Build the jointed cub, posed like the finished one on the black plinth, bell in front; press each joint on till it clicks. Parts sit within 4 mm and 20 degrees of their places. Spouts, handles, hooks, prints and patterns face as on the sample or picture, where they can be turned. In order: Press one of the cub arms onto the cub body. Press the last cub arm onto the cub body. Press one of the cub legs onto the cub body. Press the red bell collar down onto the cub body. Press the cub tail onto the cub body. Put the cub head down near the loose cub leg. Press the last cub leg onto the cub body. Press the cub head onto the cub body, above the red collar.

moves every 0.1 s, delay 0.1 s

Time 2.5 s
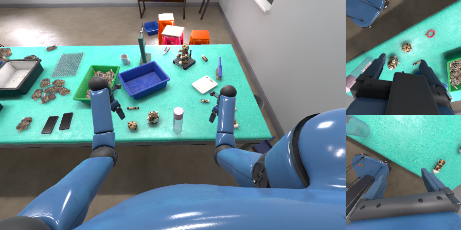C557 R570692369500600501573500568094e556647291 L418669360501600501419500559094e433636285 E486557

hold
B501499499
B503498496
B507496492
B511494489
B514491485
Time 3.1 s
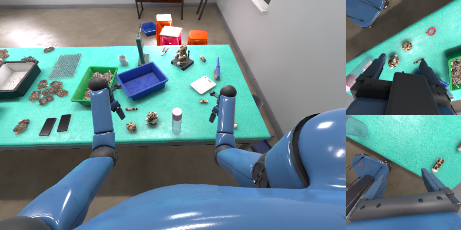C557 R570691369500600501573499568094e555647292 L418669361501600502419500559094e433636285 E486557

B516489481
B519488478
B522486476
B525484473
B527483470
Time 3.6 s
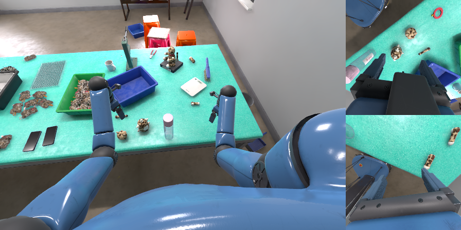C557 R570691369500600501573499568094e554647290 L418669360501600501419500559094e432636283 E486557

B528482467
B530480466
B531479465
R501500500 B532479463
B533479462
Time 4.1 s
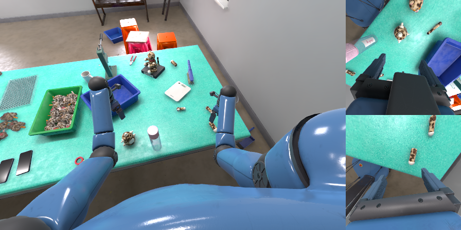C557 R570692369500600501573500568094e556647291 L418670360501600501419500559094e433636285 E486557

B533478462
B533478462
B533478462
B533479463
B532479464
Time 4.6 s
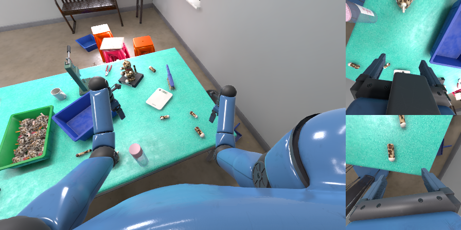C557 R570692369500600501573500568094e554647290 L418670360501600501419500559094e432636282 E486557

L500499499 B530480465
B528482467
B527483470
B525484472
B523485474
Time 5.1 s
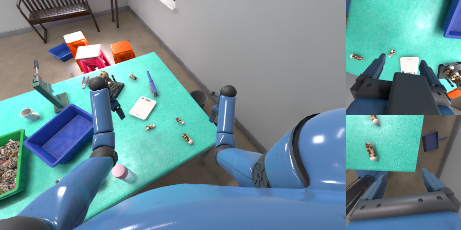C557 R570692369500600501573500568094e554647290 L418670360501600501419500559094e432636283 E486557

B520487477
B517489481
B514492484
B511494488
B507495492
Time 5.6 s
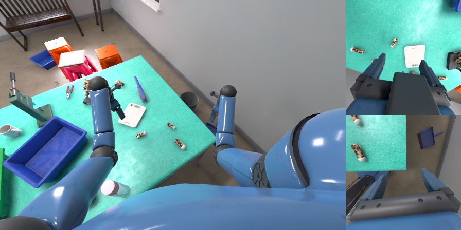C558 R569692369500600500573500568094e555647290 L418670360500600501419500559094e432636283 E486557

B504497495
hold
hold
hold
hold
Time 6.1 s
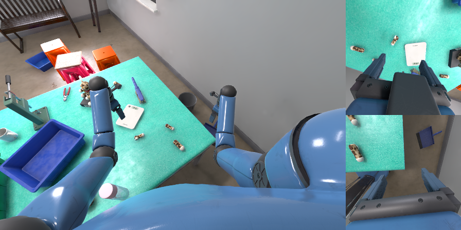C557 R570692369500600501573500568094e555647291 L418669360501600501419500559094e433636285 E486557

hold
hold
L503495512502501501500
L505489525505502502500
L506483537510504503500
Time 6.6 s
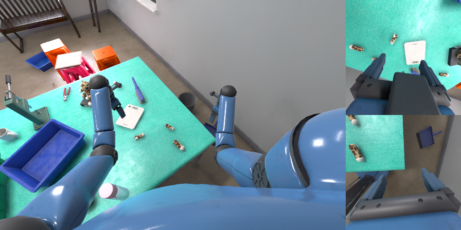C557 R570691369500600501573500568094e556647291 L419668364500600504420498560094e434635286 E486557

L507481544513506504500
L507483540512505504500
L506486530508503503500
L504491519505502502500
L502495511
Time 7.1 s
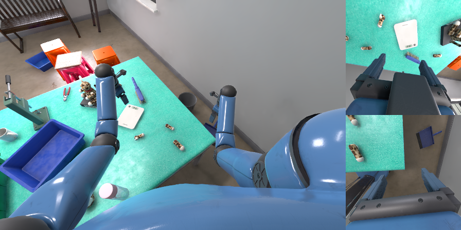C557 R570692369500600501573500568094e555647291 L422659384494598522426482564094e436627295 E486557

L500498504
hold
hold
hold
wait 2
R500503500e500504500 L501503500e500505499
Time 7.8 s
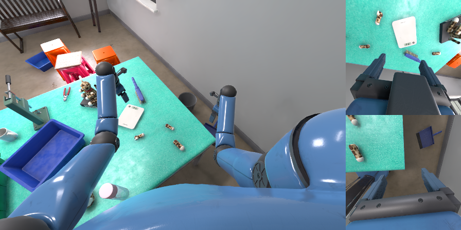C557 R570692369500600501573500568094e556647291 L422659385494597523426481564094e436626296 E486557

R500509500e500510500 L500509500e500511499
R500516500e500516500 L500516500e500517499
R500521500e500520500 L500521500e500521499
R500526500e500522499 L500526500e500523498
R500526500e500521499 L500526500e500523498
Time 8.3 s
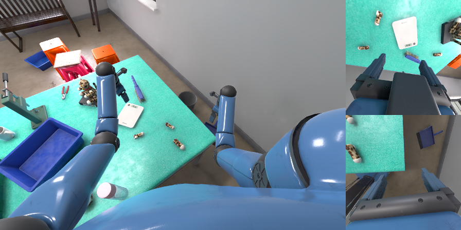C557 R570692369500600501573500568094e556647291 L422659385494597523426480564094e436626296 E486557

R500522499e500520499 L500522499e500522499
R500520499e500520500 L500520499e500521499
R500519499e500520500 L500519499e500521499
R500519500e500520500 L500519500e500521500
R500520500e500520500 L500520500e500521500
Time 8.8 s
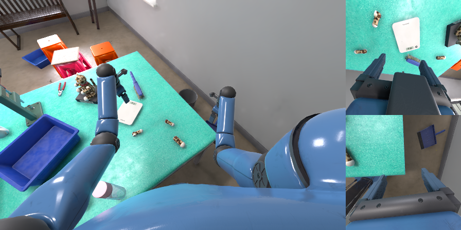C557 R570693369500600501573500568094e556647291 L422661385494597523426480564094e436626296 E486557

R500520500e500520500 L500520500e500521499
R500519500e500520500 L500519500e500520499
R500519499e500520500 L500519500e500520500
R500517499e500520500 L500517500e500520500
R500514500e500520501 L500513500e500520501
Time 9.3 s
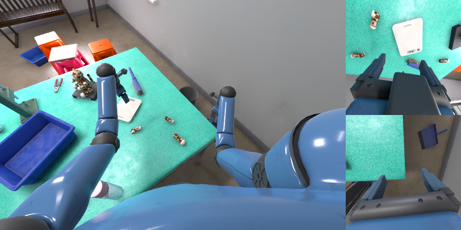C557 R570693369500600501573500568094e556647291 L422661385494597523426481564094e436626296 E486557

R500507500e500513501 L500507500e500513500
hold
hold
L500500499
hold
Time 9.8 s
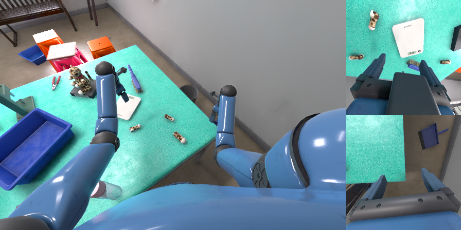C557 R570691369500600501573500568094e556647291 L422658385494597523426480564094e436626296 E486557

hold
L509504490498503501479
L519508478494506502500
L526518468490509504500
L529528463487511506500
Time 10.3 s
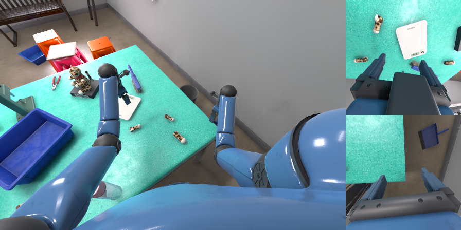C557 R570691369500600501573500568094e556647291 L427660381494598519429482568090e438628294 E486557

R500500500 L528539464485513506500
L524547469485513506500
L518554477487511505500
L513555484490509504500
L507546490494506502500
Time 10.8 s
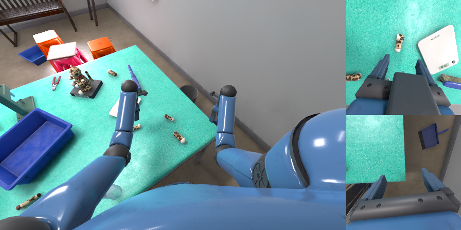C557 R570691369500600501573500568094e555647291 L440683364484599496448495585073e446635287 E486557

L502534496498503501500
L500522499
L500512500
hold
L500501500500500500500
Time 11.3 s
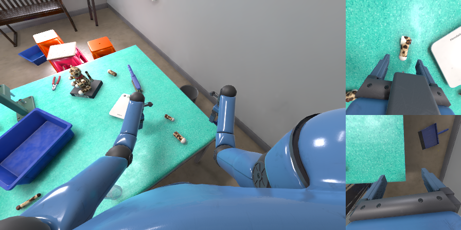C557 R570691369500600501573500568094e556647291 L442701361482598491454499589073e448635287 E486557

L500500500
hold
hold
hold
L499509499497501499475
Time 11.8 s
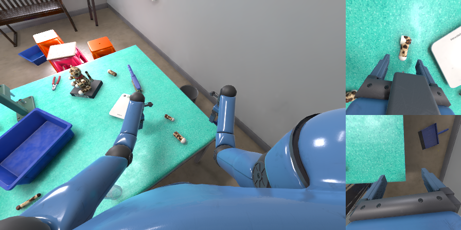C557 R570691369500600501573500568094e556647291 L442701361482598491454499589073e448635287 E486557

L497519498495502498500
L496520498496501498500
L496517498
L497514497
L499509498
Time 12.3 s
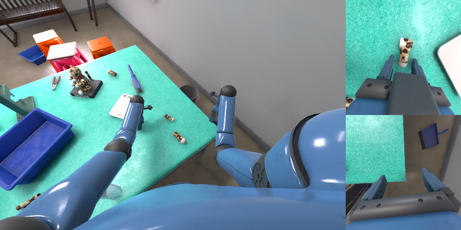C557 R570691369500600501573500568094e556647291 L440710360484598486455506589048e447632291 E486557

L500504499
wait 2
L500500500500500500460
L500500500500500500460
L500499500500500500460
hold
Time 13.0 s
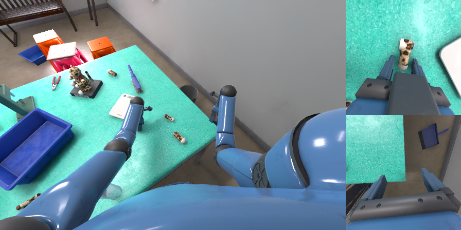C557 R570691369500600501573500568094e556647291 L440712360484598486455505589048e447631291 E486557

L500500500500500500460
L500500500500500500470
hold
hold
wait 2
R495497503500501502460 L500493499
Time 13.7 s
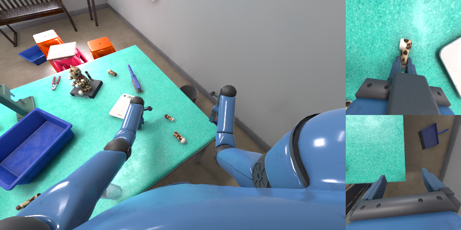C557 R570691369500600501573500568094e556647291 L440712360484598486455505589018e447631291 E486557

R488495506500501504460 L500485501501501500500
R483492509500502507460 L500477510502505498500
R480489511499503510462 L502473519503511497500
R480488513499504512500 L509476526506519495500
R480488513499504513500 L519483530508526493500
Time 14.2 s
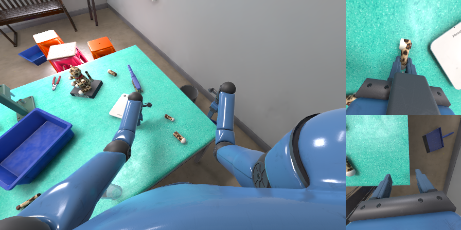C557 R563688373490599500575508566057e556645296 L440702364485598490463503593018e447632291 E486557

R481488511498504514500 L526487528510529492500
R482488511498505514500 L531489523511529493500
R482487511497505514500 L535492518512529494500
R482488510497505514500 L538493516513529494500
R482489510497505514500 L540493514514529495500
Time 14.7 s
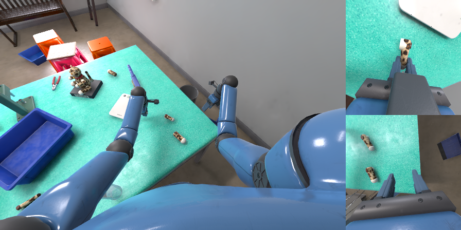C557 R552681380464593498575530558048e558641303 L455695378499599514515487598018e449632290 E486557

R482489510497505514500 L542494512514529496500
R483490509496506514500 L544495509514528497500
R483491509495506514500 L546495506515527498500
R482492508495505514500 L548494504516525498500
R481492507496505514500 L550494502516524498500
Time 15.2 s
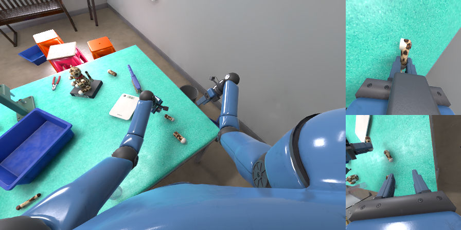C557 R542676385441580496570554547048e560637309 L479692384519592535561461569018e454636285 E486557

R480496506495505514500 L552494499516523499500
R480499506495505513500 L553493496516522500500
R481503504496504510500 L553493492515519500500
R483507501497503507500 L552493489514516499500
R486508499 L541494489510511499500
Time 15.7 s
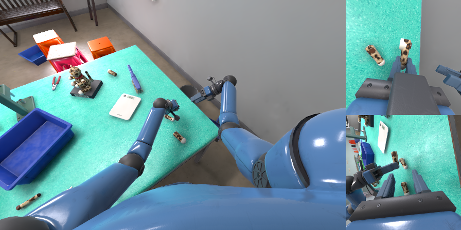C557 R531675388423563496558573536048e561634312 L508689383538579549581446523018e461639279 E486557

R489507499 L530495490507507500500
R492505499 L519496493504504500500
R496503499 L509498495502502500500
R498501500 L504499498
hold
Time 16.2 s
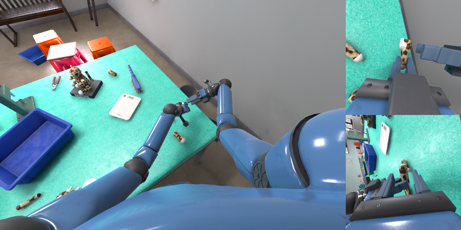C557 R526678388421561496556575534048e559635312 L523687379545572553583444506018e464641275 E486557

hold
hold
R496504500498497502500
R491509500497495503500
R489509500497497502500
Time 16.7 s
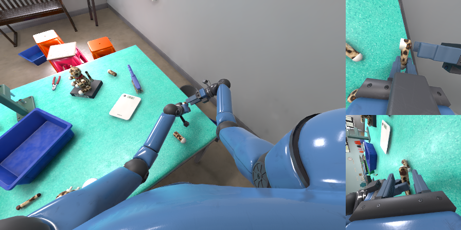C557 R524679388420559493554577534048e559634314 L524686379545572553583444506018e464641275 E486557

R489508499498498501500
R490507498
R490507498
R492506498
R495503499
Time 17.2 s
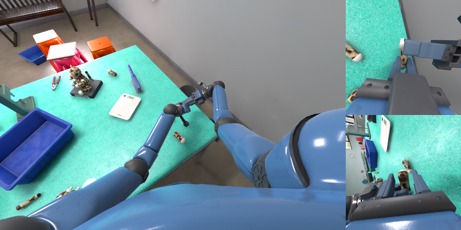C557 R518684388419558489552579534048e557631317 L524687379545572553583444506018e464641275 E486557

R497501500
R499500500
hold
R500500500500500500460
R500500500500500500460
R500499500500500500460
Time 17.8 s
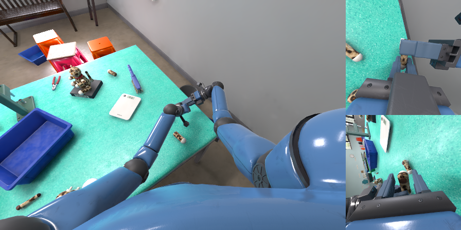C557 R517685388419558489552579534048e556631317 L524687379545572553583444506018e464641275 E486557

hold
R500500499500500500462
hold
hold
L500499500
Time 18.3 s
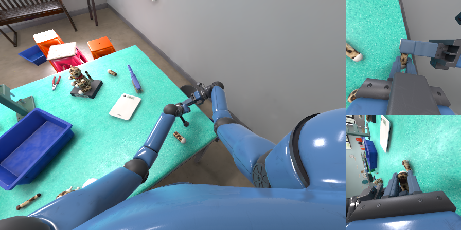C557 R517685388419558489552578534026e556631317 L524687379545572553583444506018e464641275 E486557

hold
hold
hold
hold
L500499500500500500515
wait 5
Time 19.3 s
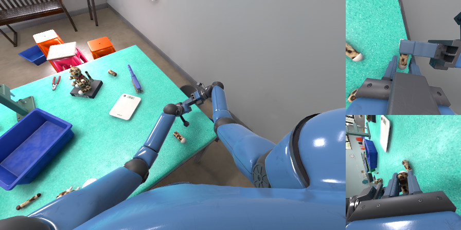C557 R517685387419558489552579534026e556631317 L524686379545572553583444506034e464641275 E486557

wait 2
L496495496
L492488491
L487478485
L482467483499500500500
L480456491498500501500
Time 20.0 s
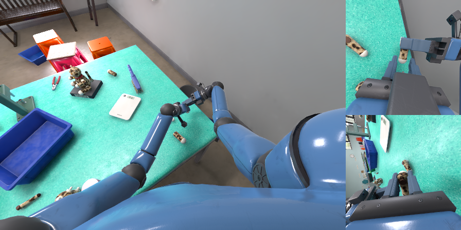C557 R517685387419558489552579534026e556631317 L519679374545572553583445506034e462643270 E486557

L480448502498500502500
L481444511497499502500
L483444516497499503500
L484443519498499503500
L484444520498499503500
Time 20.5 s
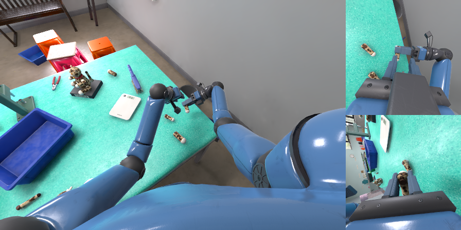C557 R517685387419558489552579534026e556631317 L509650377541576550585448509034e461640277 E486557

L484445520498498503500
L485447518498498503500
L488457514498499502500
L491468510
L494480506
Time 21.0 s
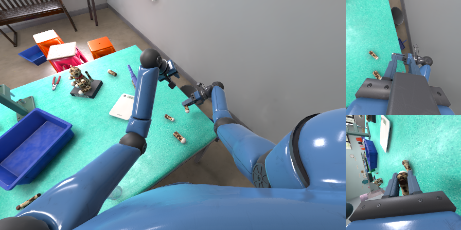C557 R517685387419558489552579534026e556631317 L501623387536580548587452513034e462625295 E486557

L496488502
hold
L500498500
hold
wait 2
B497501506
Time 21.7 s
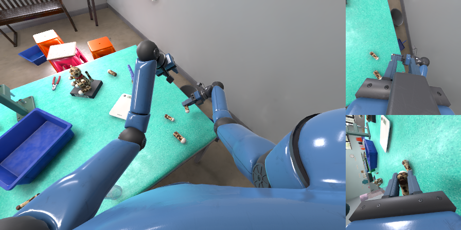C557 R517685387419558489552579534026e556631317 L499619388536580548587452513034e462621299 E486557

B492502517
B487503529
B482505540
B477506550
B473506559
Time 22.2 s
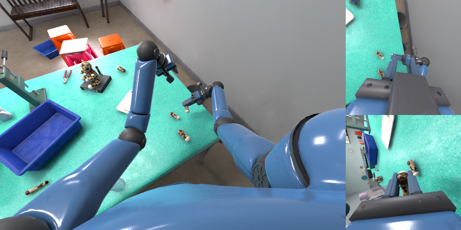C558 R517685387419558489552579534026e556631316 L499619388536580548587452513034e462621298 E486557

B470506565
B468507571
B467507574
B466507575
B467507574
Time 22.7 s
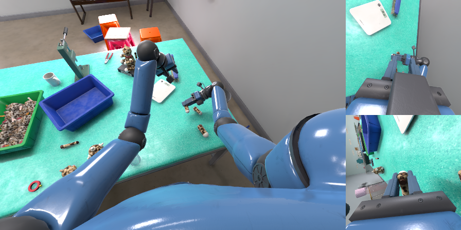C557 R517685387419558489552579534026e556631317 L499619388536580548587452513034e462621299 E486557

B468506572
B470506569
B472506562
B476506553
B480505544
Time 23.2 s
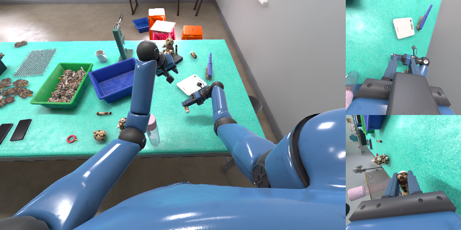C557 R518685388419558489552578534026e556631317 L499619388537579548587452513034e462621299 E486557

R501500501 B485504534
B490502523
B496501511
hold
hold
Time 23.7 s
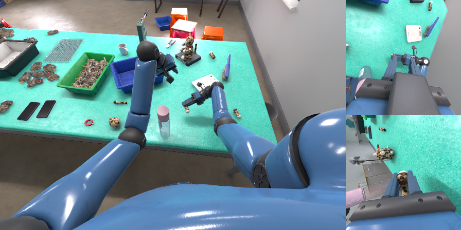C557 R518684388419558489552578534026e556631318 L499618388537579549587452513034e463622300 E486557

hold
hold
hold
hold
hold
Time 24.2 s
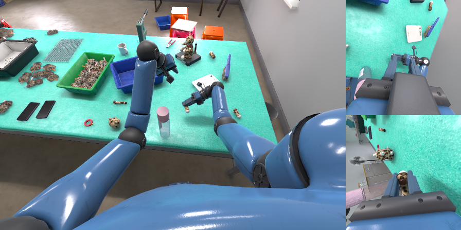C557 R518685388419558489552579534026e556631317 L499619388536580548587452513034e462621299 E486557

hold
L491508499497496499540
L481517496494490497540
L473524494491484495540
L468528494488479494540
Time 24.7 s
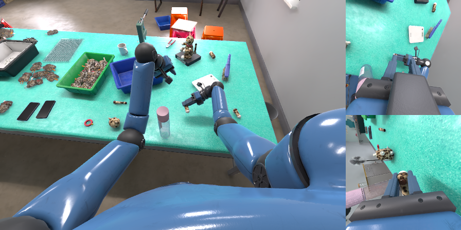C557 R517685387419558489552579534026e556631317 L495622387535581547585451522043e460623297 E486557

L467529494486476494537
L467528494486474494500
L469526493486473494500
L470524493486472494500
L471523494487472494500
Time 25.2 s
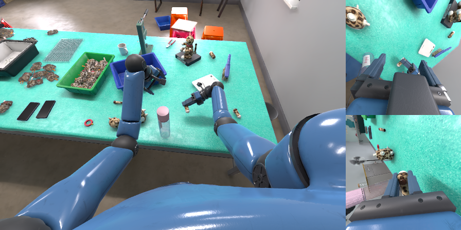C557 R517685388419558489552579534026e556631317 L478638384524589540557454568094e454629294 E486557

L472523494487471495500
L472523494487471496500
L474522494488471497500
L474522494489470497500
L476521494489470497500
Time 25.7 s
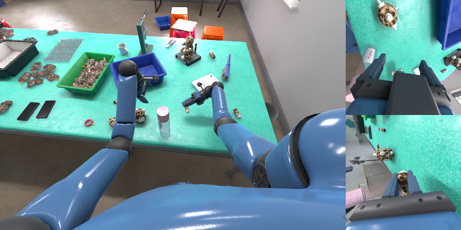C557 R518685388419558489552578534026e556631317 L462651381514595527506472596094e449630293 E486557

L476521494490470498500
L476521494490469499500
L478522494490469500500
L479522495491469500500
L481523495491470501500
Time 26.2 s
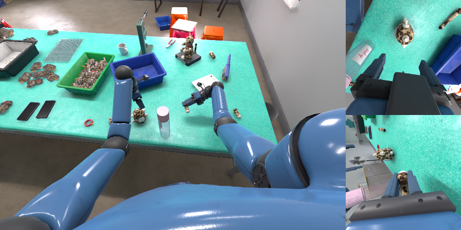C557 R517685388419558489552578534026e556631317 L449663377505599513450491586094e445630293 E486557

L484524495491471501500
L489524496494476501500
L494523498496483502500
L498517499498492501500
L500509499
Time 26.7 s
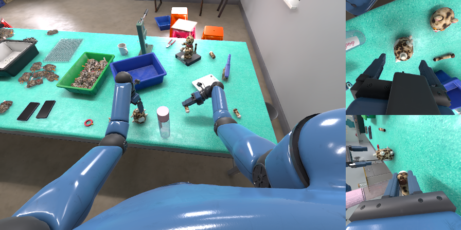C557 R518685388419558489552578534026e556631317 L441677375500600500415500553094e443627295 E486557

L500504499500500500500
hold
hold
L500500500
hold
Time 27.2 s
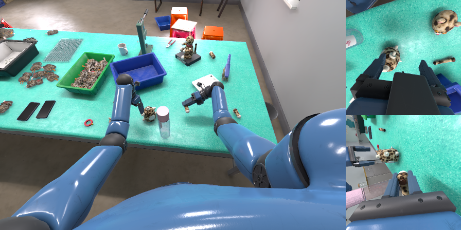C557 R517685388419558489552579534026e556631317 L441680375500600500414500551094e443628295 E486557

hold
L512495502500499500500
L525490505500498500500
L535486507500498500500
L538486507500497500500
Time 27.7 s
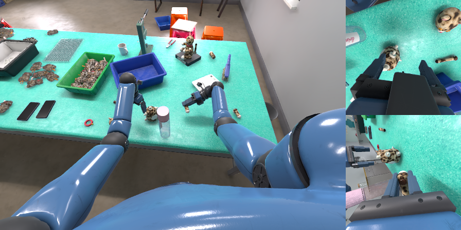C557 R518685388419558489552578534026e556631317 L447678376500600500413500550094e446626297 E486557

L530498506500497500500
L518512504500498500500
L508513502
L502509500
L500505499
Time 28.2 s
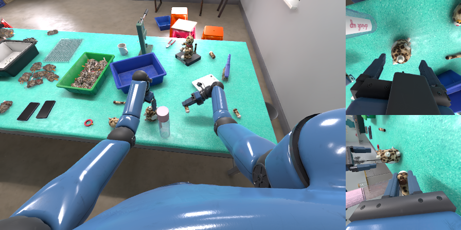C557 R517685388419558489552579534026e556631317 L460678379500600500412500547094e452623300 E486557

hold
hold
hold
L496491500502503500500
L491481501504507500500
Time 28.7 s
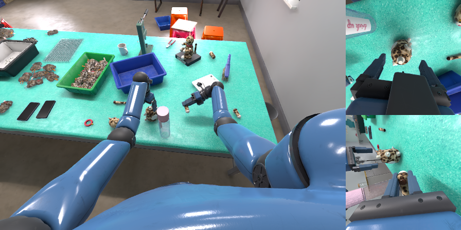C557 R517685388419558489552579534026e556631317 L460680379500600500412500547094e452623300 E486557

L488476501507513500500
L486476502510519501500
L484481502512523503500
L484488503513526504500
L484496503514526506500
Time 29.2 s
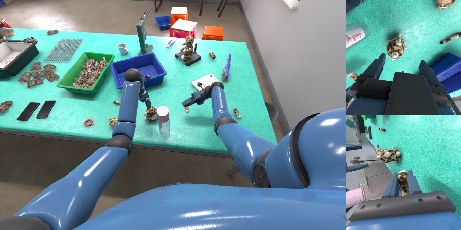C557 R517685388419558489552579534026e556631317 L453668380500599516429489569094e448629293 E486557

L484503503513524507500
L485510502511520507500
L486513501509516507500
L490512501505509505500
L495508500502504502500
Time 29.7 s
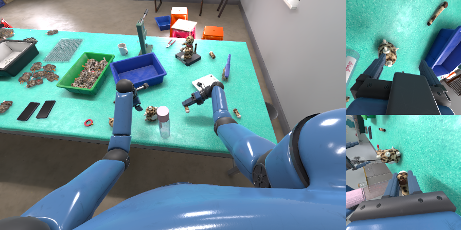C557 R518685388419558489552578534026e556631317 L444672381499593538467464587094e445639282 E486557

hold
L500501500
hold
hold
hold
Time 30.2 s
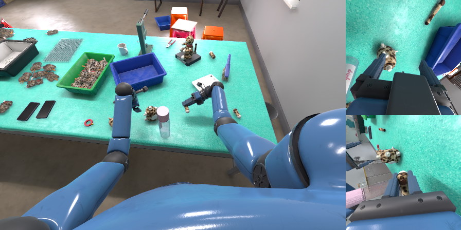C557 R517685388419558489552579534026e556631317 L443673382499592539469463588094e444639281 E486557

B504503500
B510507499
B516511498
B521514498
B526518498
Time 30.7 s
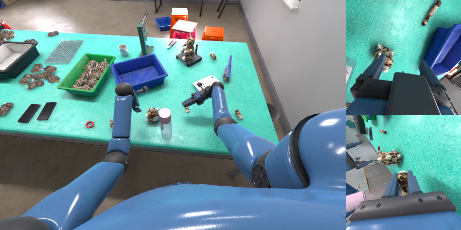C557 R517684388419558489552579534026e556631317 L443673382499592539469463587094e445639281 E486557

B529520498
B529519498
B527518498
B523516498
B519513498
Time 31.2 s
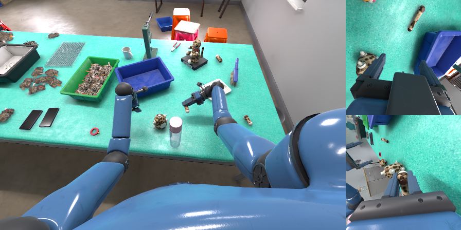C558 R518685387419558489552578534026e558631315 L444673381499592539469463588094e446639280 E486557

B513509499
B507505500
hold
hold
hold
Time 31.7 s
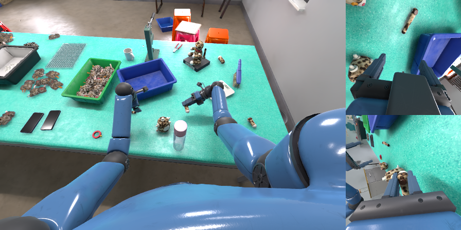C558 R518685387419558489552578534026e556631317 L444673381499592539469463588094e445639281 E486557

hold
hold
hold
L508500496499507502500
L518499491497514505500
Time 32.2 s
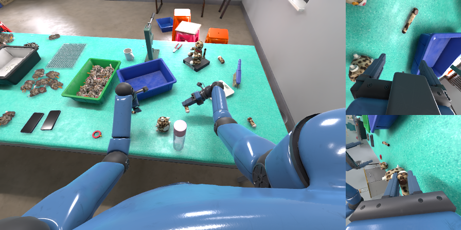C557 R518685387419558489552578534026e556631316 L444673381499592539470463588094e445639281 E486557

L524498488496522508500
L526497488495528509500
L526496488495531509500
L524496488495532509500
L522497488495532509500
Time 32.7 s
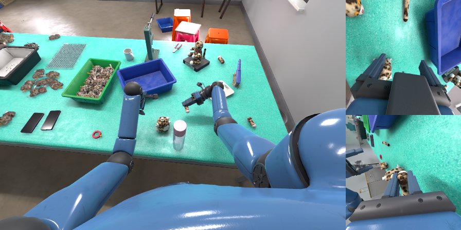C557 R517685388419558489552579534026e556631317 L457672375502595531521470593094e449639281 E486557

L522496489495532508500
L521496489495533508500
L520497490495533507500
L519498490494533507500
L519498490494534506500
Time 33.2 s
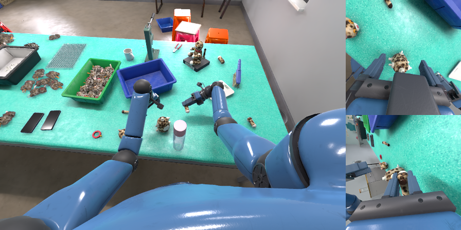C557 R517685388419558489552579534026e556631317 L469670369503598520576485563094e453638283 E486557

L518498491495534505500
L517499491495533505500
L516501491495533504500
L516503491495534504500
L514506492495534503500
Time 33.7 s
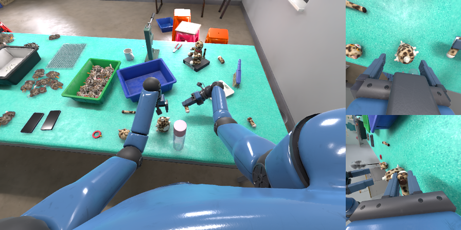C557 R517685388419558489552579534026e556631317 L479670364502600508600498504094e458635285 E486557

L512509493495532502500
L508515495496526502500
L505518497497519501500
L502515498499510500500
L501510500500503500500
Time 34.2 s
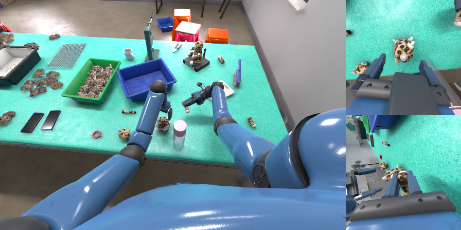C557 R517685388419558489552579534026e556631317 L483678362500600500590500457094e461634286 E486557

L500505500
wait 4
L500499499
hold
hold
hold
L501510499
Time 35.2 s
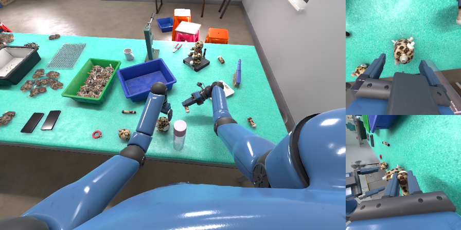C557 R517685388419558489552579534026e556631317 L484680361500600500590500456094e461634286 E486557

L502521498500501500500
L502523498
L501520500
L500519500
L499518500
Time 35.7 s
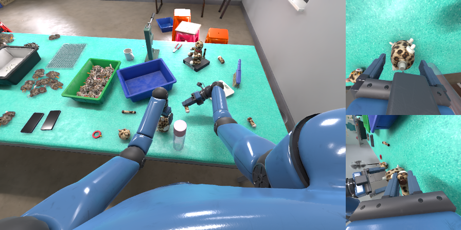C557 R517685388419558489552578534026e556631317 L484689361500600500589500455094e461635285 E486557

L499518500
L500518500
L500514500
L500509500
L500504500
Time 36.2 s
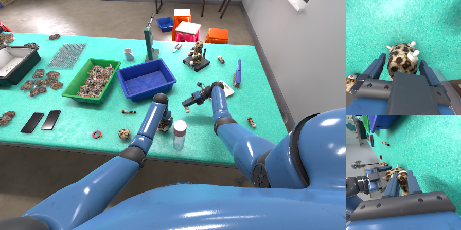C557 R517685388419558489552578534026e556631317 L484699361500600500589500455094e461635285 E486557

L500501499
hold
hold
L500500500500500500460
L500500500500500500460
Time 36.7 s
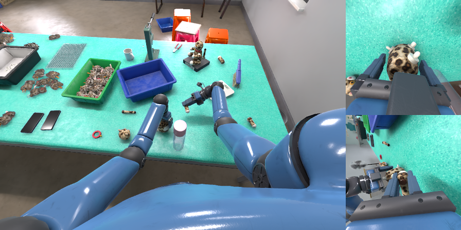C557 R517685388419558489552579534026e556631317 L484700361500600500589500455094e461635285 E486557

L500499500500500500460
L500499500500500500460
L500499500500500500490
L500499500500500500490
L500499500500500500490
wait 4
R499496500 L500492499
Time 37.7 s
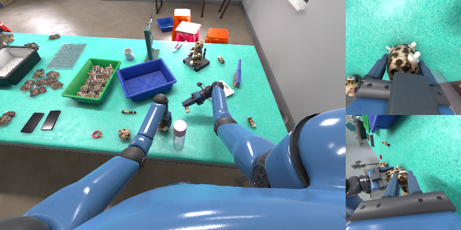C557 R517685388419558489552579534026e556631317 L484700361500600500589500455081e461635285 E486557

R499493501501500500500 L500483501501499500500
R498489502502500500500 L499476510501493499500
R498486503502499500500 L498473519502486496500
R498485503503499500500 L498477527503478493500
R499485504503499500500 L498485530504472491500
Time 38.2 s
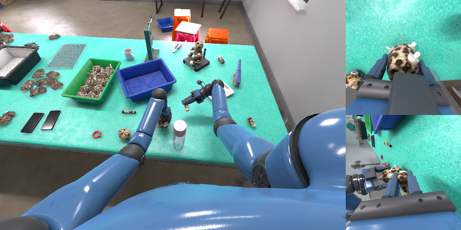C557 R517680389419558490552578536026e556632316 L484691366503600502594498465081e460633287 E486557

R499485503503499500500 L500490528503469490500
R499484503504499500500 L501493525503468489500
R499485502504500500500 L502494522502468488500
R499485503503500501500 L503495520501468487500
R498485503503499501500 L504495519500469486500
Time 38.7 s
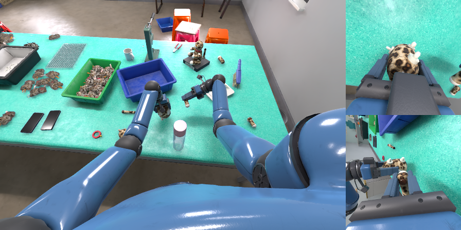C557 R516672391420559493552575542025e555633315 L484686380518597513595479522081e457628294 E486557

R498486503504499500500 L504496517499469486500
R498487503504499500500 L504498515498469486500
R497487503504499500500 L504498514497469485500
R494489503505499500500 L505497513497470484500
R491493502505499500500 L505497512496471483500
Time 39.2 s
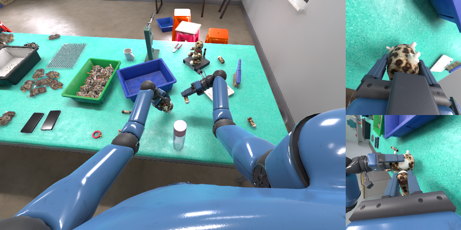C557 R515665393420559496551572548025e555633315 L486685390532591526557459572081e455626296 E486557

R490498501504499500500 L506498511495471483500
R490503500 L506498510495471482500
R491505500 L506499509494472482500
R492505500 L506498508493472481500
R494504500 L508497505493473481500
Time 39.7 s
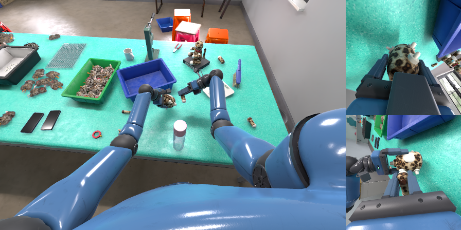C557 R510664393420560498550569552025e553633315 L489684396543581539495459591081e453628294 E486557

R495503499 L509497502493474480500
R496502499 L509497500494476481500
R497501499 L509496498494480484500
L508497495495486488500
L505497495498492493500
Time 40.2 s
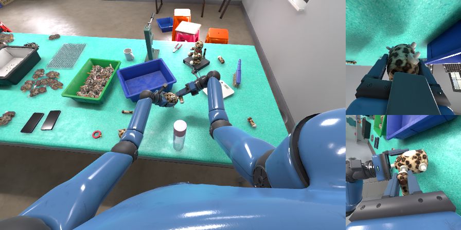C557 R507666393420560498550569552025e551634315 L494683398549571551442482580081e454633289 E486557

L502498497499497497500
L501499499500499499500
hold
hold
hold
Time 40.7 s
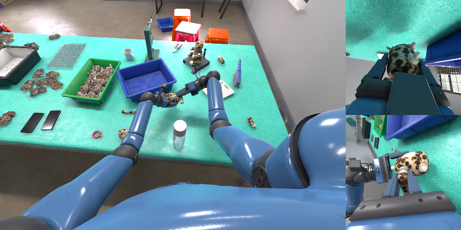C557 R507666393420560498550569552025e551634314 L496683397549569553435488575081e454635287 E486557

hold
R501499499
hold
hold
R500499499
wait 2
R497502499498497501500
R493505499497494502500
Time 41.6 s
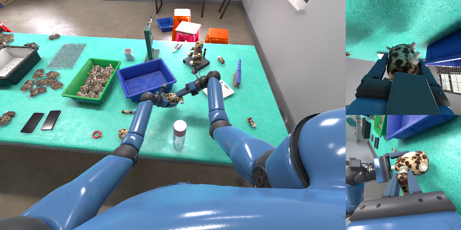C557 R507666393420559498550569552025e551634314 L496683397549569553435488575081e454635287 E486557

R492505499498495501500
R494504499
R494504499
R494504498
R495503499 L500498499
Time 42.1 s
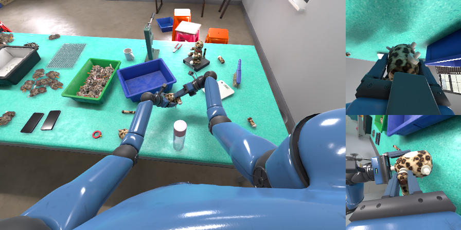C557 R503669393419558491546571553025e550631318 L495683397549569553435488575081e454635287 E486557

R496502499
hold
hold
hold
R498502500
R497504501
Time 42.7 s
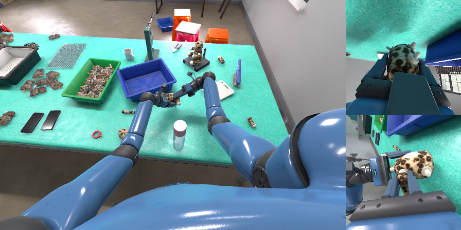C557 R502670393419558492546571553025e549631318 L495683397549569553436488575081e454635286 E486557

R496506501
R495507501
R495506501
R495505501
R495505501
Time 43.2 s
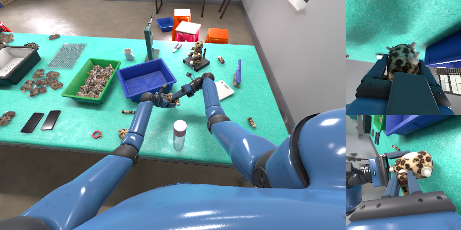C557 R501672393419558491545572553025e549630319 L494684397547570553435487575081e454634287 E486557

hold
hold
R495506501
R494508501500501500500
R493509502
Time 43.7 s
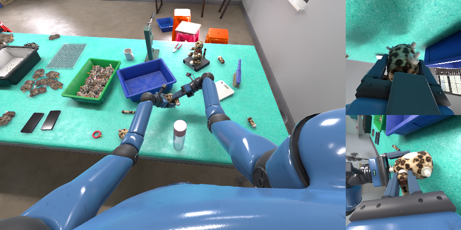C557 R501673394419558490545572553025e549629320 L494685397547570553435487575081e454634287 E486557

R493509502
hold
hold
hold
R498501499
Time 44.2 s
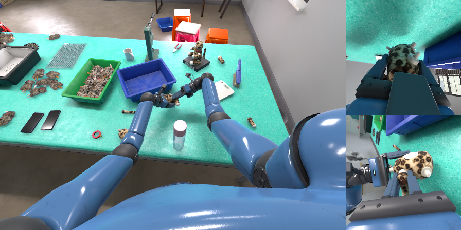C557 R500673394419557489544573553025e549628321 L494685397546571553434488574081e454634287 E486557

R501495498
R502494497
R502494497500500500510
R501496498500500500509
hold
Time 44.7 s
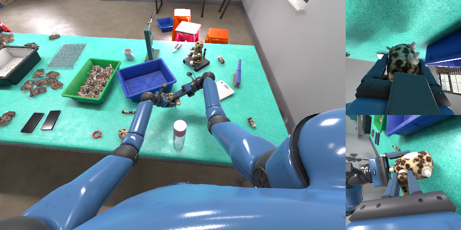C557 R502671393419559492546571553025e549631318 L495683397549569553435488575081e454635287 E486557

R500499499
hold
hold
hold
hold
R500499499500500500466
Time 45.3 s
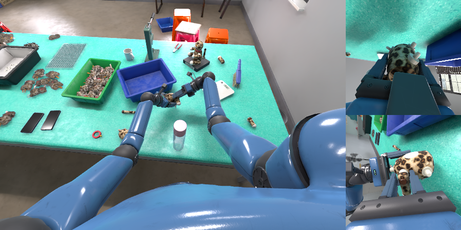C557 R502670393419558491546571553034e549630318 L495683397549569553436488575081e454635287 E486557

hold
hold
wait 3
R502497499
R503494498
R504492498
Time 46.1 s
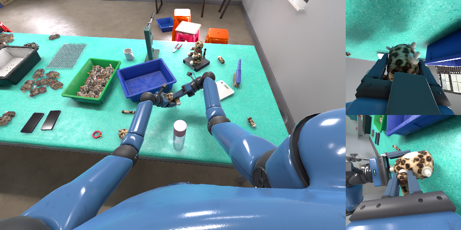C557 R502670393419559491546571553026e549631318 L496683397549569553436488576081e454635286 E486557

R505490497
R507488497
R507487496
R507488497
R503494499
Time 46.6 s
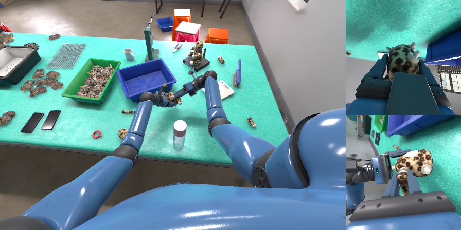C557 R504666392419558492546571553026e550632317 L495683396550569553436488576081e454635286 E486557

hold
hold
R500500499
hold
R502499499 L500499499501501500500
R508494500 L499499498504505504500
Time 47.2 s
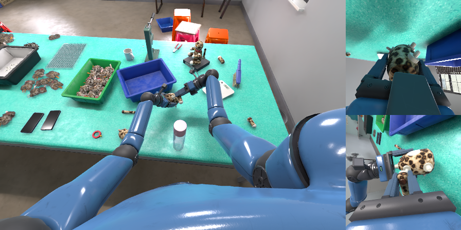C557 R505665391419558491546571553026e551632317 L496683397549569553436488576081e454635287 E486557

R513490500 L498499497507510508500
R514489500 L498498496511515512500
R511491499 L498498496515519515500
R505496498500500501500 L498498496516522517500
R499500496 L497499497516522517500
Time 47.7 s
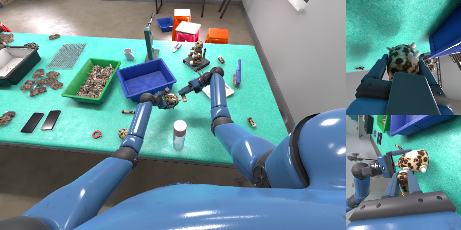C557 R511661392419558491546571553026e553631317 L494683395549569554463461584081e453636285 E486557

R497503494500500501500 L497499497516522517500
R496503493500500501500 L498499496516523517500
R497503492500500502500 L499498497516523517500
R497503491499500502500 L498498497516522518500
R497503492499500502500 L498498497516522518500
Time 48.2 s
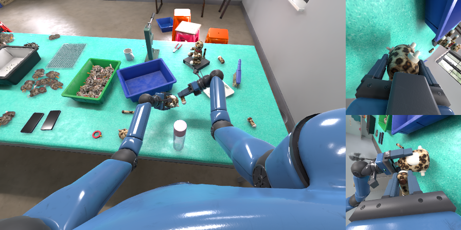C557 R510663388418556491544573553026e553634314 L493683393549569553517432572081e453637283 E486557

R496504492500500502500 L499499497516522517500
R496504493500500503500 L498499497516523517500
R496503494 L498499497516523518500
R496503494499500502500 L498499498516522518500
R495503495 L498499497516522517500
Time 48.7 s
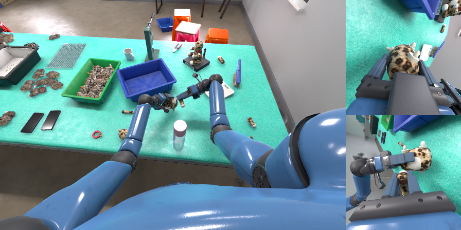C557 R507665384415553491541575552026e553637310 L492683392548569553565431532081e452638282 E486557

R495503497500500501500 L498498497516523517500
R494503498500500501500 L498499497516523518500
R494503498 L498499497516522518500
R495503499 L498499497516522517500
R495503500 L498499497516523517500
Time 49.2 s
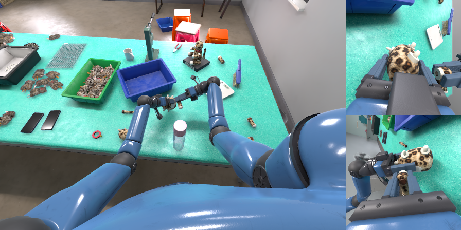C557 R504667383414551490539576551026e552638309 L491682391548569554587456480081e452640280 E486557

R495502500 L498499497516523518500
R495502499 L498498496516522518500
R496502499 L498498496516522517500
R497502499 L498499496514521516500
R497501499 L498499496512518514500
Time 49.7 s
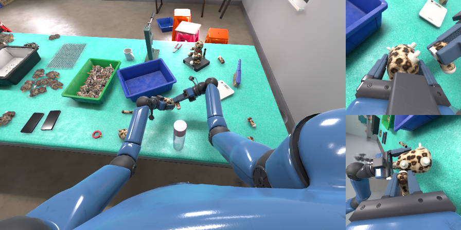C557 R502668383414551490540576551026e550638309 L490682389548569554576498435081e451641278 E486557

R497501500 L498499497509513510500
L498499498506508507500
hold
L500499499501501501500
hold
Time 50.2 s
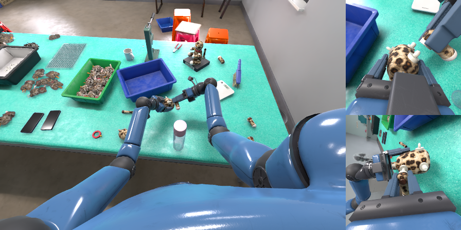C557 R501669383414551490540576551026e550638309 L489682388547570554563516424081e451641277 E486557

hold
R496502499
R492504499500501501500
R492505499
R493504499
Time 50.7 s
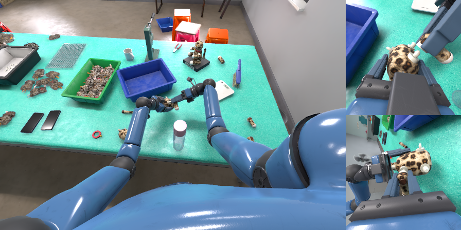C557 R499670383414550491539577551026e549638309 L489682388547570554563516424081e451641277 E486557

R493503500
R494503499
R495503499
R496502499
hold
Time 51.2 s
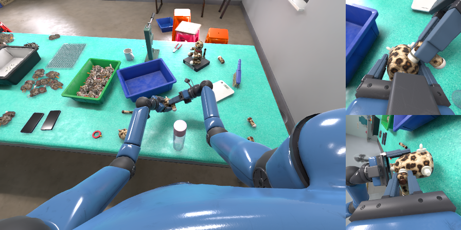C557 R495672383414550491539577551026e548638308 L489682388547570554563516424081e451641277 E486557

hold
L501498499
hold
hold
R498502500
R496504501
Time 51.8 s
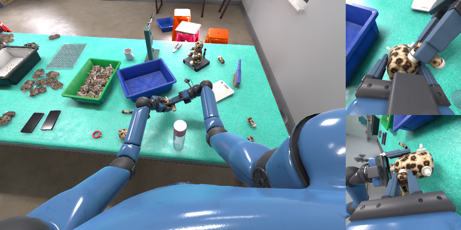C557 R495672383414550491540576551026e548638308 L489682388547570554563517424081e451642277 E486557

R494506501 L501498500
R493507502
R492509502
R492510502
R492509502
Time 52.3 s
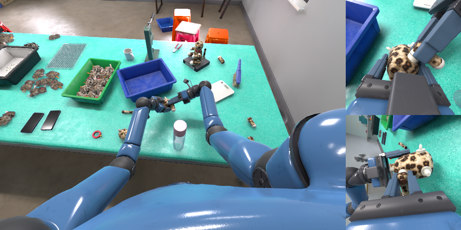C557 R494674384414550490539577551026e547637310 L488684388545571554564517425081e451641277 E486557

R492509502
R492508501
hold
hold
R497502499
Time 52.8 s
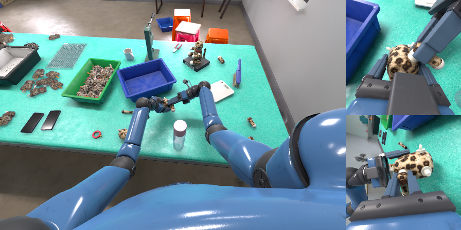C557 R493675384414549490538577551025e547637311 L487685388544572554564517425081e451641277 E486557

R501496498
R502494497
R502495497500500500510
R501497498500499500509
R500498498500499501500
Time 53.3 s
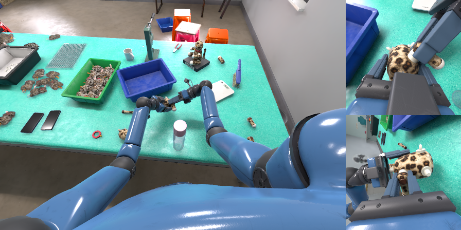C557 R495673383414551491540576551025e548638309 L489682388546570554563517424081e451642277 E486557

R499499499
hold
hold
hold
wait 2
R507495500
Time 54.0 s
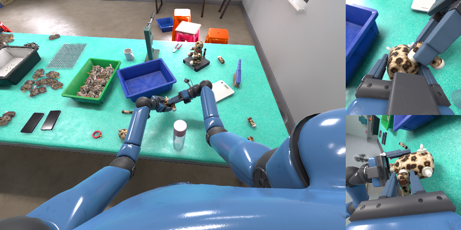C557 R495672383414550491539577551034e548638309 L490682388547570554563516424081e451642277 E486557

R516491500500501500538
R529488500502502498500
R541487500505504496500
R551492499507507494500
R558500496507509493500 L501498499500499499500
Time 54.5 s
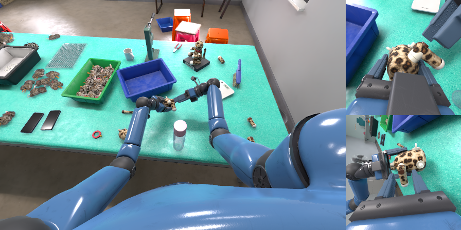C557 R507668383415553496543573552053e552640306 L490682388547570554563516424081e451641277 E486557

R561504495507509492500 L507495497496497496500
R562507495507508492500 L514492494491493492500
R562508494507508491500 L519490493486488487500
R562509494506508491500 L521490492482485484500
R562510494506507490500 L520490492480484484500
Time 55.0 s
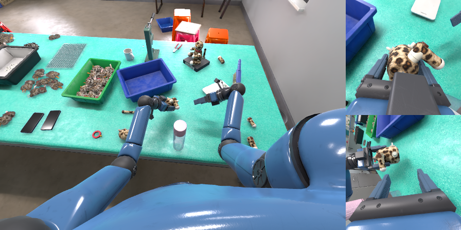C557 R541670381425564517562558553072e561645295 L495680386550571550572499431081e452641278 E486557

R562511493505507490500 L518491492478483484500
R562511493505507490500 L517491492477483484500
R562512493504507489500 L517491493477482485500
R562513493503507489500 L516491493476482486500
R563513493503506489500 L515492493475482486500
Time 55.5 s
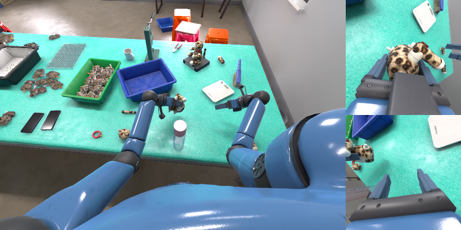C557 R576676378442574533578540547072e569645290 L505675382557573537582453468081e455638282 E486557

R563514492503506488500 L515492493475482488500
R562515492502506488500 L516491493475482489500
R562516492501506488500 L516492493474482490500
R561518492501506487500 L515491493474482491500
R559520492500506487500 L515491493474482492500
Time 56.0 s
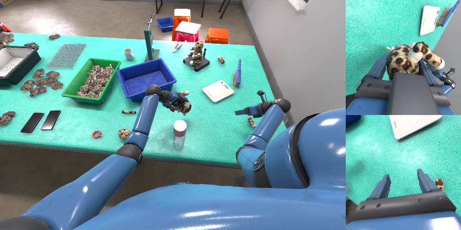C557 R610684373463583543590520539072e579643289 L514671378563574522570433524081e458633288 E486557

R555523492499506487500 L517491492473482493500
R540524494499505489500 L518490492473482494500
R522524497499503492500 L519489491474482495500
R509518499499501495500 L519489492477485497500
R502511500 L518489493481488498500
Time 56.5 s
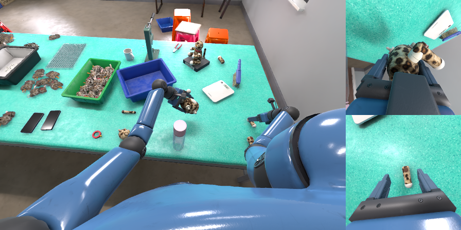C557 R635697370484588544595502531072e585640290 L524667374567573507544452576081e462628293 E486557

L513492494487492498500
R499501500 L508495496493495499500
hold
L501498499
hold
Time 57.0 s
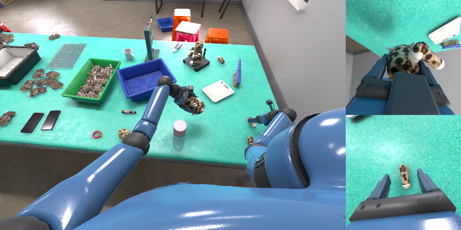C557 R636700370486589544595500531072e585640290 L530663372568573501532469590081e465624295 E486557

hold
R499508506500500500475
R498516512
R497518512
R497516509
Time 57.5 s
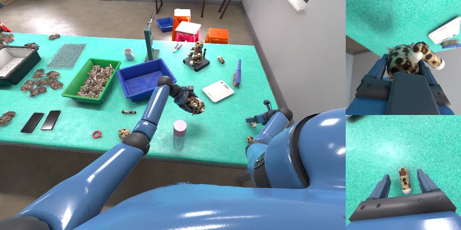C557 R635705373486589543595500531072e586638293 L530663371568573501532469590081e465625295 E486557

R498513506
R499508504
hold
R500500500
R500499500500500500460
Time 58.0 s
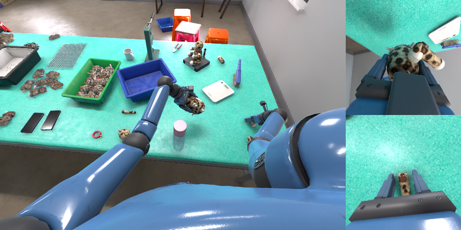C557 R634710376486589543595500531047e588636296 L530663371568573501532469590081e465625295 E486557

R500499500500500500460
R500499500500500500460
R500499499500500500460
R500500499500500500470
hold
hold
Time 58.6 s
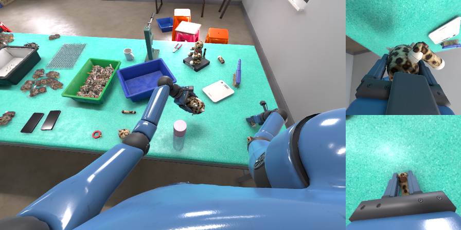C557 R634710376486589543595500531025e588636296 L530663371568573501532469590081e465624295 E486557

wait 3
R500492500
R499483500501499500500
R495474498503494498500
R489467496504487496500
R480466493507481494500
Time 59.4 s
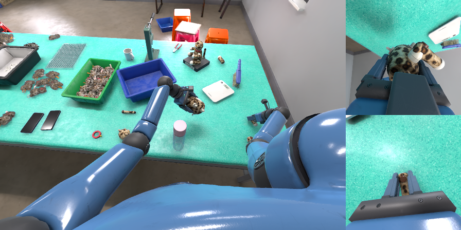C557 R633704375485588545594498534025e586638293 L530663371568573501532469590081e465624295 E486557

R470468490509477493500
R464471488509476492500
R461472487510475492500
R459472487510474492500
R458472487511474491500
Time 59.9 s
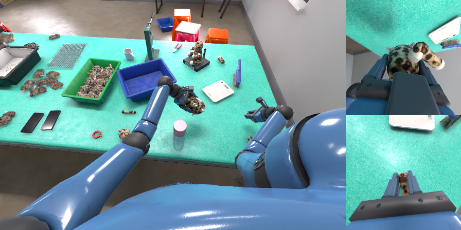C557 R617686370478583551571478567025e575646283 L530663371568573501532469590081e465624295 E486557

R456474486511475491500
R455475486511475491500
R455474486512474491500
R455474486512474491500
R455475486512475491500
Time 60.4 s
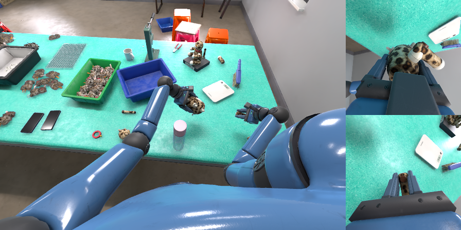C557 R594672362468577555527452584025e563652273 L530663371568573501532469590081e465624295 E486557

R454476487513475490500
R454477487514474490500
R454478487514474490500
R454478488514475490500
R454479489515474490500
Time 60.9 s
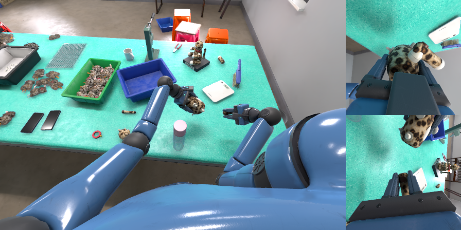C557 R569659355456571555477432570025e554654264 L530663371568573501532469590081e465624295 E486557

R455480490515474490500
R455482491516474490500
R457485494517474490500
R461489498516476491500
R470496506512481493500
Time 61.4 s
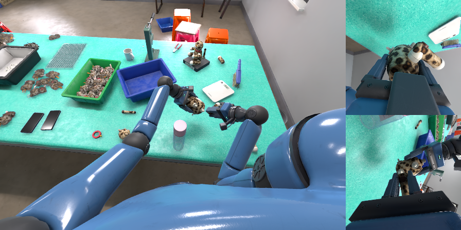C557 R544649350444565551437426526025e550654259 L530663371568573501532469590081e465624295 E486557

R480503513509488495500
R489505513505494498500
R495504508
R498502504500500500500
R500500501
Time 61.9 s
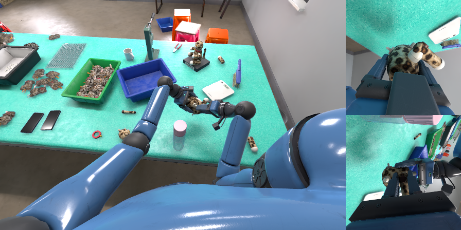C557 R534649354439563547429430502025e551654261 L530663371568573501532469590081e465624295 E486557

hold
hold
R499501502
R498502505
R497502506
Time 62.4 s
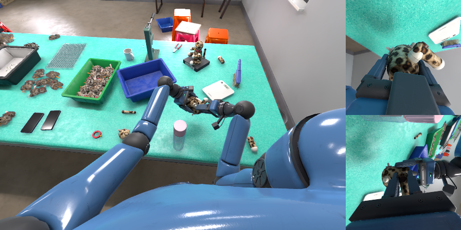C557 R533650355439563547429430502025e551654262 L530663371568573501532469590081e465625295 E486557

R497503506
R497503505
R497503505
R498502504500500499500
R498501502
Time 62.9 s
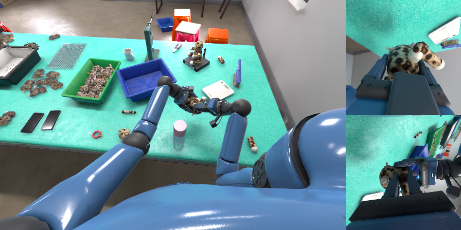C557 R532651359439563547429430502025e551654263 L530663372568573501532469590081e465625295 E486557

R499500501
hold
hold
R500502501
R500504504
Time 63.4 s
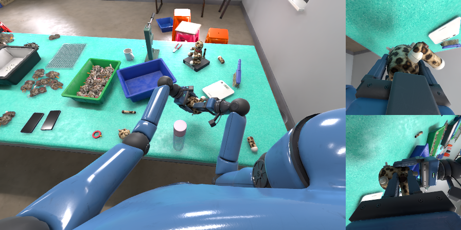C557 R531652360439564547428430502025e551654264 L530663372568573501532469590081e465625295 E486557

R500505505
R500506507
R500508508
R500509509 L501495496
R501509509
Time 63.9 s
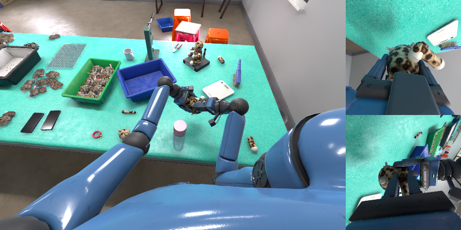C557 R531654361437563546429429500025e551654265 L530665373567574502530469590081e465624295 E486557

R501509509
hold
hold
R501502503
R501497498
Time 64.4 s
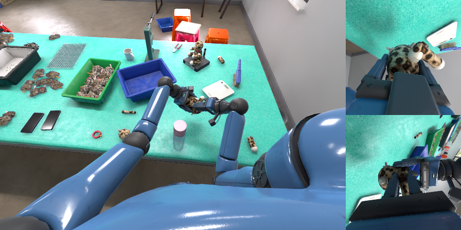C557 R531654362437563546429429500025e551654265 L530665373567574503530469590081e466624295 E486557

R501496496
R501496495499502499510
R501497497
R500499499500500500500
hold
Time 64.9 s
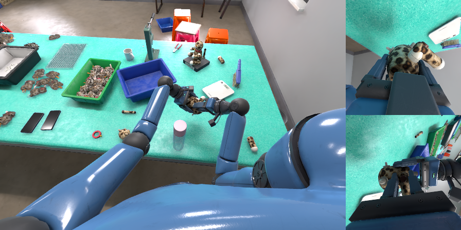C557 R531652360439564547428430502035e551654264 L530663372568573501532469590081e466624295 E486557

hold
R500499499
hold
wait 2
R504495495
R509491489500500499540
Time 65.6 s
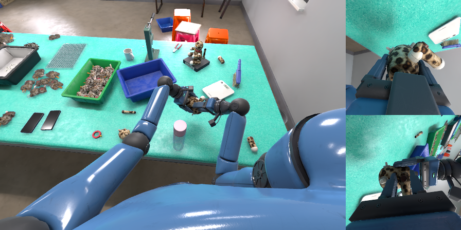C557 R531652359439564547428430502035e551654264 L530663372568573501532469590081e465624295 E486557

R520488482501501497540
R531490477502502493540
R543501478502502488538
R552512482501502485500 L499498501
R556520486500501484500 L497495509504504500500
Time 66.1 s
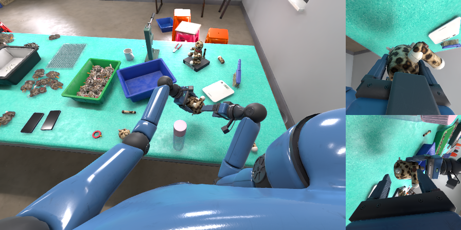C557 R548649350449570550420441502078e551654261 L530663372569573501532469590081e465624295 E486557

R556524488499500485500 L494492517509510499500
R556527489498500485500 L492490521515516499500
R556528489497499485500 L492491521520520500500
R555529488496499485500 L493493517523522500500
R554529489496498486500 L494495512524523499500
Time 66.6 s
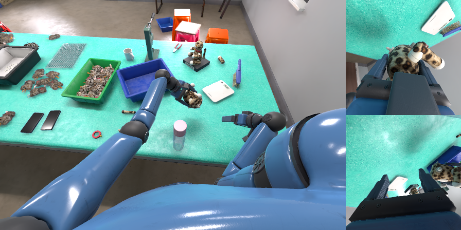C557 R579663343470582548407465503080e552654260 L527660381569572501553448567081e465616302 E486557

R554531489495497486500 L495496509524524499500
R553532489493497487500 L496498507524524500500
R552533490492496488500 L497500504524523500500
R551535491491495488500 L497502502525524500500
R547536491491494489500 L497503500525524500500
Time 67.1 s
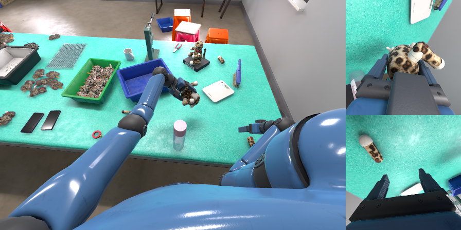C557 R608681337488592537401487499080e558653265 L525659385570571503571430508081e464611306 E486557

R541536491491494490500 L498504498524524500500
R529534493492495493500 L499506495524524500500
R516529496494497495500 L499507493525523500500
R507520498 L499509491526523500500
R501511499499499498500 L500510488525524500500
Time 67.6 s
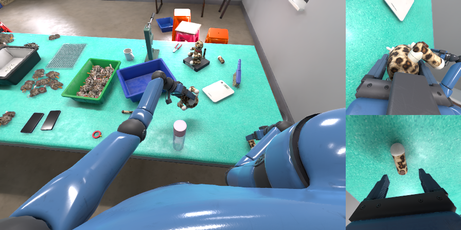C557 R623698334497597523400499491080e564652269 L524663383571570504560442445081e463615304 E486557

L501513483525524501500
R500501500500500500500 L502517480524522501500
L503518478520518500500
L503516479514513500500
L502512485508508500500
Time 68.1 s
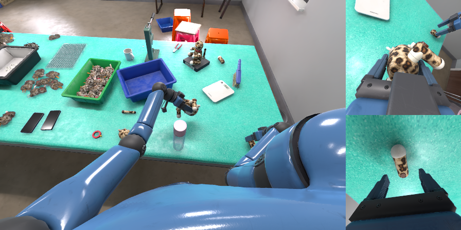C557 R624700334498597523400500490080e564652270 L525672373572569506531476408081e462627294 E486557

L500506491504504500500
hold
L500500499
L500499500500500500500
hold
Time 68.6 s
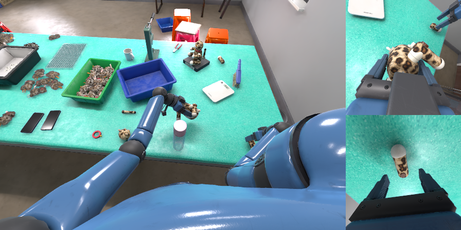C557 R624700334498597523400500490080e564652270 L525675370572569506525481405081e461631290 E486557

R500501500500500500475
R500509502
R500518505
R500520506
R500518505
R500513503
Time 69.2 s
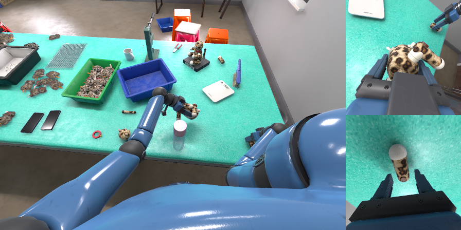C557 R624707336498597523400500490055e565652270 L525675370572569506525481405081e461631290 E486557

R499508501
R500504500
hold
hold
R500499500500500500460
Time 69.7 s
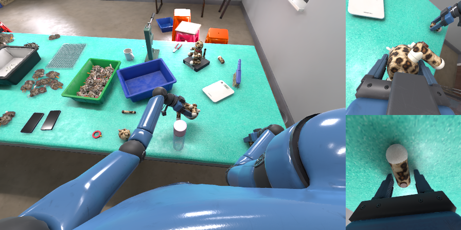C557 R624712337498597523400500490055e565652271 L525675370572569506525481405081e461631290 E486557

R500499500500500500460
R500499500500500500460
hold
R500500499500500500460
R499500499500500500465
hold
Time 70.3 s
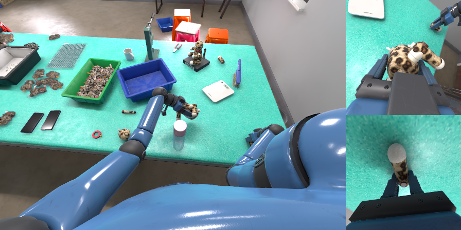C557 R624711337498597522400500490027e565652271 L525675370572569506525481405081e461631290 E486557

R500500500
hold
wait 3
R500492500
R499483501
R493471503502501503500
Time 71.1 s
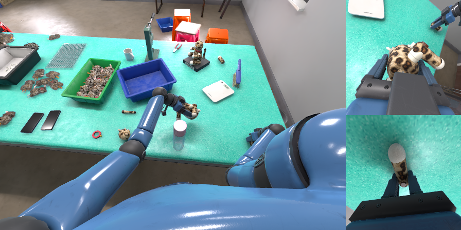C557 R624709337498597522400500491027e565652271 L525675370572569506525481405081e461631290 E486557

R485462506505503506500
R472459512507504510500
R460462518507504514500
R453465521507503516500
R450468522506503516500
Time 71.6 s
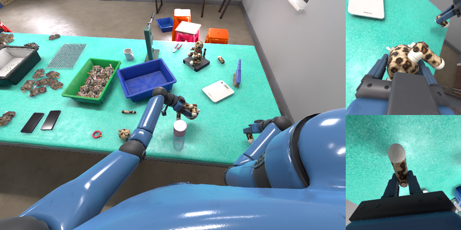C557 R610689344484593533401484496027e563652270 L525675370572569506525481405081e461631290 E486557

R448470522505502516500
R447471522504501517500
R446473522503501518500
R445474522502500518500
R445476521500499517500
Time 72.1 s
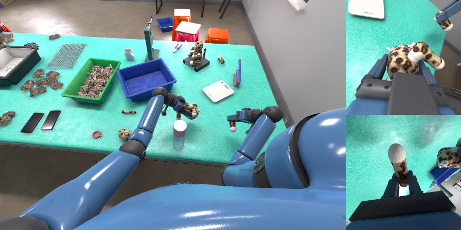C557 R581673356458581540411455497027e561652271 L525675370572569506525481405081e461631290 E486557

R444478521499498517500
R444483520498497518500
R446490518497497517500
R456500513497498513500
R468509508498498508500
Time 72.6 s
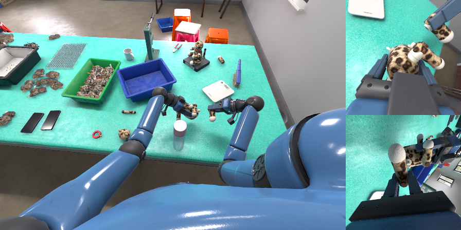C557 R551665366434566535428430496027e559651276 L525675370572569506525481405081e461631290 E486557

R481510504499499504500
R491506501
R496503500
hold
hold
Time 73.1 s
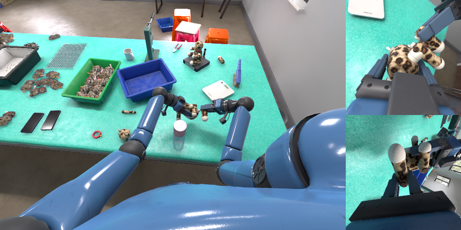C557 R544669368430563533432427496027e557652276 L525675370572569506525481405081e461631290 E486557

hold
R498502501
R496505502500499500500
R495505501
R495504501
R494504501
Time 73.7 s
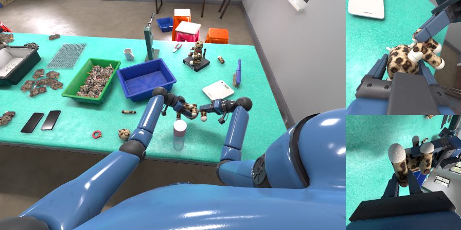C557 R542670369430563532432427496027e557652276 L525675370572569506525481405081e461631290 E486557

R495504500
R496504500
R497503500
hold
hold
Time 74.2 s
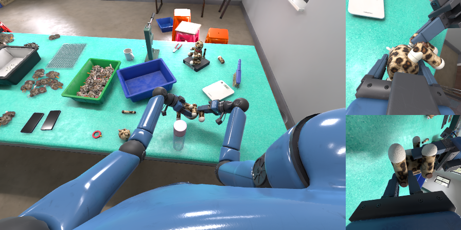C557 R540673369430563533432427496027e556652276 L525675370572569506526481405081e461631290 E486557

L500498499
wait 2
R497500500
R494501500
R492502500
R490503501
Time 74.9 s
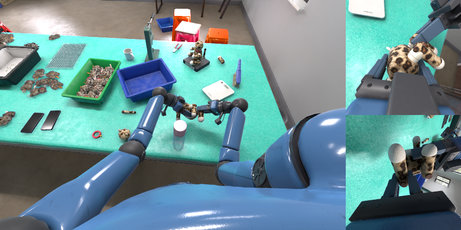C557 R539673369430563533432427496027e555652276 L524675370571570506526481405081e461631289 E486557

R488503501
R487504501
R487504500
R487503500
hold
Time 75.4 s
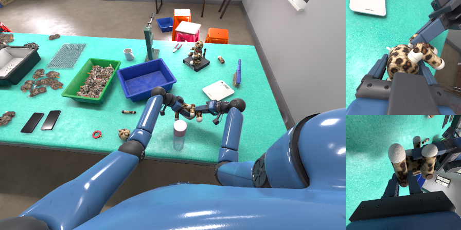C557 R537674369430564533432427496027e555652275 L523676370570571506526482405081e460631290 E486557

hold
hold
R497501500
R503500499
R505499499500500501500
R505499499500500501516
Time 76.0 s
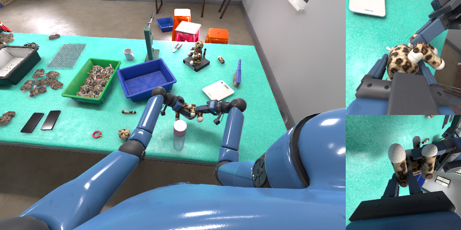C557 R538673369430564533432427496027e555652275 L524675370571571506526482405081e461631290 E486557

R503499499
hold
L499498500500501499500
hold
hold
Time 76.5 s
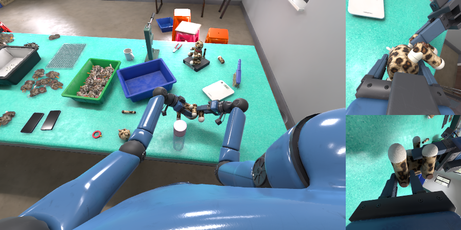C557 R539673369430563533432427496042e556652276 L525675370572569506525481405081e461631290 E486557

L500499499
hold
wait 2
R505495499
R511490497
R520483494501501496500
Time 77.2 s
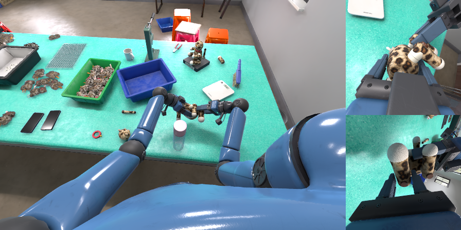C557 R540672369430563533432426496043e556652276 L525675370572569505525481405081e461631290 E486557

R527478493501502492500
R529478497502504484500
R529479503503506476500 L498499500
R527481507504507473500 L487500500499497502500
R526482509505509473500 L473501499499494505500
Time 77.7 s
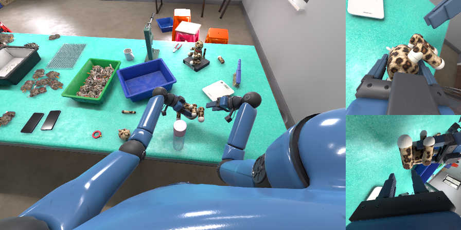C557 R554662368449576539417445498043e558651278 L525675370572569505525481405081e461631290 E486557

R525481510506511474500 L460502499498489510500
R525479511507512476500 L452502498497484514500
R524480509506510480500 L449502499496479515500
R521482507505508485500 L449503499497476515500
R515487505503506491500 L449503500498474515500
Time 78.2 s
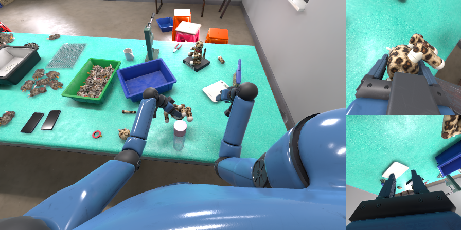C557 R569651373496585553402487513043e556651281 L503676370553583518552485416081e456638282 E486557

R509493503501503496500 L450502500499474514500
L457501499500480510500
L466500499500486506500
L477500499500491504500
L488499499500496502500
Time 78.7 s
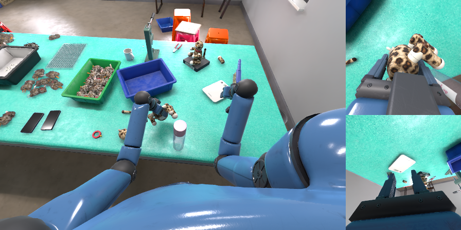C557 R573647375506583555402495518043e555650283 L478678369524592532583498444081e452643274 E486557

L495499500
L499499500
R500499500
R500499500
B500500499
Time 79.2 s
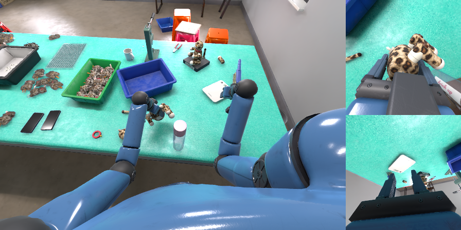C557 R573647375506583555402495518043e555650283 L475678369521592533585499447081e451644273 E486557

B501506494
B503518486
B506532475
B508543466
R494497499501500499500 B510551459
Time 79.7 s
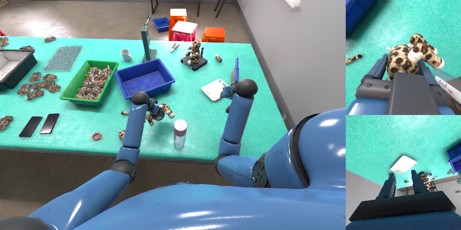C557 R572648375505583555402494518043e553650283 L474678369521592533585500447081e449644273 E486557

B512557455
B513560452
B513559451
B513556453
B511551458
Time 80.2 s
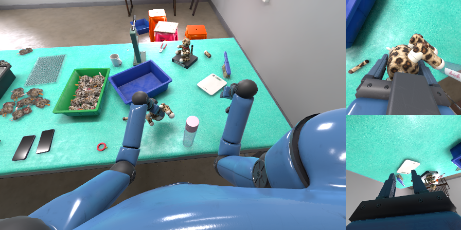C557 R573647375506583556402495518043e556650283 L475678369521592533585499447081e451644273 E486557

B509543465
B507533473
B504521482
B501508492
hold
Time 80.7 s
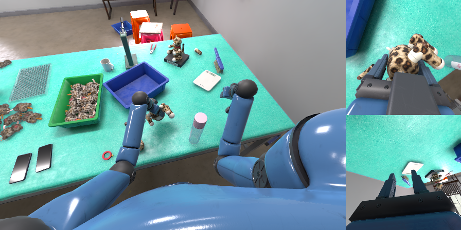C557 R574647375506583556402496518043e557650283 L476678369522592533585499447081e453644273 E486557

hold
hold
hold
hold
hold
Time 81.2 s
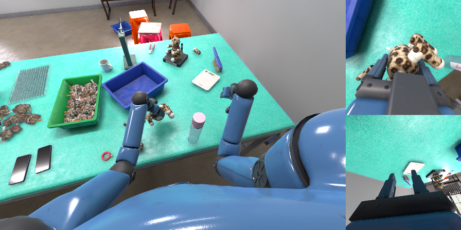C557 R573647375506583556402495518043e555650282 L475678369521592533585500447081e450644273 E486557

hold
hold
hold
L501504505497499501500
L501509511494498502500
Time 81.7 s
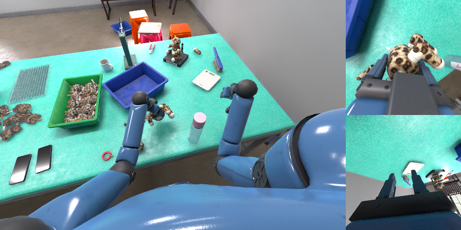C557 R573647375506583556402495518043e555650282 L475678369521592533585499447081e451644273 E486557

L502512515491496504500
L503513517489495506500
L503513515488495507500
L502513512489496507500
L501517508491497506500
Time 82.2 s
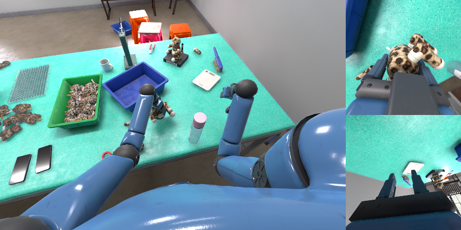C557 R573647375506583556402495518043e555650282 L476686377511598516588498453081e455633288 E486557

L500521504493498504500
L499523501496499502500
L499521499
L500515499
L500508500
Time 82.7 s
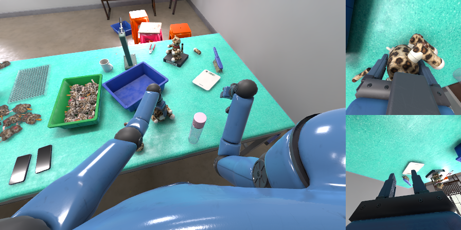C557 R573647375506583556402495518043e555650282 L477698379504600505590499457081e459622299 E486557

hold
hold
L500499499
hold
L500500499500500500513
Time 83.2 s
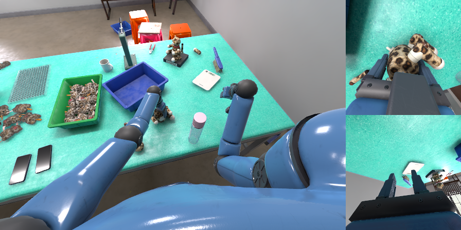C557 R573647375506583556402495518043e555650283 L476700379504600506590499457081e459621300 E486557

hold
hold
hold
L500500500
hold
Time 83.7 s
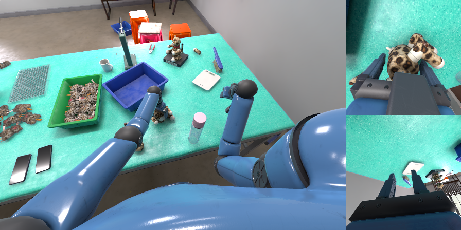C557 R573647375506583556402495518043e555650283 L477700379504600506590499456094e459621300 E486557

hold
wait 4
L499500501
hold
L500499500
hold
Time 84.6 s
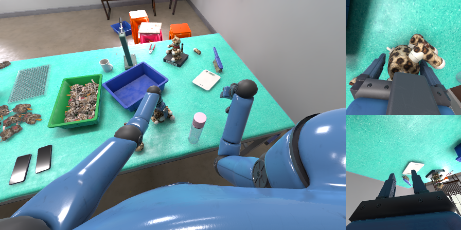C557 R573647375506583556402495518043e555650283 L476700380504600506590499457094e459620301 E486557

L500498499
L500492499
L499483499
L499470498
L498458498500499500500
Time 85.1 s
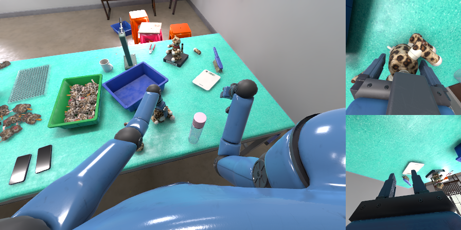C557 R573647375506583556402495518043e555650283 L476696379504600506590499456094e458622299 E486557

L493454503500496500500
L485456507499491501500
L469471501498483500500
L454487491498477500500
L449499479498475500500
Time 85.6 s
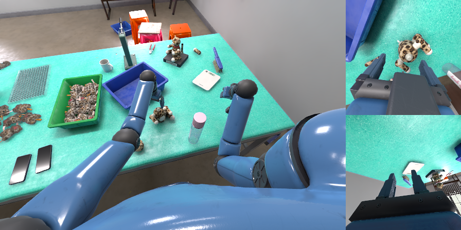C557 R573647375506583556402495518043e555650283 L468675380503600506596499471094e455624298 E486557

L450504471499476500500
L452507466499477500500
L453508465499478500500
L454510463499478500500
L456512461498479500500
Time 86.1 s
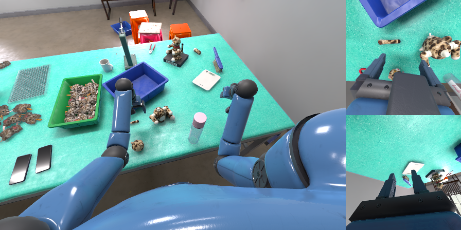C557 R573647375506583556402495518043e555650283 L441676365501600505599498516094e443637285 E486557

L457513460498479500500
L458514459499479500500
L460515457499480500500
L461515456498480500500
L464516455498480501500
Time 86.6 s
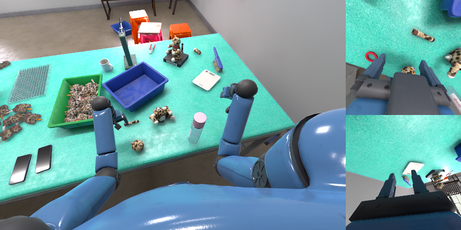C557 R573647375506583556402495518043e555650283 L418684342500600503584498554094e436647265 E486557

L467518454499480501500
L472521453499481500500
L478522454499483500500
L488521464499487500500
L497518477499492500500
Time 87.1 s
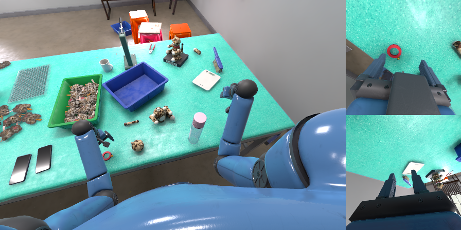C557 R573647375506583556402495518043e555650283 L401694316500600501559499581094e437653246 E486557

L500514489
L500510497500499501500
L500506500
hold
hold
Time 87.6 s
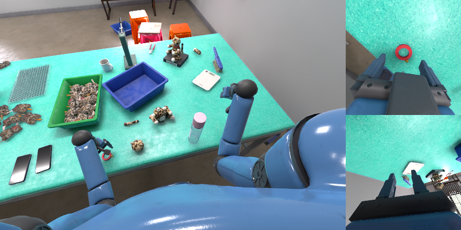C557 R573647375506583556402495518043e555650283 L400702310499600500553500585094e439654240 E486557

hold
L498509501499500500481
L496519502499499499500
L497521502
L499519501
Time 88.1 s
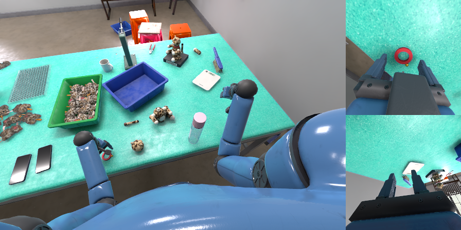C557 R573647375506583556402495518043e555650283 L399707311500600499552500585080e439653242 E486557

L500514500
L500509499
L500505499
hold
hold
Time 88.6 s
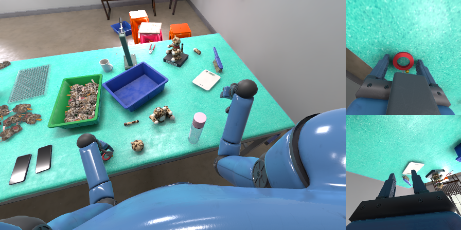C557 R573647375506583556402495518043e555650283 L399713311500600500552500585075e439653242 E486557

L500499500500500500471
hold
hold
hold
hold
hold
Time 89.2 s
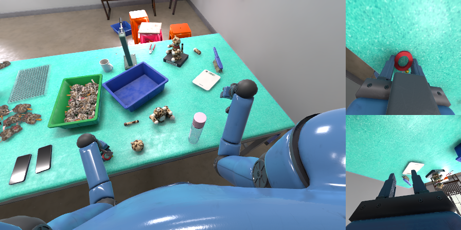C557 R573647375506583556402495518043e555650283 L399713311500600500552500585046e439653242 E486557

hold
hold
L500493500
L499485500
L489478504500501500500
L478475510500503500500
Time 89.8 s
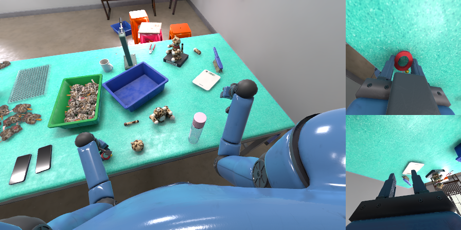C557 R573647375506583556402495518043e555650283 L398708311500600500552500585046e439653242 E486557

L472473521500507500500
L473473533500510500500
L487472542500512500500
L503471547500514500500
L518473547500514501500
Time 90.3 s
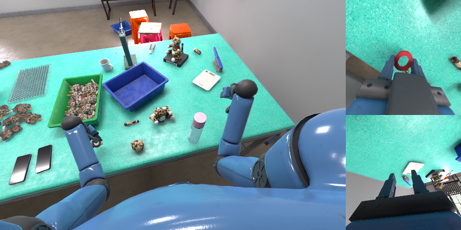C557 R573647375506583556402495518043e556650283 L388693327500600500566500575046e429649258 E486557

L528475545500513501500
L534477542500513500500
L537479539500513500500
L541482537500512500500
L543484536500511499500
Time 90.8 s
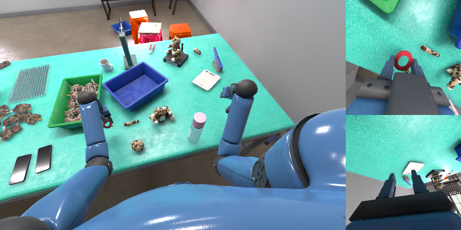C557 R573647375506583556402495518043e555650283 L404681351499600499583501556046e429641276 E486557

L545486533500511499500
L548487531501511500500
L550488529501511500500
L551490527500510500500
L553492523500510499500
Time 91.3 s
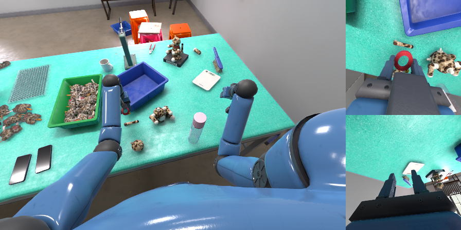C557 R573647375506583556402495518043e555650283 L431673369499600499593501537046e438632290 E486557

L554494520500509499500
L555497517501509500500
L556500512501508500500
L555503506500507500500
L549506502500506499500
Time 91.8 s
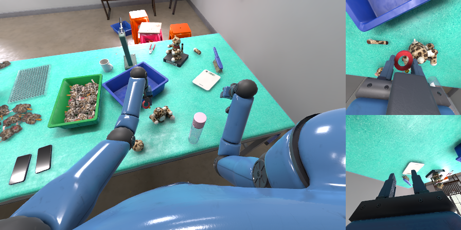C557 R573647375506583556402495518043e555650283 L464672379499600499598501520046e454621300 E486557

L537509499500504499500
L523511497
L511511498501501500500
L502509499
L499505500
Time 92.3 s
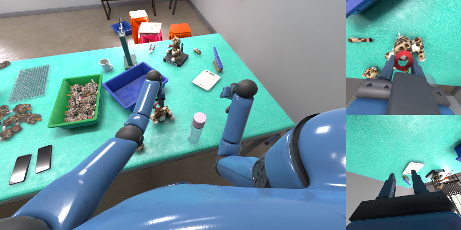C557 R573647375506583556402495518043e555650283 L476677378499600500599501515046e460620300 E486557

hold
hold
hold
L500503499495499499500
L501506498492499499500
L501507499494499499500
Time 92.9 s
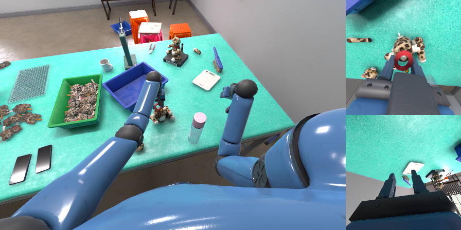C557 R573647375506583556402495518043e555650283 L476679378500600497599501516046e460619302 E486557

L500509499
L499509500
L500508500
L500506500
L500505500
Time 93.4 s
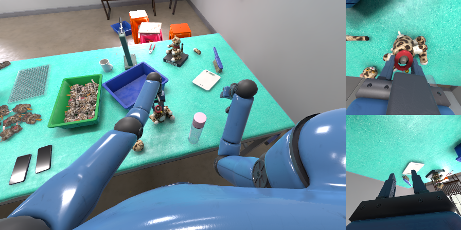C557 R573647375506583556402495518043e555650283 L476684378501600491599501517046e460613306 E486557

hold
hold
hold
L500500499
hold
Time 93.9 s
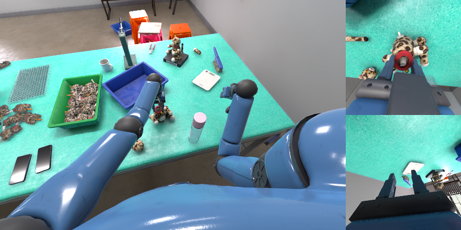C557 R573647375506583556402495518043e555650283 L476685378501600491599501517046e460613306 E486557

L500500500500500500517
L500500500
hold
hold
hold
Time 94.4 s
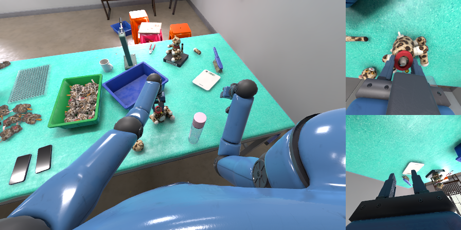C557 R573647375506583556402495518043e555650283 L476685378501600491599501517049e460613306 E486557

hold
hold
hold
R488496503500500500540 L500492500
R475492506500500500540 L500484500
R462489508500500500540 L499475499500499498500
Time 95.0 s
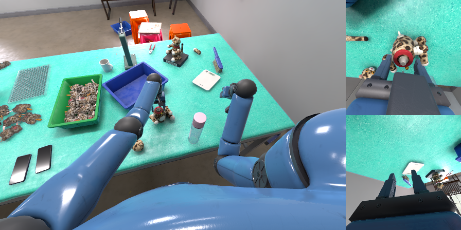C557 R571647376506583556402495518043e555650283 L476684378501600491599501517063e460614305 E486557

R453487510500500500540 L496468498501497494500
R447486511500500500537 L487471498503493488500
R445486511 L476480495504489483500
R444488510 L467489493506488480500
R443490509499500501500 L462495493508489479500
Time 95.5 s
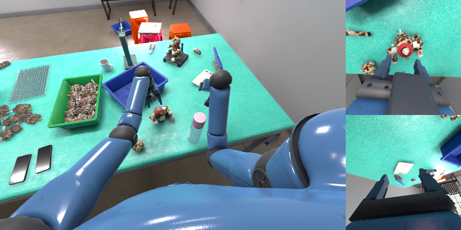C557 R545640381506583556402495518083e546647291 L470670377518598497595484527063e452623300 E486557

R443492508 L458498492509490480500
R443494506499500502500 L457498492509491483500
R443498504499500503500 L464498493508493487500
R442502502498500503500 L472497495506495491500
R443509498496500504500 L482498496503498495500
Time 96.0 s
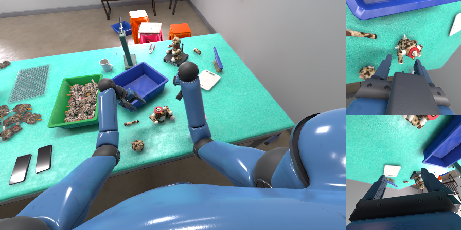C557 R513636385505584554402493519094e533642299 L449668373548586518578449536063e435636285 E486557

R445517494495500505500 L490499498501499498500
R452527488492501507500 L496499500
R460537482489502508500 L499499500
R472545478486504508500
R484550476483505508500
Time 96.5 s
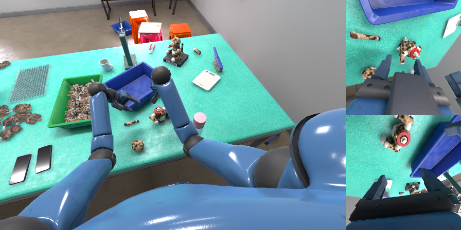C557 R485649380497590543404486522094e523639299 L444667372552583522574444537063e432637283 E486557

R492551479480506505500
R496548485479507501500
R495535498481507498500
R492521510485506496500
R490511514491503496500
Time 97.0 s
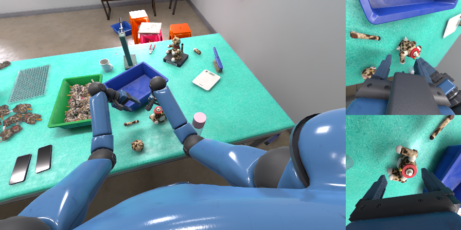C557 R479674372495600509408492539094e522638301 L443667372552583522574444537063e432637283 E486557

R491506512495501498500
R495505507
R499506502
R500504500501500500500
hold
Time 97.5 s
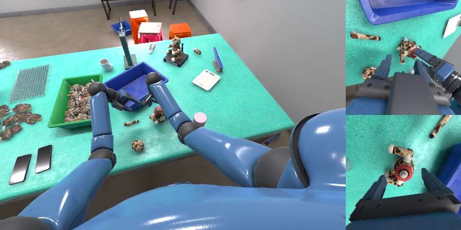C557 R475679377499600499409500542094e517630310 L444667372552583522574444537063e432637283 E486557

R500500500
hold
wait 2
R500499500
hold
R499500501
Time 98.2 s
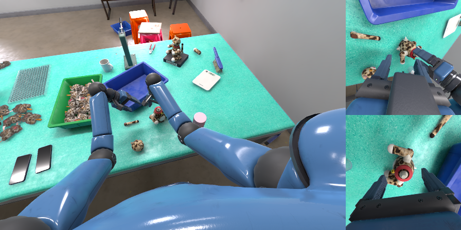C557 R475680377500600499409500542094e517630309 L443667372552583522574444537063e432637283 E486557

hold
hold
hold
R501510499500501500500
R501520498500501499500
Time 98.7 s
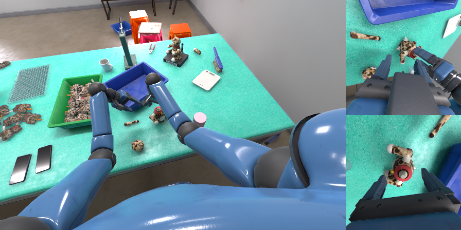C557 R475680377500600500409500542094e517630310 L443667372552583522574444537063e432637283 E486557

R501522499
R500520500
R500519500
R500519499
R500519500
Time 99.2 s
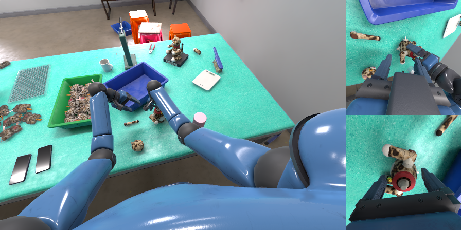C557 R475692377501600499410501543094e517630309 L443667372552583522574444537063e432637283 E486557

R500518500
R501513500
R501509499
R500505500
hold
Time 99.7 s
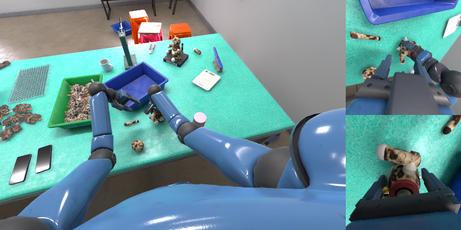C557 R476700377501600499410501543094e517630310 L443667372552583522574444537063e432637283 E486557

hold
R500499499500500500460
R500499499500500500460
R500500500500500500460
hold
R500499500500500500460
R500499500500500500490
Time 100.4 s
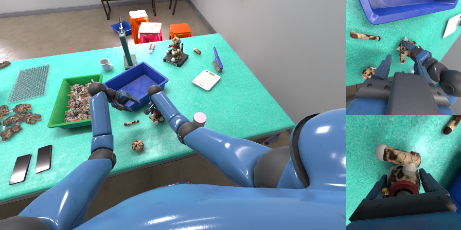C557 R475700377501600499410501543082e517630310 L443667372552583522574444537063e432637283 E486557

R500499500500500500490
R500499500500500500490
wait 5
R500491500 L494506498503505503504
R500483499501499501500 L487513496506512507500
R499473497501493502500 L483516494509518510500
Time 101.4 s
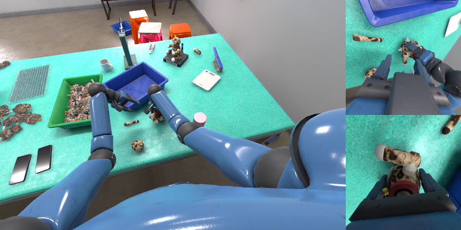C557 R475697377500600500409500542081e517631309 L441670371549584521580447528063e431637282 E486557

R497467495500485504500 L481516493511523512500
R494471491501476506500 L480516493511526513500
R491480486502470508500 L481515494510527514500
R490487483503467509500 L482514495509528514500
R489490483504467509500 L483514495509529513500
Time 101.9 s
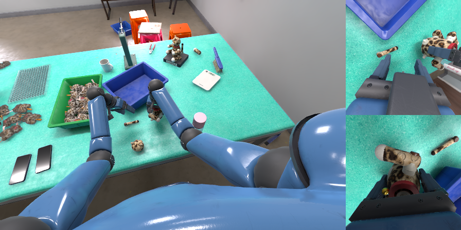C557 R472685372489599500401489503081e520635305 L431678368538591517592465481067e430637282 E486557

R489493481505467508500 L484513495508530512500
R488494480506467508500 L484514494506530512500
R487494479507468509500 L485514495505530512500
R487494479508468509500 L486515495505531512500
R487494477509468509500 L488517495504531511500
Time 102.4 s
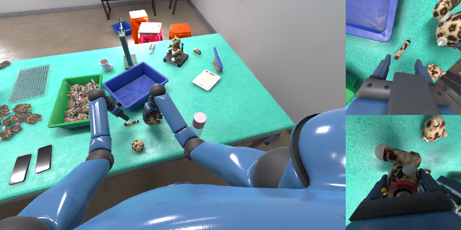C557 R466681361472596499422477442081e524641297 L422687365525596511570490429067e430637282 E486557

R487493476509469508500 L489521496503530510500
R487493477508473507500 L492523497502524508500
R488493480507478506500 L496523498501517505500
R492494485505486505500 L498518499500509503500
R495495490503493503500 L499510500
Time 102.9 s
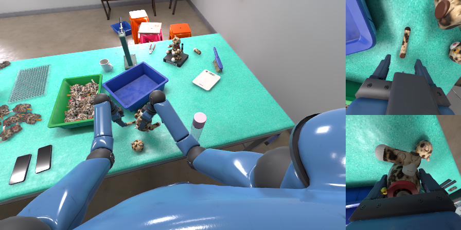C557 R459678349461592496463481409081e527645289 L418699364515599505533500405067e430636283 E486557

R498497495501497501500 L500504499
R500498499
hold
L500500500
hold
L501501500500500500475
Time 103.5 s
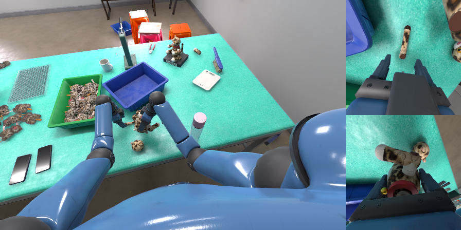C557 R458677347459591496468481407081e527646288 L418701364514599505532500405067e430636284 E486557

L502509501
L503518502500500499500
L503520502
L502517502
L502513501
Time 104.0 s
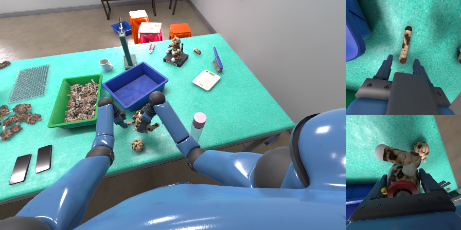C557 R458677347459591496467481407081e527646287 L419708365515599505532500405043e430634286 E486557

L502509500
L501504500
hold
hold
L500499499500500500460
L500500499500500500460
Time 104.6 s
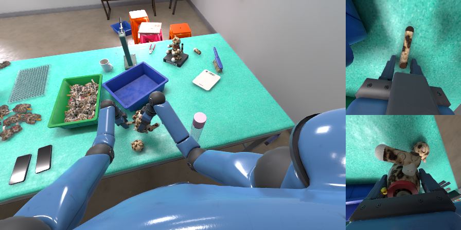C557 R458677347459591496467481407081e527646288 L419712365515599505532500405042e430634287 E486557

L500500500500500500460
hold
hold
L501499499500500500471
hold
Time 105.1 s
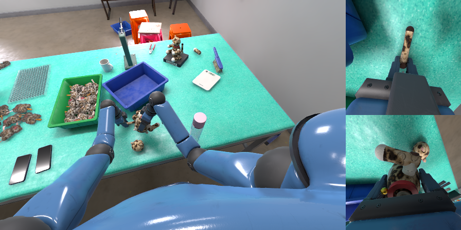C557 R458677347459591496467481407081e527646288 L419712365515599505532500405021e430633287 E486557

hold
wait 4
L500492500
L499484498
L495482489501500498500
L490483477502499494500
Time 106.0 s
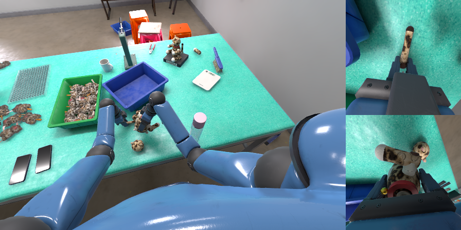C557 R458677347459591496467481407081e527646287 L419708365515599505532500405021e430635285 E486557

L488486463504498488500
R500498499501500500500 L489489452506498483500
L492489448509498480500
L497485449512498477500
L503482452514497476500
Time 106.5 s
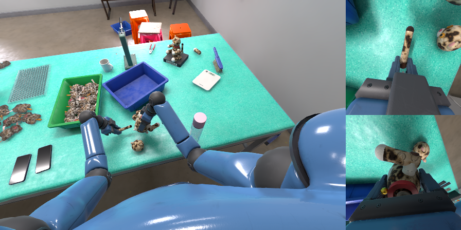C557 R458677347459591497467482407081e527646287 L414701344538591516536502407021e428647263 E486557

L508479456516496475500
R500499500 L514476463519495475500
L518473470521494475500
L524471482522493476500
L530469495523493478500
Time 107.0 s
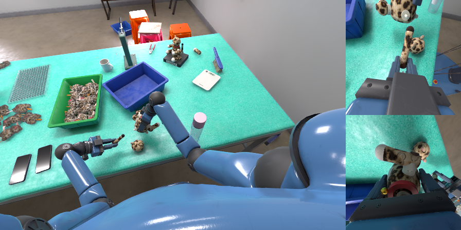C557 R458677347459591497467482407081e527646287 L419688322570556546547513413021e436653240 E486557

L535471513521493482500
L536475528517493486500
L531485530510496491500
L522496525505498495500
L514501517
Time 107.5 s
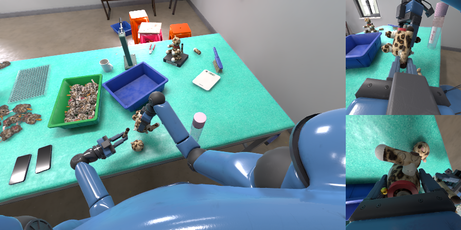C557 R458677347459591497467482407081e527646287 L437675330574516565561525425021e445654231 E486557

L507502509
L503501503
hold
hold
hold
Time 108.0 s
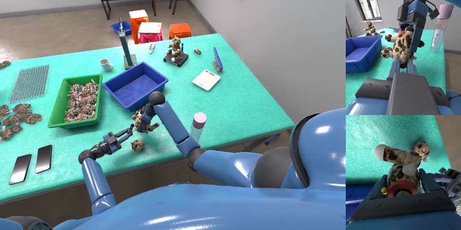C557 R458677347459591497467482407081e527646287 L441675335574513566562525426021e444654232 E486557

L503502503500496500500
L505504505501493501500
L506503505501495501500
L505502505
L505503505
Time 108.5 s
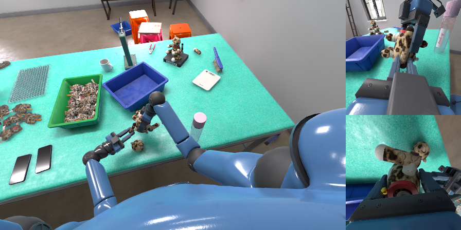C557 R458677347459591497467482407081e527646287 L443677337569513571567526430021e446654229 E486557

L505503505
L504502504
L503500502
L502500501500499500500
hold
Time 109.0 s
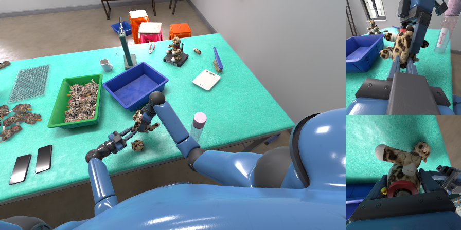C557 R458677348460592497468483407081e527646287 L445678339569513571567526430021e445654230 E486557

hold
L502500503
L505499505
L507499506
L509499507
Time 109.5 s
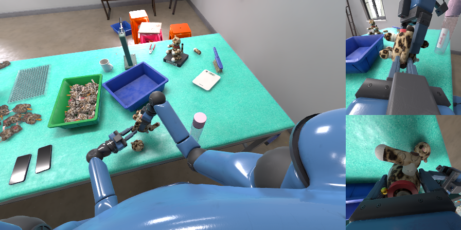C557 R459677348460592497468483407081e527646287 L446678339569513571567525430021e445654230 E486557

L510498508
L510498508
L510498508
L511498508
hold
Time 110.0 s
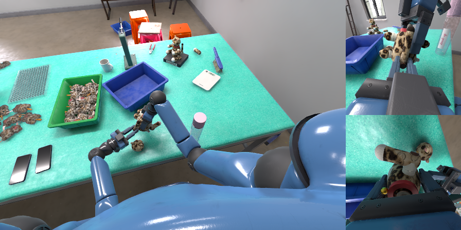C557 R460677349461592499467485407081e527646288 L447678341569514571567525430021e445654231 E486557

hold
hold
L503498502
L498499498
L497500496
L497500496502499499510
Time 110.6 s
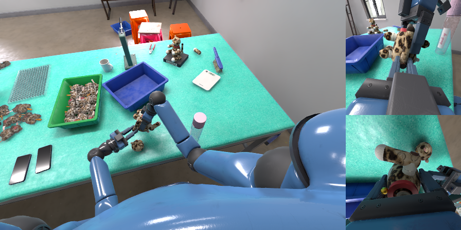C557 R459677348461592499467485407081e527646287 L446678340569514571567525430021e445654230 E486557

L498499498502499499508
hold
L500499501501499500500
hold
hold
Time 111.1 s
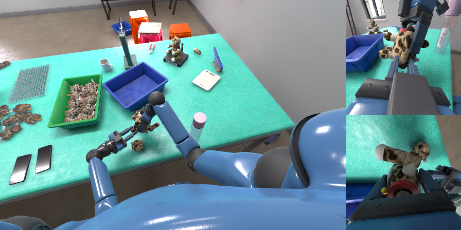C557 R458677347460591497468482407081e527646287 L445678339569514571567525430029e445654230 E486557

hold
hold
L495498494
L490495489499500500540
L486490484496502500540
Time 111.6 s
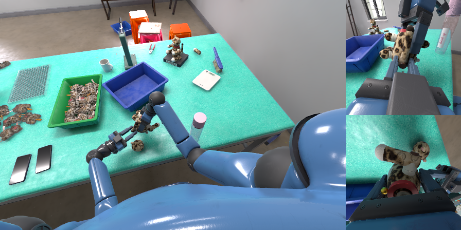C557 R458677347459591497467482407081e527646287 L444678338569513572567526431029e446654230 E486557

L486485481491503501540
L492485482482505503540
R502499498 L500488485473505504540
R508501490 L504493488470503506535
R516503480 L506498489470500508500
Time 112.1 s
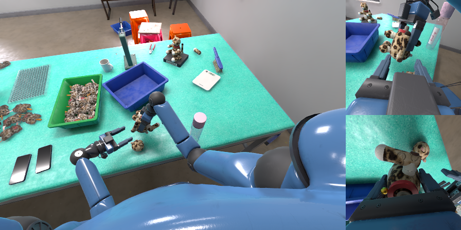C557 R458677347459591497467482407081e527646287 L440671330572534561562508422073e446654230 E486557

R526506469 L507502489471495511500
R532507460 L508505489472491513500
R535508455 L508508489475487513500
R536508455499501500500 L506510491479484514500
R536508454498502500500 L505514492482481516500
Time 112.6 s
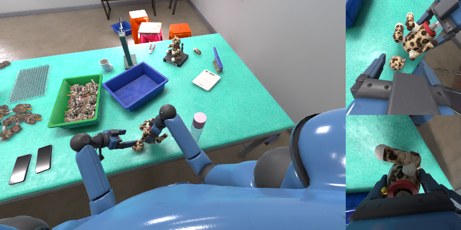C557 R472681329459591497467482407081e540653270 L443673324554574539573481435094e444654232 E486557

R535508454498504500500 L505518493486478516500
R535509455496508499500 L504523495491476515500
R535508457494512498500 L503528495495476514500
R532507462491519497500 L501529497498482510500
R528507468488525497500 L499527499499489506500
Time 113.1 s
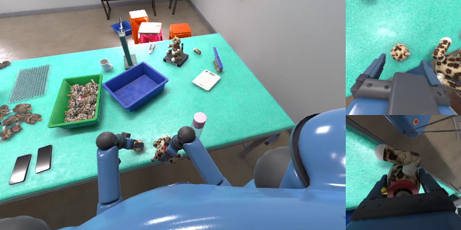C557 R492686305460592497455477413081e559653243 L446685320514593534597494475094e445654225 E486557

R523506476487529496500 L499520500500495503500
R518505483487530496500 L500511500
R515504488487530496500 L500504500500500500500
R514504490487531496500
R512504492487531496500
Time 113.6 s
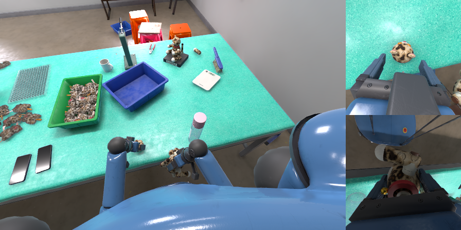C557 R504690292465593495417466457081e567648229 L446694320505594534599500485094e445654221 E486557

R511504494488531495500
R511504496488531495500 L500500500
R510503497488531496500
R510504497488531496500
R510504498488531495500
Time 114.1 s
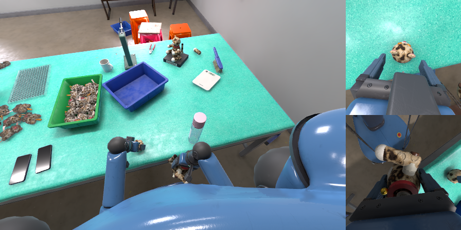C557 R511692289469595492406471520081e567646224 L446694320505594534599500485094e445654222 E486557

R510505498488531495500
R510505499489532495500
R511506499489532494500
R512506500489532494500
R513507501489531494500
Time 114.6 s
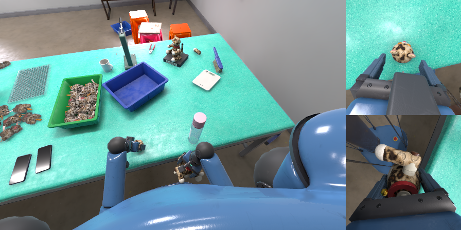C557 R517696288473595488435490575081e565646222 L446694320505594534599500485094e445654222 E486557

R514508501489531495500
R515509502490528495500
R514509502492524495500
R511506502495516496500
R507503502497509498500
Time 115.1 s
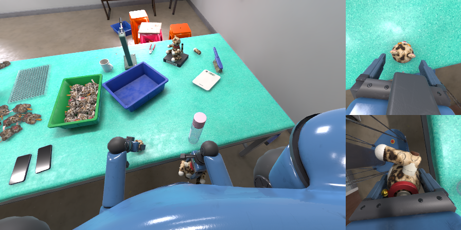C557 R524701289474595484485512598081e558646221 L446694320505594534599500485094e445654222 E486557

R503501501498504499500
R501500500
R500499500500500500500
hold
L500501500
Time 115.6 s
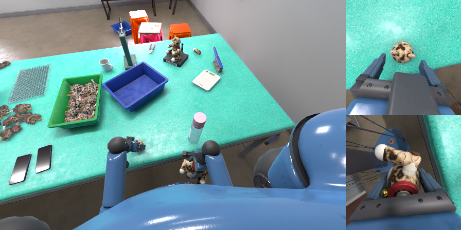C557 R526702290475595483494515599081e557646221 L446694320505594534599500485094e445654221 E486557

L499509503500501500500
L498517507
L499520508500501500500
L501519508
L501518507
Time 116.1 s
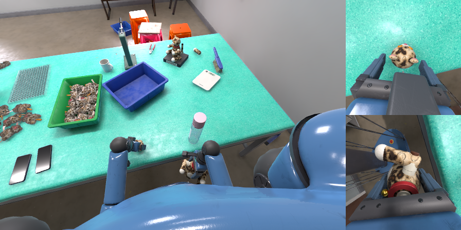C557 R526702290475595484494515599081e557646221 L445701323506594534599500484094e445654223 E486557

L501517506
L501514504
L501509503
L500504502
L500501501
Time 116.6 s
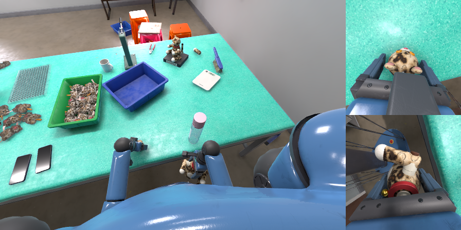C557 R526702290475595484494515599081e557646221 L446709326506594534599500484094e445654226 E486557

hold
L500500499500500500460
L500500499500500500460
L500500499500500500460
L500500500500500500460
L500499500500500500490
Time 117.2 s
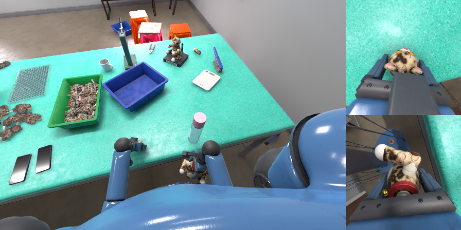C557 R526702290475595484494515599081e557646221 L446709326506594534599500484080e445654226 E486557

L500499500500500500490
L500500500500500500490
L500500500500500500490
L500499500500500500490
hold
hold
L500500500
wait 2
E502500
E513498
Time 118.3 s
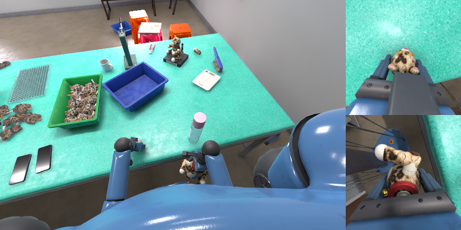C557 R526702290475595484494515599081e557646221 L446709326506594534599500484067e445654226 E486557

E536494
E566489
E596484
E622480
E641476
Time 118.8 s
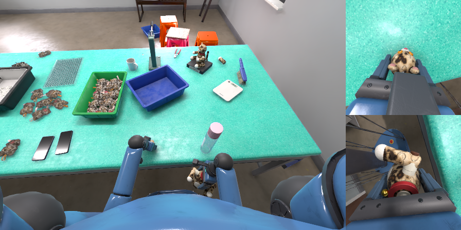C555 R539703281472595490517515597081e552647207 L470710336514594531592500461067e445655239 E500555

E654474
E659474
E655474
E643476
E624479
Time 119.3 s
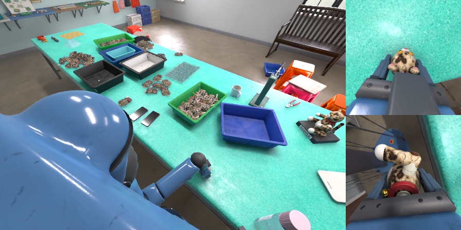C547 R563705235473595514583515553081e518650175 L556713322532594511533500406067e468657275 E547547

E599484
E568489
hold
hold
hold
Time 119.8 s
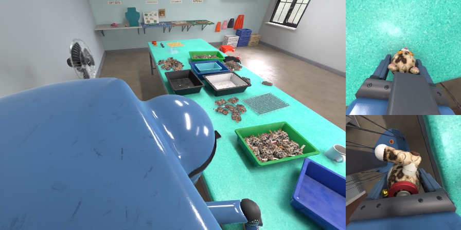C542 R557707202484595525599515505081e488652172 L594714282534594494482500402067e495659284 E577542

hold
hold
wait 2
R495495508 L500496500
R490489517 L500491500
R490484524500497497500 L499484500
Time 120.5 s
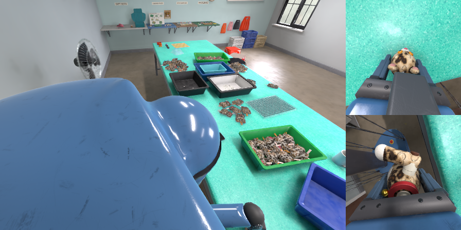C542 R556707202484595526599515503081e487651171 L595714280534594493481500402067e496659284 E578542

R496481528500493494500 L499478500
R511479530501486489500 L500474501498499499500
R526477531503481484500 L502470502497498498500
R534476533504480482500 L502468504496498496500
R536475536504481484500 L502468505494498495500
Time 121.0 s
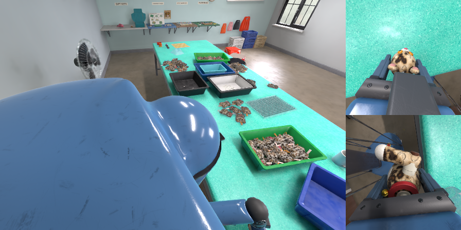C542 R559697218496597525597498523081e495653161 L596701281535593492482498402067e496659284 E578542

R535474537504484487500 L501470505494498496500
R532475536504488490500 L501473506496498496500
R525479529503492493500 L501478505498499497500
R518484522502495496500 L500484503498499498500
R510490513502498498500 L500489501
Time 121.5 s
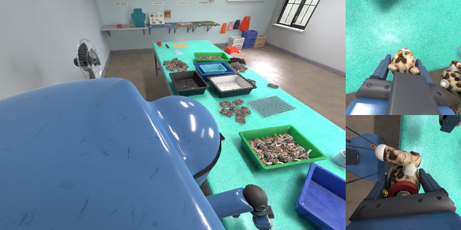C542 R577684237510594532585475547081e514659171 L596686283543589485485491402067e496659283 E578542

R505494507501499499500 L500493501
R502496503
hold
hold
hold
B501501504
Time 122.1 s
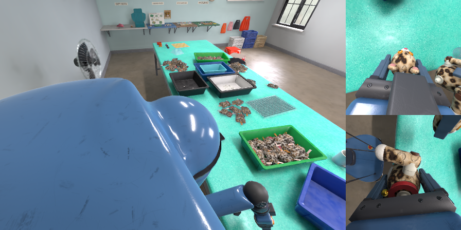C542 R580681241511594534583473549081e518659174 L596683284544589485486490402067e497659284 E578542

B504503509
R500499500 B506505516
B509507522
B511509529
B513511535
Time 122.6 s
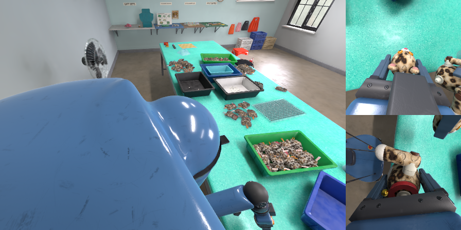C542 R580681241511593534583472549081e517659174 L596683284544589485486490402067e497659283 E578542

B515513541
B517515547
B519516552
B520518557
B522520561
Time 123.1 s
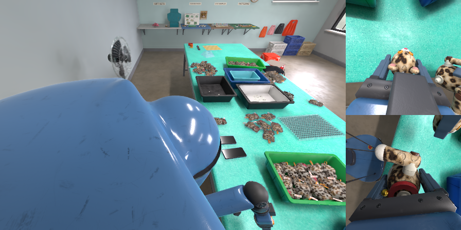C542 R580681241511593534583473549081e516659173 L596683284544589485486490402067e497659283 E578542

B523521565
R499499501500500499500 B525522570
B526523573
B527524576
B528525578
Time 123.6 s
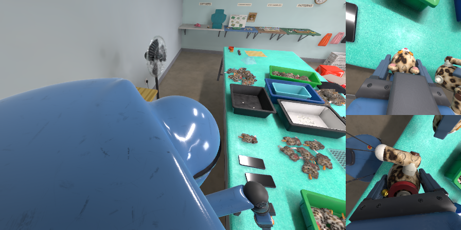C542 R580681241512593534583472549081e515659172 L596683284544589485486490402067e497659282 E578542

B528526580
B528527581
B529527583
B529527583
B529526582
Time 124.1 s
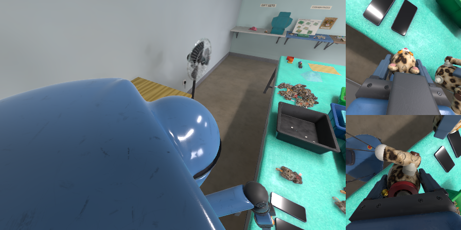C542 R580681241512593534583472549081e514659171 L596683284544589485486490402067e497659282 E578542

B529526581
B529526581
B528526579
B527524576
L499499500 B526523574
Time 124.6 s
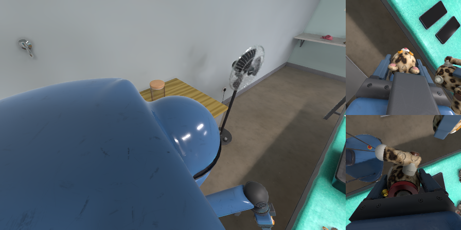C542 R580681241512593534583472549081e514659172 L596683284543589485486490402067e496659282 E578542

B525522570
B524522567
B522520562
B520518558
B519516553
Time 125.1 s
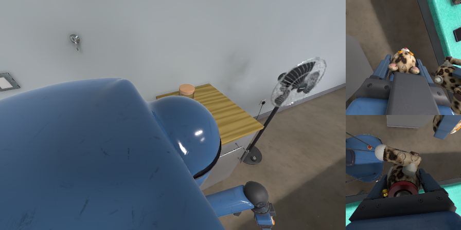C542 R580681241512593534583472549081e515659172 L596683284543589484486490402067e497659282 E578542

B518515548
B516513542
B513511536
B511509530
B509507524
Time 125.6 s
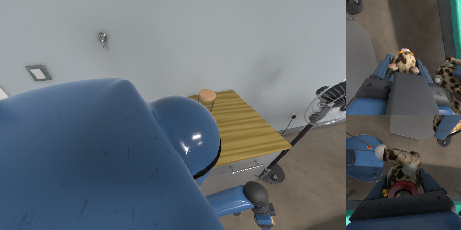C542 R580681241512593534583472549081e516659173 L596683283543589484486490402067e496659283 E578542

B506505518
B504504511
B502502505
hold
hold
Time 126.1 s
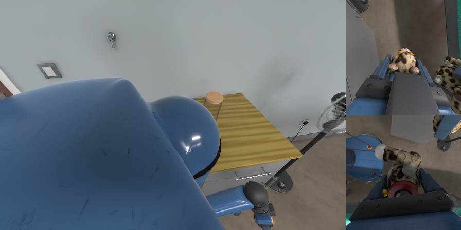C542 R580681241512593534583472549081e518659174 L596683283544589484486490402067e497659283 E578542

hold
hold
hold
E499500
E487500
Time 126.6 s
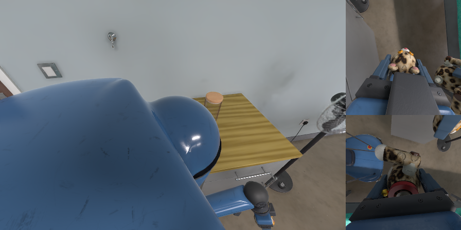C542 R580681241512593534583472549081e518659174 L596683284544589485486490402067e497659284 E578542

E464500
E433500
E401500
E375500
E357500
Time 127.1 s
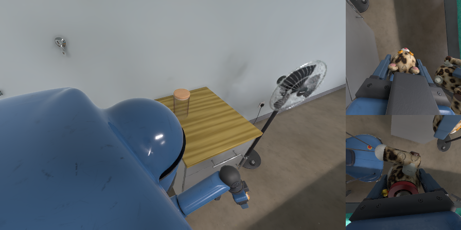C542 R572681265501593536564472572081e534659182 L575683311546589499517490402067e480659280 E560542

E349500
E350500
E362500
E383500
E412500
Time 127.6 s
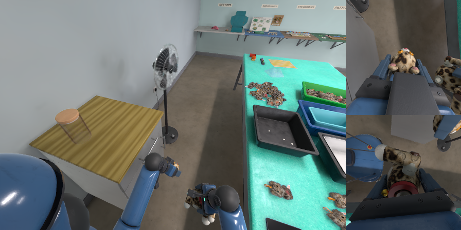C542 R525681306475593526493472596081e557659220 L494683339533589532582490443067e449659250 E514542

E445500
hold
hold
hold
hold
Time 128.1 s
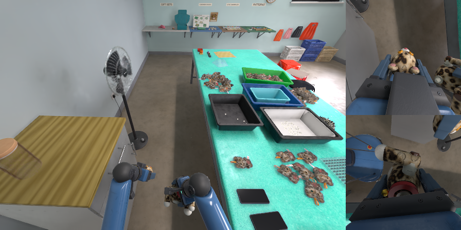C542 R505681310469593519470472591081e557659235 L466683334524589539593490465067e446659237 E500542

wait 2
R508509500499502500500
R517519501497505500500
R525529502495510501500
R530535503494515501500
R532539502493517501500
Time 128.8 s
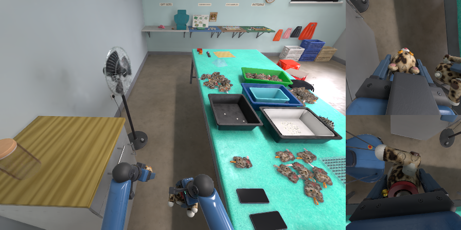C542 R511689310470594517477476594081e558659230 L466683334524589539593490466067e446659237 E500542

R531538502492517502500
R526531502494514501500
R519522501497509501500
R512514500498505500500
R507507500
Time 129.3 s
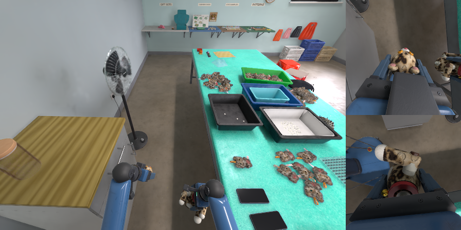C542 R526708312471595514504487599081e557658225 L466683334524589539593490466067e446659237 E500542

R503502500500501500500
hold
hold
hold
hold
B503500500
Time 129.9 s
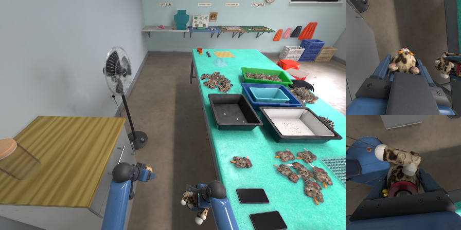C542 R528710312471595513506488599081e556658225 L466683334524589539593490466067e446659237 E500542

B507499500
B511499499
B514499499
B517499499
B521499500
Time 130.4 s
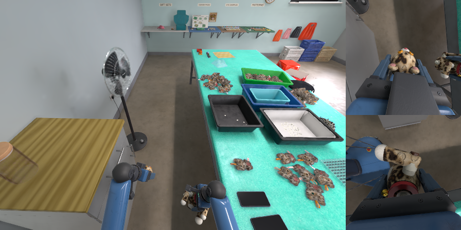C542 R528710312471595514506488599081e556658224 L466683334524589540593490466067e445659236 E500542

B524499499
B526499499
B528499499
B531498499
B534498499
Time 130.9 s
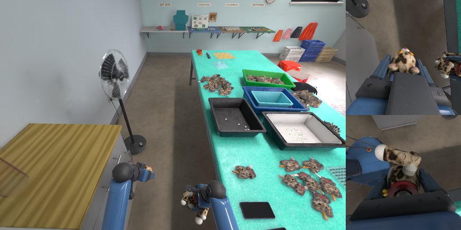C542 R528710312471595514506488599081e556658225 L466683335524589540593490466067e446659237 E500542

B537498499
B538498498
B540498498
B541498498
B542498499
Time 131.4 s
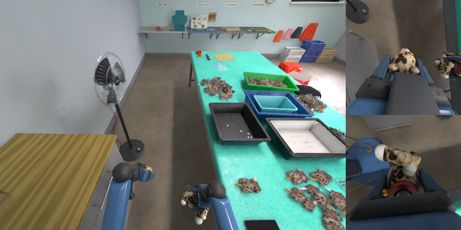C542 R528710312471595513506488599081e556658222 L466683334524589539593490466067e445659234 E500542

B543497499
B544497498
B545498498
B544498498
R500499500 B544498498
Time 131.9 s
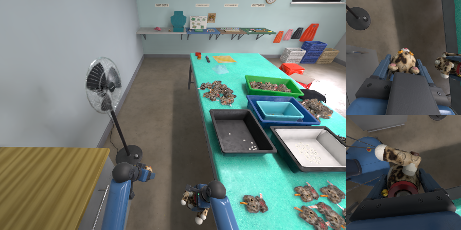C542 R528710312471595514506488599081e556658222 L466683334524589539593490466067e445659234 E500542

B543498498
B542498499
B541497499
B541497499
B539498498
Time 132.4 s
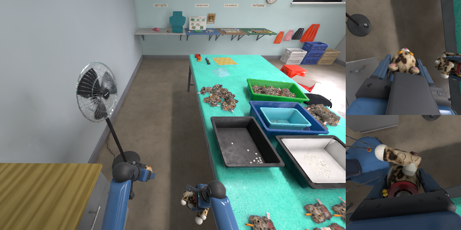C542 R528710312471595513506488599081e556658223 L466683334524589539593490466067e446659235 E500542

B537498498
B535498499
B532499499
B529499499
B527498499
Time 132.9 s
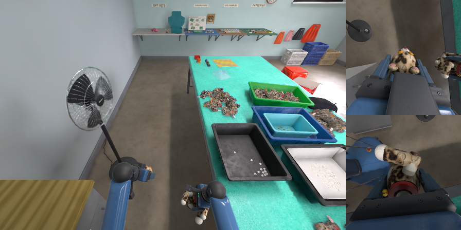C542 R528710311471595513506488599081e556658223 L466683334524589539593490466067e446659235 E500542

B524498499
B521499499
B518499499
B515499499
B512500500
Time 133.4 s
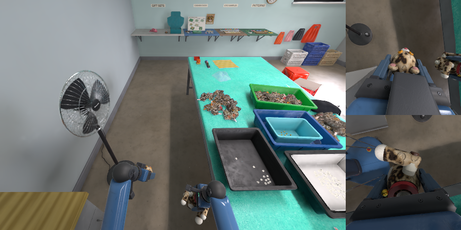C542 R528710311471595513506488599081e556658223 L466683334524589539593490466067e445659236 E500542

B508500500
B504500500
hold
B501500500
B503500500
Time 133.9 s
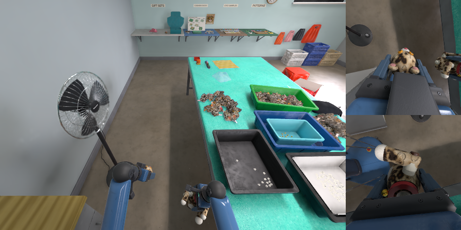C542 R528710312471595513506488599081e556658225 L466683334524589539593490466067e446659237 E500542

B505500500
B507500500
B508500500
B510500500
B511500500
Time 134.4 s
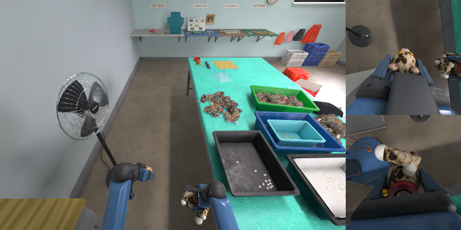C542 R528710312471595513506488599081e556658224 L466683334524589539593490466067e446659236 E500542

B513500500
B514500500
B515500500
B517500500
B519500500
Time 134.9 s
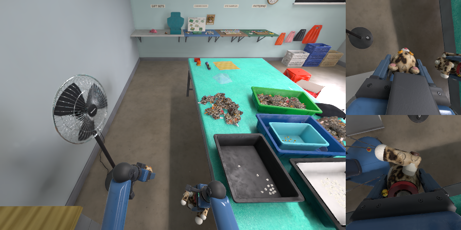C542 R528710312471595513506488599081e556658224 L466683334524589539593490466067e446659236 E500542

B520500500
B522500500
B523500501
B525500501
B526500500
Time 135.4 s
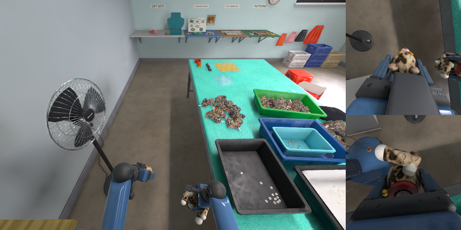C542 R528710312471595514506488599081e556658223 L466683334524589539593490466067e446659236 E500542

B527500500
B528500500
B530500500
B531500500
B532500500
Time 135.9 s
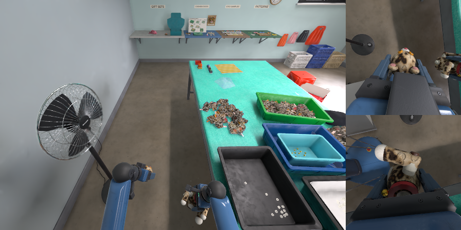C542 R528710312471595514506488599081e556658223 L466683335524589540593490466067e446659235 E500542

B533500500
B535500501
B536500501
B537500500
B537500500
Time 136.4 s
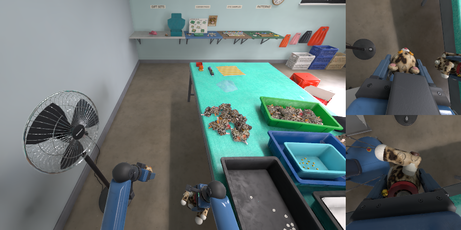C542 R528710312471595514506488599081e556658223 L466683334524589540593490466067e446659235 E500542

B538500500
B539500500
B540500500
B541500501
B542500501
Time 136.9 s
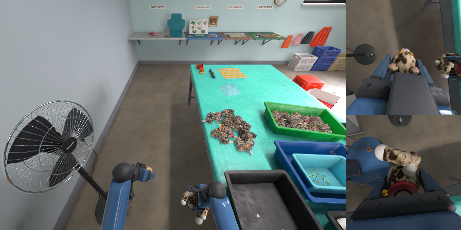C542 R528710312471595514506488599081e556658223 L466683334524589540593490466067e446659235 E500542

B543500500
B543500500
B543500500
B544500500
B545500500
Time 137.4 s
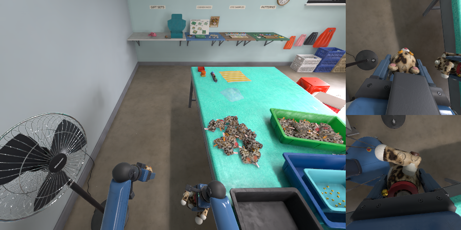C542 R528710312471595513506488599081e556658222 L466683334524589539593490466067e446659234 E500542

B545500501
B545500501
B545500500
B546500500
B546500501
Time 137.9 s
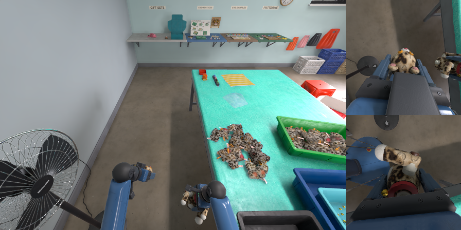C542 R528710312471595513506488599081e556658225 L466683334524589539593490466067e446659237 E500542

B546500501
B546500500
B546500500
B546500500
B546500500
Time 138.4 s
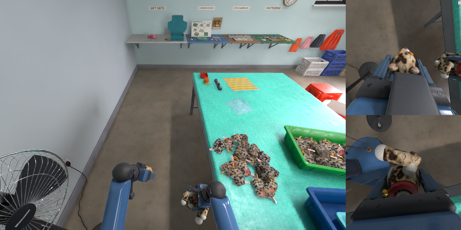C542 R528710312471595513506488599081e556658222 L466683334524589539593490466067e446659234 E500542

B546500500
B546500501
B546500501
B545500500
B544500500
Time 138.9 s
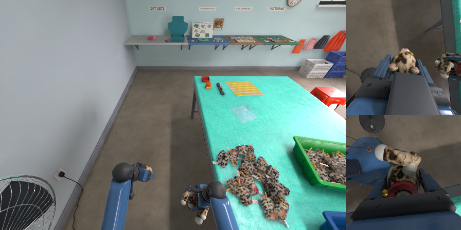C542 R528710312471595513506488599081e556658222 L466683334524589539593490466067e446659234 E500542

B544500500
B543500500
B543500500
B542500501
B541500501
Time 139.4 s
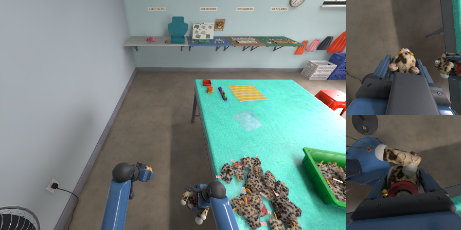C542 R528710312471595513506488599081e556658222 L466683334524589539593490466067e446659234 E500542

B541500500
B540500500
B539500500
B538500501
B538500501
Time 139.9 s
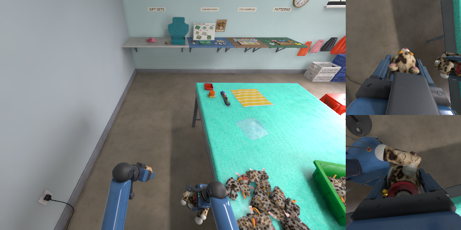C542 R528710312471595513506488599081e556658222 L466683334524589539593490466067e446659235 E500542

B536500500
B535500500
B534500500
B533500500
B532500500
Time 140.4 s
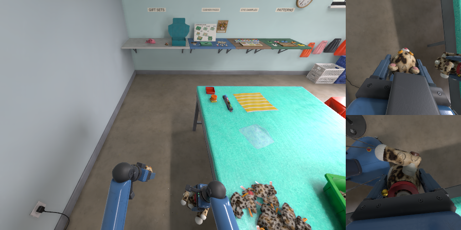C542 R528710312471595513506488599081e556658223 L466683334524589539593490466067e446659235 E500542

B531500501
B530500500
B528500500
B527500500
B525500500
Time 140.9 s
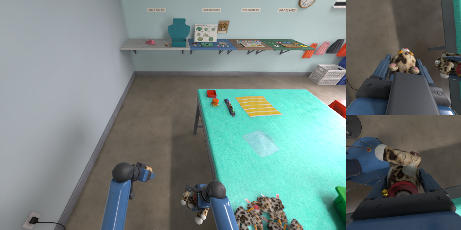C542 R528710312471595513506488599081e556658223 L466683334524589539593490466067e446659235 E500542

B524500500
B522500501
B521500501
B520500500
B519500500
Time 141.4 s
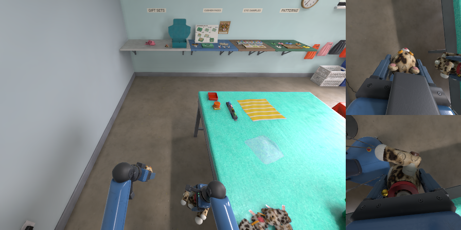C542 R528710312471595513506488599081e556658223 L466683334524589539593490466067e446659236 E500542

B517500500
B515500500
B514500500
B512500500
B510500500
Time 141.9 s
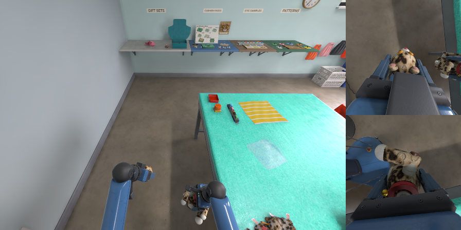C542 R528710312471595513506488599081e556658224 L466683334524589539593490466067e446659236 E500542

B509500500
B508500500
B506500500
B504500500
hold
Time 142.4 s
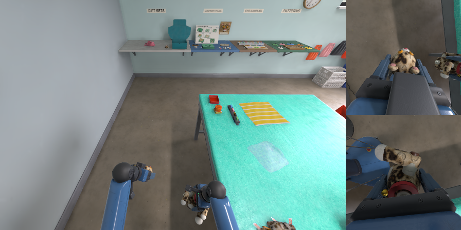C542 R528710312471595513506488599081e556658224 L466683334524589539593490466067e446659236 E500542

hold
B501500500
B502500500
B504501500
B505501500
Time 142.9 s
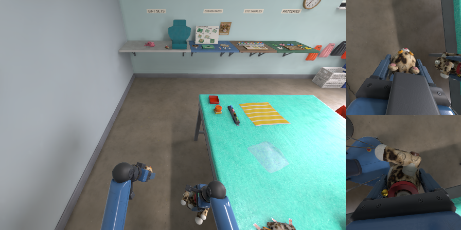C542 R528710312471595514506488599081e556658225 L466683335524589540593490466067e446659237 E500542

B507501500
B508501500
B509501500
B510501500
B511501500
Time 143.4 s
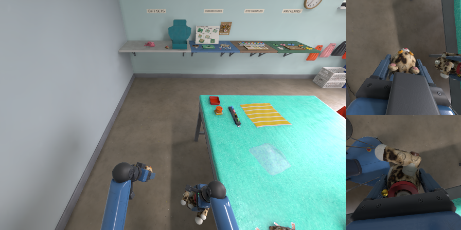C542 R528710312471595514506488599081e556658224 L466683334524589539593490466067e446659236 E500542

B513502500
B514502500
B515502500
B516502500
B518502500
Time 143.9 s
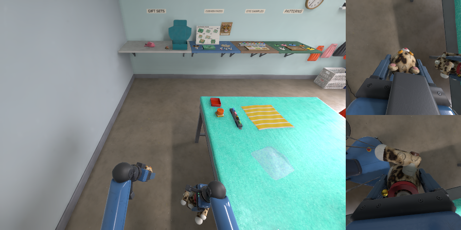C542 R528710312471595513506488599081e556658224 L466683334524589539593490466067e446659236 E500542

B520502500
B521502500
B522503500
B522503501
B524503501
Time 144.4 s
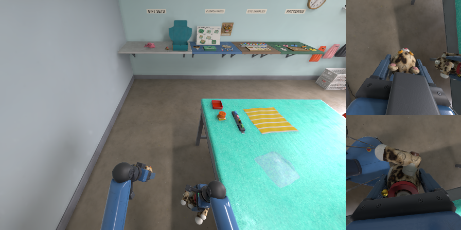C542 R528710312471595513506488599081e556658223 L466683334524589539593490466067e446659235 E500542

B525503500
B526503500
B527503500
B529503500
B530504500
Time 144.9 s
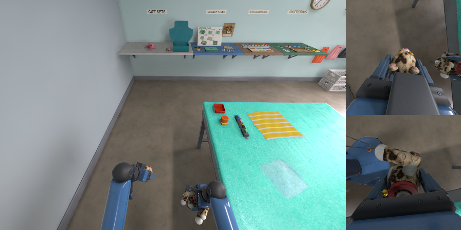C542 R528710312471595514506488599081e556658223 L466683334524589540593490466067e446659235 E500542

B531504500
B532504500
B532504500
B533504500
B534504500
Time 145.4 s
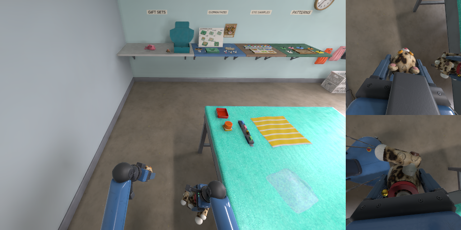C542 R528710312471595513506488599081e557658223 L466683334524589539593490466067e446659235 E500542

B536504500
B536504500
B537505500
B538505500
B539505500
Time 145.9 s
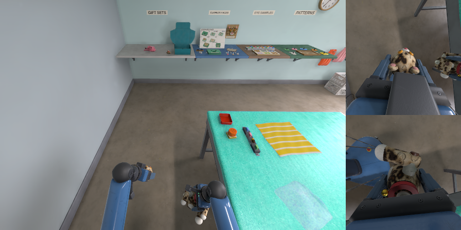C542 R528710312471595513506488599081e556658222 L466683334524589539593490466067e446659235 E500542

B539504501
B540505501
B541505500
B542505500
B542505500
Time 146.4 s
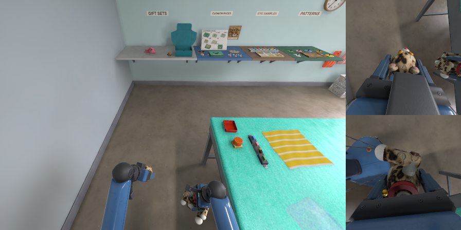C542 R528710312471595514506488599081e556658222 L466683334524589539593490466067e446659235 E500542

B542505500
B543505500
B544505500
B544505500
B544506500
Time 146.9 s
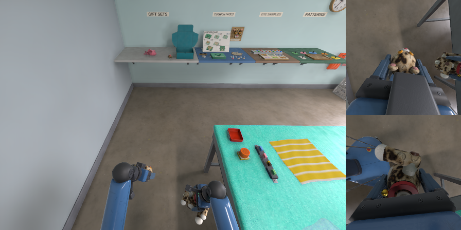C542 R528710312471595514506488599081e556658222 L466683334524589540593490466067e446659235 E500542

B545506500
B546506500
B545505501
B545505501
B546505500
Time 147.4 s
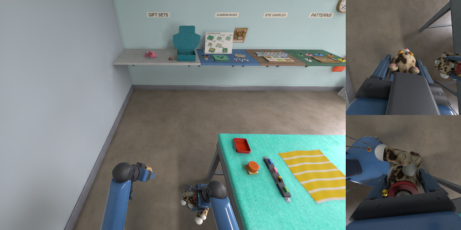C542 R528710312471595513506488599081e557658222 L466683334524589539593490466067e446659234 E500542

B547506500
B546506500
B546506500
B546505500
B546505500
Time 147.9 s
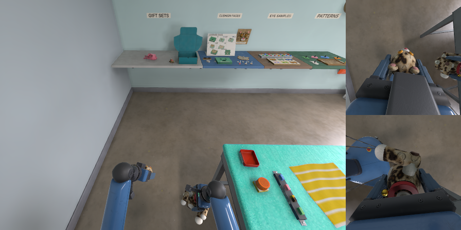C542 R528710312471595513506488599081e557658222 L466683334524589539593490466067e446659234 E500542

B547506500
B547506500
B546506501
B546505501
B546505500
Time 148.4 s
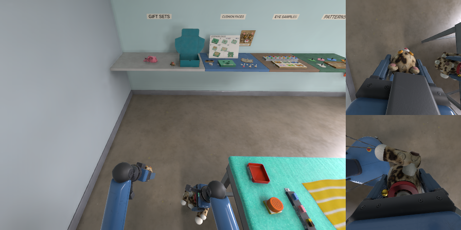C542 R528710312471595513506488599081e557658222 L466683334524589539593490466067e446659234 E500542

B545505500
B545506500
B545506500
B545506500
B544505500
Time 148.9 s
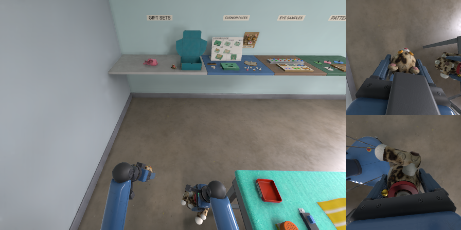C542 R528710312471595513506488599081e556658222 L466683334524589539593490466067e446659234 E500542

B544505500
B544505500
B543505500
B542505500
B542505501
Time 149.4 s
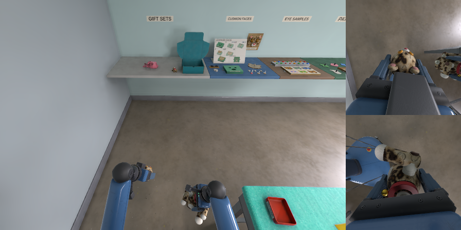C542 R528710312471595513506488599081e556658222 L466683334524589539593490466067e446659234 E500542

B542505501
B541505500
B540505500
B539505500
B539505500
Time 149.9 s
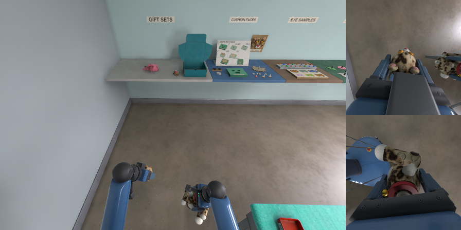C542 R528710312471595513506488599081e556658222 L466683334524589539593490466067e446659234 E500542

B538505500
B537504500
B536504500
B535504500
B534504500
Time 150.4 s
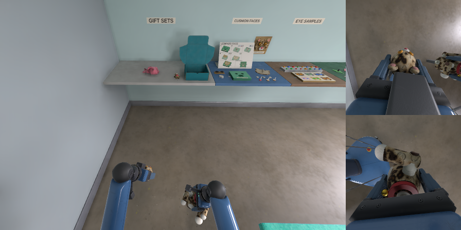C542 R528710312471595513506488599081e557658223 L466683334524589539593490466067e446659235 E500542

B534504500
B533504500
B532504501
B530504501
B529504500
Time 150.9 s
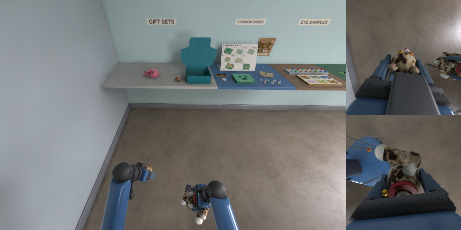C542 R528710312471595513506488599081e556658223 L466683334524589539593490466067e446659235 E500542

B528503500
B528503500
B526503500
B525503500
B524503500
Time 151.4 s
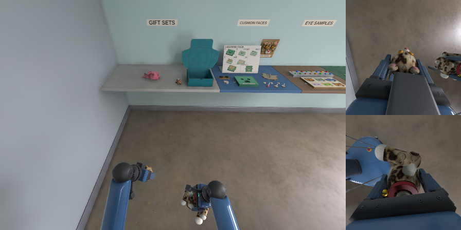C542 R528710312471595513506488599081e556658223 L466683334524589539593490466067e446659235 E500542

B523503500
B521503500
B520503500
B519502500
B518502500
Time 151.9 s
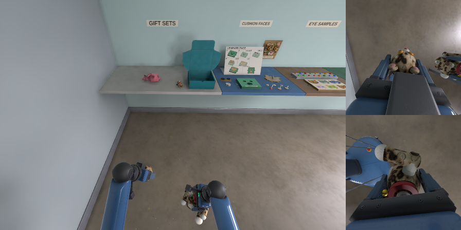C542 R528710312471595513506488599081e556658224 L466683334524589539593490466067e446659236 E500542

B517502500
B516502500
B514501500
B513501500
B511502500
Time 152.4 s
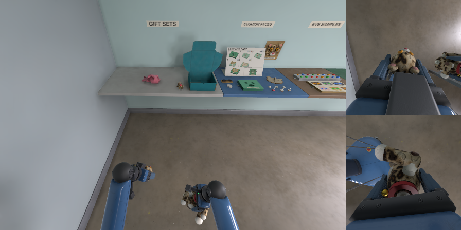C542 R528710312471595513506488599081e556658224 L466683334524589539593490466067e446659236 E500542

B510502500
B509501500
B508501500
B506501500
B504500500
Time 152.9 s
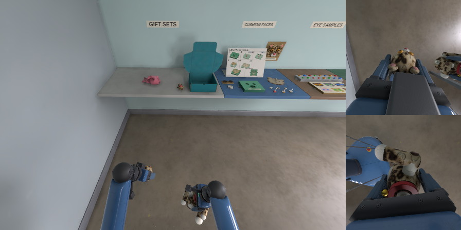C542 R528710312471595513506488599081e556658224 L466683334524589539593490466067e446659236 E500542

B503500500
hold
B501500500
B502500499
B503500497
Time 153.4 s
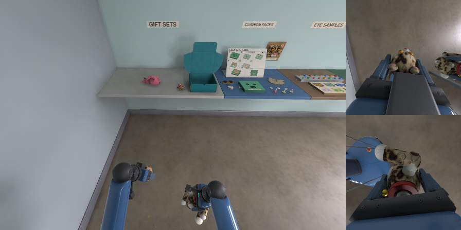C542 R528710312471595514506488599081e556658225 L466683334524589539593490466067e446659237 E500542

B505500495
B507500494
B509500492
B511499489
B513499487
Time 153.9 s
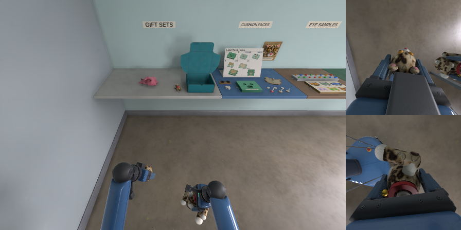C542 R528710312471595514506488599081e556658224 L466683334524589540593490466067e446659236 E500542

B515499486
B517499484
B519499482
B521499481
B522499479
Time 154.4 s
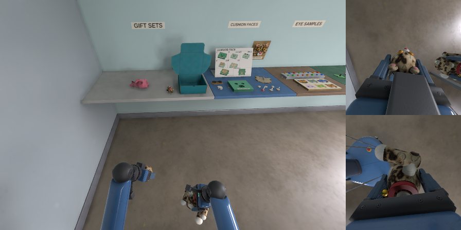C542 R528710312471595514506488599081e556658224 L466683334524589540593490466067e446659235 E500542

B524499477
B525499475
B527498474
B529498473
B531498471
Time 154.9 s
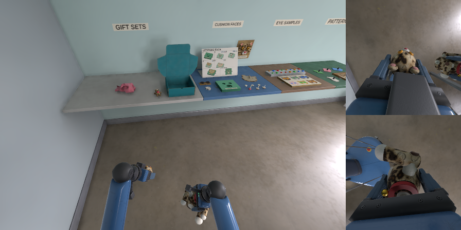C542 R528710312471595514506488599081e556658224 L466683335524589540593490466067e446659235 E500542

B532498469
B533498468
B534498467
B536498466
B537498464
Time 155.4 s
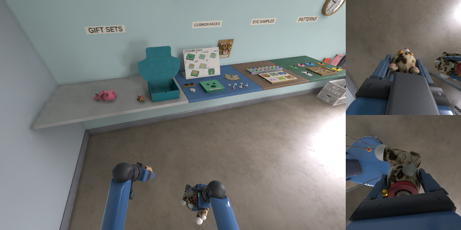C542 R528710312471595514506488599081e556658224 L466683334524589539593490466067e446659234 E500542

B538497463
B539497463
B540497462
B541497461
B542497459
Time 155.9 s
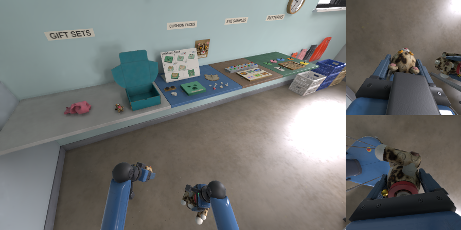C542 R528710312471595513506488599081e556658223 L466683334524589539593490466067e445659234 E500542

B543497459
B543497459
B544497458
B544497457
B545497457
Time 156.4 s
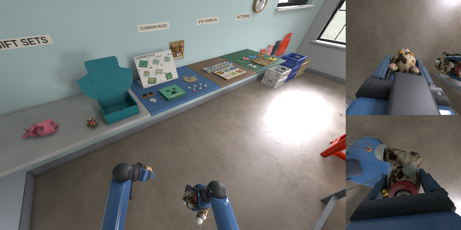C542 R528710312471595513506488599081e556658223 L466683334524589539593490466067e446659233 E500542

B545497457
B545496456
B545496456
B546497456
B546497457
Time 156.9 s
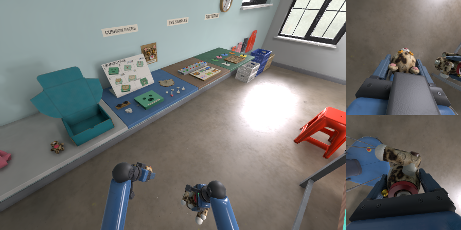C542 R528710312471595513506488599081e556658223 L466683334524589539593490466067e446659233 E500542

B545497457
B545497457
B545497457
B545496457
B544496457
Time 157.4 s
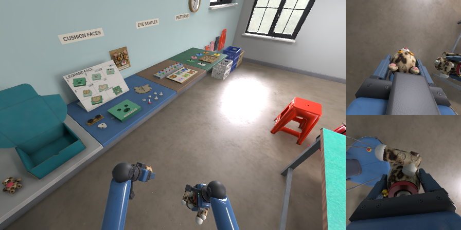C542 R528710312471595513506488599081e556658223 L466683334524589539593490466067e446659233 E500542

B544497458
B543497459
B542497459
B541497460
B541497461
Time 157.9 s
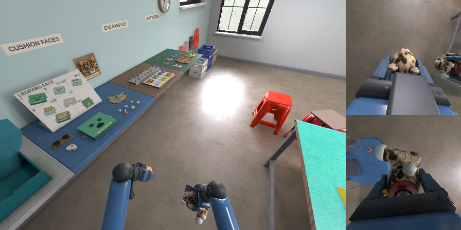C542 R528710312471595513506488599081e556658223 L466683334524589539593490466067e446659233 E500542

B540497462
B539498463
B537498464
B536498465
B535498466
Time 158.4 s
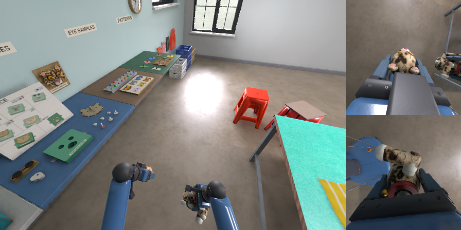C542 R528710311471595513506488599081e556658223 L466683334524589539593490466067e445659234 E500542

B534498468
B532498469
B531498470
B530498472
B528498474
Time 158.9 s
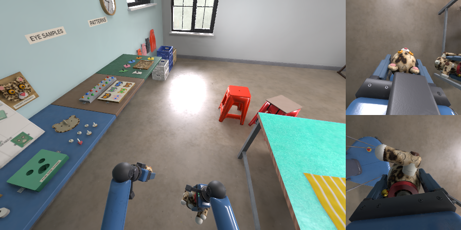C542 R528710312471595513506488599081e556658223 L466683334524589539593490466067e445659234 E500542

B526498475
B524499476
B523499478
B521499480
B520499482
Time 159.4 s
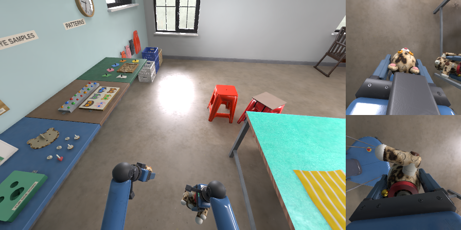C542 R528710312471595513506488599081e556658224 L466683334524589539593490466067e445659235 E500542

B518499483
B516499485
B513499487
B511500488
B510500490
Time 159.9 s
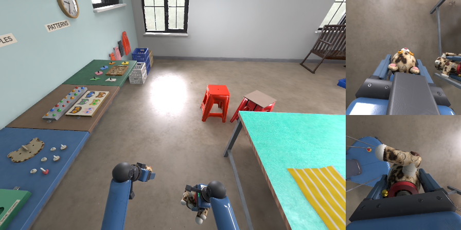C542 R528710311471595513506488599081e556658224 L466683334524589539593490466067e445659236 E500542

B508500493
B506500495
B504500496
hold
hold
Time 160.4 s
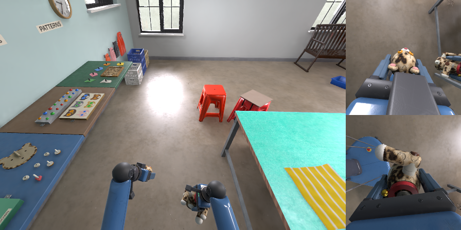C542 R528710312471595513506488599081e556658224 L466683334524589539593490466067e446659236 E500542

hold
E490500
E465500
E433500
E409500
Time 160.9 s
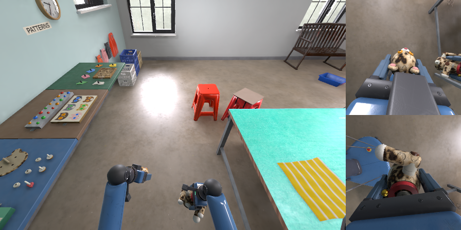C542 R521710314470595511498488599081e556658229 L458683331521589541596490473067e445659232 E495542

E403500
E418500
E449500
hold
hold
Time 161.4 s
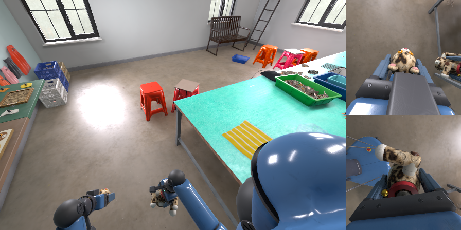C542 R484710315468595498458488590081e551658253 L419683305502589546598490515067e449659210 E471542

hold
hold
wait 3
B502500500
B504500500
B506500500
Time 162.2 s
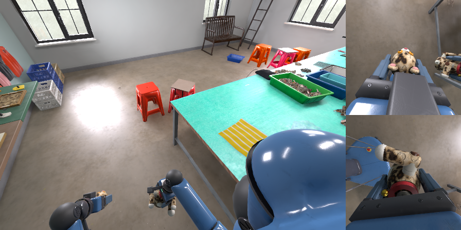C542 R483710315468595497456488589081e551658254 L418683304501589546598490517067e449659209 E470542

B507500499
B509501499
B512501500
B514500500
B516500500
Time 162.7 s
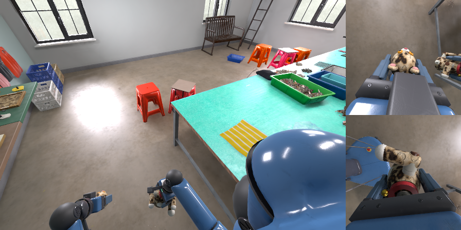C542 R483710315468595497456488589081e550658254 L418683304501589546598490517067e449659209 E470542

B518501499
B520501499
B522501499
B523501500
B525501500
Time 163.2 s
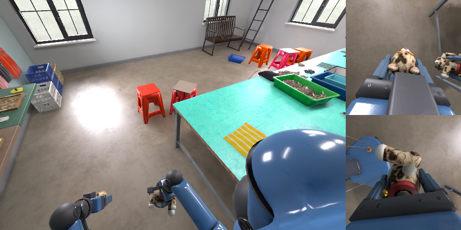C542 R483710315468595497456488589081e551658253 L418683304501589546598490517067e449659209 E470542

B527500499
B529500499
B530501499
B532502499
B534501499
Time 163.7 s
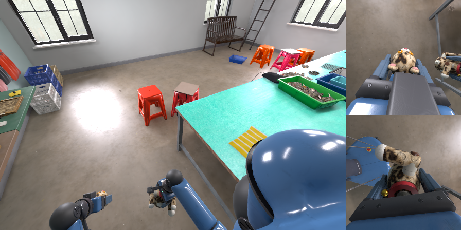C542 R483710315468595497456488589081e551658253 L418683303501589546598490517067e449659209 E470542

B535501499
B536501499
B537501499
B539501499
B540502499
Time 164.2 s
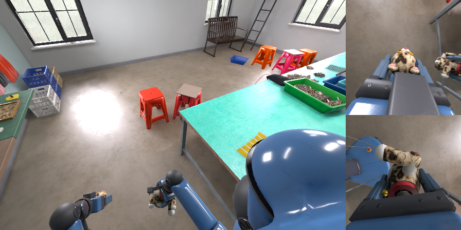C542 R483710315468595497456488589081e551658253 L418683303501589546598490517067e449659209 E470542

B541502499
B541501499
B543501499
B543501499
B544502498
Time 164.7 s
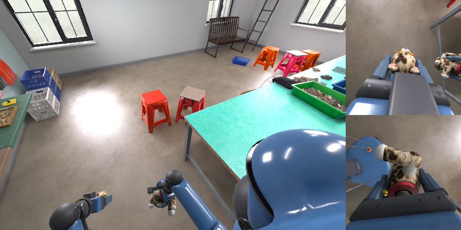C542 R483710315469595497456488589081e551658254 L418683304501589546598490517067e449659209 E470542

B545502498
B545502499
B545501499
B545501499
B546501499
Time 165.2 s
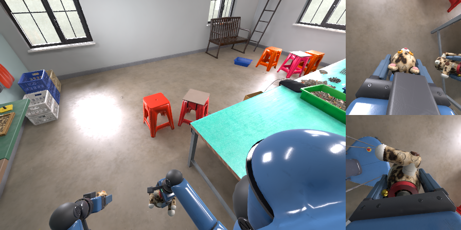C542 R483710315469595497456488589081e551658253 L418683303501589546598490517067e449659209 E470542

B546501499
B546502498
B545502498
B545502499
B545501499
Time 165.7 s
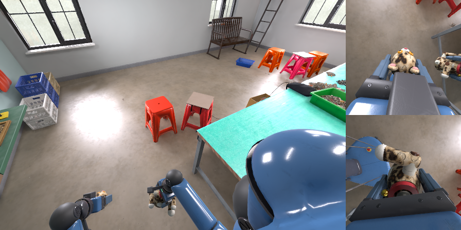C542 R483710314468595497456488589081e551658253 L418683303501589546598490517067e449659208 E470542

B544501499
B544501499
B544502499
B543502498
B541501499
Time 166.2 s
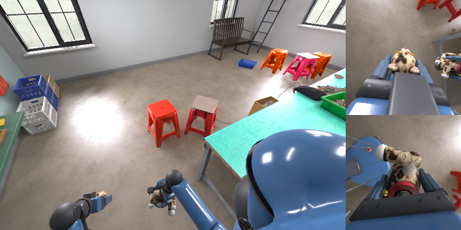C542 R483710315468595497456488589081e550658253 L418683303501589546598490517067e449659209 E470542

B540501499
B540501499
B539501499
B537501499
B536501499
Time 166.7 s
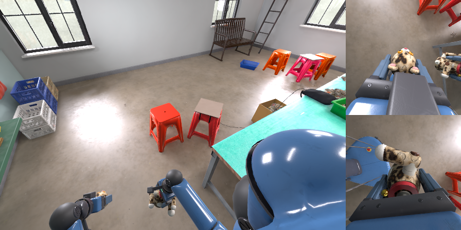C542 R483710315468595497456488589081e551658253 L418683303501589546598490517067e449659209 E470542

B535501499
B534501499
B532502499
B530501499
B528501499
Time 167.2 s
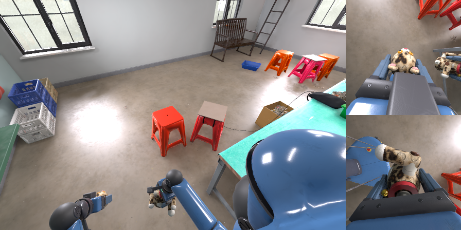C542 R483710314468595497456488589081e551658253 L418683303501589546598490517067e449659208 E470542

B527501499
B525501499
B523501499
B521501500
B520500500
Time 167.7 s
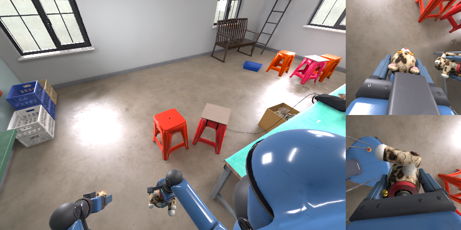C542 R483710314469595497456488589081e551658253 L418683303501589546598490517067e449659208 E470542

B518500500
B516501499
B513501499
B511500500
B510500500
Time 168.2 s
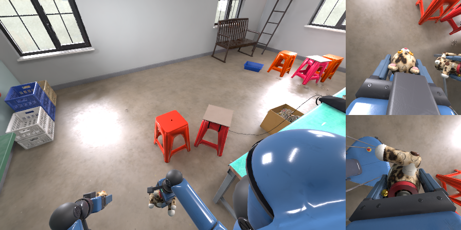C542 R483710314469595497456488589081e551658253 L418683303501589546598490517067e449659208 E470542

B508500500
B505500500
B503500500
hold
B501500500
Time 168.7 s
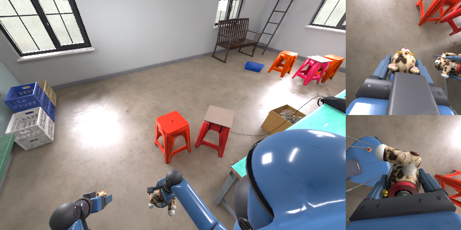C542 R483710314469595497456488589081e551658253 L418683303501589546598490517067e449659208 E470542

B502500500
B504500500
B506501500
B508501500
B510500500
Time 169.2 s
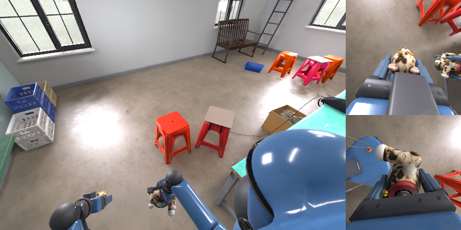C542 R483710315468595497456488589081e550658254 L418683304501589546598490517067e449659209 E470542

B511500500
B512500499
B514501499
B515501500
B517501500
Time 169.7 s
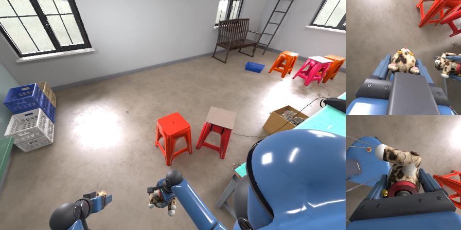C542 R483710315468595497456488589081e550658254 L418683304501589546598490517067e449659209 E470542

B518500500
B520500500
B522501500
B523501499
B524501499
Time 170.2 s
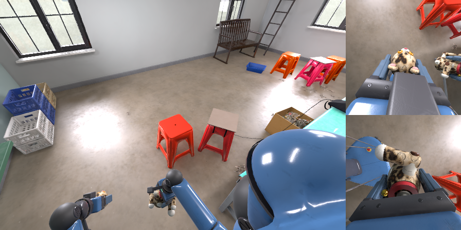C542 R483710315468595497456488589081e550658254 L418683304501589546598490517067e449659209 E470542

B526501500
B527501500
B528501500
B530501500
B531501499
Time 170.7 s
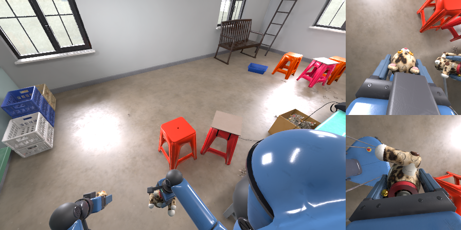C542 R483710315468595497456488589081e551658253 L418683303501589546598490517067e449659209 E470542

B532501499
B533501500
B535501500
B536501499
B536501499
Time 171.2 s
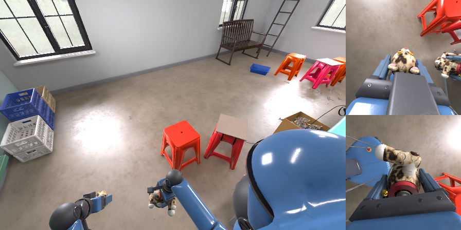C542 R483710315468595497456488589081e551658254 L418683304501589546598490517067e449659209 E470542

B537501500
B538501500
B540502499
B540502499
B541501500
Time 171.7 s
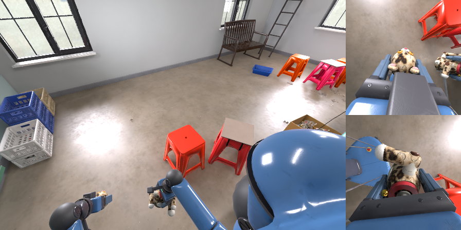C542 R483710315468595497456488589081e551658254 L418683304501589546598490517067e449659209 E470542

B541501500
B542501499
B543502499
B544502500
B544502500
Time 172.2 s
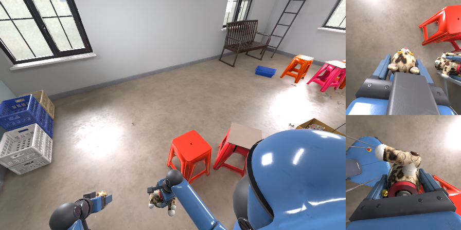C542 R483710315468595497456488589081e550658253 L418683303501589546598490517067e449659209 E470542

B545501499
B545501499
B545501499
B545502499
B546502500
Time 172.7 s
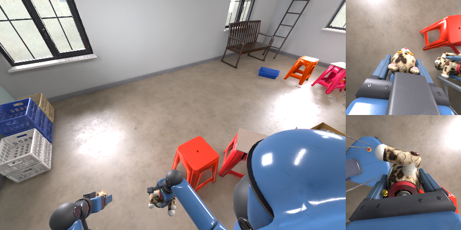C542 R483710314468595497456488589081e551658253 L418683303501589546598490517067e449659208 E470542

B546502500
B546501499
B546501499
B546501500
B546502500
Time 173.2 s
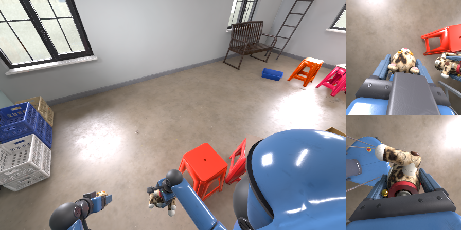C542 R483710315469595497456488589081e551658253 L418683303501589546598490517067e449659209 E470542

B546502499
B546502499
B546501499
B545501499
B545501500
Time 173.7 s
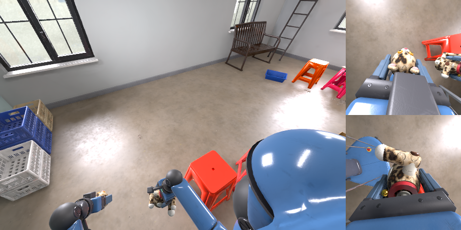C542 R483710315469595497456488589081e551658253 L418683304501589546598490517067e449659209 E470542

B544502500
B544502499
B544502499
B543501500
B542501500
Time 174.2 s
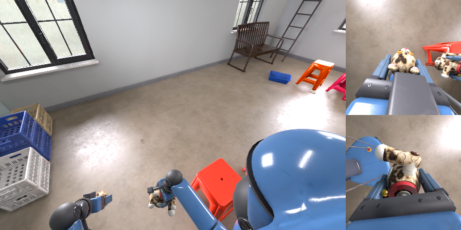C542 R483710315469595497456488589081e550658256 L418683304501589546598490517067e448659211 E470542

B541501499
B541502499
B540502499
B539501500
B538501500
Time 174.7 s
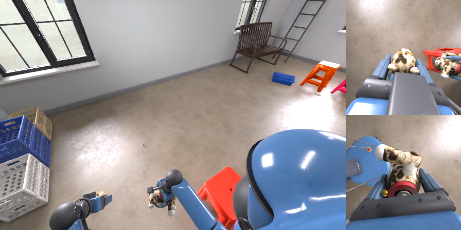C542 R483710315468595497456488589081e551658253 L418683303501589546598490517067e449659209 E470542

B537501500
B537501499
B535501499
B534501499
B533501500
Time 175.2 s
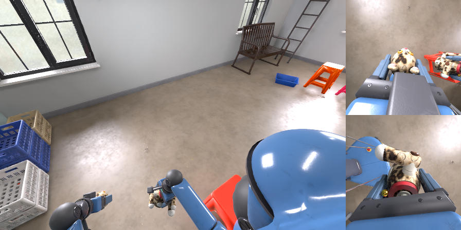C542 R483710314468595497456488589081e551658253 L418683303501589546598490517067e449659208 E470542

B532501500
B531502500
B529501499
B528501499
B527501500
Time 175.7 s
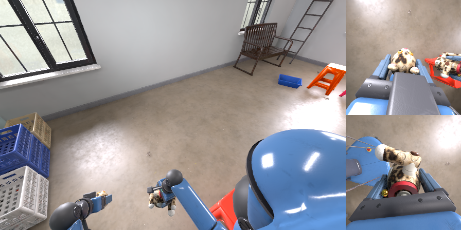C542 R483710314469595497456488589081e551658253 L418683303501589546598490517067e449659208 E470542

B526501500
B524501500
B523501500
B521500500
B519500499
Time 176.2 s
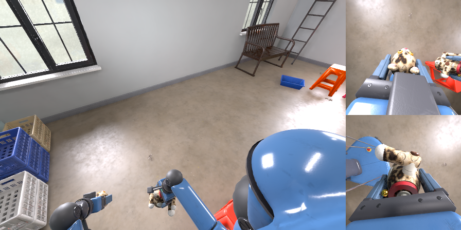C542 R483710314468595497456488589081e551658253 L418683303501589546598490517067e449659208 E470542

B518501499
B517501500
B515500500
B513500500
B512501500
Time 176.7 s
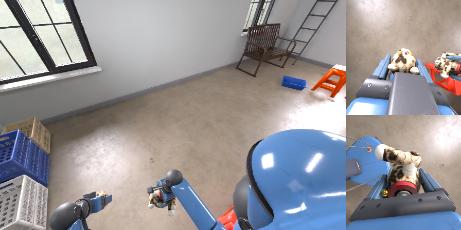C542 R483710315469595497456488589081e551658253 L418683303501589546598490517067e449659209 E470542

B511501500
B509500500
B507500500
B505500500
B504500500
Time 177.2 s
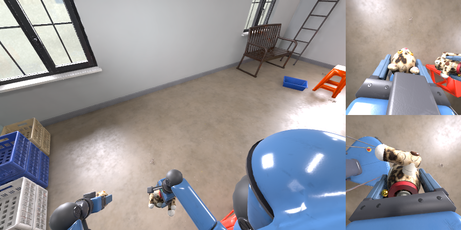C542 R483710314469595497456488589081e551658253 L418683303501589546598490517067e449659208 E470542

hold
B501500499
B502500498
B503500497
B505500496
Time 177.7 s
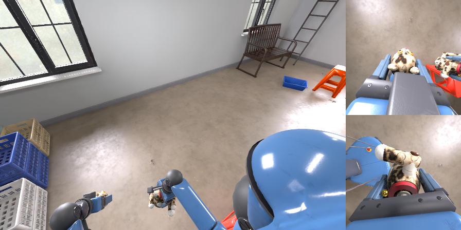C542 R483710315468595497456488589081e551658254 L418683304501589546598490517067e449659209 E470542

B507500494
B510500492
B511500490
B513500488
B515500486
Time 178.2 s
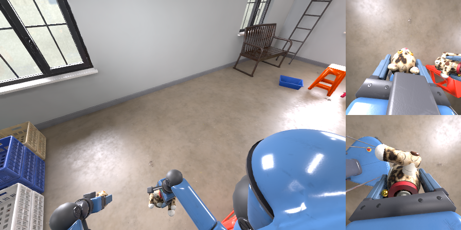C542 R483710315468595497456488589081e551658253 L418683304501589546598490517067e449659209 E470542

B517500485
B518500483
B520499481
B522499480
B524500479
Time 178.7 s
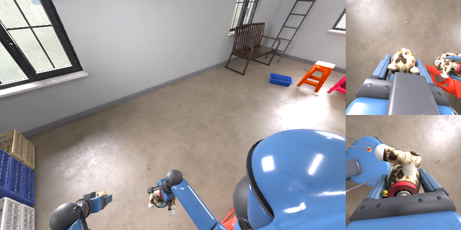C542 R483710315468595497456488589081e551658254 L418683304501589546598490517067e449659209 E470542

B526500477
B527499475
B528499473
B530499472
B532499471
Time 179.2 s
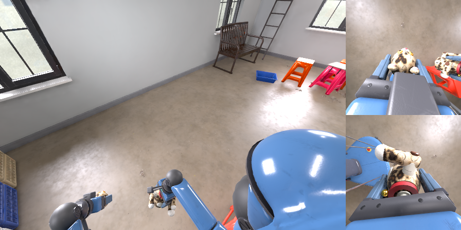C542 R483710315469595497456488589081e551658253 L418683304501589546598490517067e449659209 E470542

B533499470
B534499469
B535499468
B536499467
B538499465
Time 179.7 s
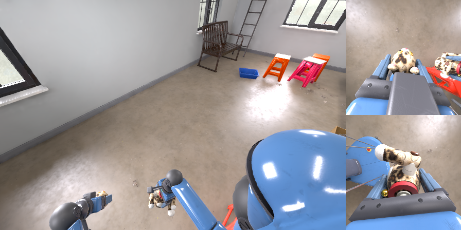C542 R483710315469595497456488589081e551658253 L418683303501589546598490517067e449659209 E470542

B539499464
B540499463
B541498463
B542498462
B543499461
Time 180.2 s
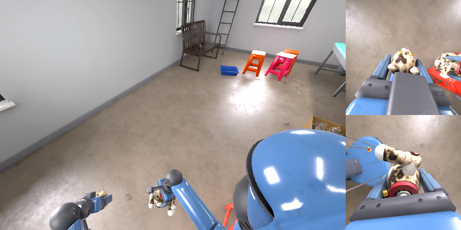C542 R483710315469595497456488589081e551658253 L418683304501589546598490517067e449659209 E470542

B543499460
B543498460
B544498460
B545498459
B545498458
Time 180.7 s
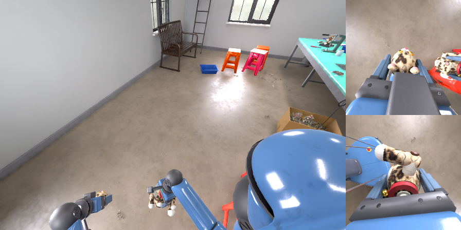C542 R483710315469595497456488589081e551658254 L418683304501589546598490517067e449659209 E470542

B545498458
B545499459
B546499458
B546498458
B546498458
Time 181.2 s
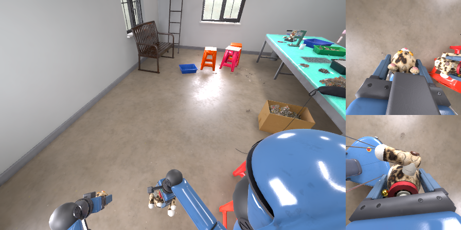C542 R483710315468595497456488589081e551658253 L418683303501589546598490517067e449659209 E470542

B546498458
B545498458
B545498459
B544499459
B544499459
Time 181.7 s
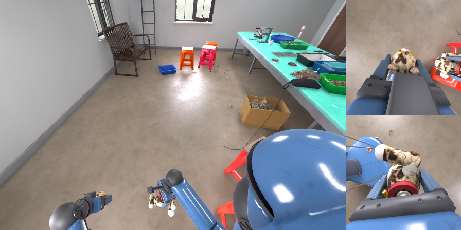C542 R483710314469595497456488589081e551658253 L418683303501589546598490517067e449659208 E470542

B544498460
B543498461
B542498461
B541499462
B541499463
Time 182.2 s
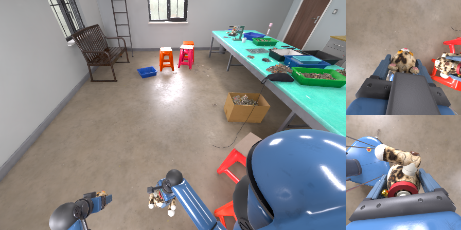C542 R483710314469595497456488589081e551658253 L418683303501589546598490517067e449659208 E470542

B540499464
B539499465
B537499466
B536499467
B535498467
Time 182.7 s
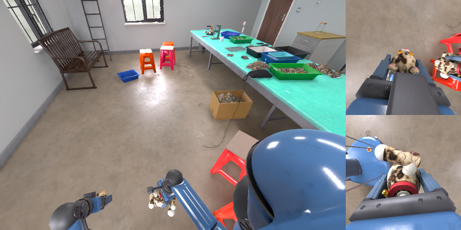C542 R483710314469595497456488589081e551658253 L418683303501589546598490517067e449659208 E470542

B534499469
B532499470
B531499472
B530499473
B529500474
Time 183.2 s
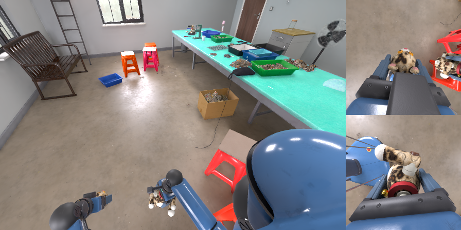C542 R483710314469595497456488589081e551658253 L418683303501589546598490517067e449659209 E470542

B526500475
B524499477
B523499479
B522500481
B520500482
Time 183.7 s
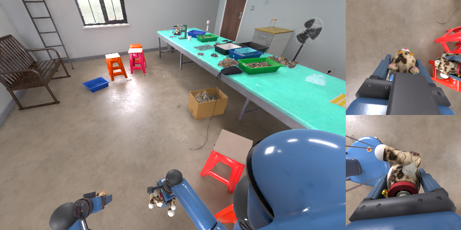C542 R483710315469595497456488589081e551658253 L418683303501589546598490517067e449659209 E470542

B518500483
B516500485
B514500487
B512500489
B510500491
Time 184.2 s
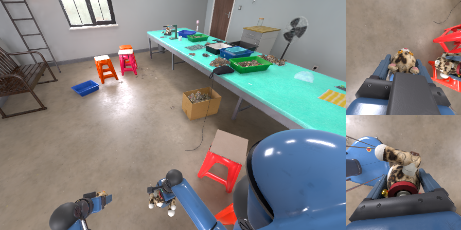C542 R483710314469595497456488589081e551658253 L418683303501589546598490517067e449659208 E470542

B509500492
B507500494
B505500496
B503500497
hold
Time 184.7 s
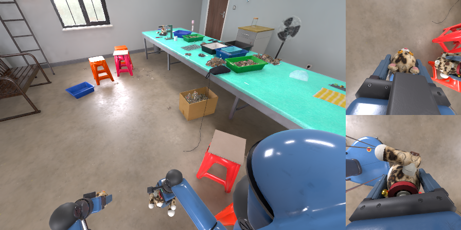C542 R483710314469595497456488589081e551658253 L418683303501589546598490517067e449659208 E470542

B501500500
B504500500
B508500499
B511500498
B513500498
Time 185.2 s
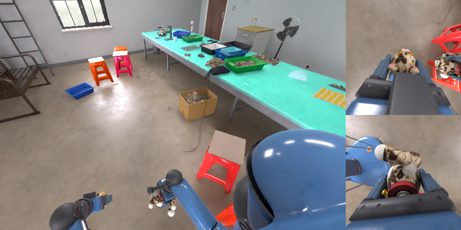C542 R483710315468595498456488589081e550658254 L418682304501589546598490517067e448659209 E470542

B516500498
B519500498
B521500497
B523500497
B526500496
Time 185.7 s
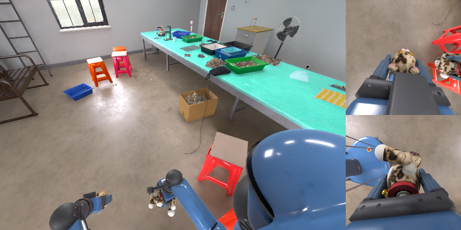C542 R483710315468595498456488589081e551658254 L418683304501589546598490517067e449659209 E470542

B528500496
B530500496
B532500496
B534500495
B536500494
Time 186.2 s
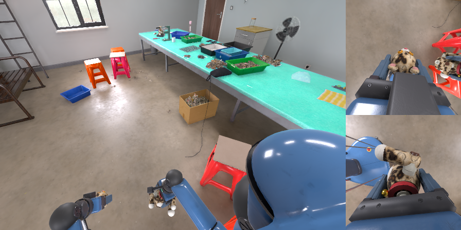C542 R483710315468595497456488589081e551658254 L418683304501589546598490517067e449659209 E470542

B538500494
B539500495
B540500495
B541500494
B543500494
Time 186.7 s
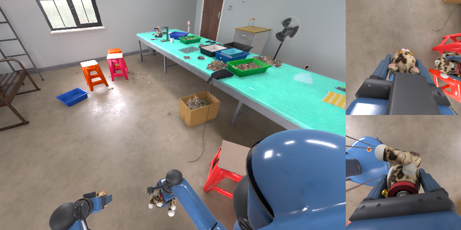C542 R483710315468595497456488589081e551658253 L418683303501589546598490517067e449659209 E470542

B544500494
B544500494
B544500493
B544500493
B545500494
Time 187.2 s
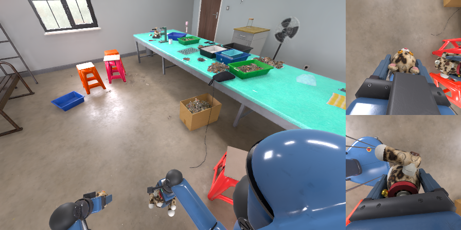C542 R483710314469595497456488589081e551658253 L418683303501589546598490517067e449659208 E470542

B545500494
B545500494
B544500494
B543500494
B542500494
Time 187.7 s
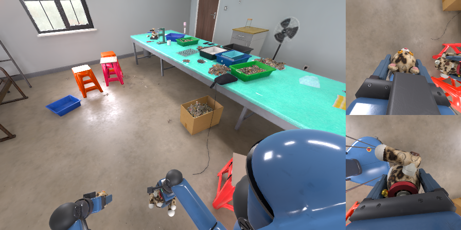C542 R483710314469595497456488589081e551658253 L418683303501589546598490517067e449659208 E470542

B541500494
B540500494
B540500494
B538500495
B536501495
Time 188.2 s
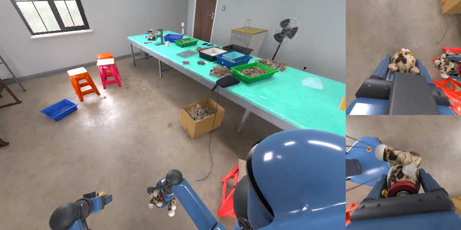C542 R483710315468595497456488589081e551658253 L418683304501589546598490517067e449659209 E470542

B534501495
B532500495
B530500496
B528500496
B526500496
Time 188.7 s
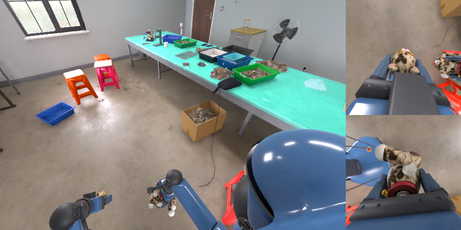C542 R483710315469595497456488589081e551658253 L418683303501589546598490517067e449659209 E470542

B524500497
B521500497
B518500497
B516500498
B513500499
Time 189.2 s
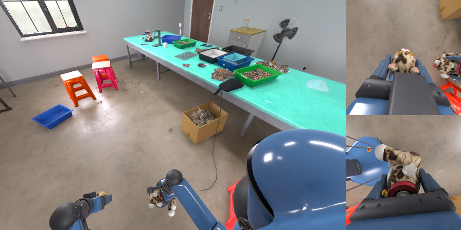C542 R483710314469595497456488589081e551658253 L418683303501589546598490517067e449659208 E470542

B510500499
B507500499
B505500499
hold
hold
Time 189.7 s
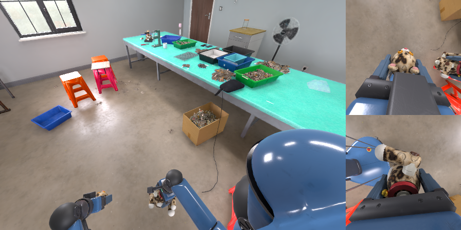C542 R483710314469595497456488589081e551658253 L418683303501589546598490517067e449659208 E470542

hold
R506487494500499499500
R511475490500497498500
R512470488500496497500
R512471488500497497500
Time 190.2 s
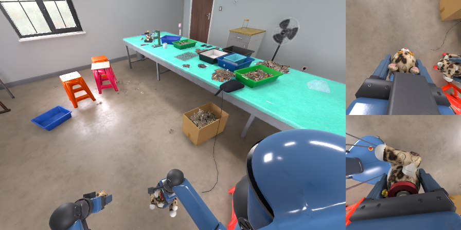C542 R485705312470595497454488588081e552657252 L418683303501589546598490517067e449659209 E470542

R509479491500498498500
R505487495
R502494497
R501498499
hold
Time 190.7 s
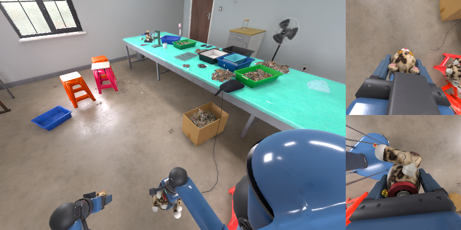C542 R489695308473596496451490587081e554657250 L418683303501589546598490517067e449659209 E470542

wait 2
B501500500
B503500500
B505500499
B506500499
B508500499
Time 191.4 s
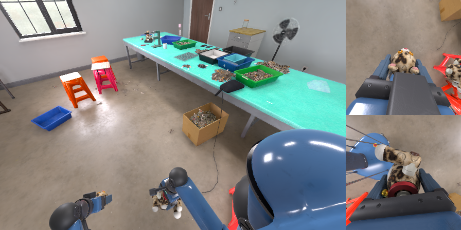C542 R489696309473596496451490587081e554657250 L418683304501589546598490517067e449659209 E470542

B510500499
B511500499
B512500499
B514500498
B517500498
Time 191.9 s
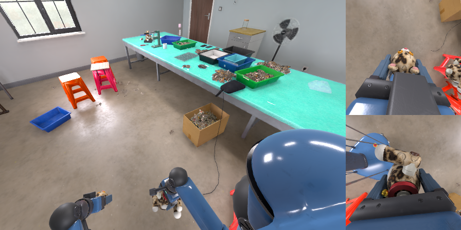C542 R489696308473596496451490587081e554657250 L418683303501589546598490517067e449659209 E470542

B518500498
B520499498
B521499497
B523500497
B524500497
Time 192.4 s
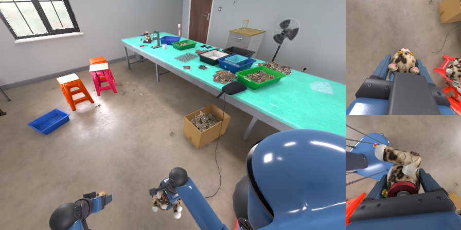C542 R489696308473596496451490587081e554657250 L418683303501589546598490517067e449659209 E470542

B525500497
B527500497
B529500497
B530500496
B531500496
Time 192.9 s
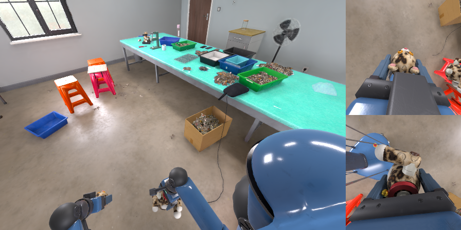C542 R489696309473596496451490587081e554657250 L418683304501589546598490517067e449659209 E470542

B532499496
B534499496
B535500496
B536500496
B537500496
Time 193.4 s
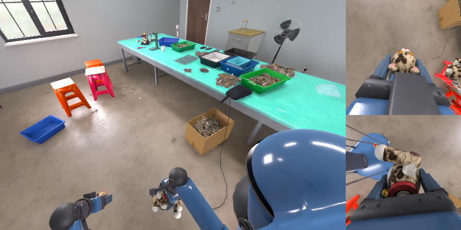C542 R489696308473596496451490587081e553657250 L418683304501589546598490517067e449659209 E470542

B538499495
B539499495
B540500495
B541500495
B542500495
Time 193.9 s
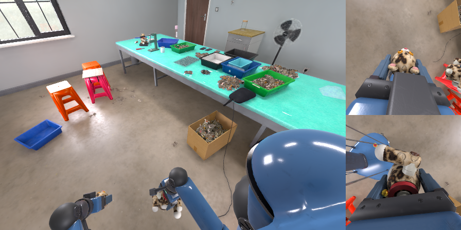C542 R489696308473596496451490587081e554657250 L418683303501589546598490517067e449659209 E470542

B542499495
B543499495
B544499495
B544500495
B545500495
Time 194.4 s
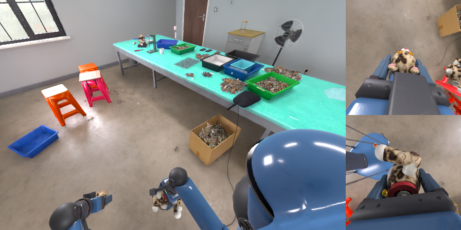C542 R489696308473596496451490587081e554657250 L418683304501589546598490517067e449659209 E470542

B545500494
B546500494
B546499495
B546499495
B546499494
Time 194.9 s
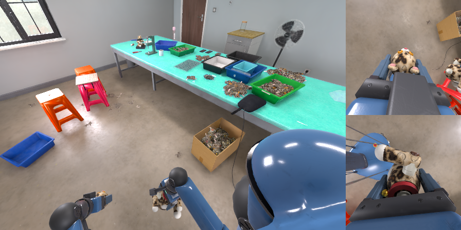C542 R489696308473596496451490587081e554657250 L418683304501589546598490517067e449659209 E470542

B546500494
B547500495
B546500495
B547499494
B546499494
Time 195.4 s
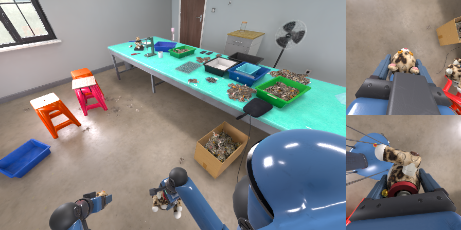C542 R489696308473596496451490587081e554657250 L418683304501589546598490517067e449659209 E470542

B546499494
B545500495
B546500495
B545500495
B544499494
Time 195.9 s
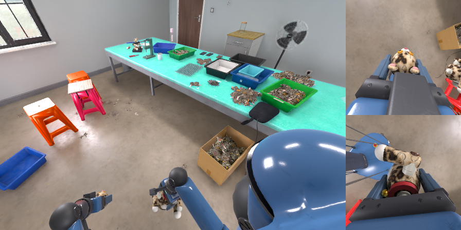C542 R489696308473596496451490587081e554657250 L418683303501589546598490517067e449659209 E470542

B543499495
B543499495
B543500495
B542500495
B541500495
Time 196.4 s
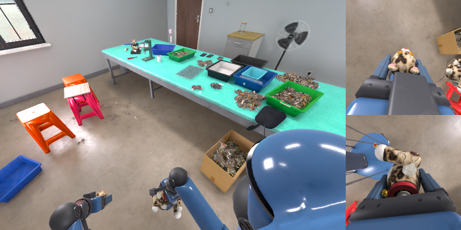C542 R489696308473596496451490587081e553657250 L418683303501589546598490517067e448659209 E470542

B540499495
B539499495
B538500496
B537500496
B536500495
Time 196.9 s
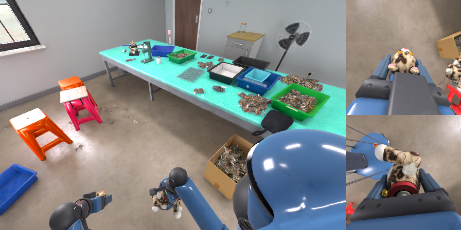C542 R489696308473596496451490587081e554657250 L418683303501589546598490517067e449659208 E470542

B535499495
B534500496
B533500497
B532500496
B530499496
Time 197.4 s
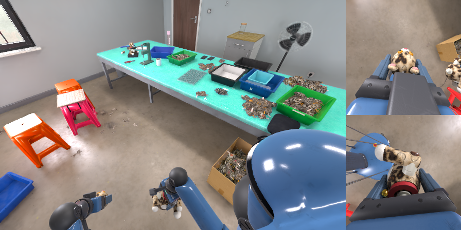C542 R489696308473596496451490587081e554657249 L418683303501589546598490517067e449659208 E470542

B529500497
B527500497
B526500497
B524499497
B523500497
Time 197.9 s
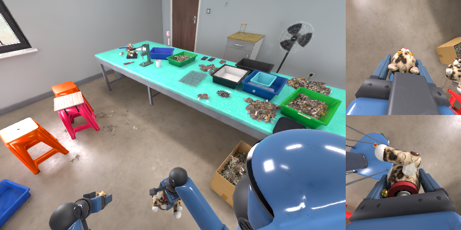C542 R489696308473596496451490587081e554657250 L418683303501589546598490517067e449659209 E470542

B521500497
B520500498
B518500498
B516500498
B515500498
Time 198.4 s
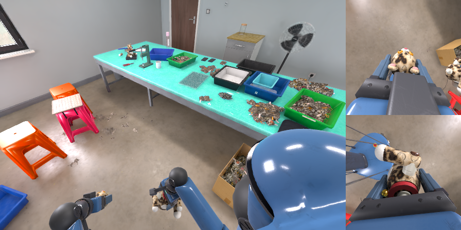C542 R489696308473596496451490587081e554657250 L418683303501589546598490517067e449659209 E470542

B513500499
B511500499
B510500499
B508500499
B506500499
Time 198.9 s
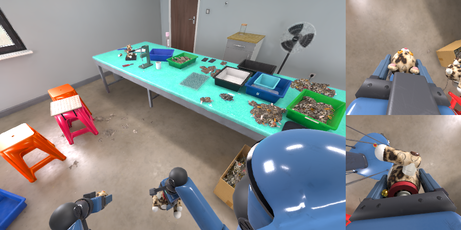C542 R489696308473596496451490587081e554657250 L418683303501589546598490517067e449659209 E470542

B505499499
hold
hold
B501501500
B503500500
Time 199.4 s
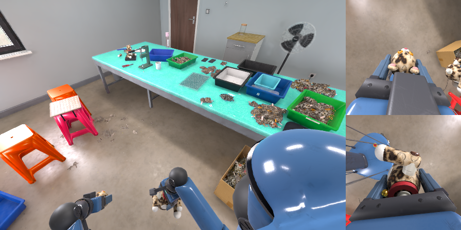C542 R489696308473596496451490587081e554657249 L418683303501589546598490517067e449659208 E470542

B505500499
B507500499
B509500499
B511500498
B513500498
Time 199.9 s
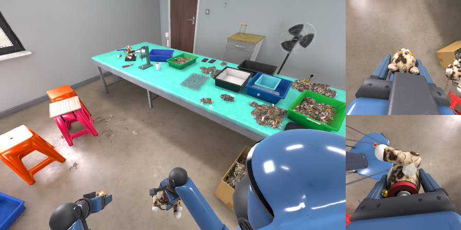C542 R489696308473596496451490587081e554657250 L418683303501589546598490517067e449659209 E470542

B515500498
B516500497
B518500497
B520499497
B522499497
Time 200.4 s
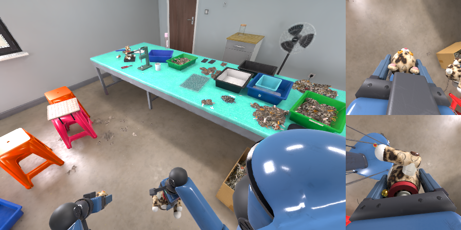C542 R489696308473596496451490587081e554657250 L418683304501589546598490517067e449659209 E470542

B523500496
B525500496
B527499496
B529499496
B530500495
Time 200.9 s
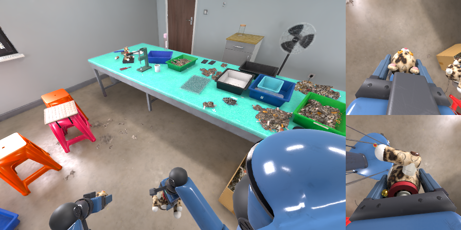C542 R489696309473596496451490587081e554657250 L418683304501589546598490517067e449659209 E470542

B531500495
B533499495
B534499495
B536500495
B537500494
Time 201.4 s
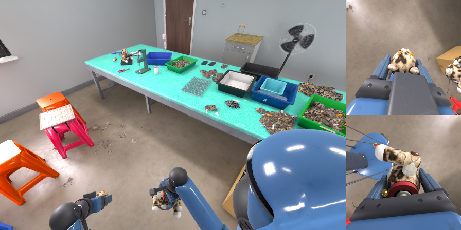C542 R489696309473596496451490587081e554657250 L418683304501589546598490517067e449659209 E470542

B538499494
B538499494
B540499494
B541499494
B542499494
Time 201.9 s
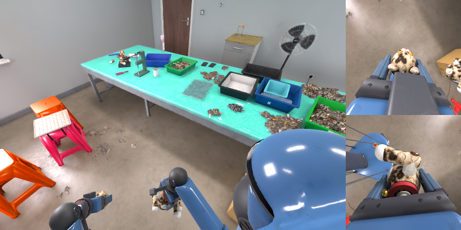C542 R489696309473596496451490587081e553657252 L418683304501589546598490517067e448659211 E470542

B543499493
B544499493
B544500493
B544500493
B545499493
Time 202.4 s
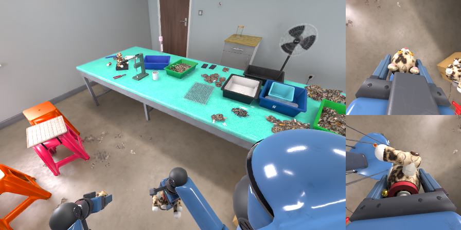C542 R489696308473596496451490587081e554657250 L418683303501589546598490517067e449659208 E470542

B545499494
B546499493
B546499493
B546499493
B546499493
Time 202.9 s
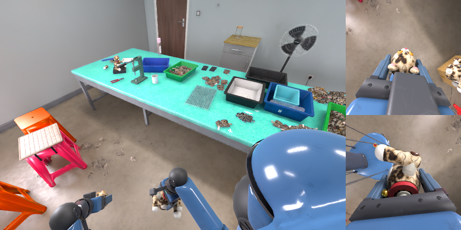C542 R489696308473596496451490587081e554657250 L418683303501589546598490517067e449659209 E470542

B546499493
B546499493
B546499493
B546499493
B545500493
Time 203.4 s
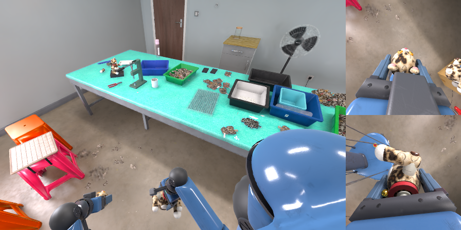C542 R489696308473596496451490587081e554657250 L418683304501589546598490517067e449659209 E470542

B545500493
B544499493
B544499493
B543499493
B542499494
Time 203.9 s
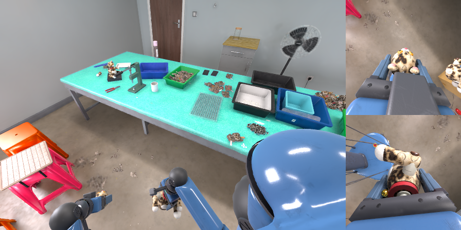C542 R489696308473596496451490587081e554657250 L418683303501589546598490517067e449659209 E470542

B541499494
B541500494
B540500494
B538499494
B537499494
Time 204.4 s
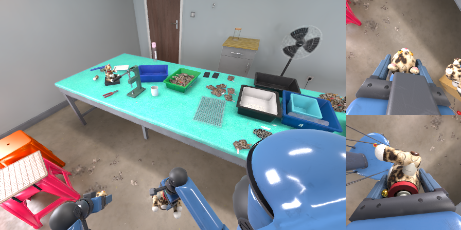C542 R489696308473596496451490587081e554657250 L418683303501589546598490517067e449659209 E470542

B536499494
B534499495
B533499495
B532500495
B531500495
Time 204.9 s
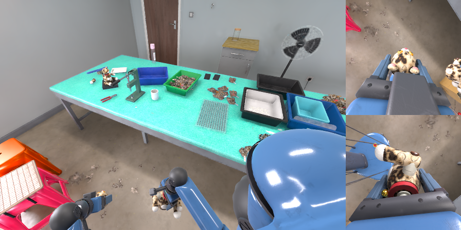C542 R489696308473596496451490587081e554657249 L418683303501589546598490517067e449659208 E470542

B529500496
B527500496
B525499496
B524499496
B523500497
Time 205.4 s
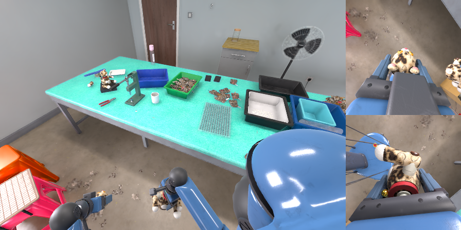C542 R489696308473596496451490587081e554657249 L418683303501589546598490517067e449659208 E470542

B521500497
B519500497
B517500497
B515500498
B513499498
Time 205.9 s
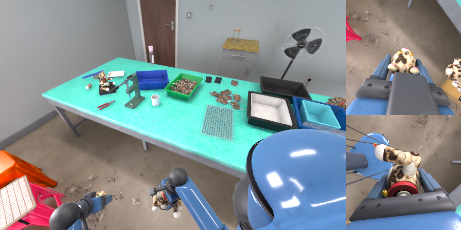C542 R489696308473596496451490587081e554657249 L418683303501589546598490517067e449659208 E470542

B511499498
B509500498
B507500499
B506500500
hold
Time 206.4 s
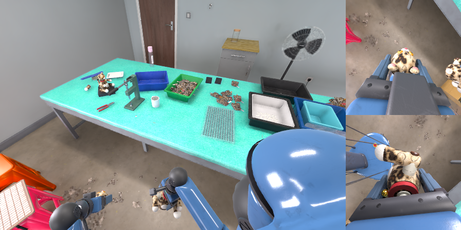C542 R489696308473596496451490587081e554657249 L418683303501589546598490517067e449659208 E470542

B502500499
B502500499
B505500498
B510500497
B515500495
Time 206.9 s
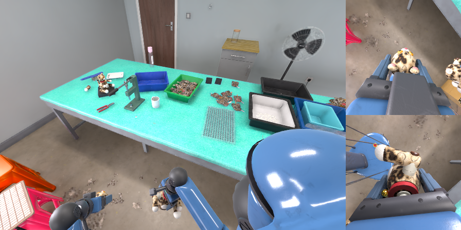C542 R489696309473596496451490587081e553657250 L418682304501589546598490517067e448659209 E470542

B520500494
B523500492
B527501491
B530501490
B533500489
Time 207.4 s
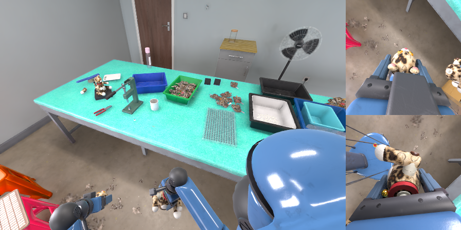C542 R489696308473596496451490587081e554657250 L418683303501589546598490517067e449659209 E470542

B536500488
B538500487
B540500486
B542500486
B543500486
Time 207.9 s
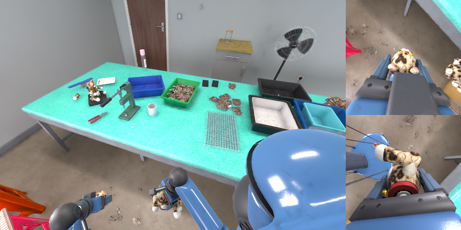C542 R489696308473596496451490587081e554657250 L418683303501589546598490517067e449659209 E470542

B543500486
B542500486
B542500486
B542500486
B540500486
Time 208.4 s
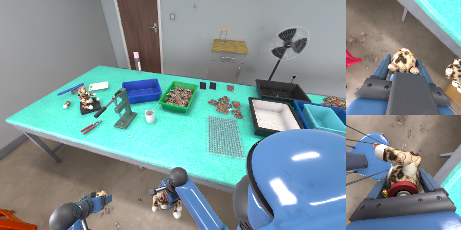C542 R489696308473596496451490587081e554657250 L418683303501589546598490517067e449659209 E470542

B538500487
B536500488
B533500489
B530500490
B527500491
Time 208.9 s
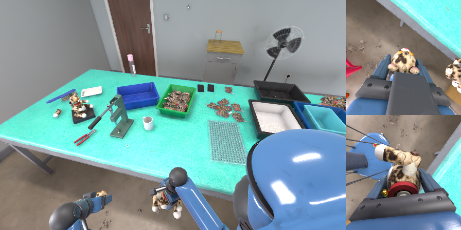C542 R489696308473596496451490587081e554657249 L418683303501589546598490517067e449659208 E470542

B523500492
B519501494
B514501495
B510500496
B506500498
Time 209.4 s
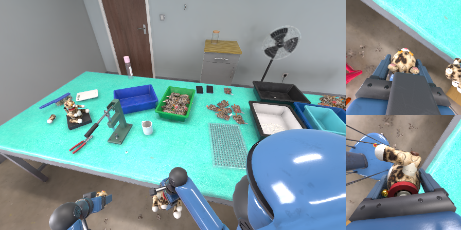C542 R489696308473596496451490587081e554657249 L418683303501589546598490517067e449659208 E470542

hold
hold
hold
hold
hold
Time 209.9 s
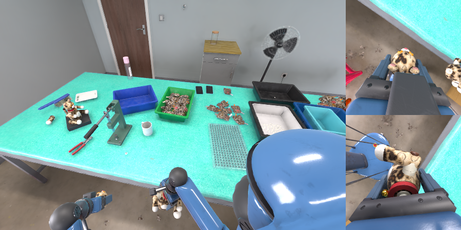C542 R489696308473596496451490587081e554657250 L418683304501589546598490517067e449659209 E470542

hold
E506503
E527514
E556529
E580542
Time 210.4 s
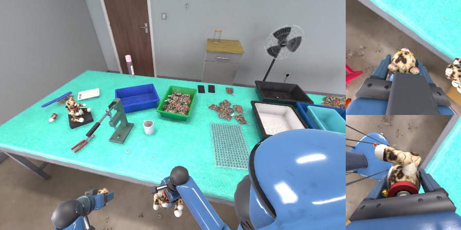C543 R492695309473596497454490588081e554656248 L421682306503589546599490513067e448659210 E472543

E586545
E570537
hold
hold
hold
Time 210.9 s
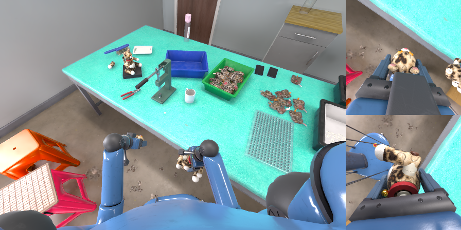C555 R522691308474596507490490599081e558652229 L455678333520589542596490476067e445655233 E494554

hold
hold
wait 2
R509495508502496499500
R518490518504491498500
R526485527507485496500
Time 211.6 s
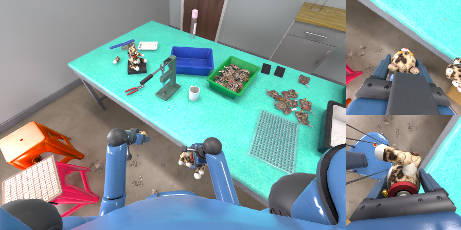C555 R527690311474596509487488598081e556653231 L457678334521589541596490474067e445655235 E495555

R531483532509479493500
R533483533510475492500
R532484532510473491500
R531484530510472489500
R529484529510471488500
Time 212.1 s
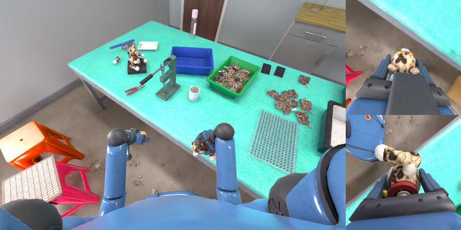C555 R542682326480597515450477583081e552655243 L457678334521589541596490474067e445655235 E495555

R528485528509470488500
R527486526508470488500
R526486525507470487500
R525486525506470486500
R525486525505470485500
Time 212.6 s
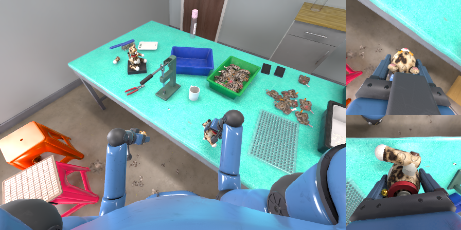C555 R557675341492597523409483538081e554654257 L457678334521589541596490474067e445655235 E495555

R525487524504470485500
R524486523503470485500
R524486523502471484500
R524487523501471483500
R524487523500470483500
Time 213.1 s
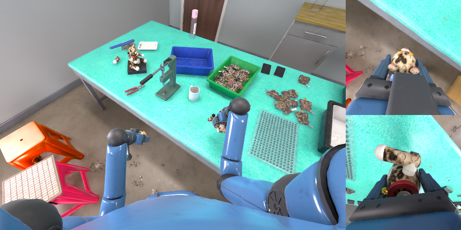C555 R571668355505596528402510481081e556652271 L457678334521589541596490474067e445655235 E495555

R524486522499470483500
R525486522497471483500
R525486523496471483500
R525486524495471483500
R525486524494472483500
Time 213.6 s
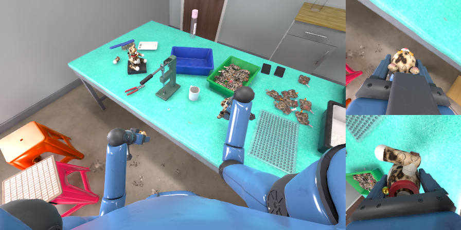C555 R585661368519593531436535432081e560648283 L457678334521589541596490474067e445655235 E495555

R526485524493472483500
R527484525492473483500
R528484526491473483500
R529483528490473483500
R531482529490474484500
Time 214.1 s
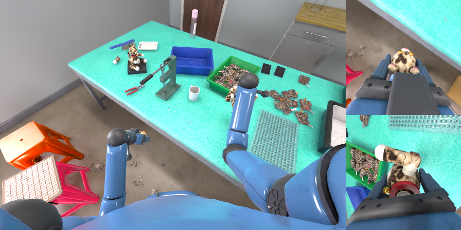C555 R600654383532590530493534406081e564640297 L457678334521589541596490474067e445655235 E495555

R532481530490477485500
R532481531490479486500
R527484526492484489500
R521487520494490493500
R513491513497494496500
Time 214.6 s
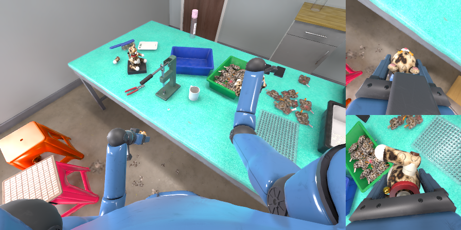C555 R617645399543585528538511408081e571627312 L457678334521589541596490474067e445655235 E495555

R506494507499497498500
R502497502
R500497500500499500500
hold
hold
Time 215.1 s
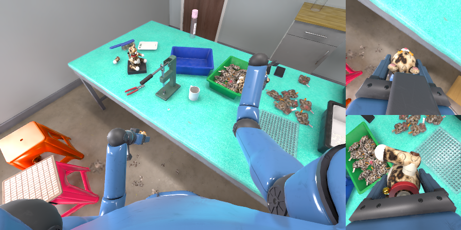C555 R621643403545585528545506411081e573622315 L457678334521589541596490474067e445655235 E495555

hold
R500494499e500496500 L500495499e500495500
R500486499e500488500 L500487499e500488500
R499478499e500481500 L500480499e500482501
R499473499e500478501 L499475499e500480502
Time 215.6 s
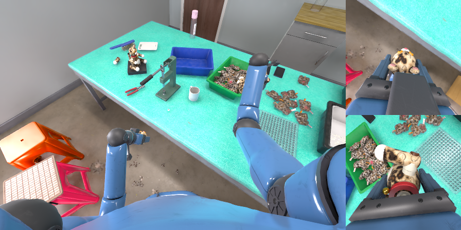C555 R621643403545585528545506411081e573622315 L457678333521589541596490474067e445655235 E495555

R499473499e500478501 L499474500e500480502
R500477499e500479500 L500478500e500480501
R500480500e500480500 L500480500e500480500
R500481500e500481500 L500481499e500480499
R499482499e499482499 L500484499e500480498
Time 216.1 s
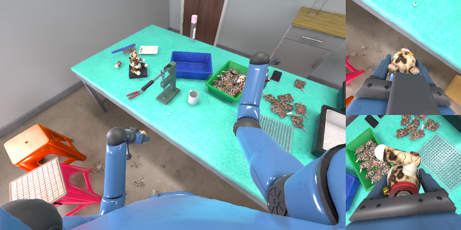C555 R621641403545585528545506411081e573622316 L457676334521589541596490474067e445655235 E495555

R499489499e499486498 L500490499e500483497
hold
hold
hold
R500497500
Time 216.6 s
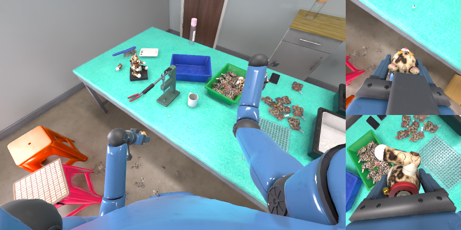C555 R621643403545585528545506411081e573623315 L457678334521589541596490474067e445655235 E495555

hold
hold
B502501501
B505502503
B509502504
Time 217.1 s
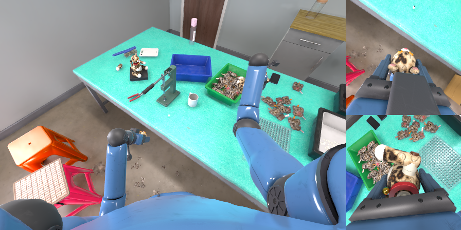C555 R621643403545585528545506411081e573622315 L457678334520589542596490474067e445655235 E495555

B511503505
B514504506
L499500501 B516505508
B519505509
B521506510
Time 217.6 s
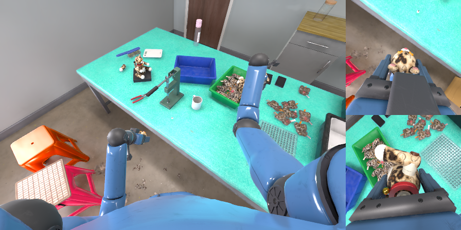C555 R621643403545585528545506411081e573622314 L457678334521589541596490474067e445655234 E495555

B523507510
B525508512
B527508513
B529509514
B530509514
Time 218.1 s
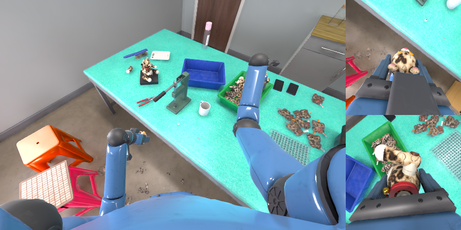C555 R621643403545585528545506411081e574622313 L457678334521589541596490474067e446655233 E495555

B532510515
B533510516
B534511516
B536511517
B537511517
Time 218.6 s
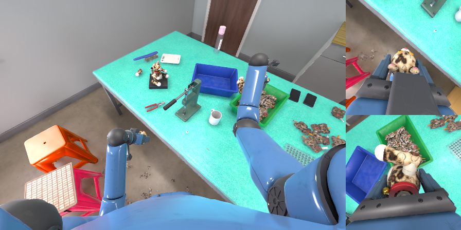C555 R621643403545585528545506411081e574622313 L457678334521589541596490474067e446655233 E495555

B537511518
B537511517
B537511518
B537512518
B536512517
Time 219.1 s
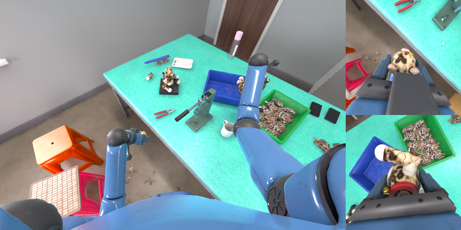C555 R621643403545585528545506411081e574622312 L457678334521589541596490474067e446655233 E495555

B536511517
B536511517
B535511517
B534510516
B532509515
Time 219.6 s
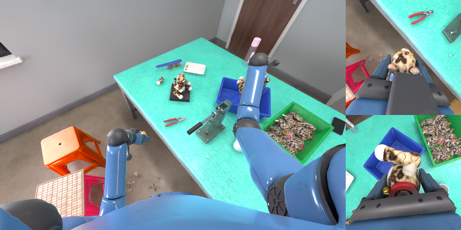C555 R621643403545585528545506411081e574622313 L457678334521589541596490474067e446655233 E495555

B531509514
B530509514
B528509514
B525508512
B523507511
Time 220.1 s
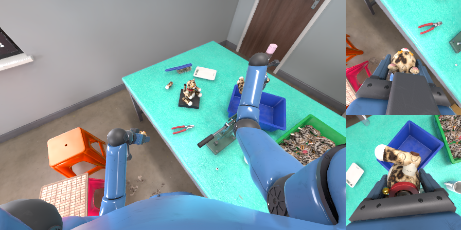C555 R621643403545585528545506411081e574622313 L457678334521589541596490474067e446655233 E495555

B522506510
B520506509
B517505508
B514504507
B511503506
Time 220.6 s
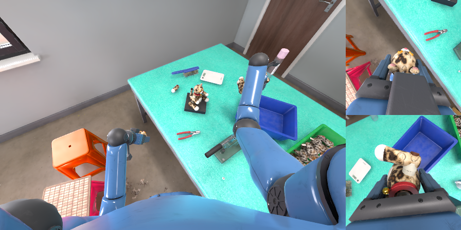C555 R621643403545585528545506411081e573622314 L457678334521589541596490474067e445655234 E495555

B509503504
B506502503
B503501501
B502500500
B503501500
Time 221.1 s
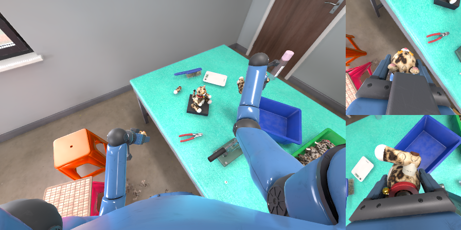C555 R621643403545585528545506411081e573622315 L457678334521589541596490474067e445655234 E495555

B506502500
B509503499
B513504498
B517505497
B520505497
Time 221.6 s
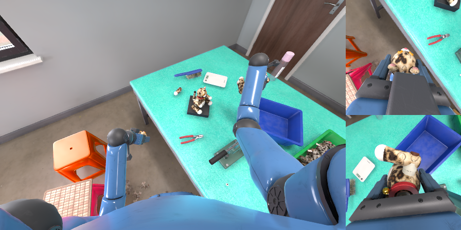C555 R621643403545585528545506411081e573622315 L457678334521589542596490474067e445655234 E495555

B522506497
B525507497
B527508496
B529509495
B531509495
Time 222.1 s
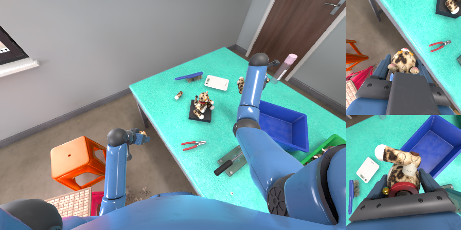C555 R621643403545585528545506411081e573622314 L457678334520589541596490474067e445655233 E495555

B533510495
B534510495
B535510495
B536510495
B537511495
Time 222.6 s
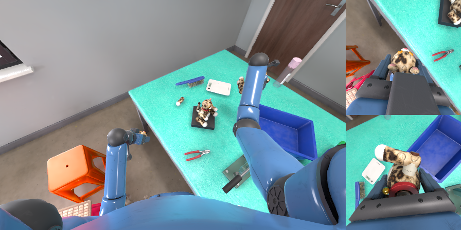C555 R621643403545585528545506411081e573622313 L457678334521589541596490474067e446655233 E495555

B537511495
B536510495
B535510495
B534510495
B533510495
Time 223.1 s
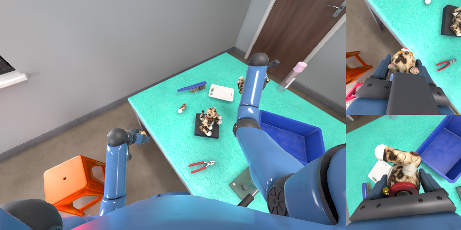C555 R621643403545585528545506411081e574622313 L457678334521589541596490474067e446655232 E495555

B532509495
B530508495
B527508496
B525508497
B522507497
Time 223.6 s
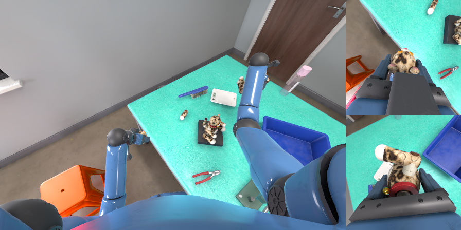C555 R621643403545585528545506411081e573622313 L457678333521589541596490474067e446655233 E495555

B519505497
B516504497
B513504498
B510503499
B507502499
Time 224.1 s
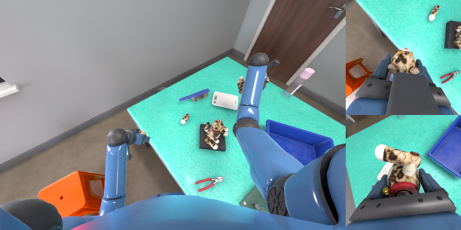C555 R621643403545585528545506411081e573622314 L457678334521589541596490474067e445655234 E495555

hold
hold
B501500500
B502501500
B503501500
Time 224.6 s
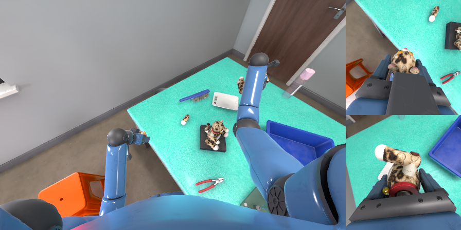C555 R621643403545585528545506411081e573622316 L457678334521589541596490474067e445655235 E495555

B504501500
B505501499
B506502499
B506502499
B506502499
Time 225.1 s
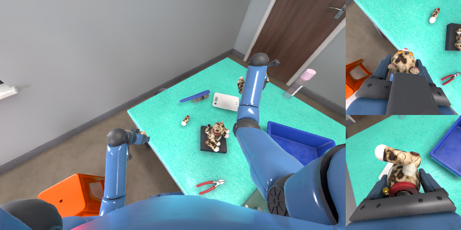C555 R621643403545585528545506411081e573622315 L457678334521589541596490474067e445655234 E495555

B507502499
B508502499
B509502499
B509503499
B509503498
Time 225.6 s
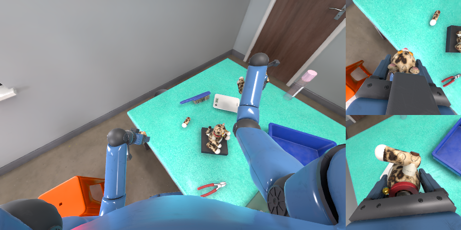C555 R621643403545585528545506411081e573622315 L457678334521589541596490474067e445655234 E495555

B509503498
B510503499
B510503499
B510503498
B510503498
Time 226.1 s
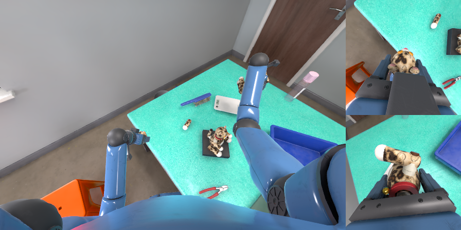C555 R621643403545585528545506411081e573622315 L457678334521589541596490474067e445655234 E495555

B510503499
B510503499
B510503499
B509502498
B509502498
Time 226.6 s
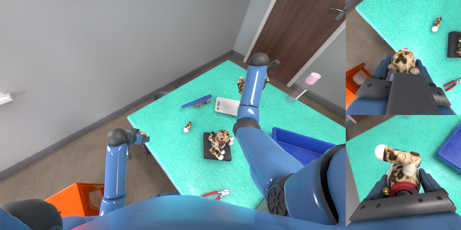C555 R621643403545585528545506411081e573622315 L457678334521589541596490474067e445655234 E495555

B509503499
B508503499
B507502499
B507502499
B506502499
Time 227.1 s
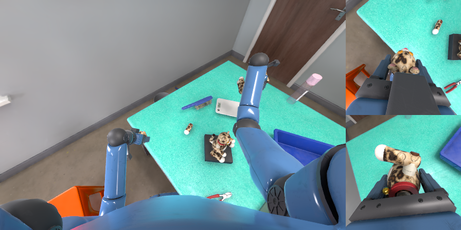C555 R621643403545585528545506411081e573622315 L457678334521589541596490474067e445655234 E495555

B505502499
B505501500
B504501500
B503501499
hold
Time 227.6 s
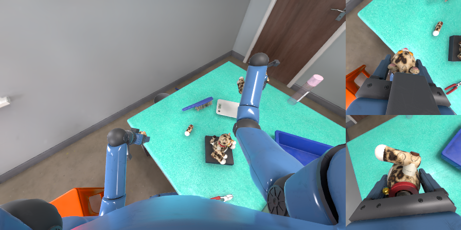C555 R621643403545585528545506411081e573622315 L457678334521589541596490474067e445655234 E495555

B502500500
hold
hold
hold
hold
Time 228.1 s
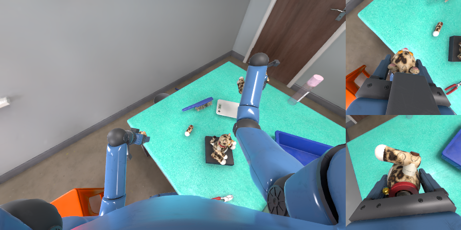C555 R621643403545585528545506411081e573622315 L457678334521589541596490474067e445655235 E495555

hold
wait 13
R500500499 L500501499
R500506499e500507500 L500507499e500507500
R499513499e500515500 L500514499e500516501
R499519500e500520500 L500520500e500521500
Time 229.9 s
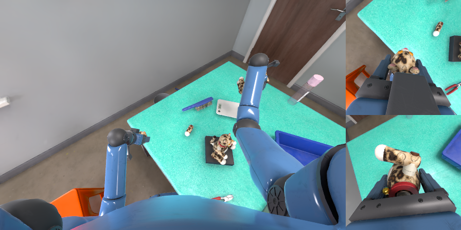C555 R621643403545585528545506411081e573622315 L457679334521589541596490474067e445655235 E495555

R500523500e500522499 L499524500e500521499
R500524500e500522499 L499526500e500521498
R499521499e500521500 L500522500e500520499
R499518499e500520500 L500518499e500520500
R500517499e500520500 L500518499e500520500
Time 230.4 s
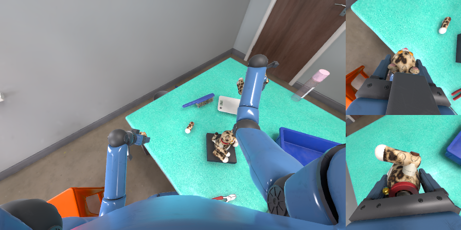C555 R621645403545585528545506411081e573623315 L457680334521589541596490474067e445655234 E495555

R500518499e500520500 L500520499e500520500
R500517499e500519500 L500519499e500520500
R499518500e500520500 L499519499e500520500
R499518500e500520500 L499519500e500520501
R499517499e500519501 L500518500e500520501
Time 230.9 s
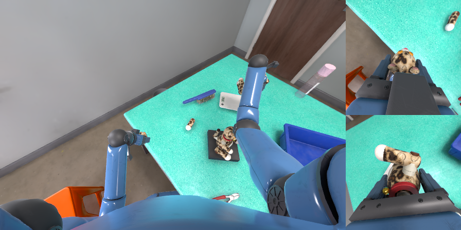C555 R621645403545585528545506411081e573623315 L457680334521589541596490474067e445655234 E495555

R500512499e501518502 L500513499e500520502
R500505499e501511502 L500506499e500513502
hold
hold
hold
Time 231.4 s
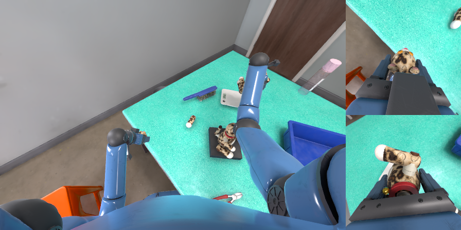C555 R621643403545585528545506411081e573622315 L457678334521589541596490474067e445655235 E495555

hold
L511502499500501500500
L524504498499503501500
L536505496498505502500
L545505495498507502500
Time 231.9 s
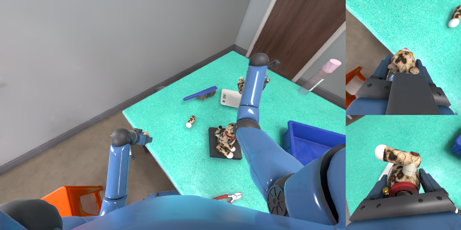C555 R621643403545585528545506411081e573622315 L462679333521589540596491472067e445655235 E495555

L550504495498510503500
L552504495498511503500
L552506495498512504500
L551510495498513504500
L545518495498513504500
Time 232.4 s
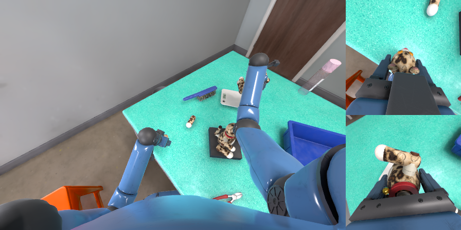C555 R621643403545585528545506411081e573622315 L490682331521592533589496455067e447655243 E495555

L535527496499512504500
L519530498500507503500
L505527499500502501500
L499519499
L499510499
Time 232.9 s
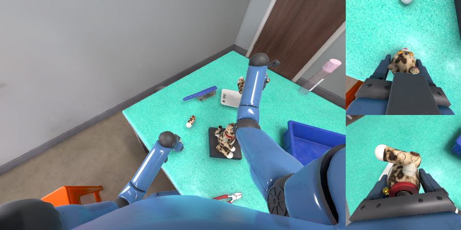C555 R621643403545585528545506411081e573622315 L505696329520594528581500441067e450654247 E495555

L499504500
hold
hold
hold
L499500499500500500528
hold
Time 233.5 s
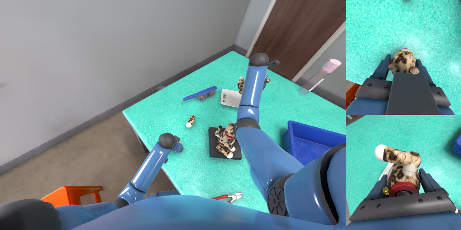C555 R621643403545585528545506411081e573622315 L505699330520594528581500442067e450654247 E495555

hold
L500500500
hold
hold
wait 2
L498492497
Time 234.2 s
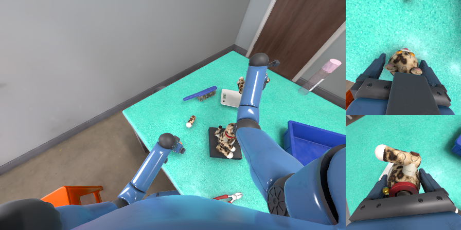C555 R621643403545585528545506411081e573622315 L505699330520594528581500442094e450654247 E495555

L496483494
L493470491
L493460491500500500487
L501460505501499499500
R498498501 L512465523501498499500
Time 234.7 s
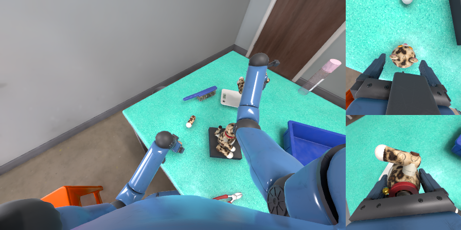C555 R621643403545585528545506411081e573622315 L503686326520594528581500442094e449654246 E495555

R488499506502503502500 L522477539502498499500
R476500511504507505500 L528489548502498499500
R463501514507512509500 L529496550502497498500
R455500516509517513500 L528500549502497498500
R454500515510520515500 L527504547502498499500
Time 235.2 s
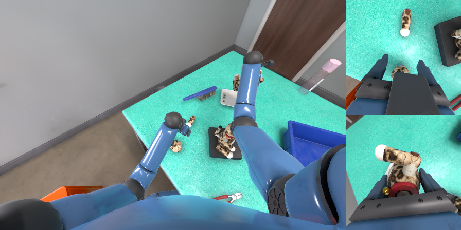C555 R611643407541586529534515407081e569621317 L514676347521593531584500445081e462649265 E495555

R456499513510522516500 L527508545503498499500
R457500511510523517500 L526513542503498498500
R459500510509524518500 L523517537
R462500508507525518500 L515521526502499499500
R463499507506526518500 L508523513
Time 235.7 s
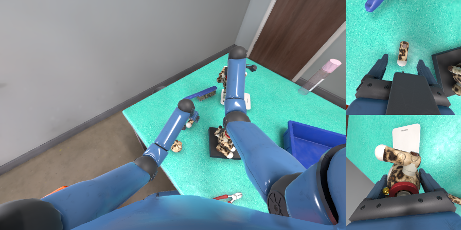C555 R587644414526592531485535408081e562617321 L528682372521591535585500448081e473638284 E495555

R464500504505527518500 L503518504
R464499503503527518500 L501511500501500499500
R466499502502527518500
R467499502501527518500 L499502499
R467500501499527517500
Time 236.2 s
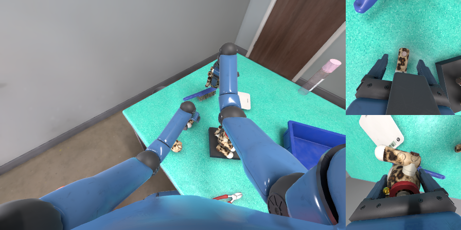C555 R567645417509595529431527433081e557614324 L531690375522590537586500449081e475636286 E495555

R467499500498528517500
R467499499496528516500
R468499498495528516500 L500499499
R467498497494528515500
R467499496493528515500
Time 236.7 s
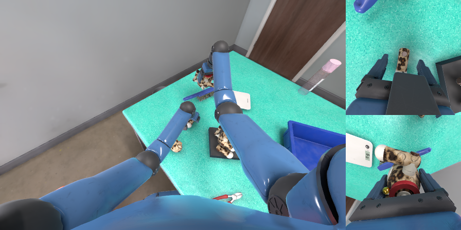C555 R549646417492597523402497478081e553610327 L531690375522590537586500449081e475636286 E495555

R467499495491528514500
R467499494490528513500
R466498493489528512500
R466499492488528511500
R464499491487527510500
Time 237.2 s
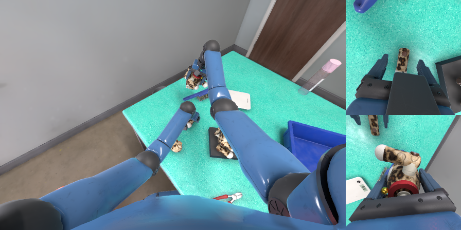C555 R530646415477596514410473534081e548607328 L531690375522590537586500449081e475636286 E495555

R463499489486527510500
R462498487485526509500
R460498486484525508500
R458499484484524506500
R459499483486521504500
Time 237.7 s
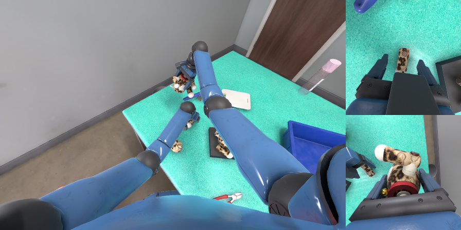C555 R509646408464593502444477580081e541604329 L531690375522590537586500449081e475636286 E495555

R464499484489516503500
R472499486492511502500
R483499490495506502500
R491499495498503501500
R497498498
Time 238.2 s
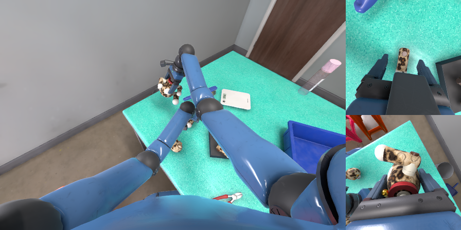C555 R492647401459591494469492595081e534606327 L531690375522590537586500449081e475636286 E495555

hold
R500498499500500500500
hold
L501501500500500500475
L504508505500499500500
L507516509500498500500
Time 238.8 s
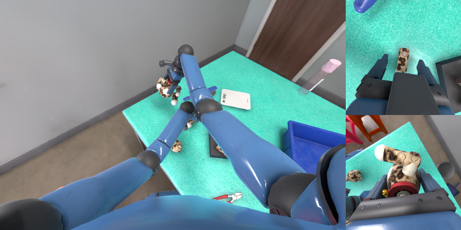C555 R490646400459591495471492595081e533606327 L531690376522590537586500449081e475635286 E495555

L506518509
L505516507
L503512505
L502508503500500500500
L500504501
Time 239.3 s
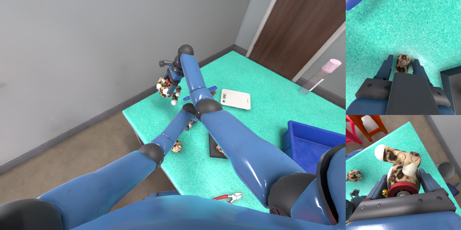C555 R490647400459591494471492595081e533606327 L534699380521591537587500450056e479629292 E495555

hold
hold
L500499500500500500460
L500499500500500500460
L500499499500500500460
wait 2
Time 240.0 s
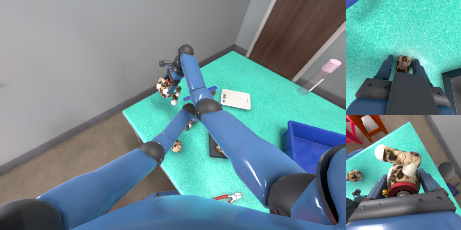C555 R490647400459591495471492595081e533606327 L534700380521591537587500450056e480628293 E495555

hold
hold
L500500500500500500460
hold
hold
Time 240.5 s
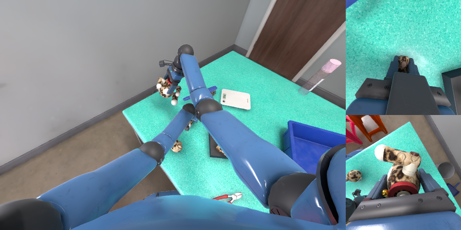C555 R490646400459591495471492595081e533606327 L534700380521591536587500450027e480628293 E495555

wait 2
L501492500
L501484498
L500479490499499499500
L499477480498498498500
L496478469496497496500
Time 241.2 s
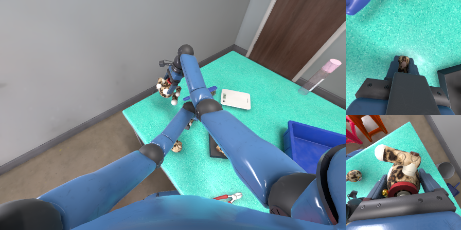C555 R490647400459591494471492595081e533606327 L534694379522591536587499451027e478631290 E495555

L491479462494495494500
L482477462492493492500
L473474468490492489500
L464472476489491487500
R500499500 L459470484488490485500
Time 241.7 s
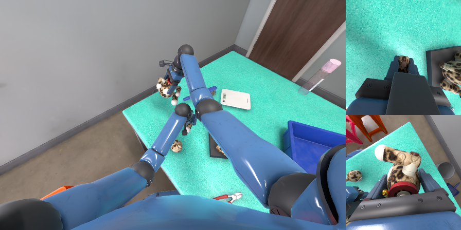C555 R490646400458591495471492595081e533606327 L526681361531591528590482462027e468643277 E495555

L456470493489490484500
L454470501490491484500
L454471508491492483500
L454472514492492483500
L455473519494492483500
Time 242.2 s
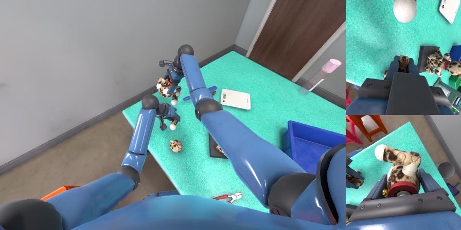C555 R490647401459591495471492595081e533606327 L502665358553583518585449484027e454647275 E495555

L456473524495493483500
L458475529496494483500
L460476534497494483500
L464479539498494484500
L469482542499495485500
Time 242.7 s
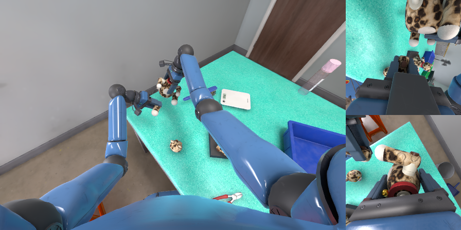C555 R491647400459591495471492595081e534606327 L478651372575563520564423500027e441642286 E495555

L476486544500495487500
L483490545501496490500
L491494543501497492500
L498498537501497494500
L506502526501498497500
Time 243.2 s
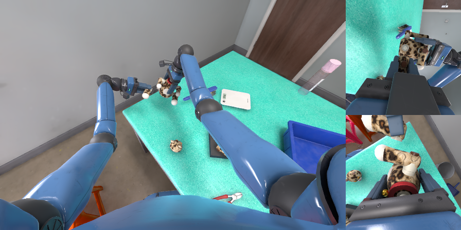C555 R491647400459591495471492595081e534606327 L466644396587543525544410504027e432626304 E495555

L512505514501499499500
L513505505
L510503500
L505502498
hold
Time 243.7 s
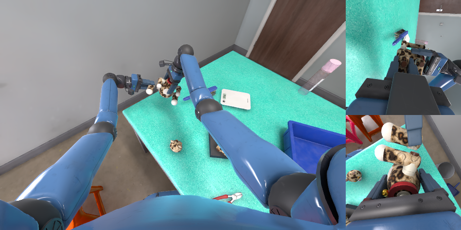C555 R490647400459591494471492595081e533606327 L471646404587540527541409504027e433620310 E495555

hold
hold
L504500498500500501500
L507502497
L507503498500500501500
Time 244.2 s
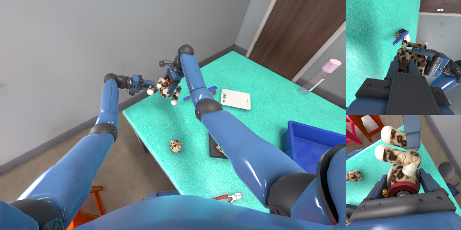C555 R491647400459591494471492595081e534606327 L472647404587541527542409504027e434621309 E495555

L507502498
L507502498
L506503498
L505502499
L503500499
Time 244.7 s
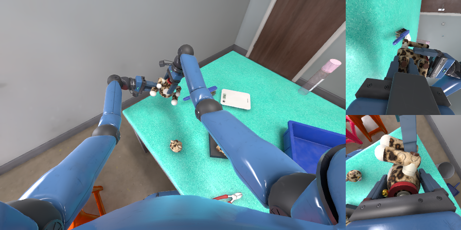C555 R491647400459591494471492595081e533606327 L476648403587542527542409504027e435622308 E495555

hold
L501499499
hold
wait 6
L503499498
L506499498
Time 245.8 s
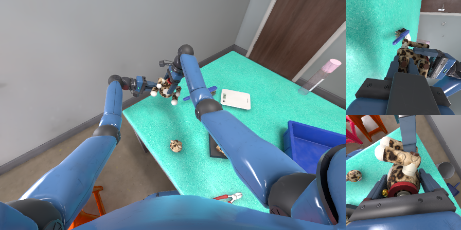C555 R491647400459591494470492595081e533606327 L476648403587542527542410504027e436622308 E495555

L509499498
L511499498
R496499500500501501500 L514499497
L515499497
R493498500 L516499497
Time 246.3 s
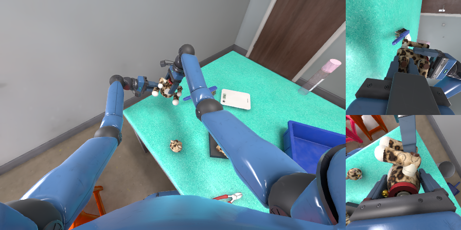C555 R492647400460591494470493595081e534606327 L478648403586543528543410505027e437623307 E495555

L515499497
L514499497
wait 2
L506499498
L499499498
L496500499
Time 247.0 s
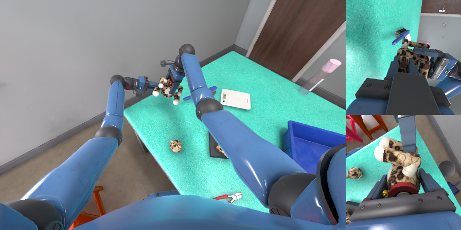C555 R493646400460592494470493595081e534606327 L479648403586543528543410505027e437624307 E495555

L496500499501501499516
L498500499
hold
hold
hold
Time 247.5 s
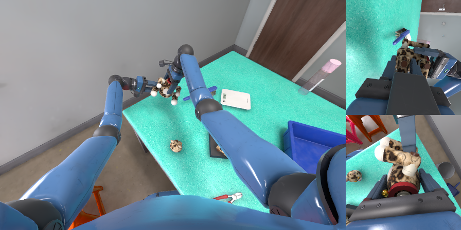C555 R490647401458591495471492595081e534606327 L477649403587542527543410504043e436623308 E495555

hold
L493496499
L484493498
L471490496500500501500
L461489492501502503500
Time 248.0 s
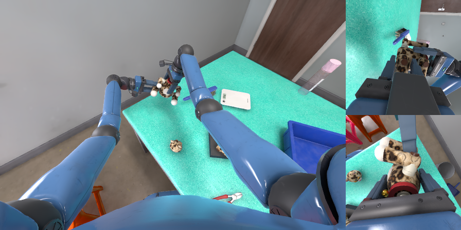C555 R490647401458591495471492595081e533606327 L473647403587542527542410504043e434623307 E495555

L458495480504505508500
R500499498500499500500 L464504468506508513500
R500504495503493499500 L480511460506509515500
R500510491507486499500 L497515456506509515500
R501513488510478498500 L510518454507509515500
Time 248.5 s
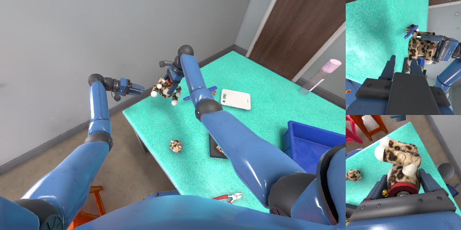C555 R491648400459591494467491594081e534607326 L455647390581555522557419492043e429629301 E495555

R501514488512472497500 L518519455507508514500
R500513488512469497500 L524519456506507512500
R500512488512468497500 L527519456505506511500
R500511489512467497500 L532519457505505511500
R500511489511466497500 L535518459505505510500
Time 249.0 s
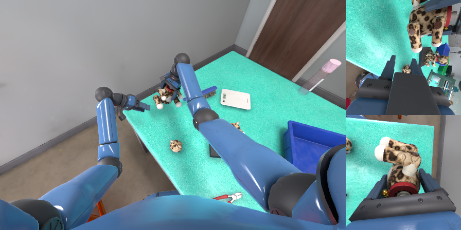C555 R490656394467594495424476560081e532615321 L464658366567571520574438475043e438645280 E495555

R500510490510466497500 L537516462504504508500
R501510490510467497500 L537514466504503506500
R500509491510466497500 L530511473503502504500
R500510491509466497500 L523507481502501503500
R500510492509466497500 L515504489
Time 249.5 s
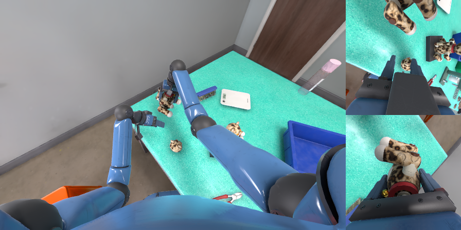C555 R490662388476597495403475496081e530620316 L483666346557579522580452465043e446652260 E495555

R500510492508466497500 L508502494
R500510492507466496500 L504501497
R501509492507466496500 L501500499
R501510492507465496500
R500512492506465496500
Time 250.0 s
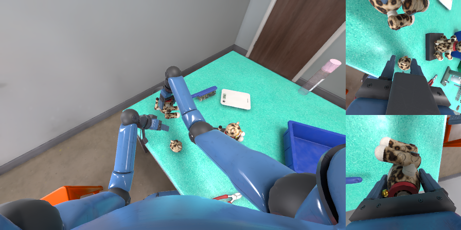C555 R491668384485599497426487434081e528624312 L488668343556580523581453465043e447653257 E495555

R500512493505465496500
R501514494504465496500
R501517495504465496500
R501520496503468496500
R500525497502480498500
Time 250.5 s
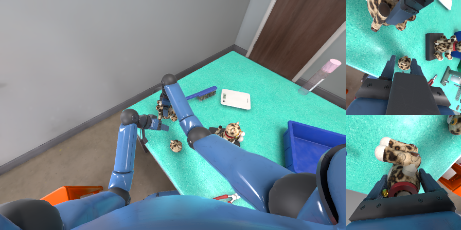C555 R491677380494600499484498401081e526627308 L488668343556579523581453465043e447653257 E495555

R500528499501492499500
R500521499
R500510500
hold
hold
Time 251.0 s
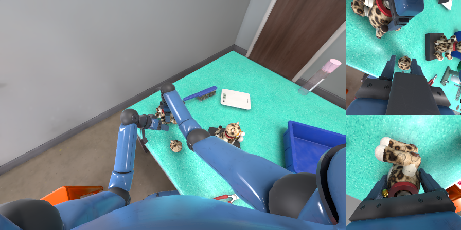C555 R491689380497600500503500400081e526628307 L488668343556579523581453465043e447653257 E495555

R500499499
hold
hold
hold
R500500500500500500513
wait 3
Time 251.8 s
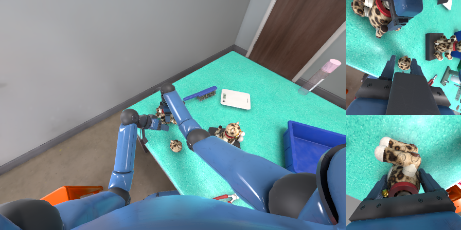C555 R491689380497600500502500400088e526628307 L488668343556579523581453465043e447653257 E495555

hold
hold
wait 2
R500491500 L505502494500502503540
R501479500 L510505488501503506540
R502464499 L513506483502505509540
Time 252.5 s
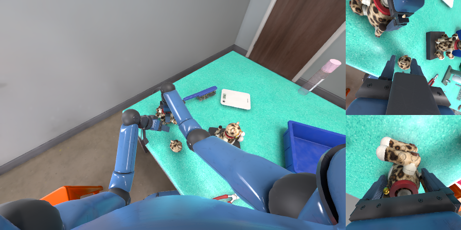C555 R491687380497600500503500400094e526628307 L489668341554581522582455463043e447653256 E495555

R503451500501500500500 L516506479503506511540
R508445507504502501500 L516506478504507513540
R515448515508505502500 L515506479504508514528
R528464529513509502500 L514507482505509515500
R539480542517511502500 L513510484506509515500
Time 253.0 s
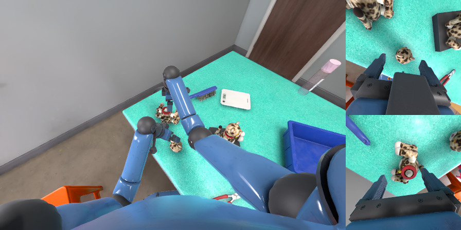C555 R496661385495599510497510401094e528628309 L498672331537590522584478450094e450654251 E495555

R544489547518510502500 L511514486506508513500
R544492546516509501500 L508517489505507511500
R536493538512507500500 L504518494504505507500
R526494528508505500500 L501517498
R517496518505503499500 L499512500500501500500
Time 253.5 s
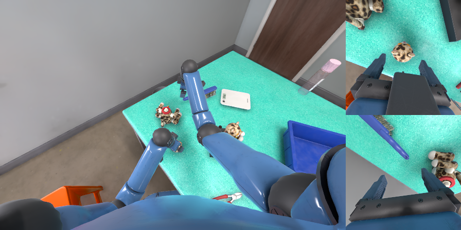C555 R518655408496593537480536409094e536627312 L502681325521594527579500439094e450654246 E495555

R509497510503501499500 L499506500
R504498504 L500502500500500500500
hold
hold
hold
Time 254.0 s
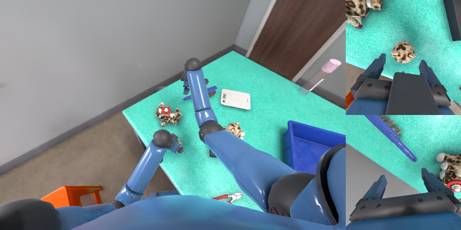C555 R522654412498591541479539410094e539626314 L502683325521594527579500438094e449655245 E495555

L502509503500497500500
L505518505500495500500
L505520506500496500500
L504518506
L504518506
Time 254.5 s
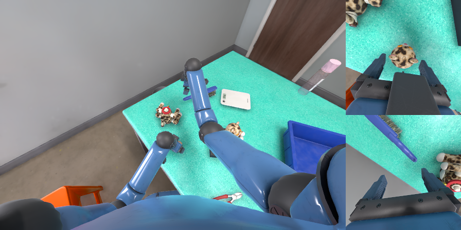C555 R521654412498591541479539410094e539626314 L503691327519594528582500443094e450654246 E495555

L504518505
L503514504
L502509502
L501505501
hold
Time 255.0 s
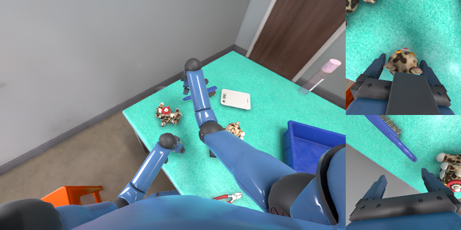C555 R521654412498591541479539410094e539626314 L505698329519594528582500443094e450654247 E495555

hold
L500499500500500500460
L500499500500500500460
L500500500500500500460
hold
L499500499500500500460
L499500499500500500490
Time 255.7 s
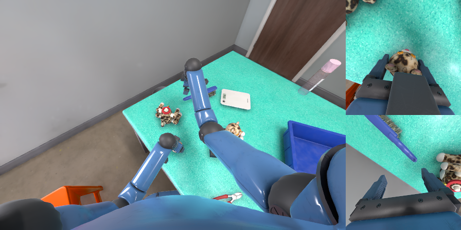C555 R521654412498591541479539410094e539626314 L505698330519594528582500443074e450654247 E495555

L500500500500500500490
L500500500500500500490
L500500500500500500490
L500500500500500500490
hold
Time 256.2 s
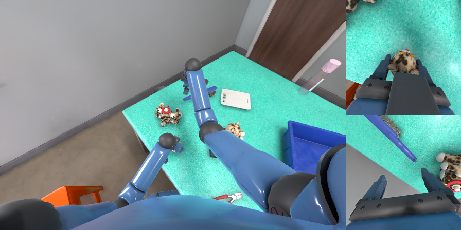C555 R521654412498591541479539410094e539626314 L505698330520594528582500443067e450654247 E495555

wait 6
L500501501
hold
hold
L500493500
L499483501
L498469507500499500500
L496458515500498500500
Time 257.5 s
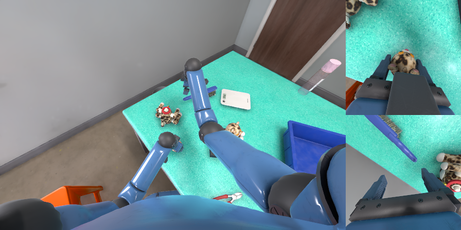C555 R521654412498591541479539410094e539626314 L505695330520594528582500443066e451654247 E495555

L493455528500497500500
L489457540500496500500
L487461546500495500500
L486464549500495500500
L485468551500495501500
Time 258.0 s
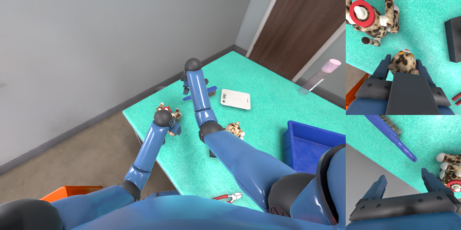C555 R521654412498591541479539410094e539626314 L500672347518594529586499448066e458650265 E495555

L484470552501495501500
L485476552501495500500
L486483550501495500500
L489499537501496500500
L493513522500497500500
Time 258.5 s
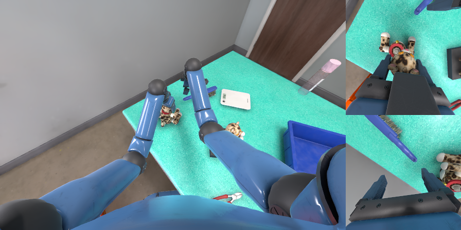C555 R521654412498591541479539410094e539626314 L492658376515594530590500456066e461638289 E495555

L497516509
L500510501
L500505499501500500500
hold
hold
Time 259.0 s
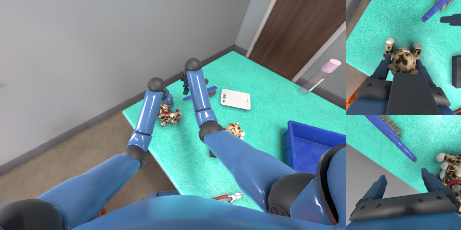C555 R521654412498591541479539410094e539626314 L490663382514594531591500459066e461636292 E495555

hold
L501504499
L501507499500500501500
L500507499
L500506499
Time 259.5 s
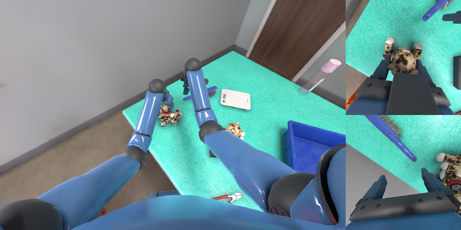C555 R521654412498591541479539410094e539626314 L490665382513594531591501459066e461637291 E495555

L500506499
L500506500
L500504500
L500504500
hold
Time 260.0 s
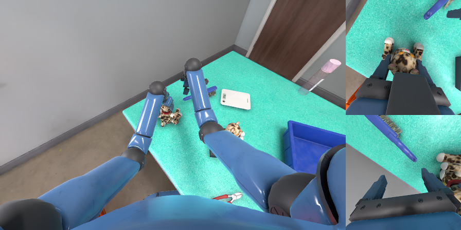C555 R521654412498591541479539410094e539626314 L490668382513594532591501459066e460638290 E495555

hold
L500504499
L500506499
L500507500
L500508500
L500508500499500500490
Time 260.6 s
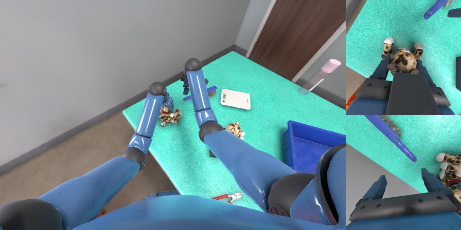C555 R521654412498591541479539410094e539626314 L490669382513594532591501459068e460638290 E495555

L499509500499500500490
L499509500499500500490
L499509500499500500490
L500509500499500501490
L500509500499500501490
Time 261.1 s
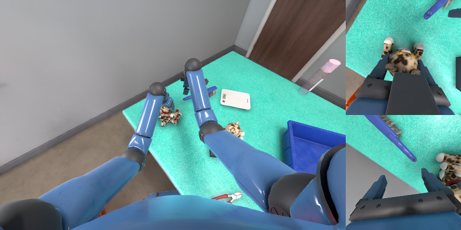C555 R521654412498591541479539411094e539626314 L490669382514594532591501459075e460638291 E495555

L499509500499500500490
hold
hold
L500510500
L500511500
hold
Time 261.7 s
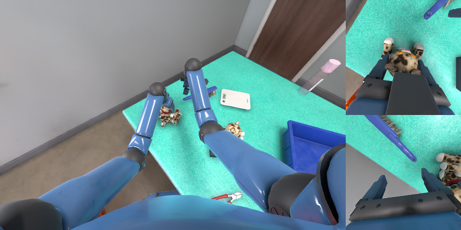C555 R521653412498591541479539411094e539626315 L490669382513594533591501459077e460638291 E495555

L499512500
hold
hold
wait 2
L499506499
L499504499
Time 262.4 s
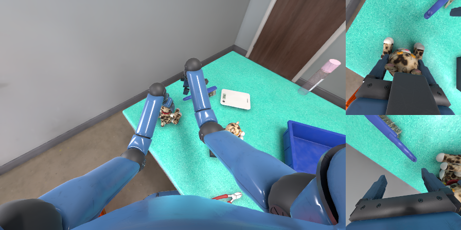C555 R521654412498591541479539411094e539626314 L490670382514594532591501459077e460638290 E495555

L500502500
L500501499499500501514
hold
hold
hold
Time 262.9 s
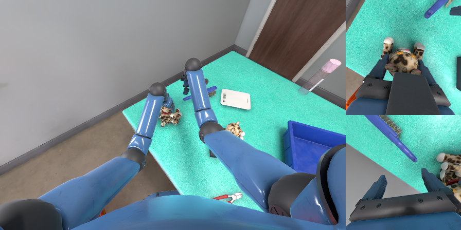C555 R521654412498591541479539410094e539626314 L490670381513594531591501459077e460638290 E495555

hold
hold
hold
hold
L499493498
L497484495
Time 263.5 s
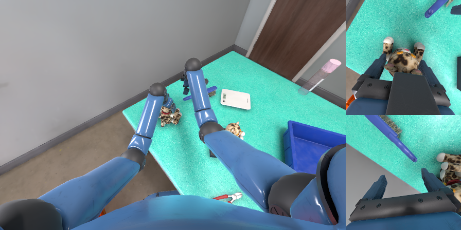C555 R521654412498591541479539410094e539626314 L490670381513594531591501459091e460638290 E495555

L496473491
L495464489
L497456494503499500500
L499454503507499499500
L505460520511499499500
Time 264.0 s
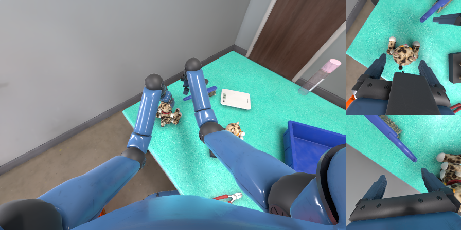C555 R522654412498591541479539410094e539626314 L488651378513593535591502460091e461637291 E495555

L510470535512499500500
L511477535510499500500
L508484527507499500500
L505489516505500500500
L503493508
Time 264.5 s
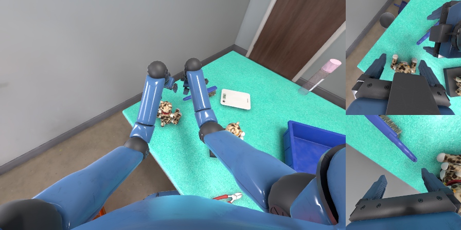C555 R521654412498591541479539410094e539626313 L492637393513585551592509462091e464630298 E495555

L501497503
hold
hold
hold
hold
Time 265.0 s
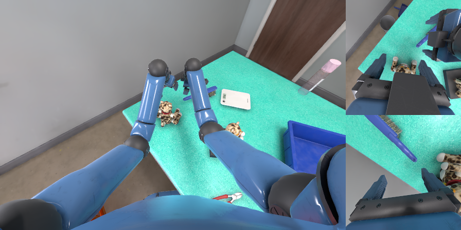C555 R521654412498591541479539410094e539626314 L493636395513585552592509462091e465629300 E495555

hold
hold
hold
hold
hold
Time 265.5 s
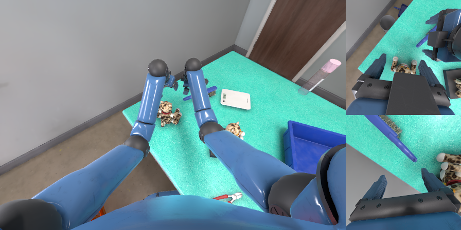C555 R521654412498591541479539410094e539626314 L493636395513585552592509462091e465629300 E495555

done
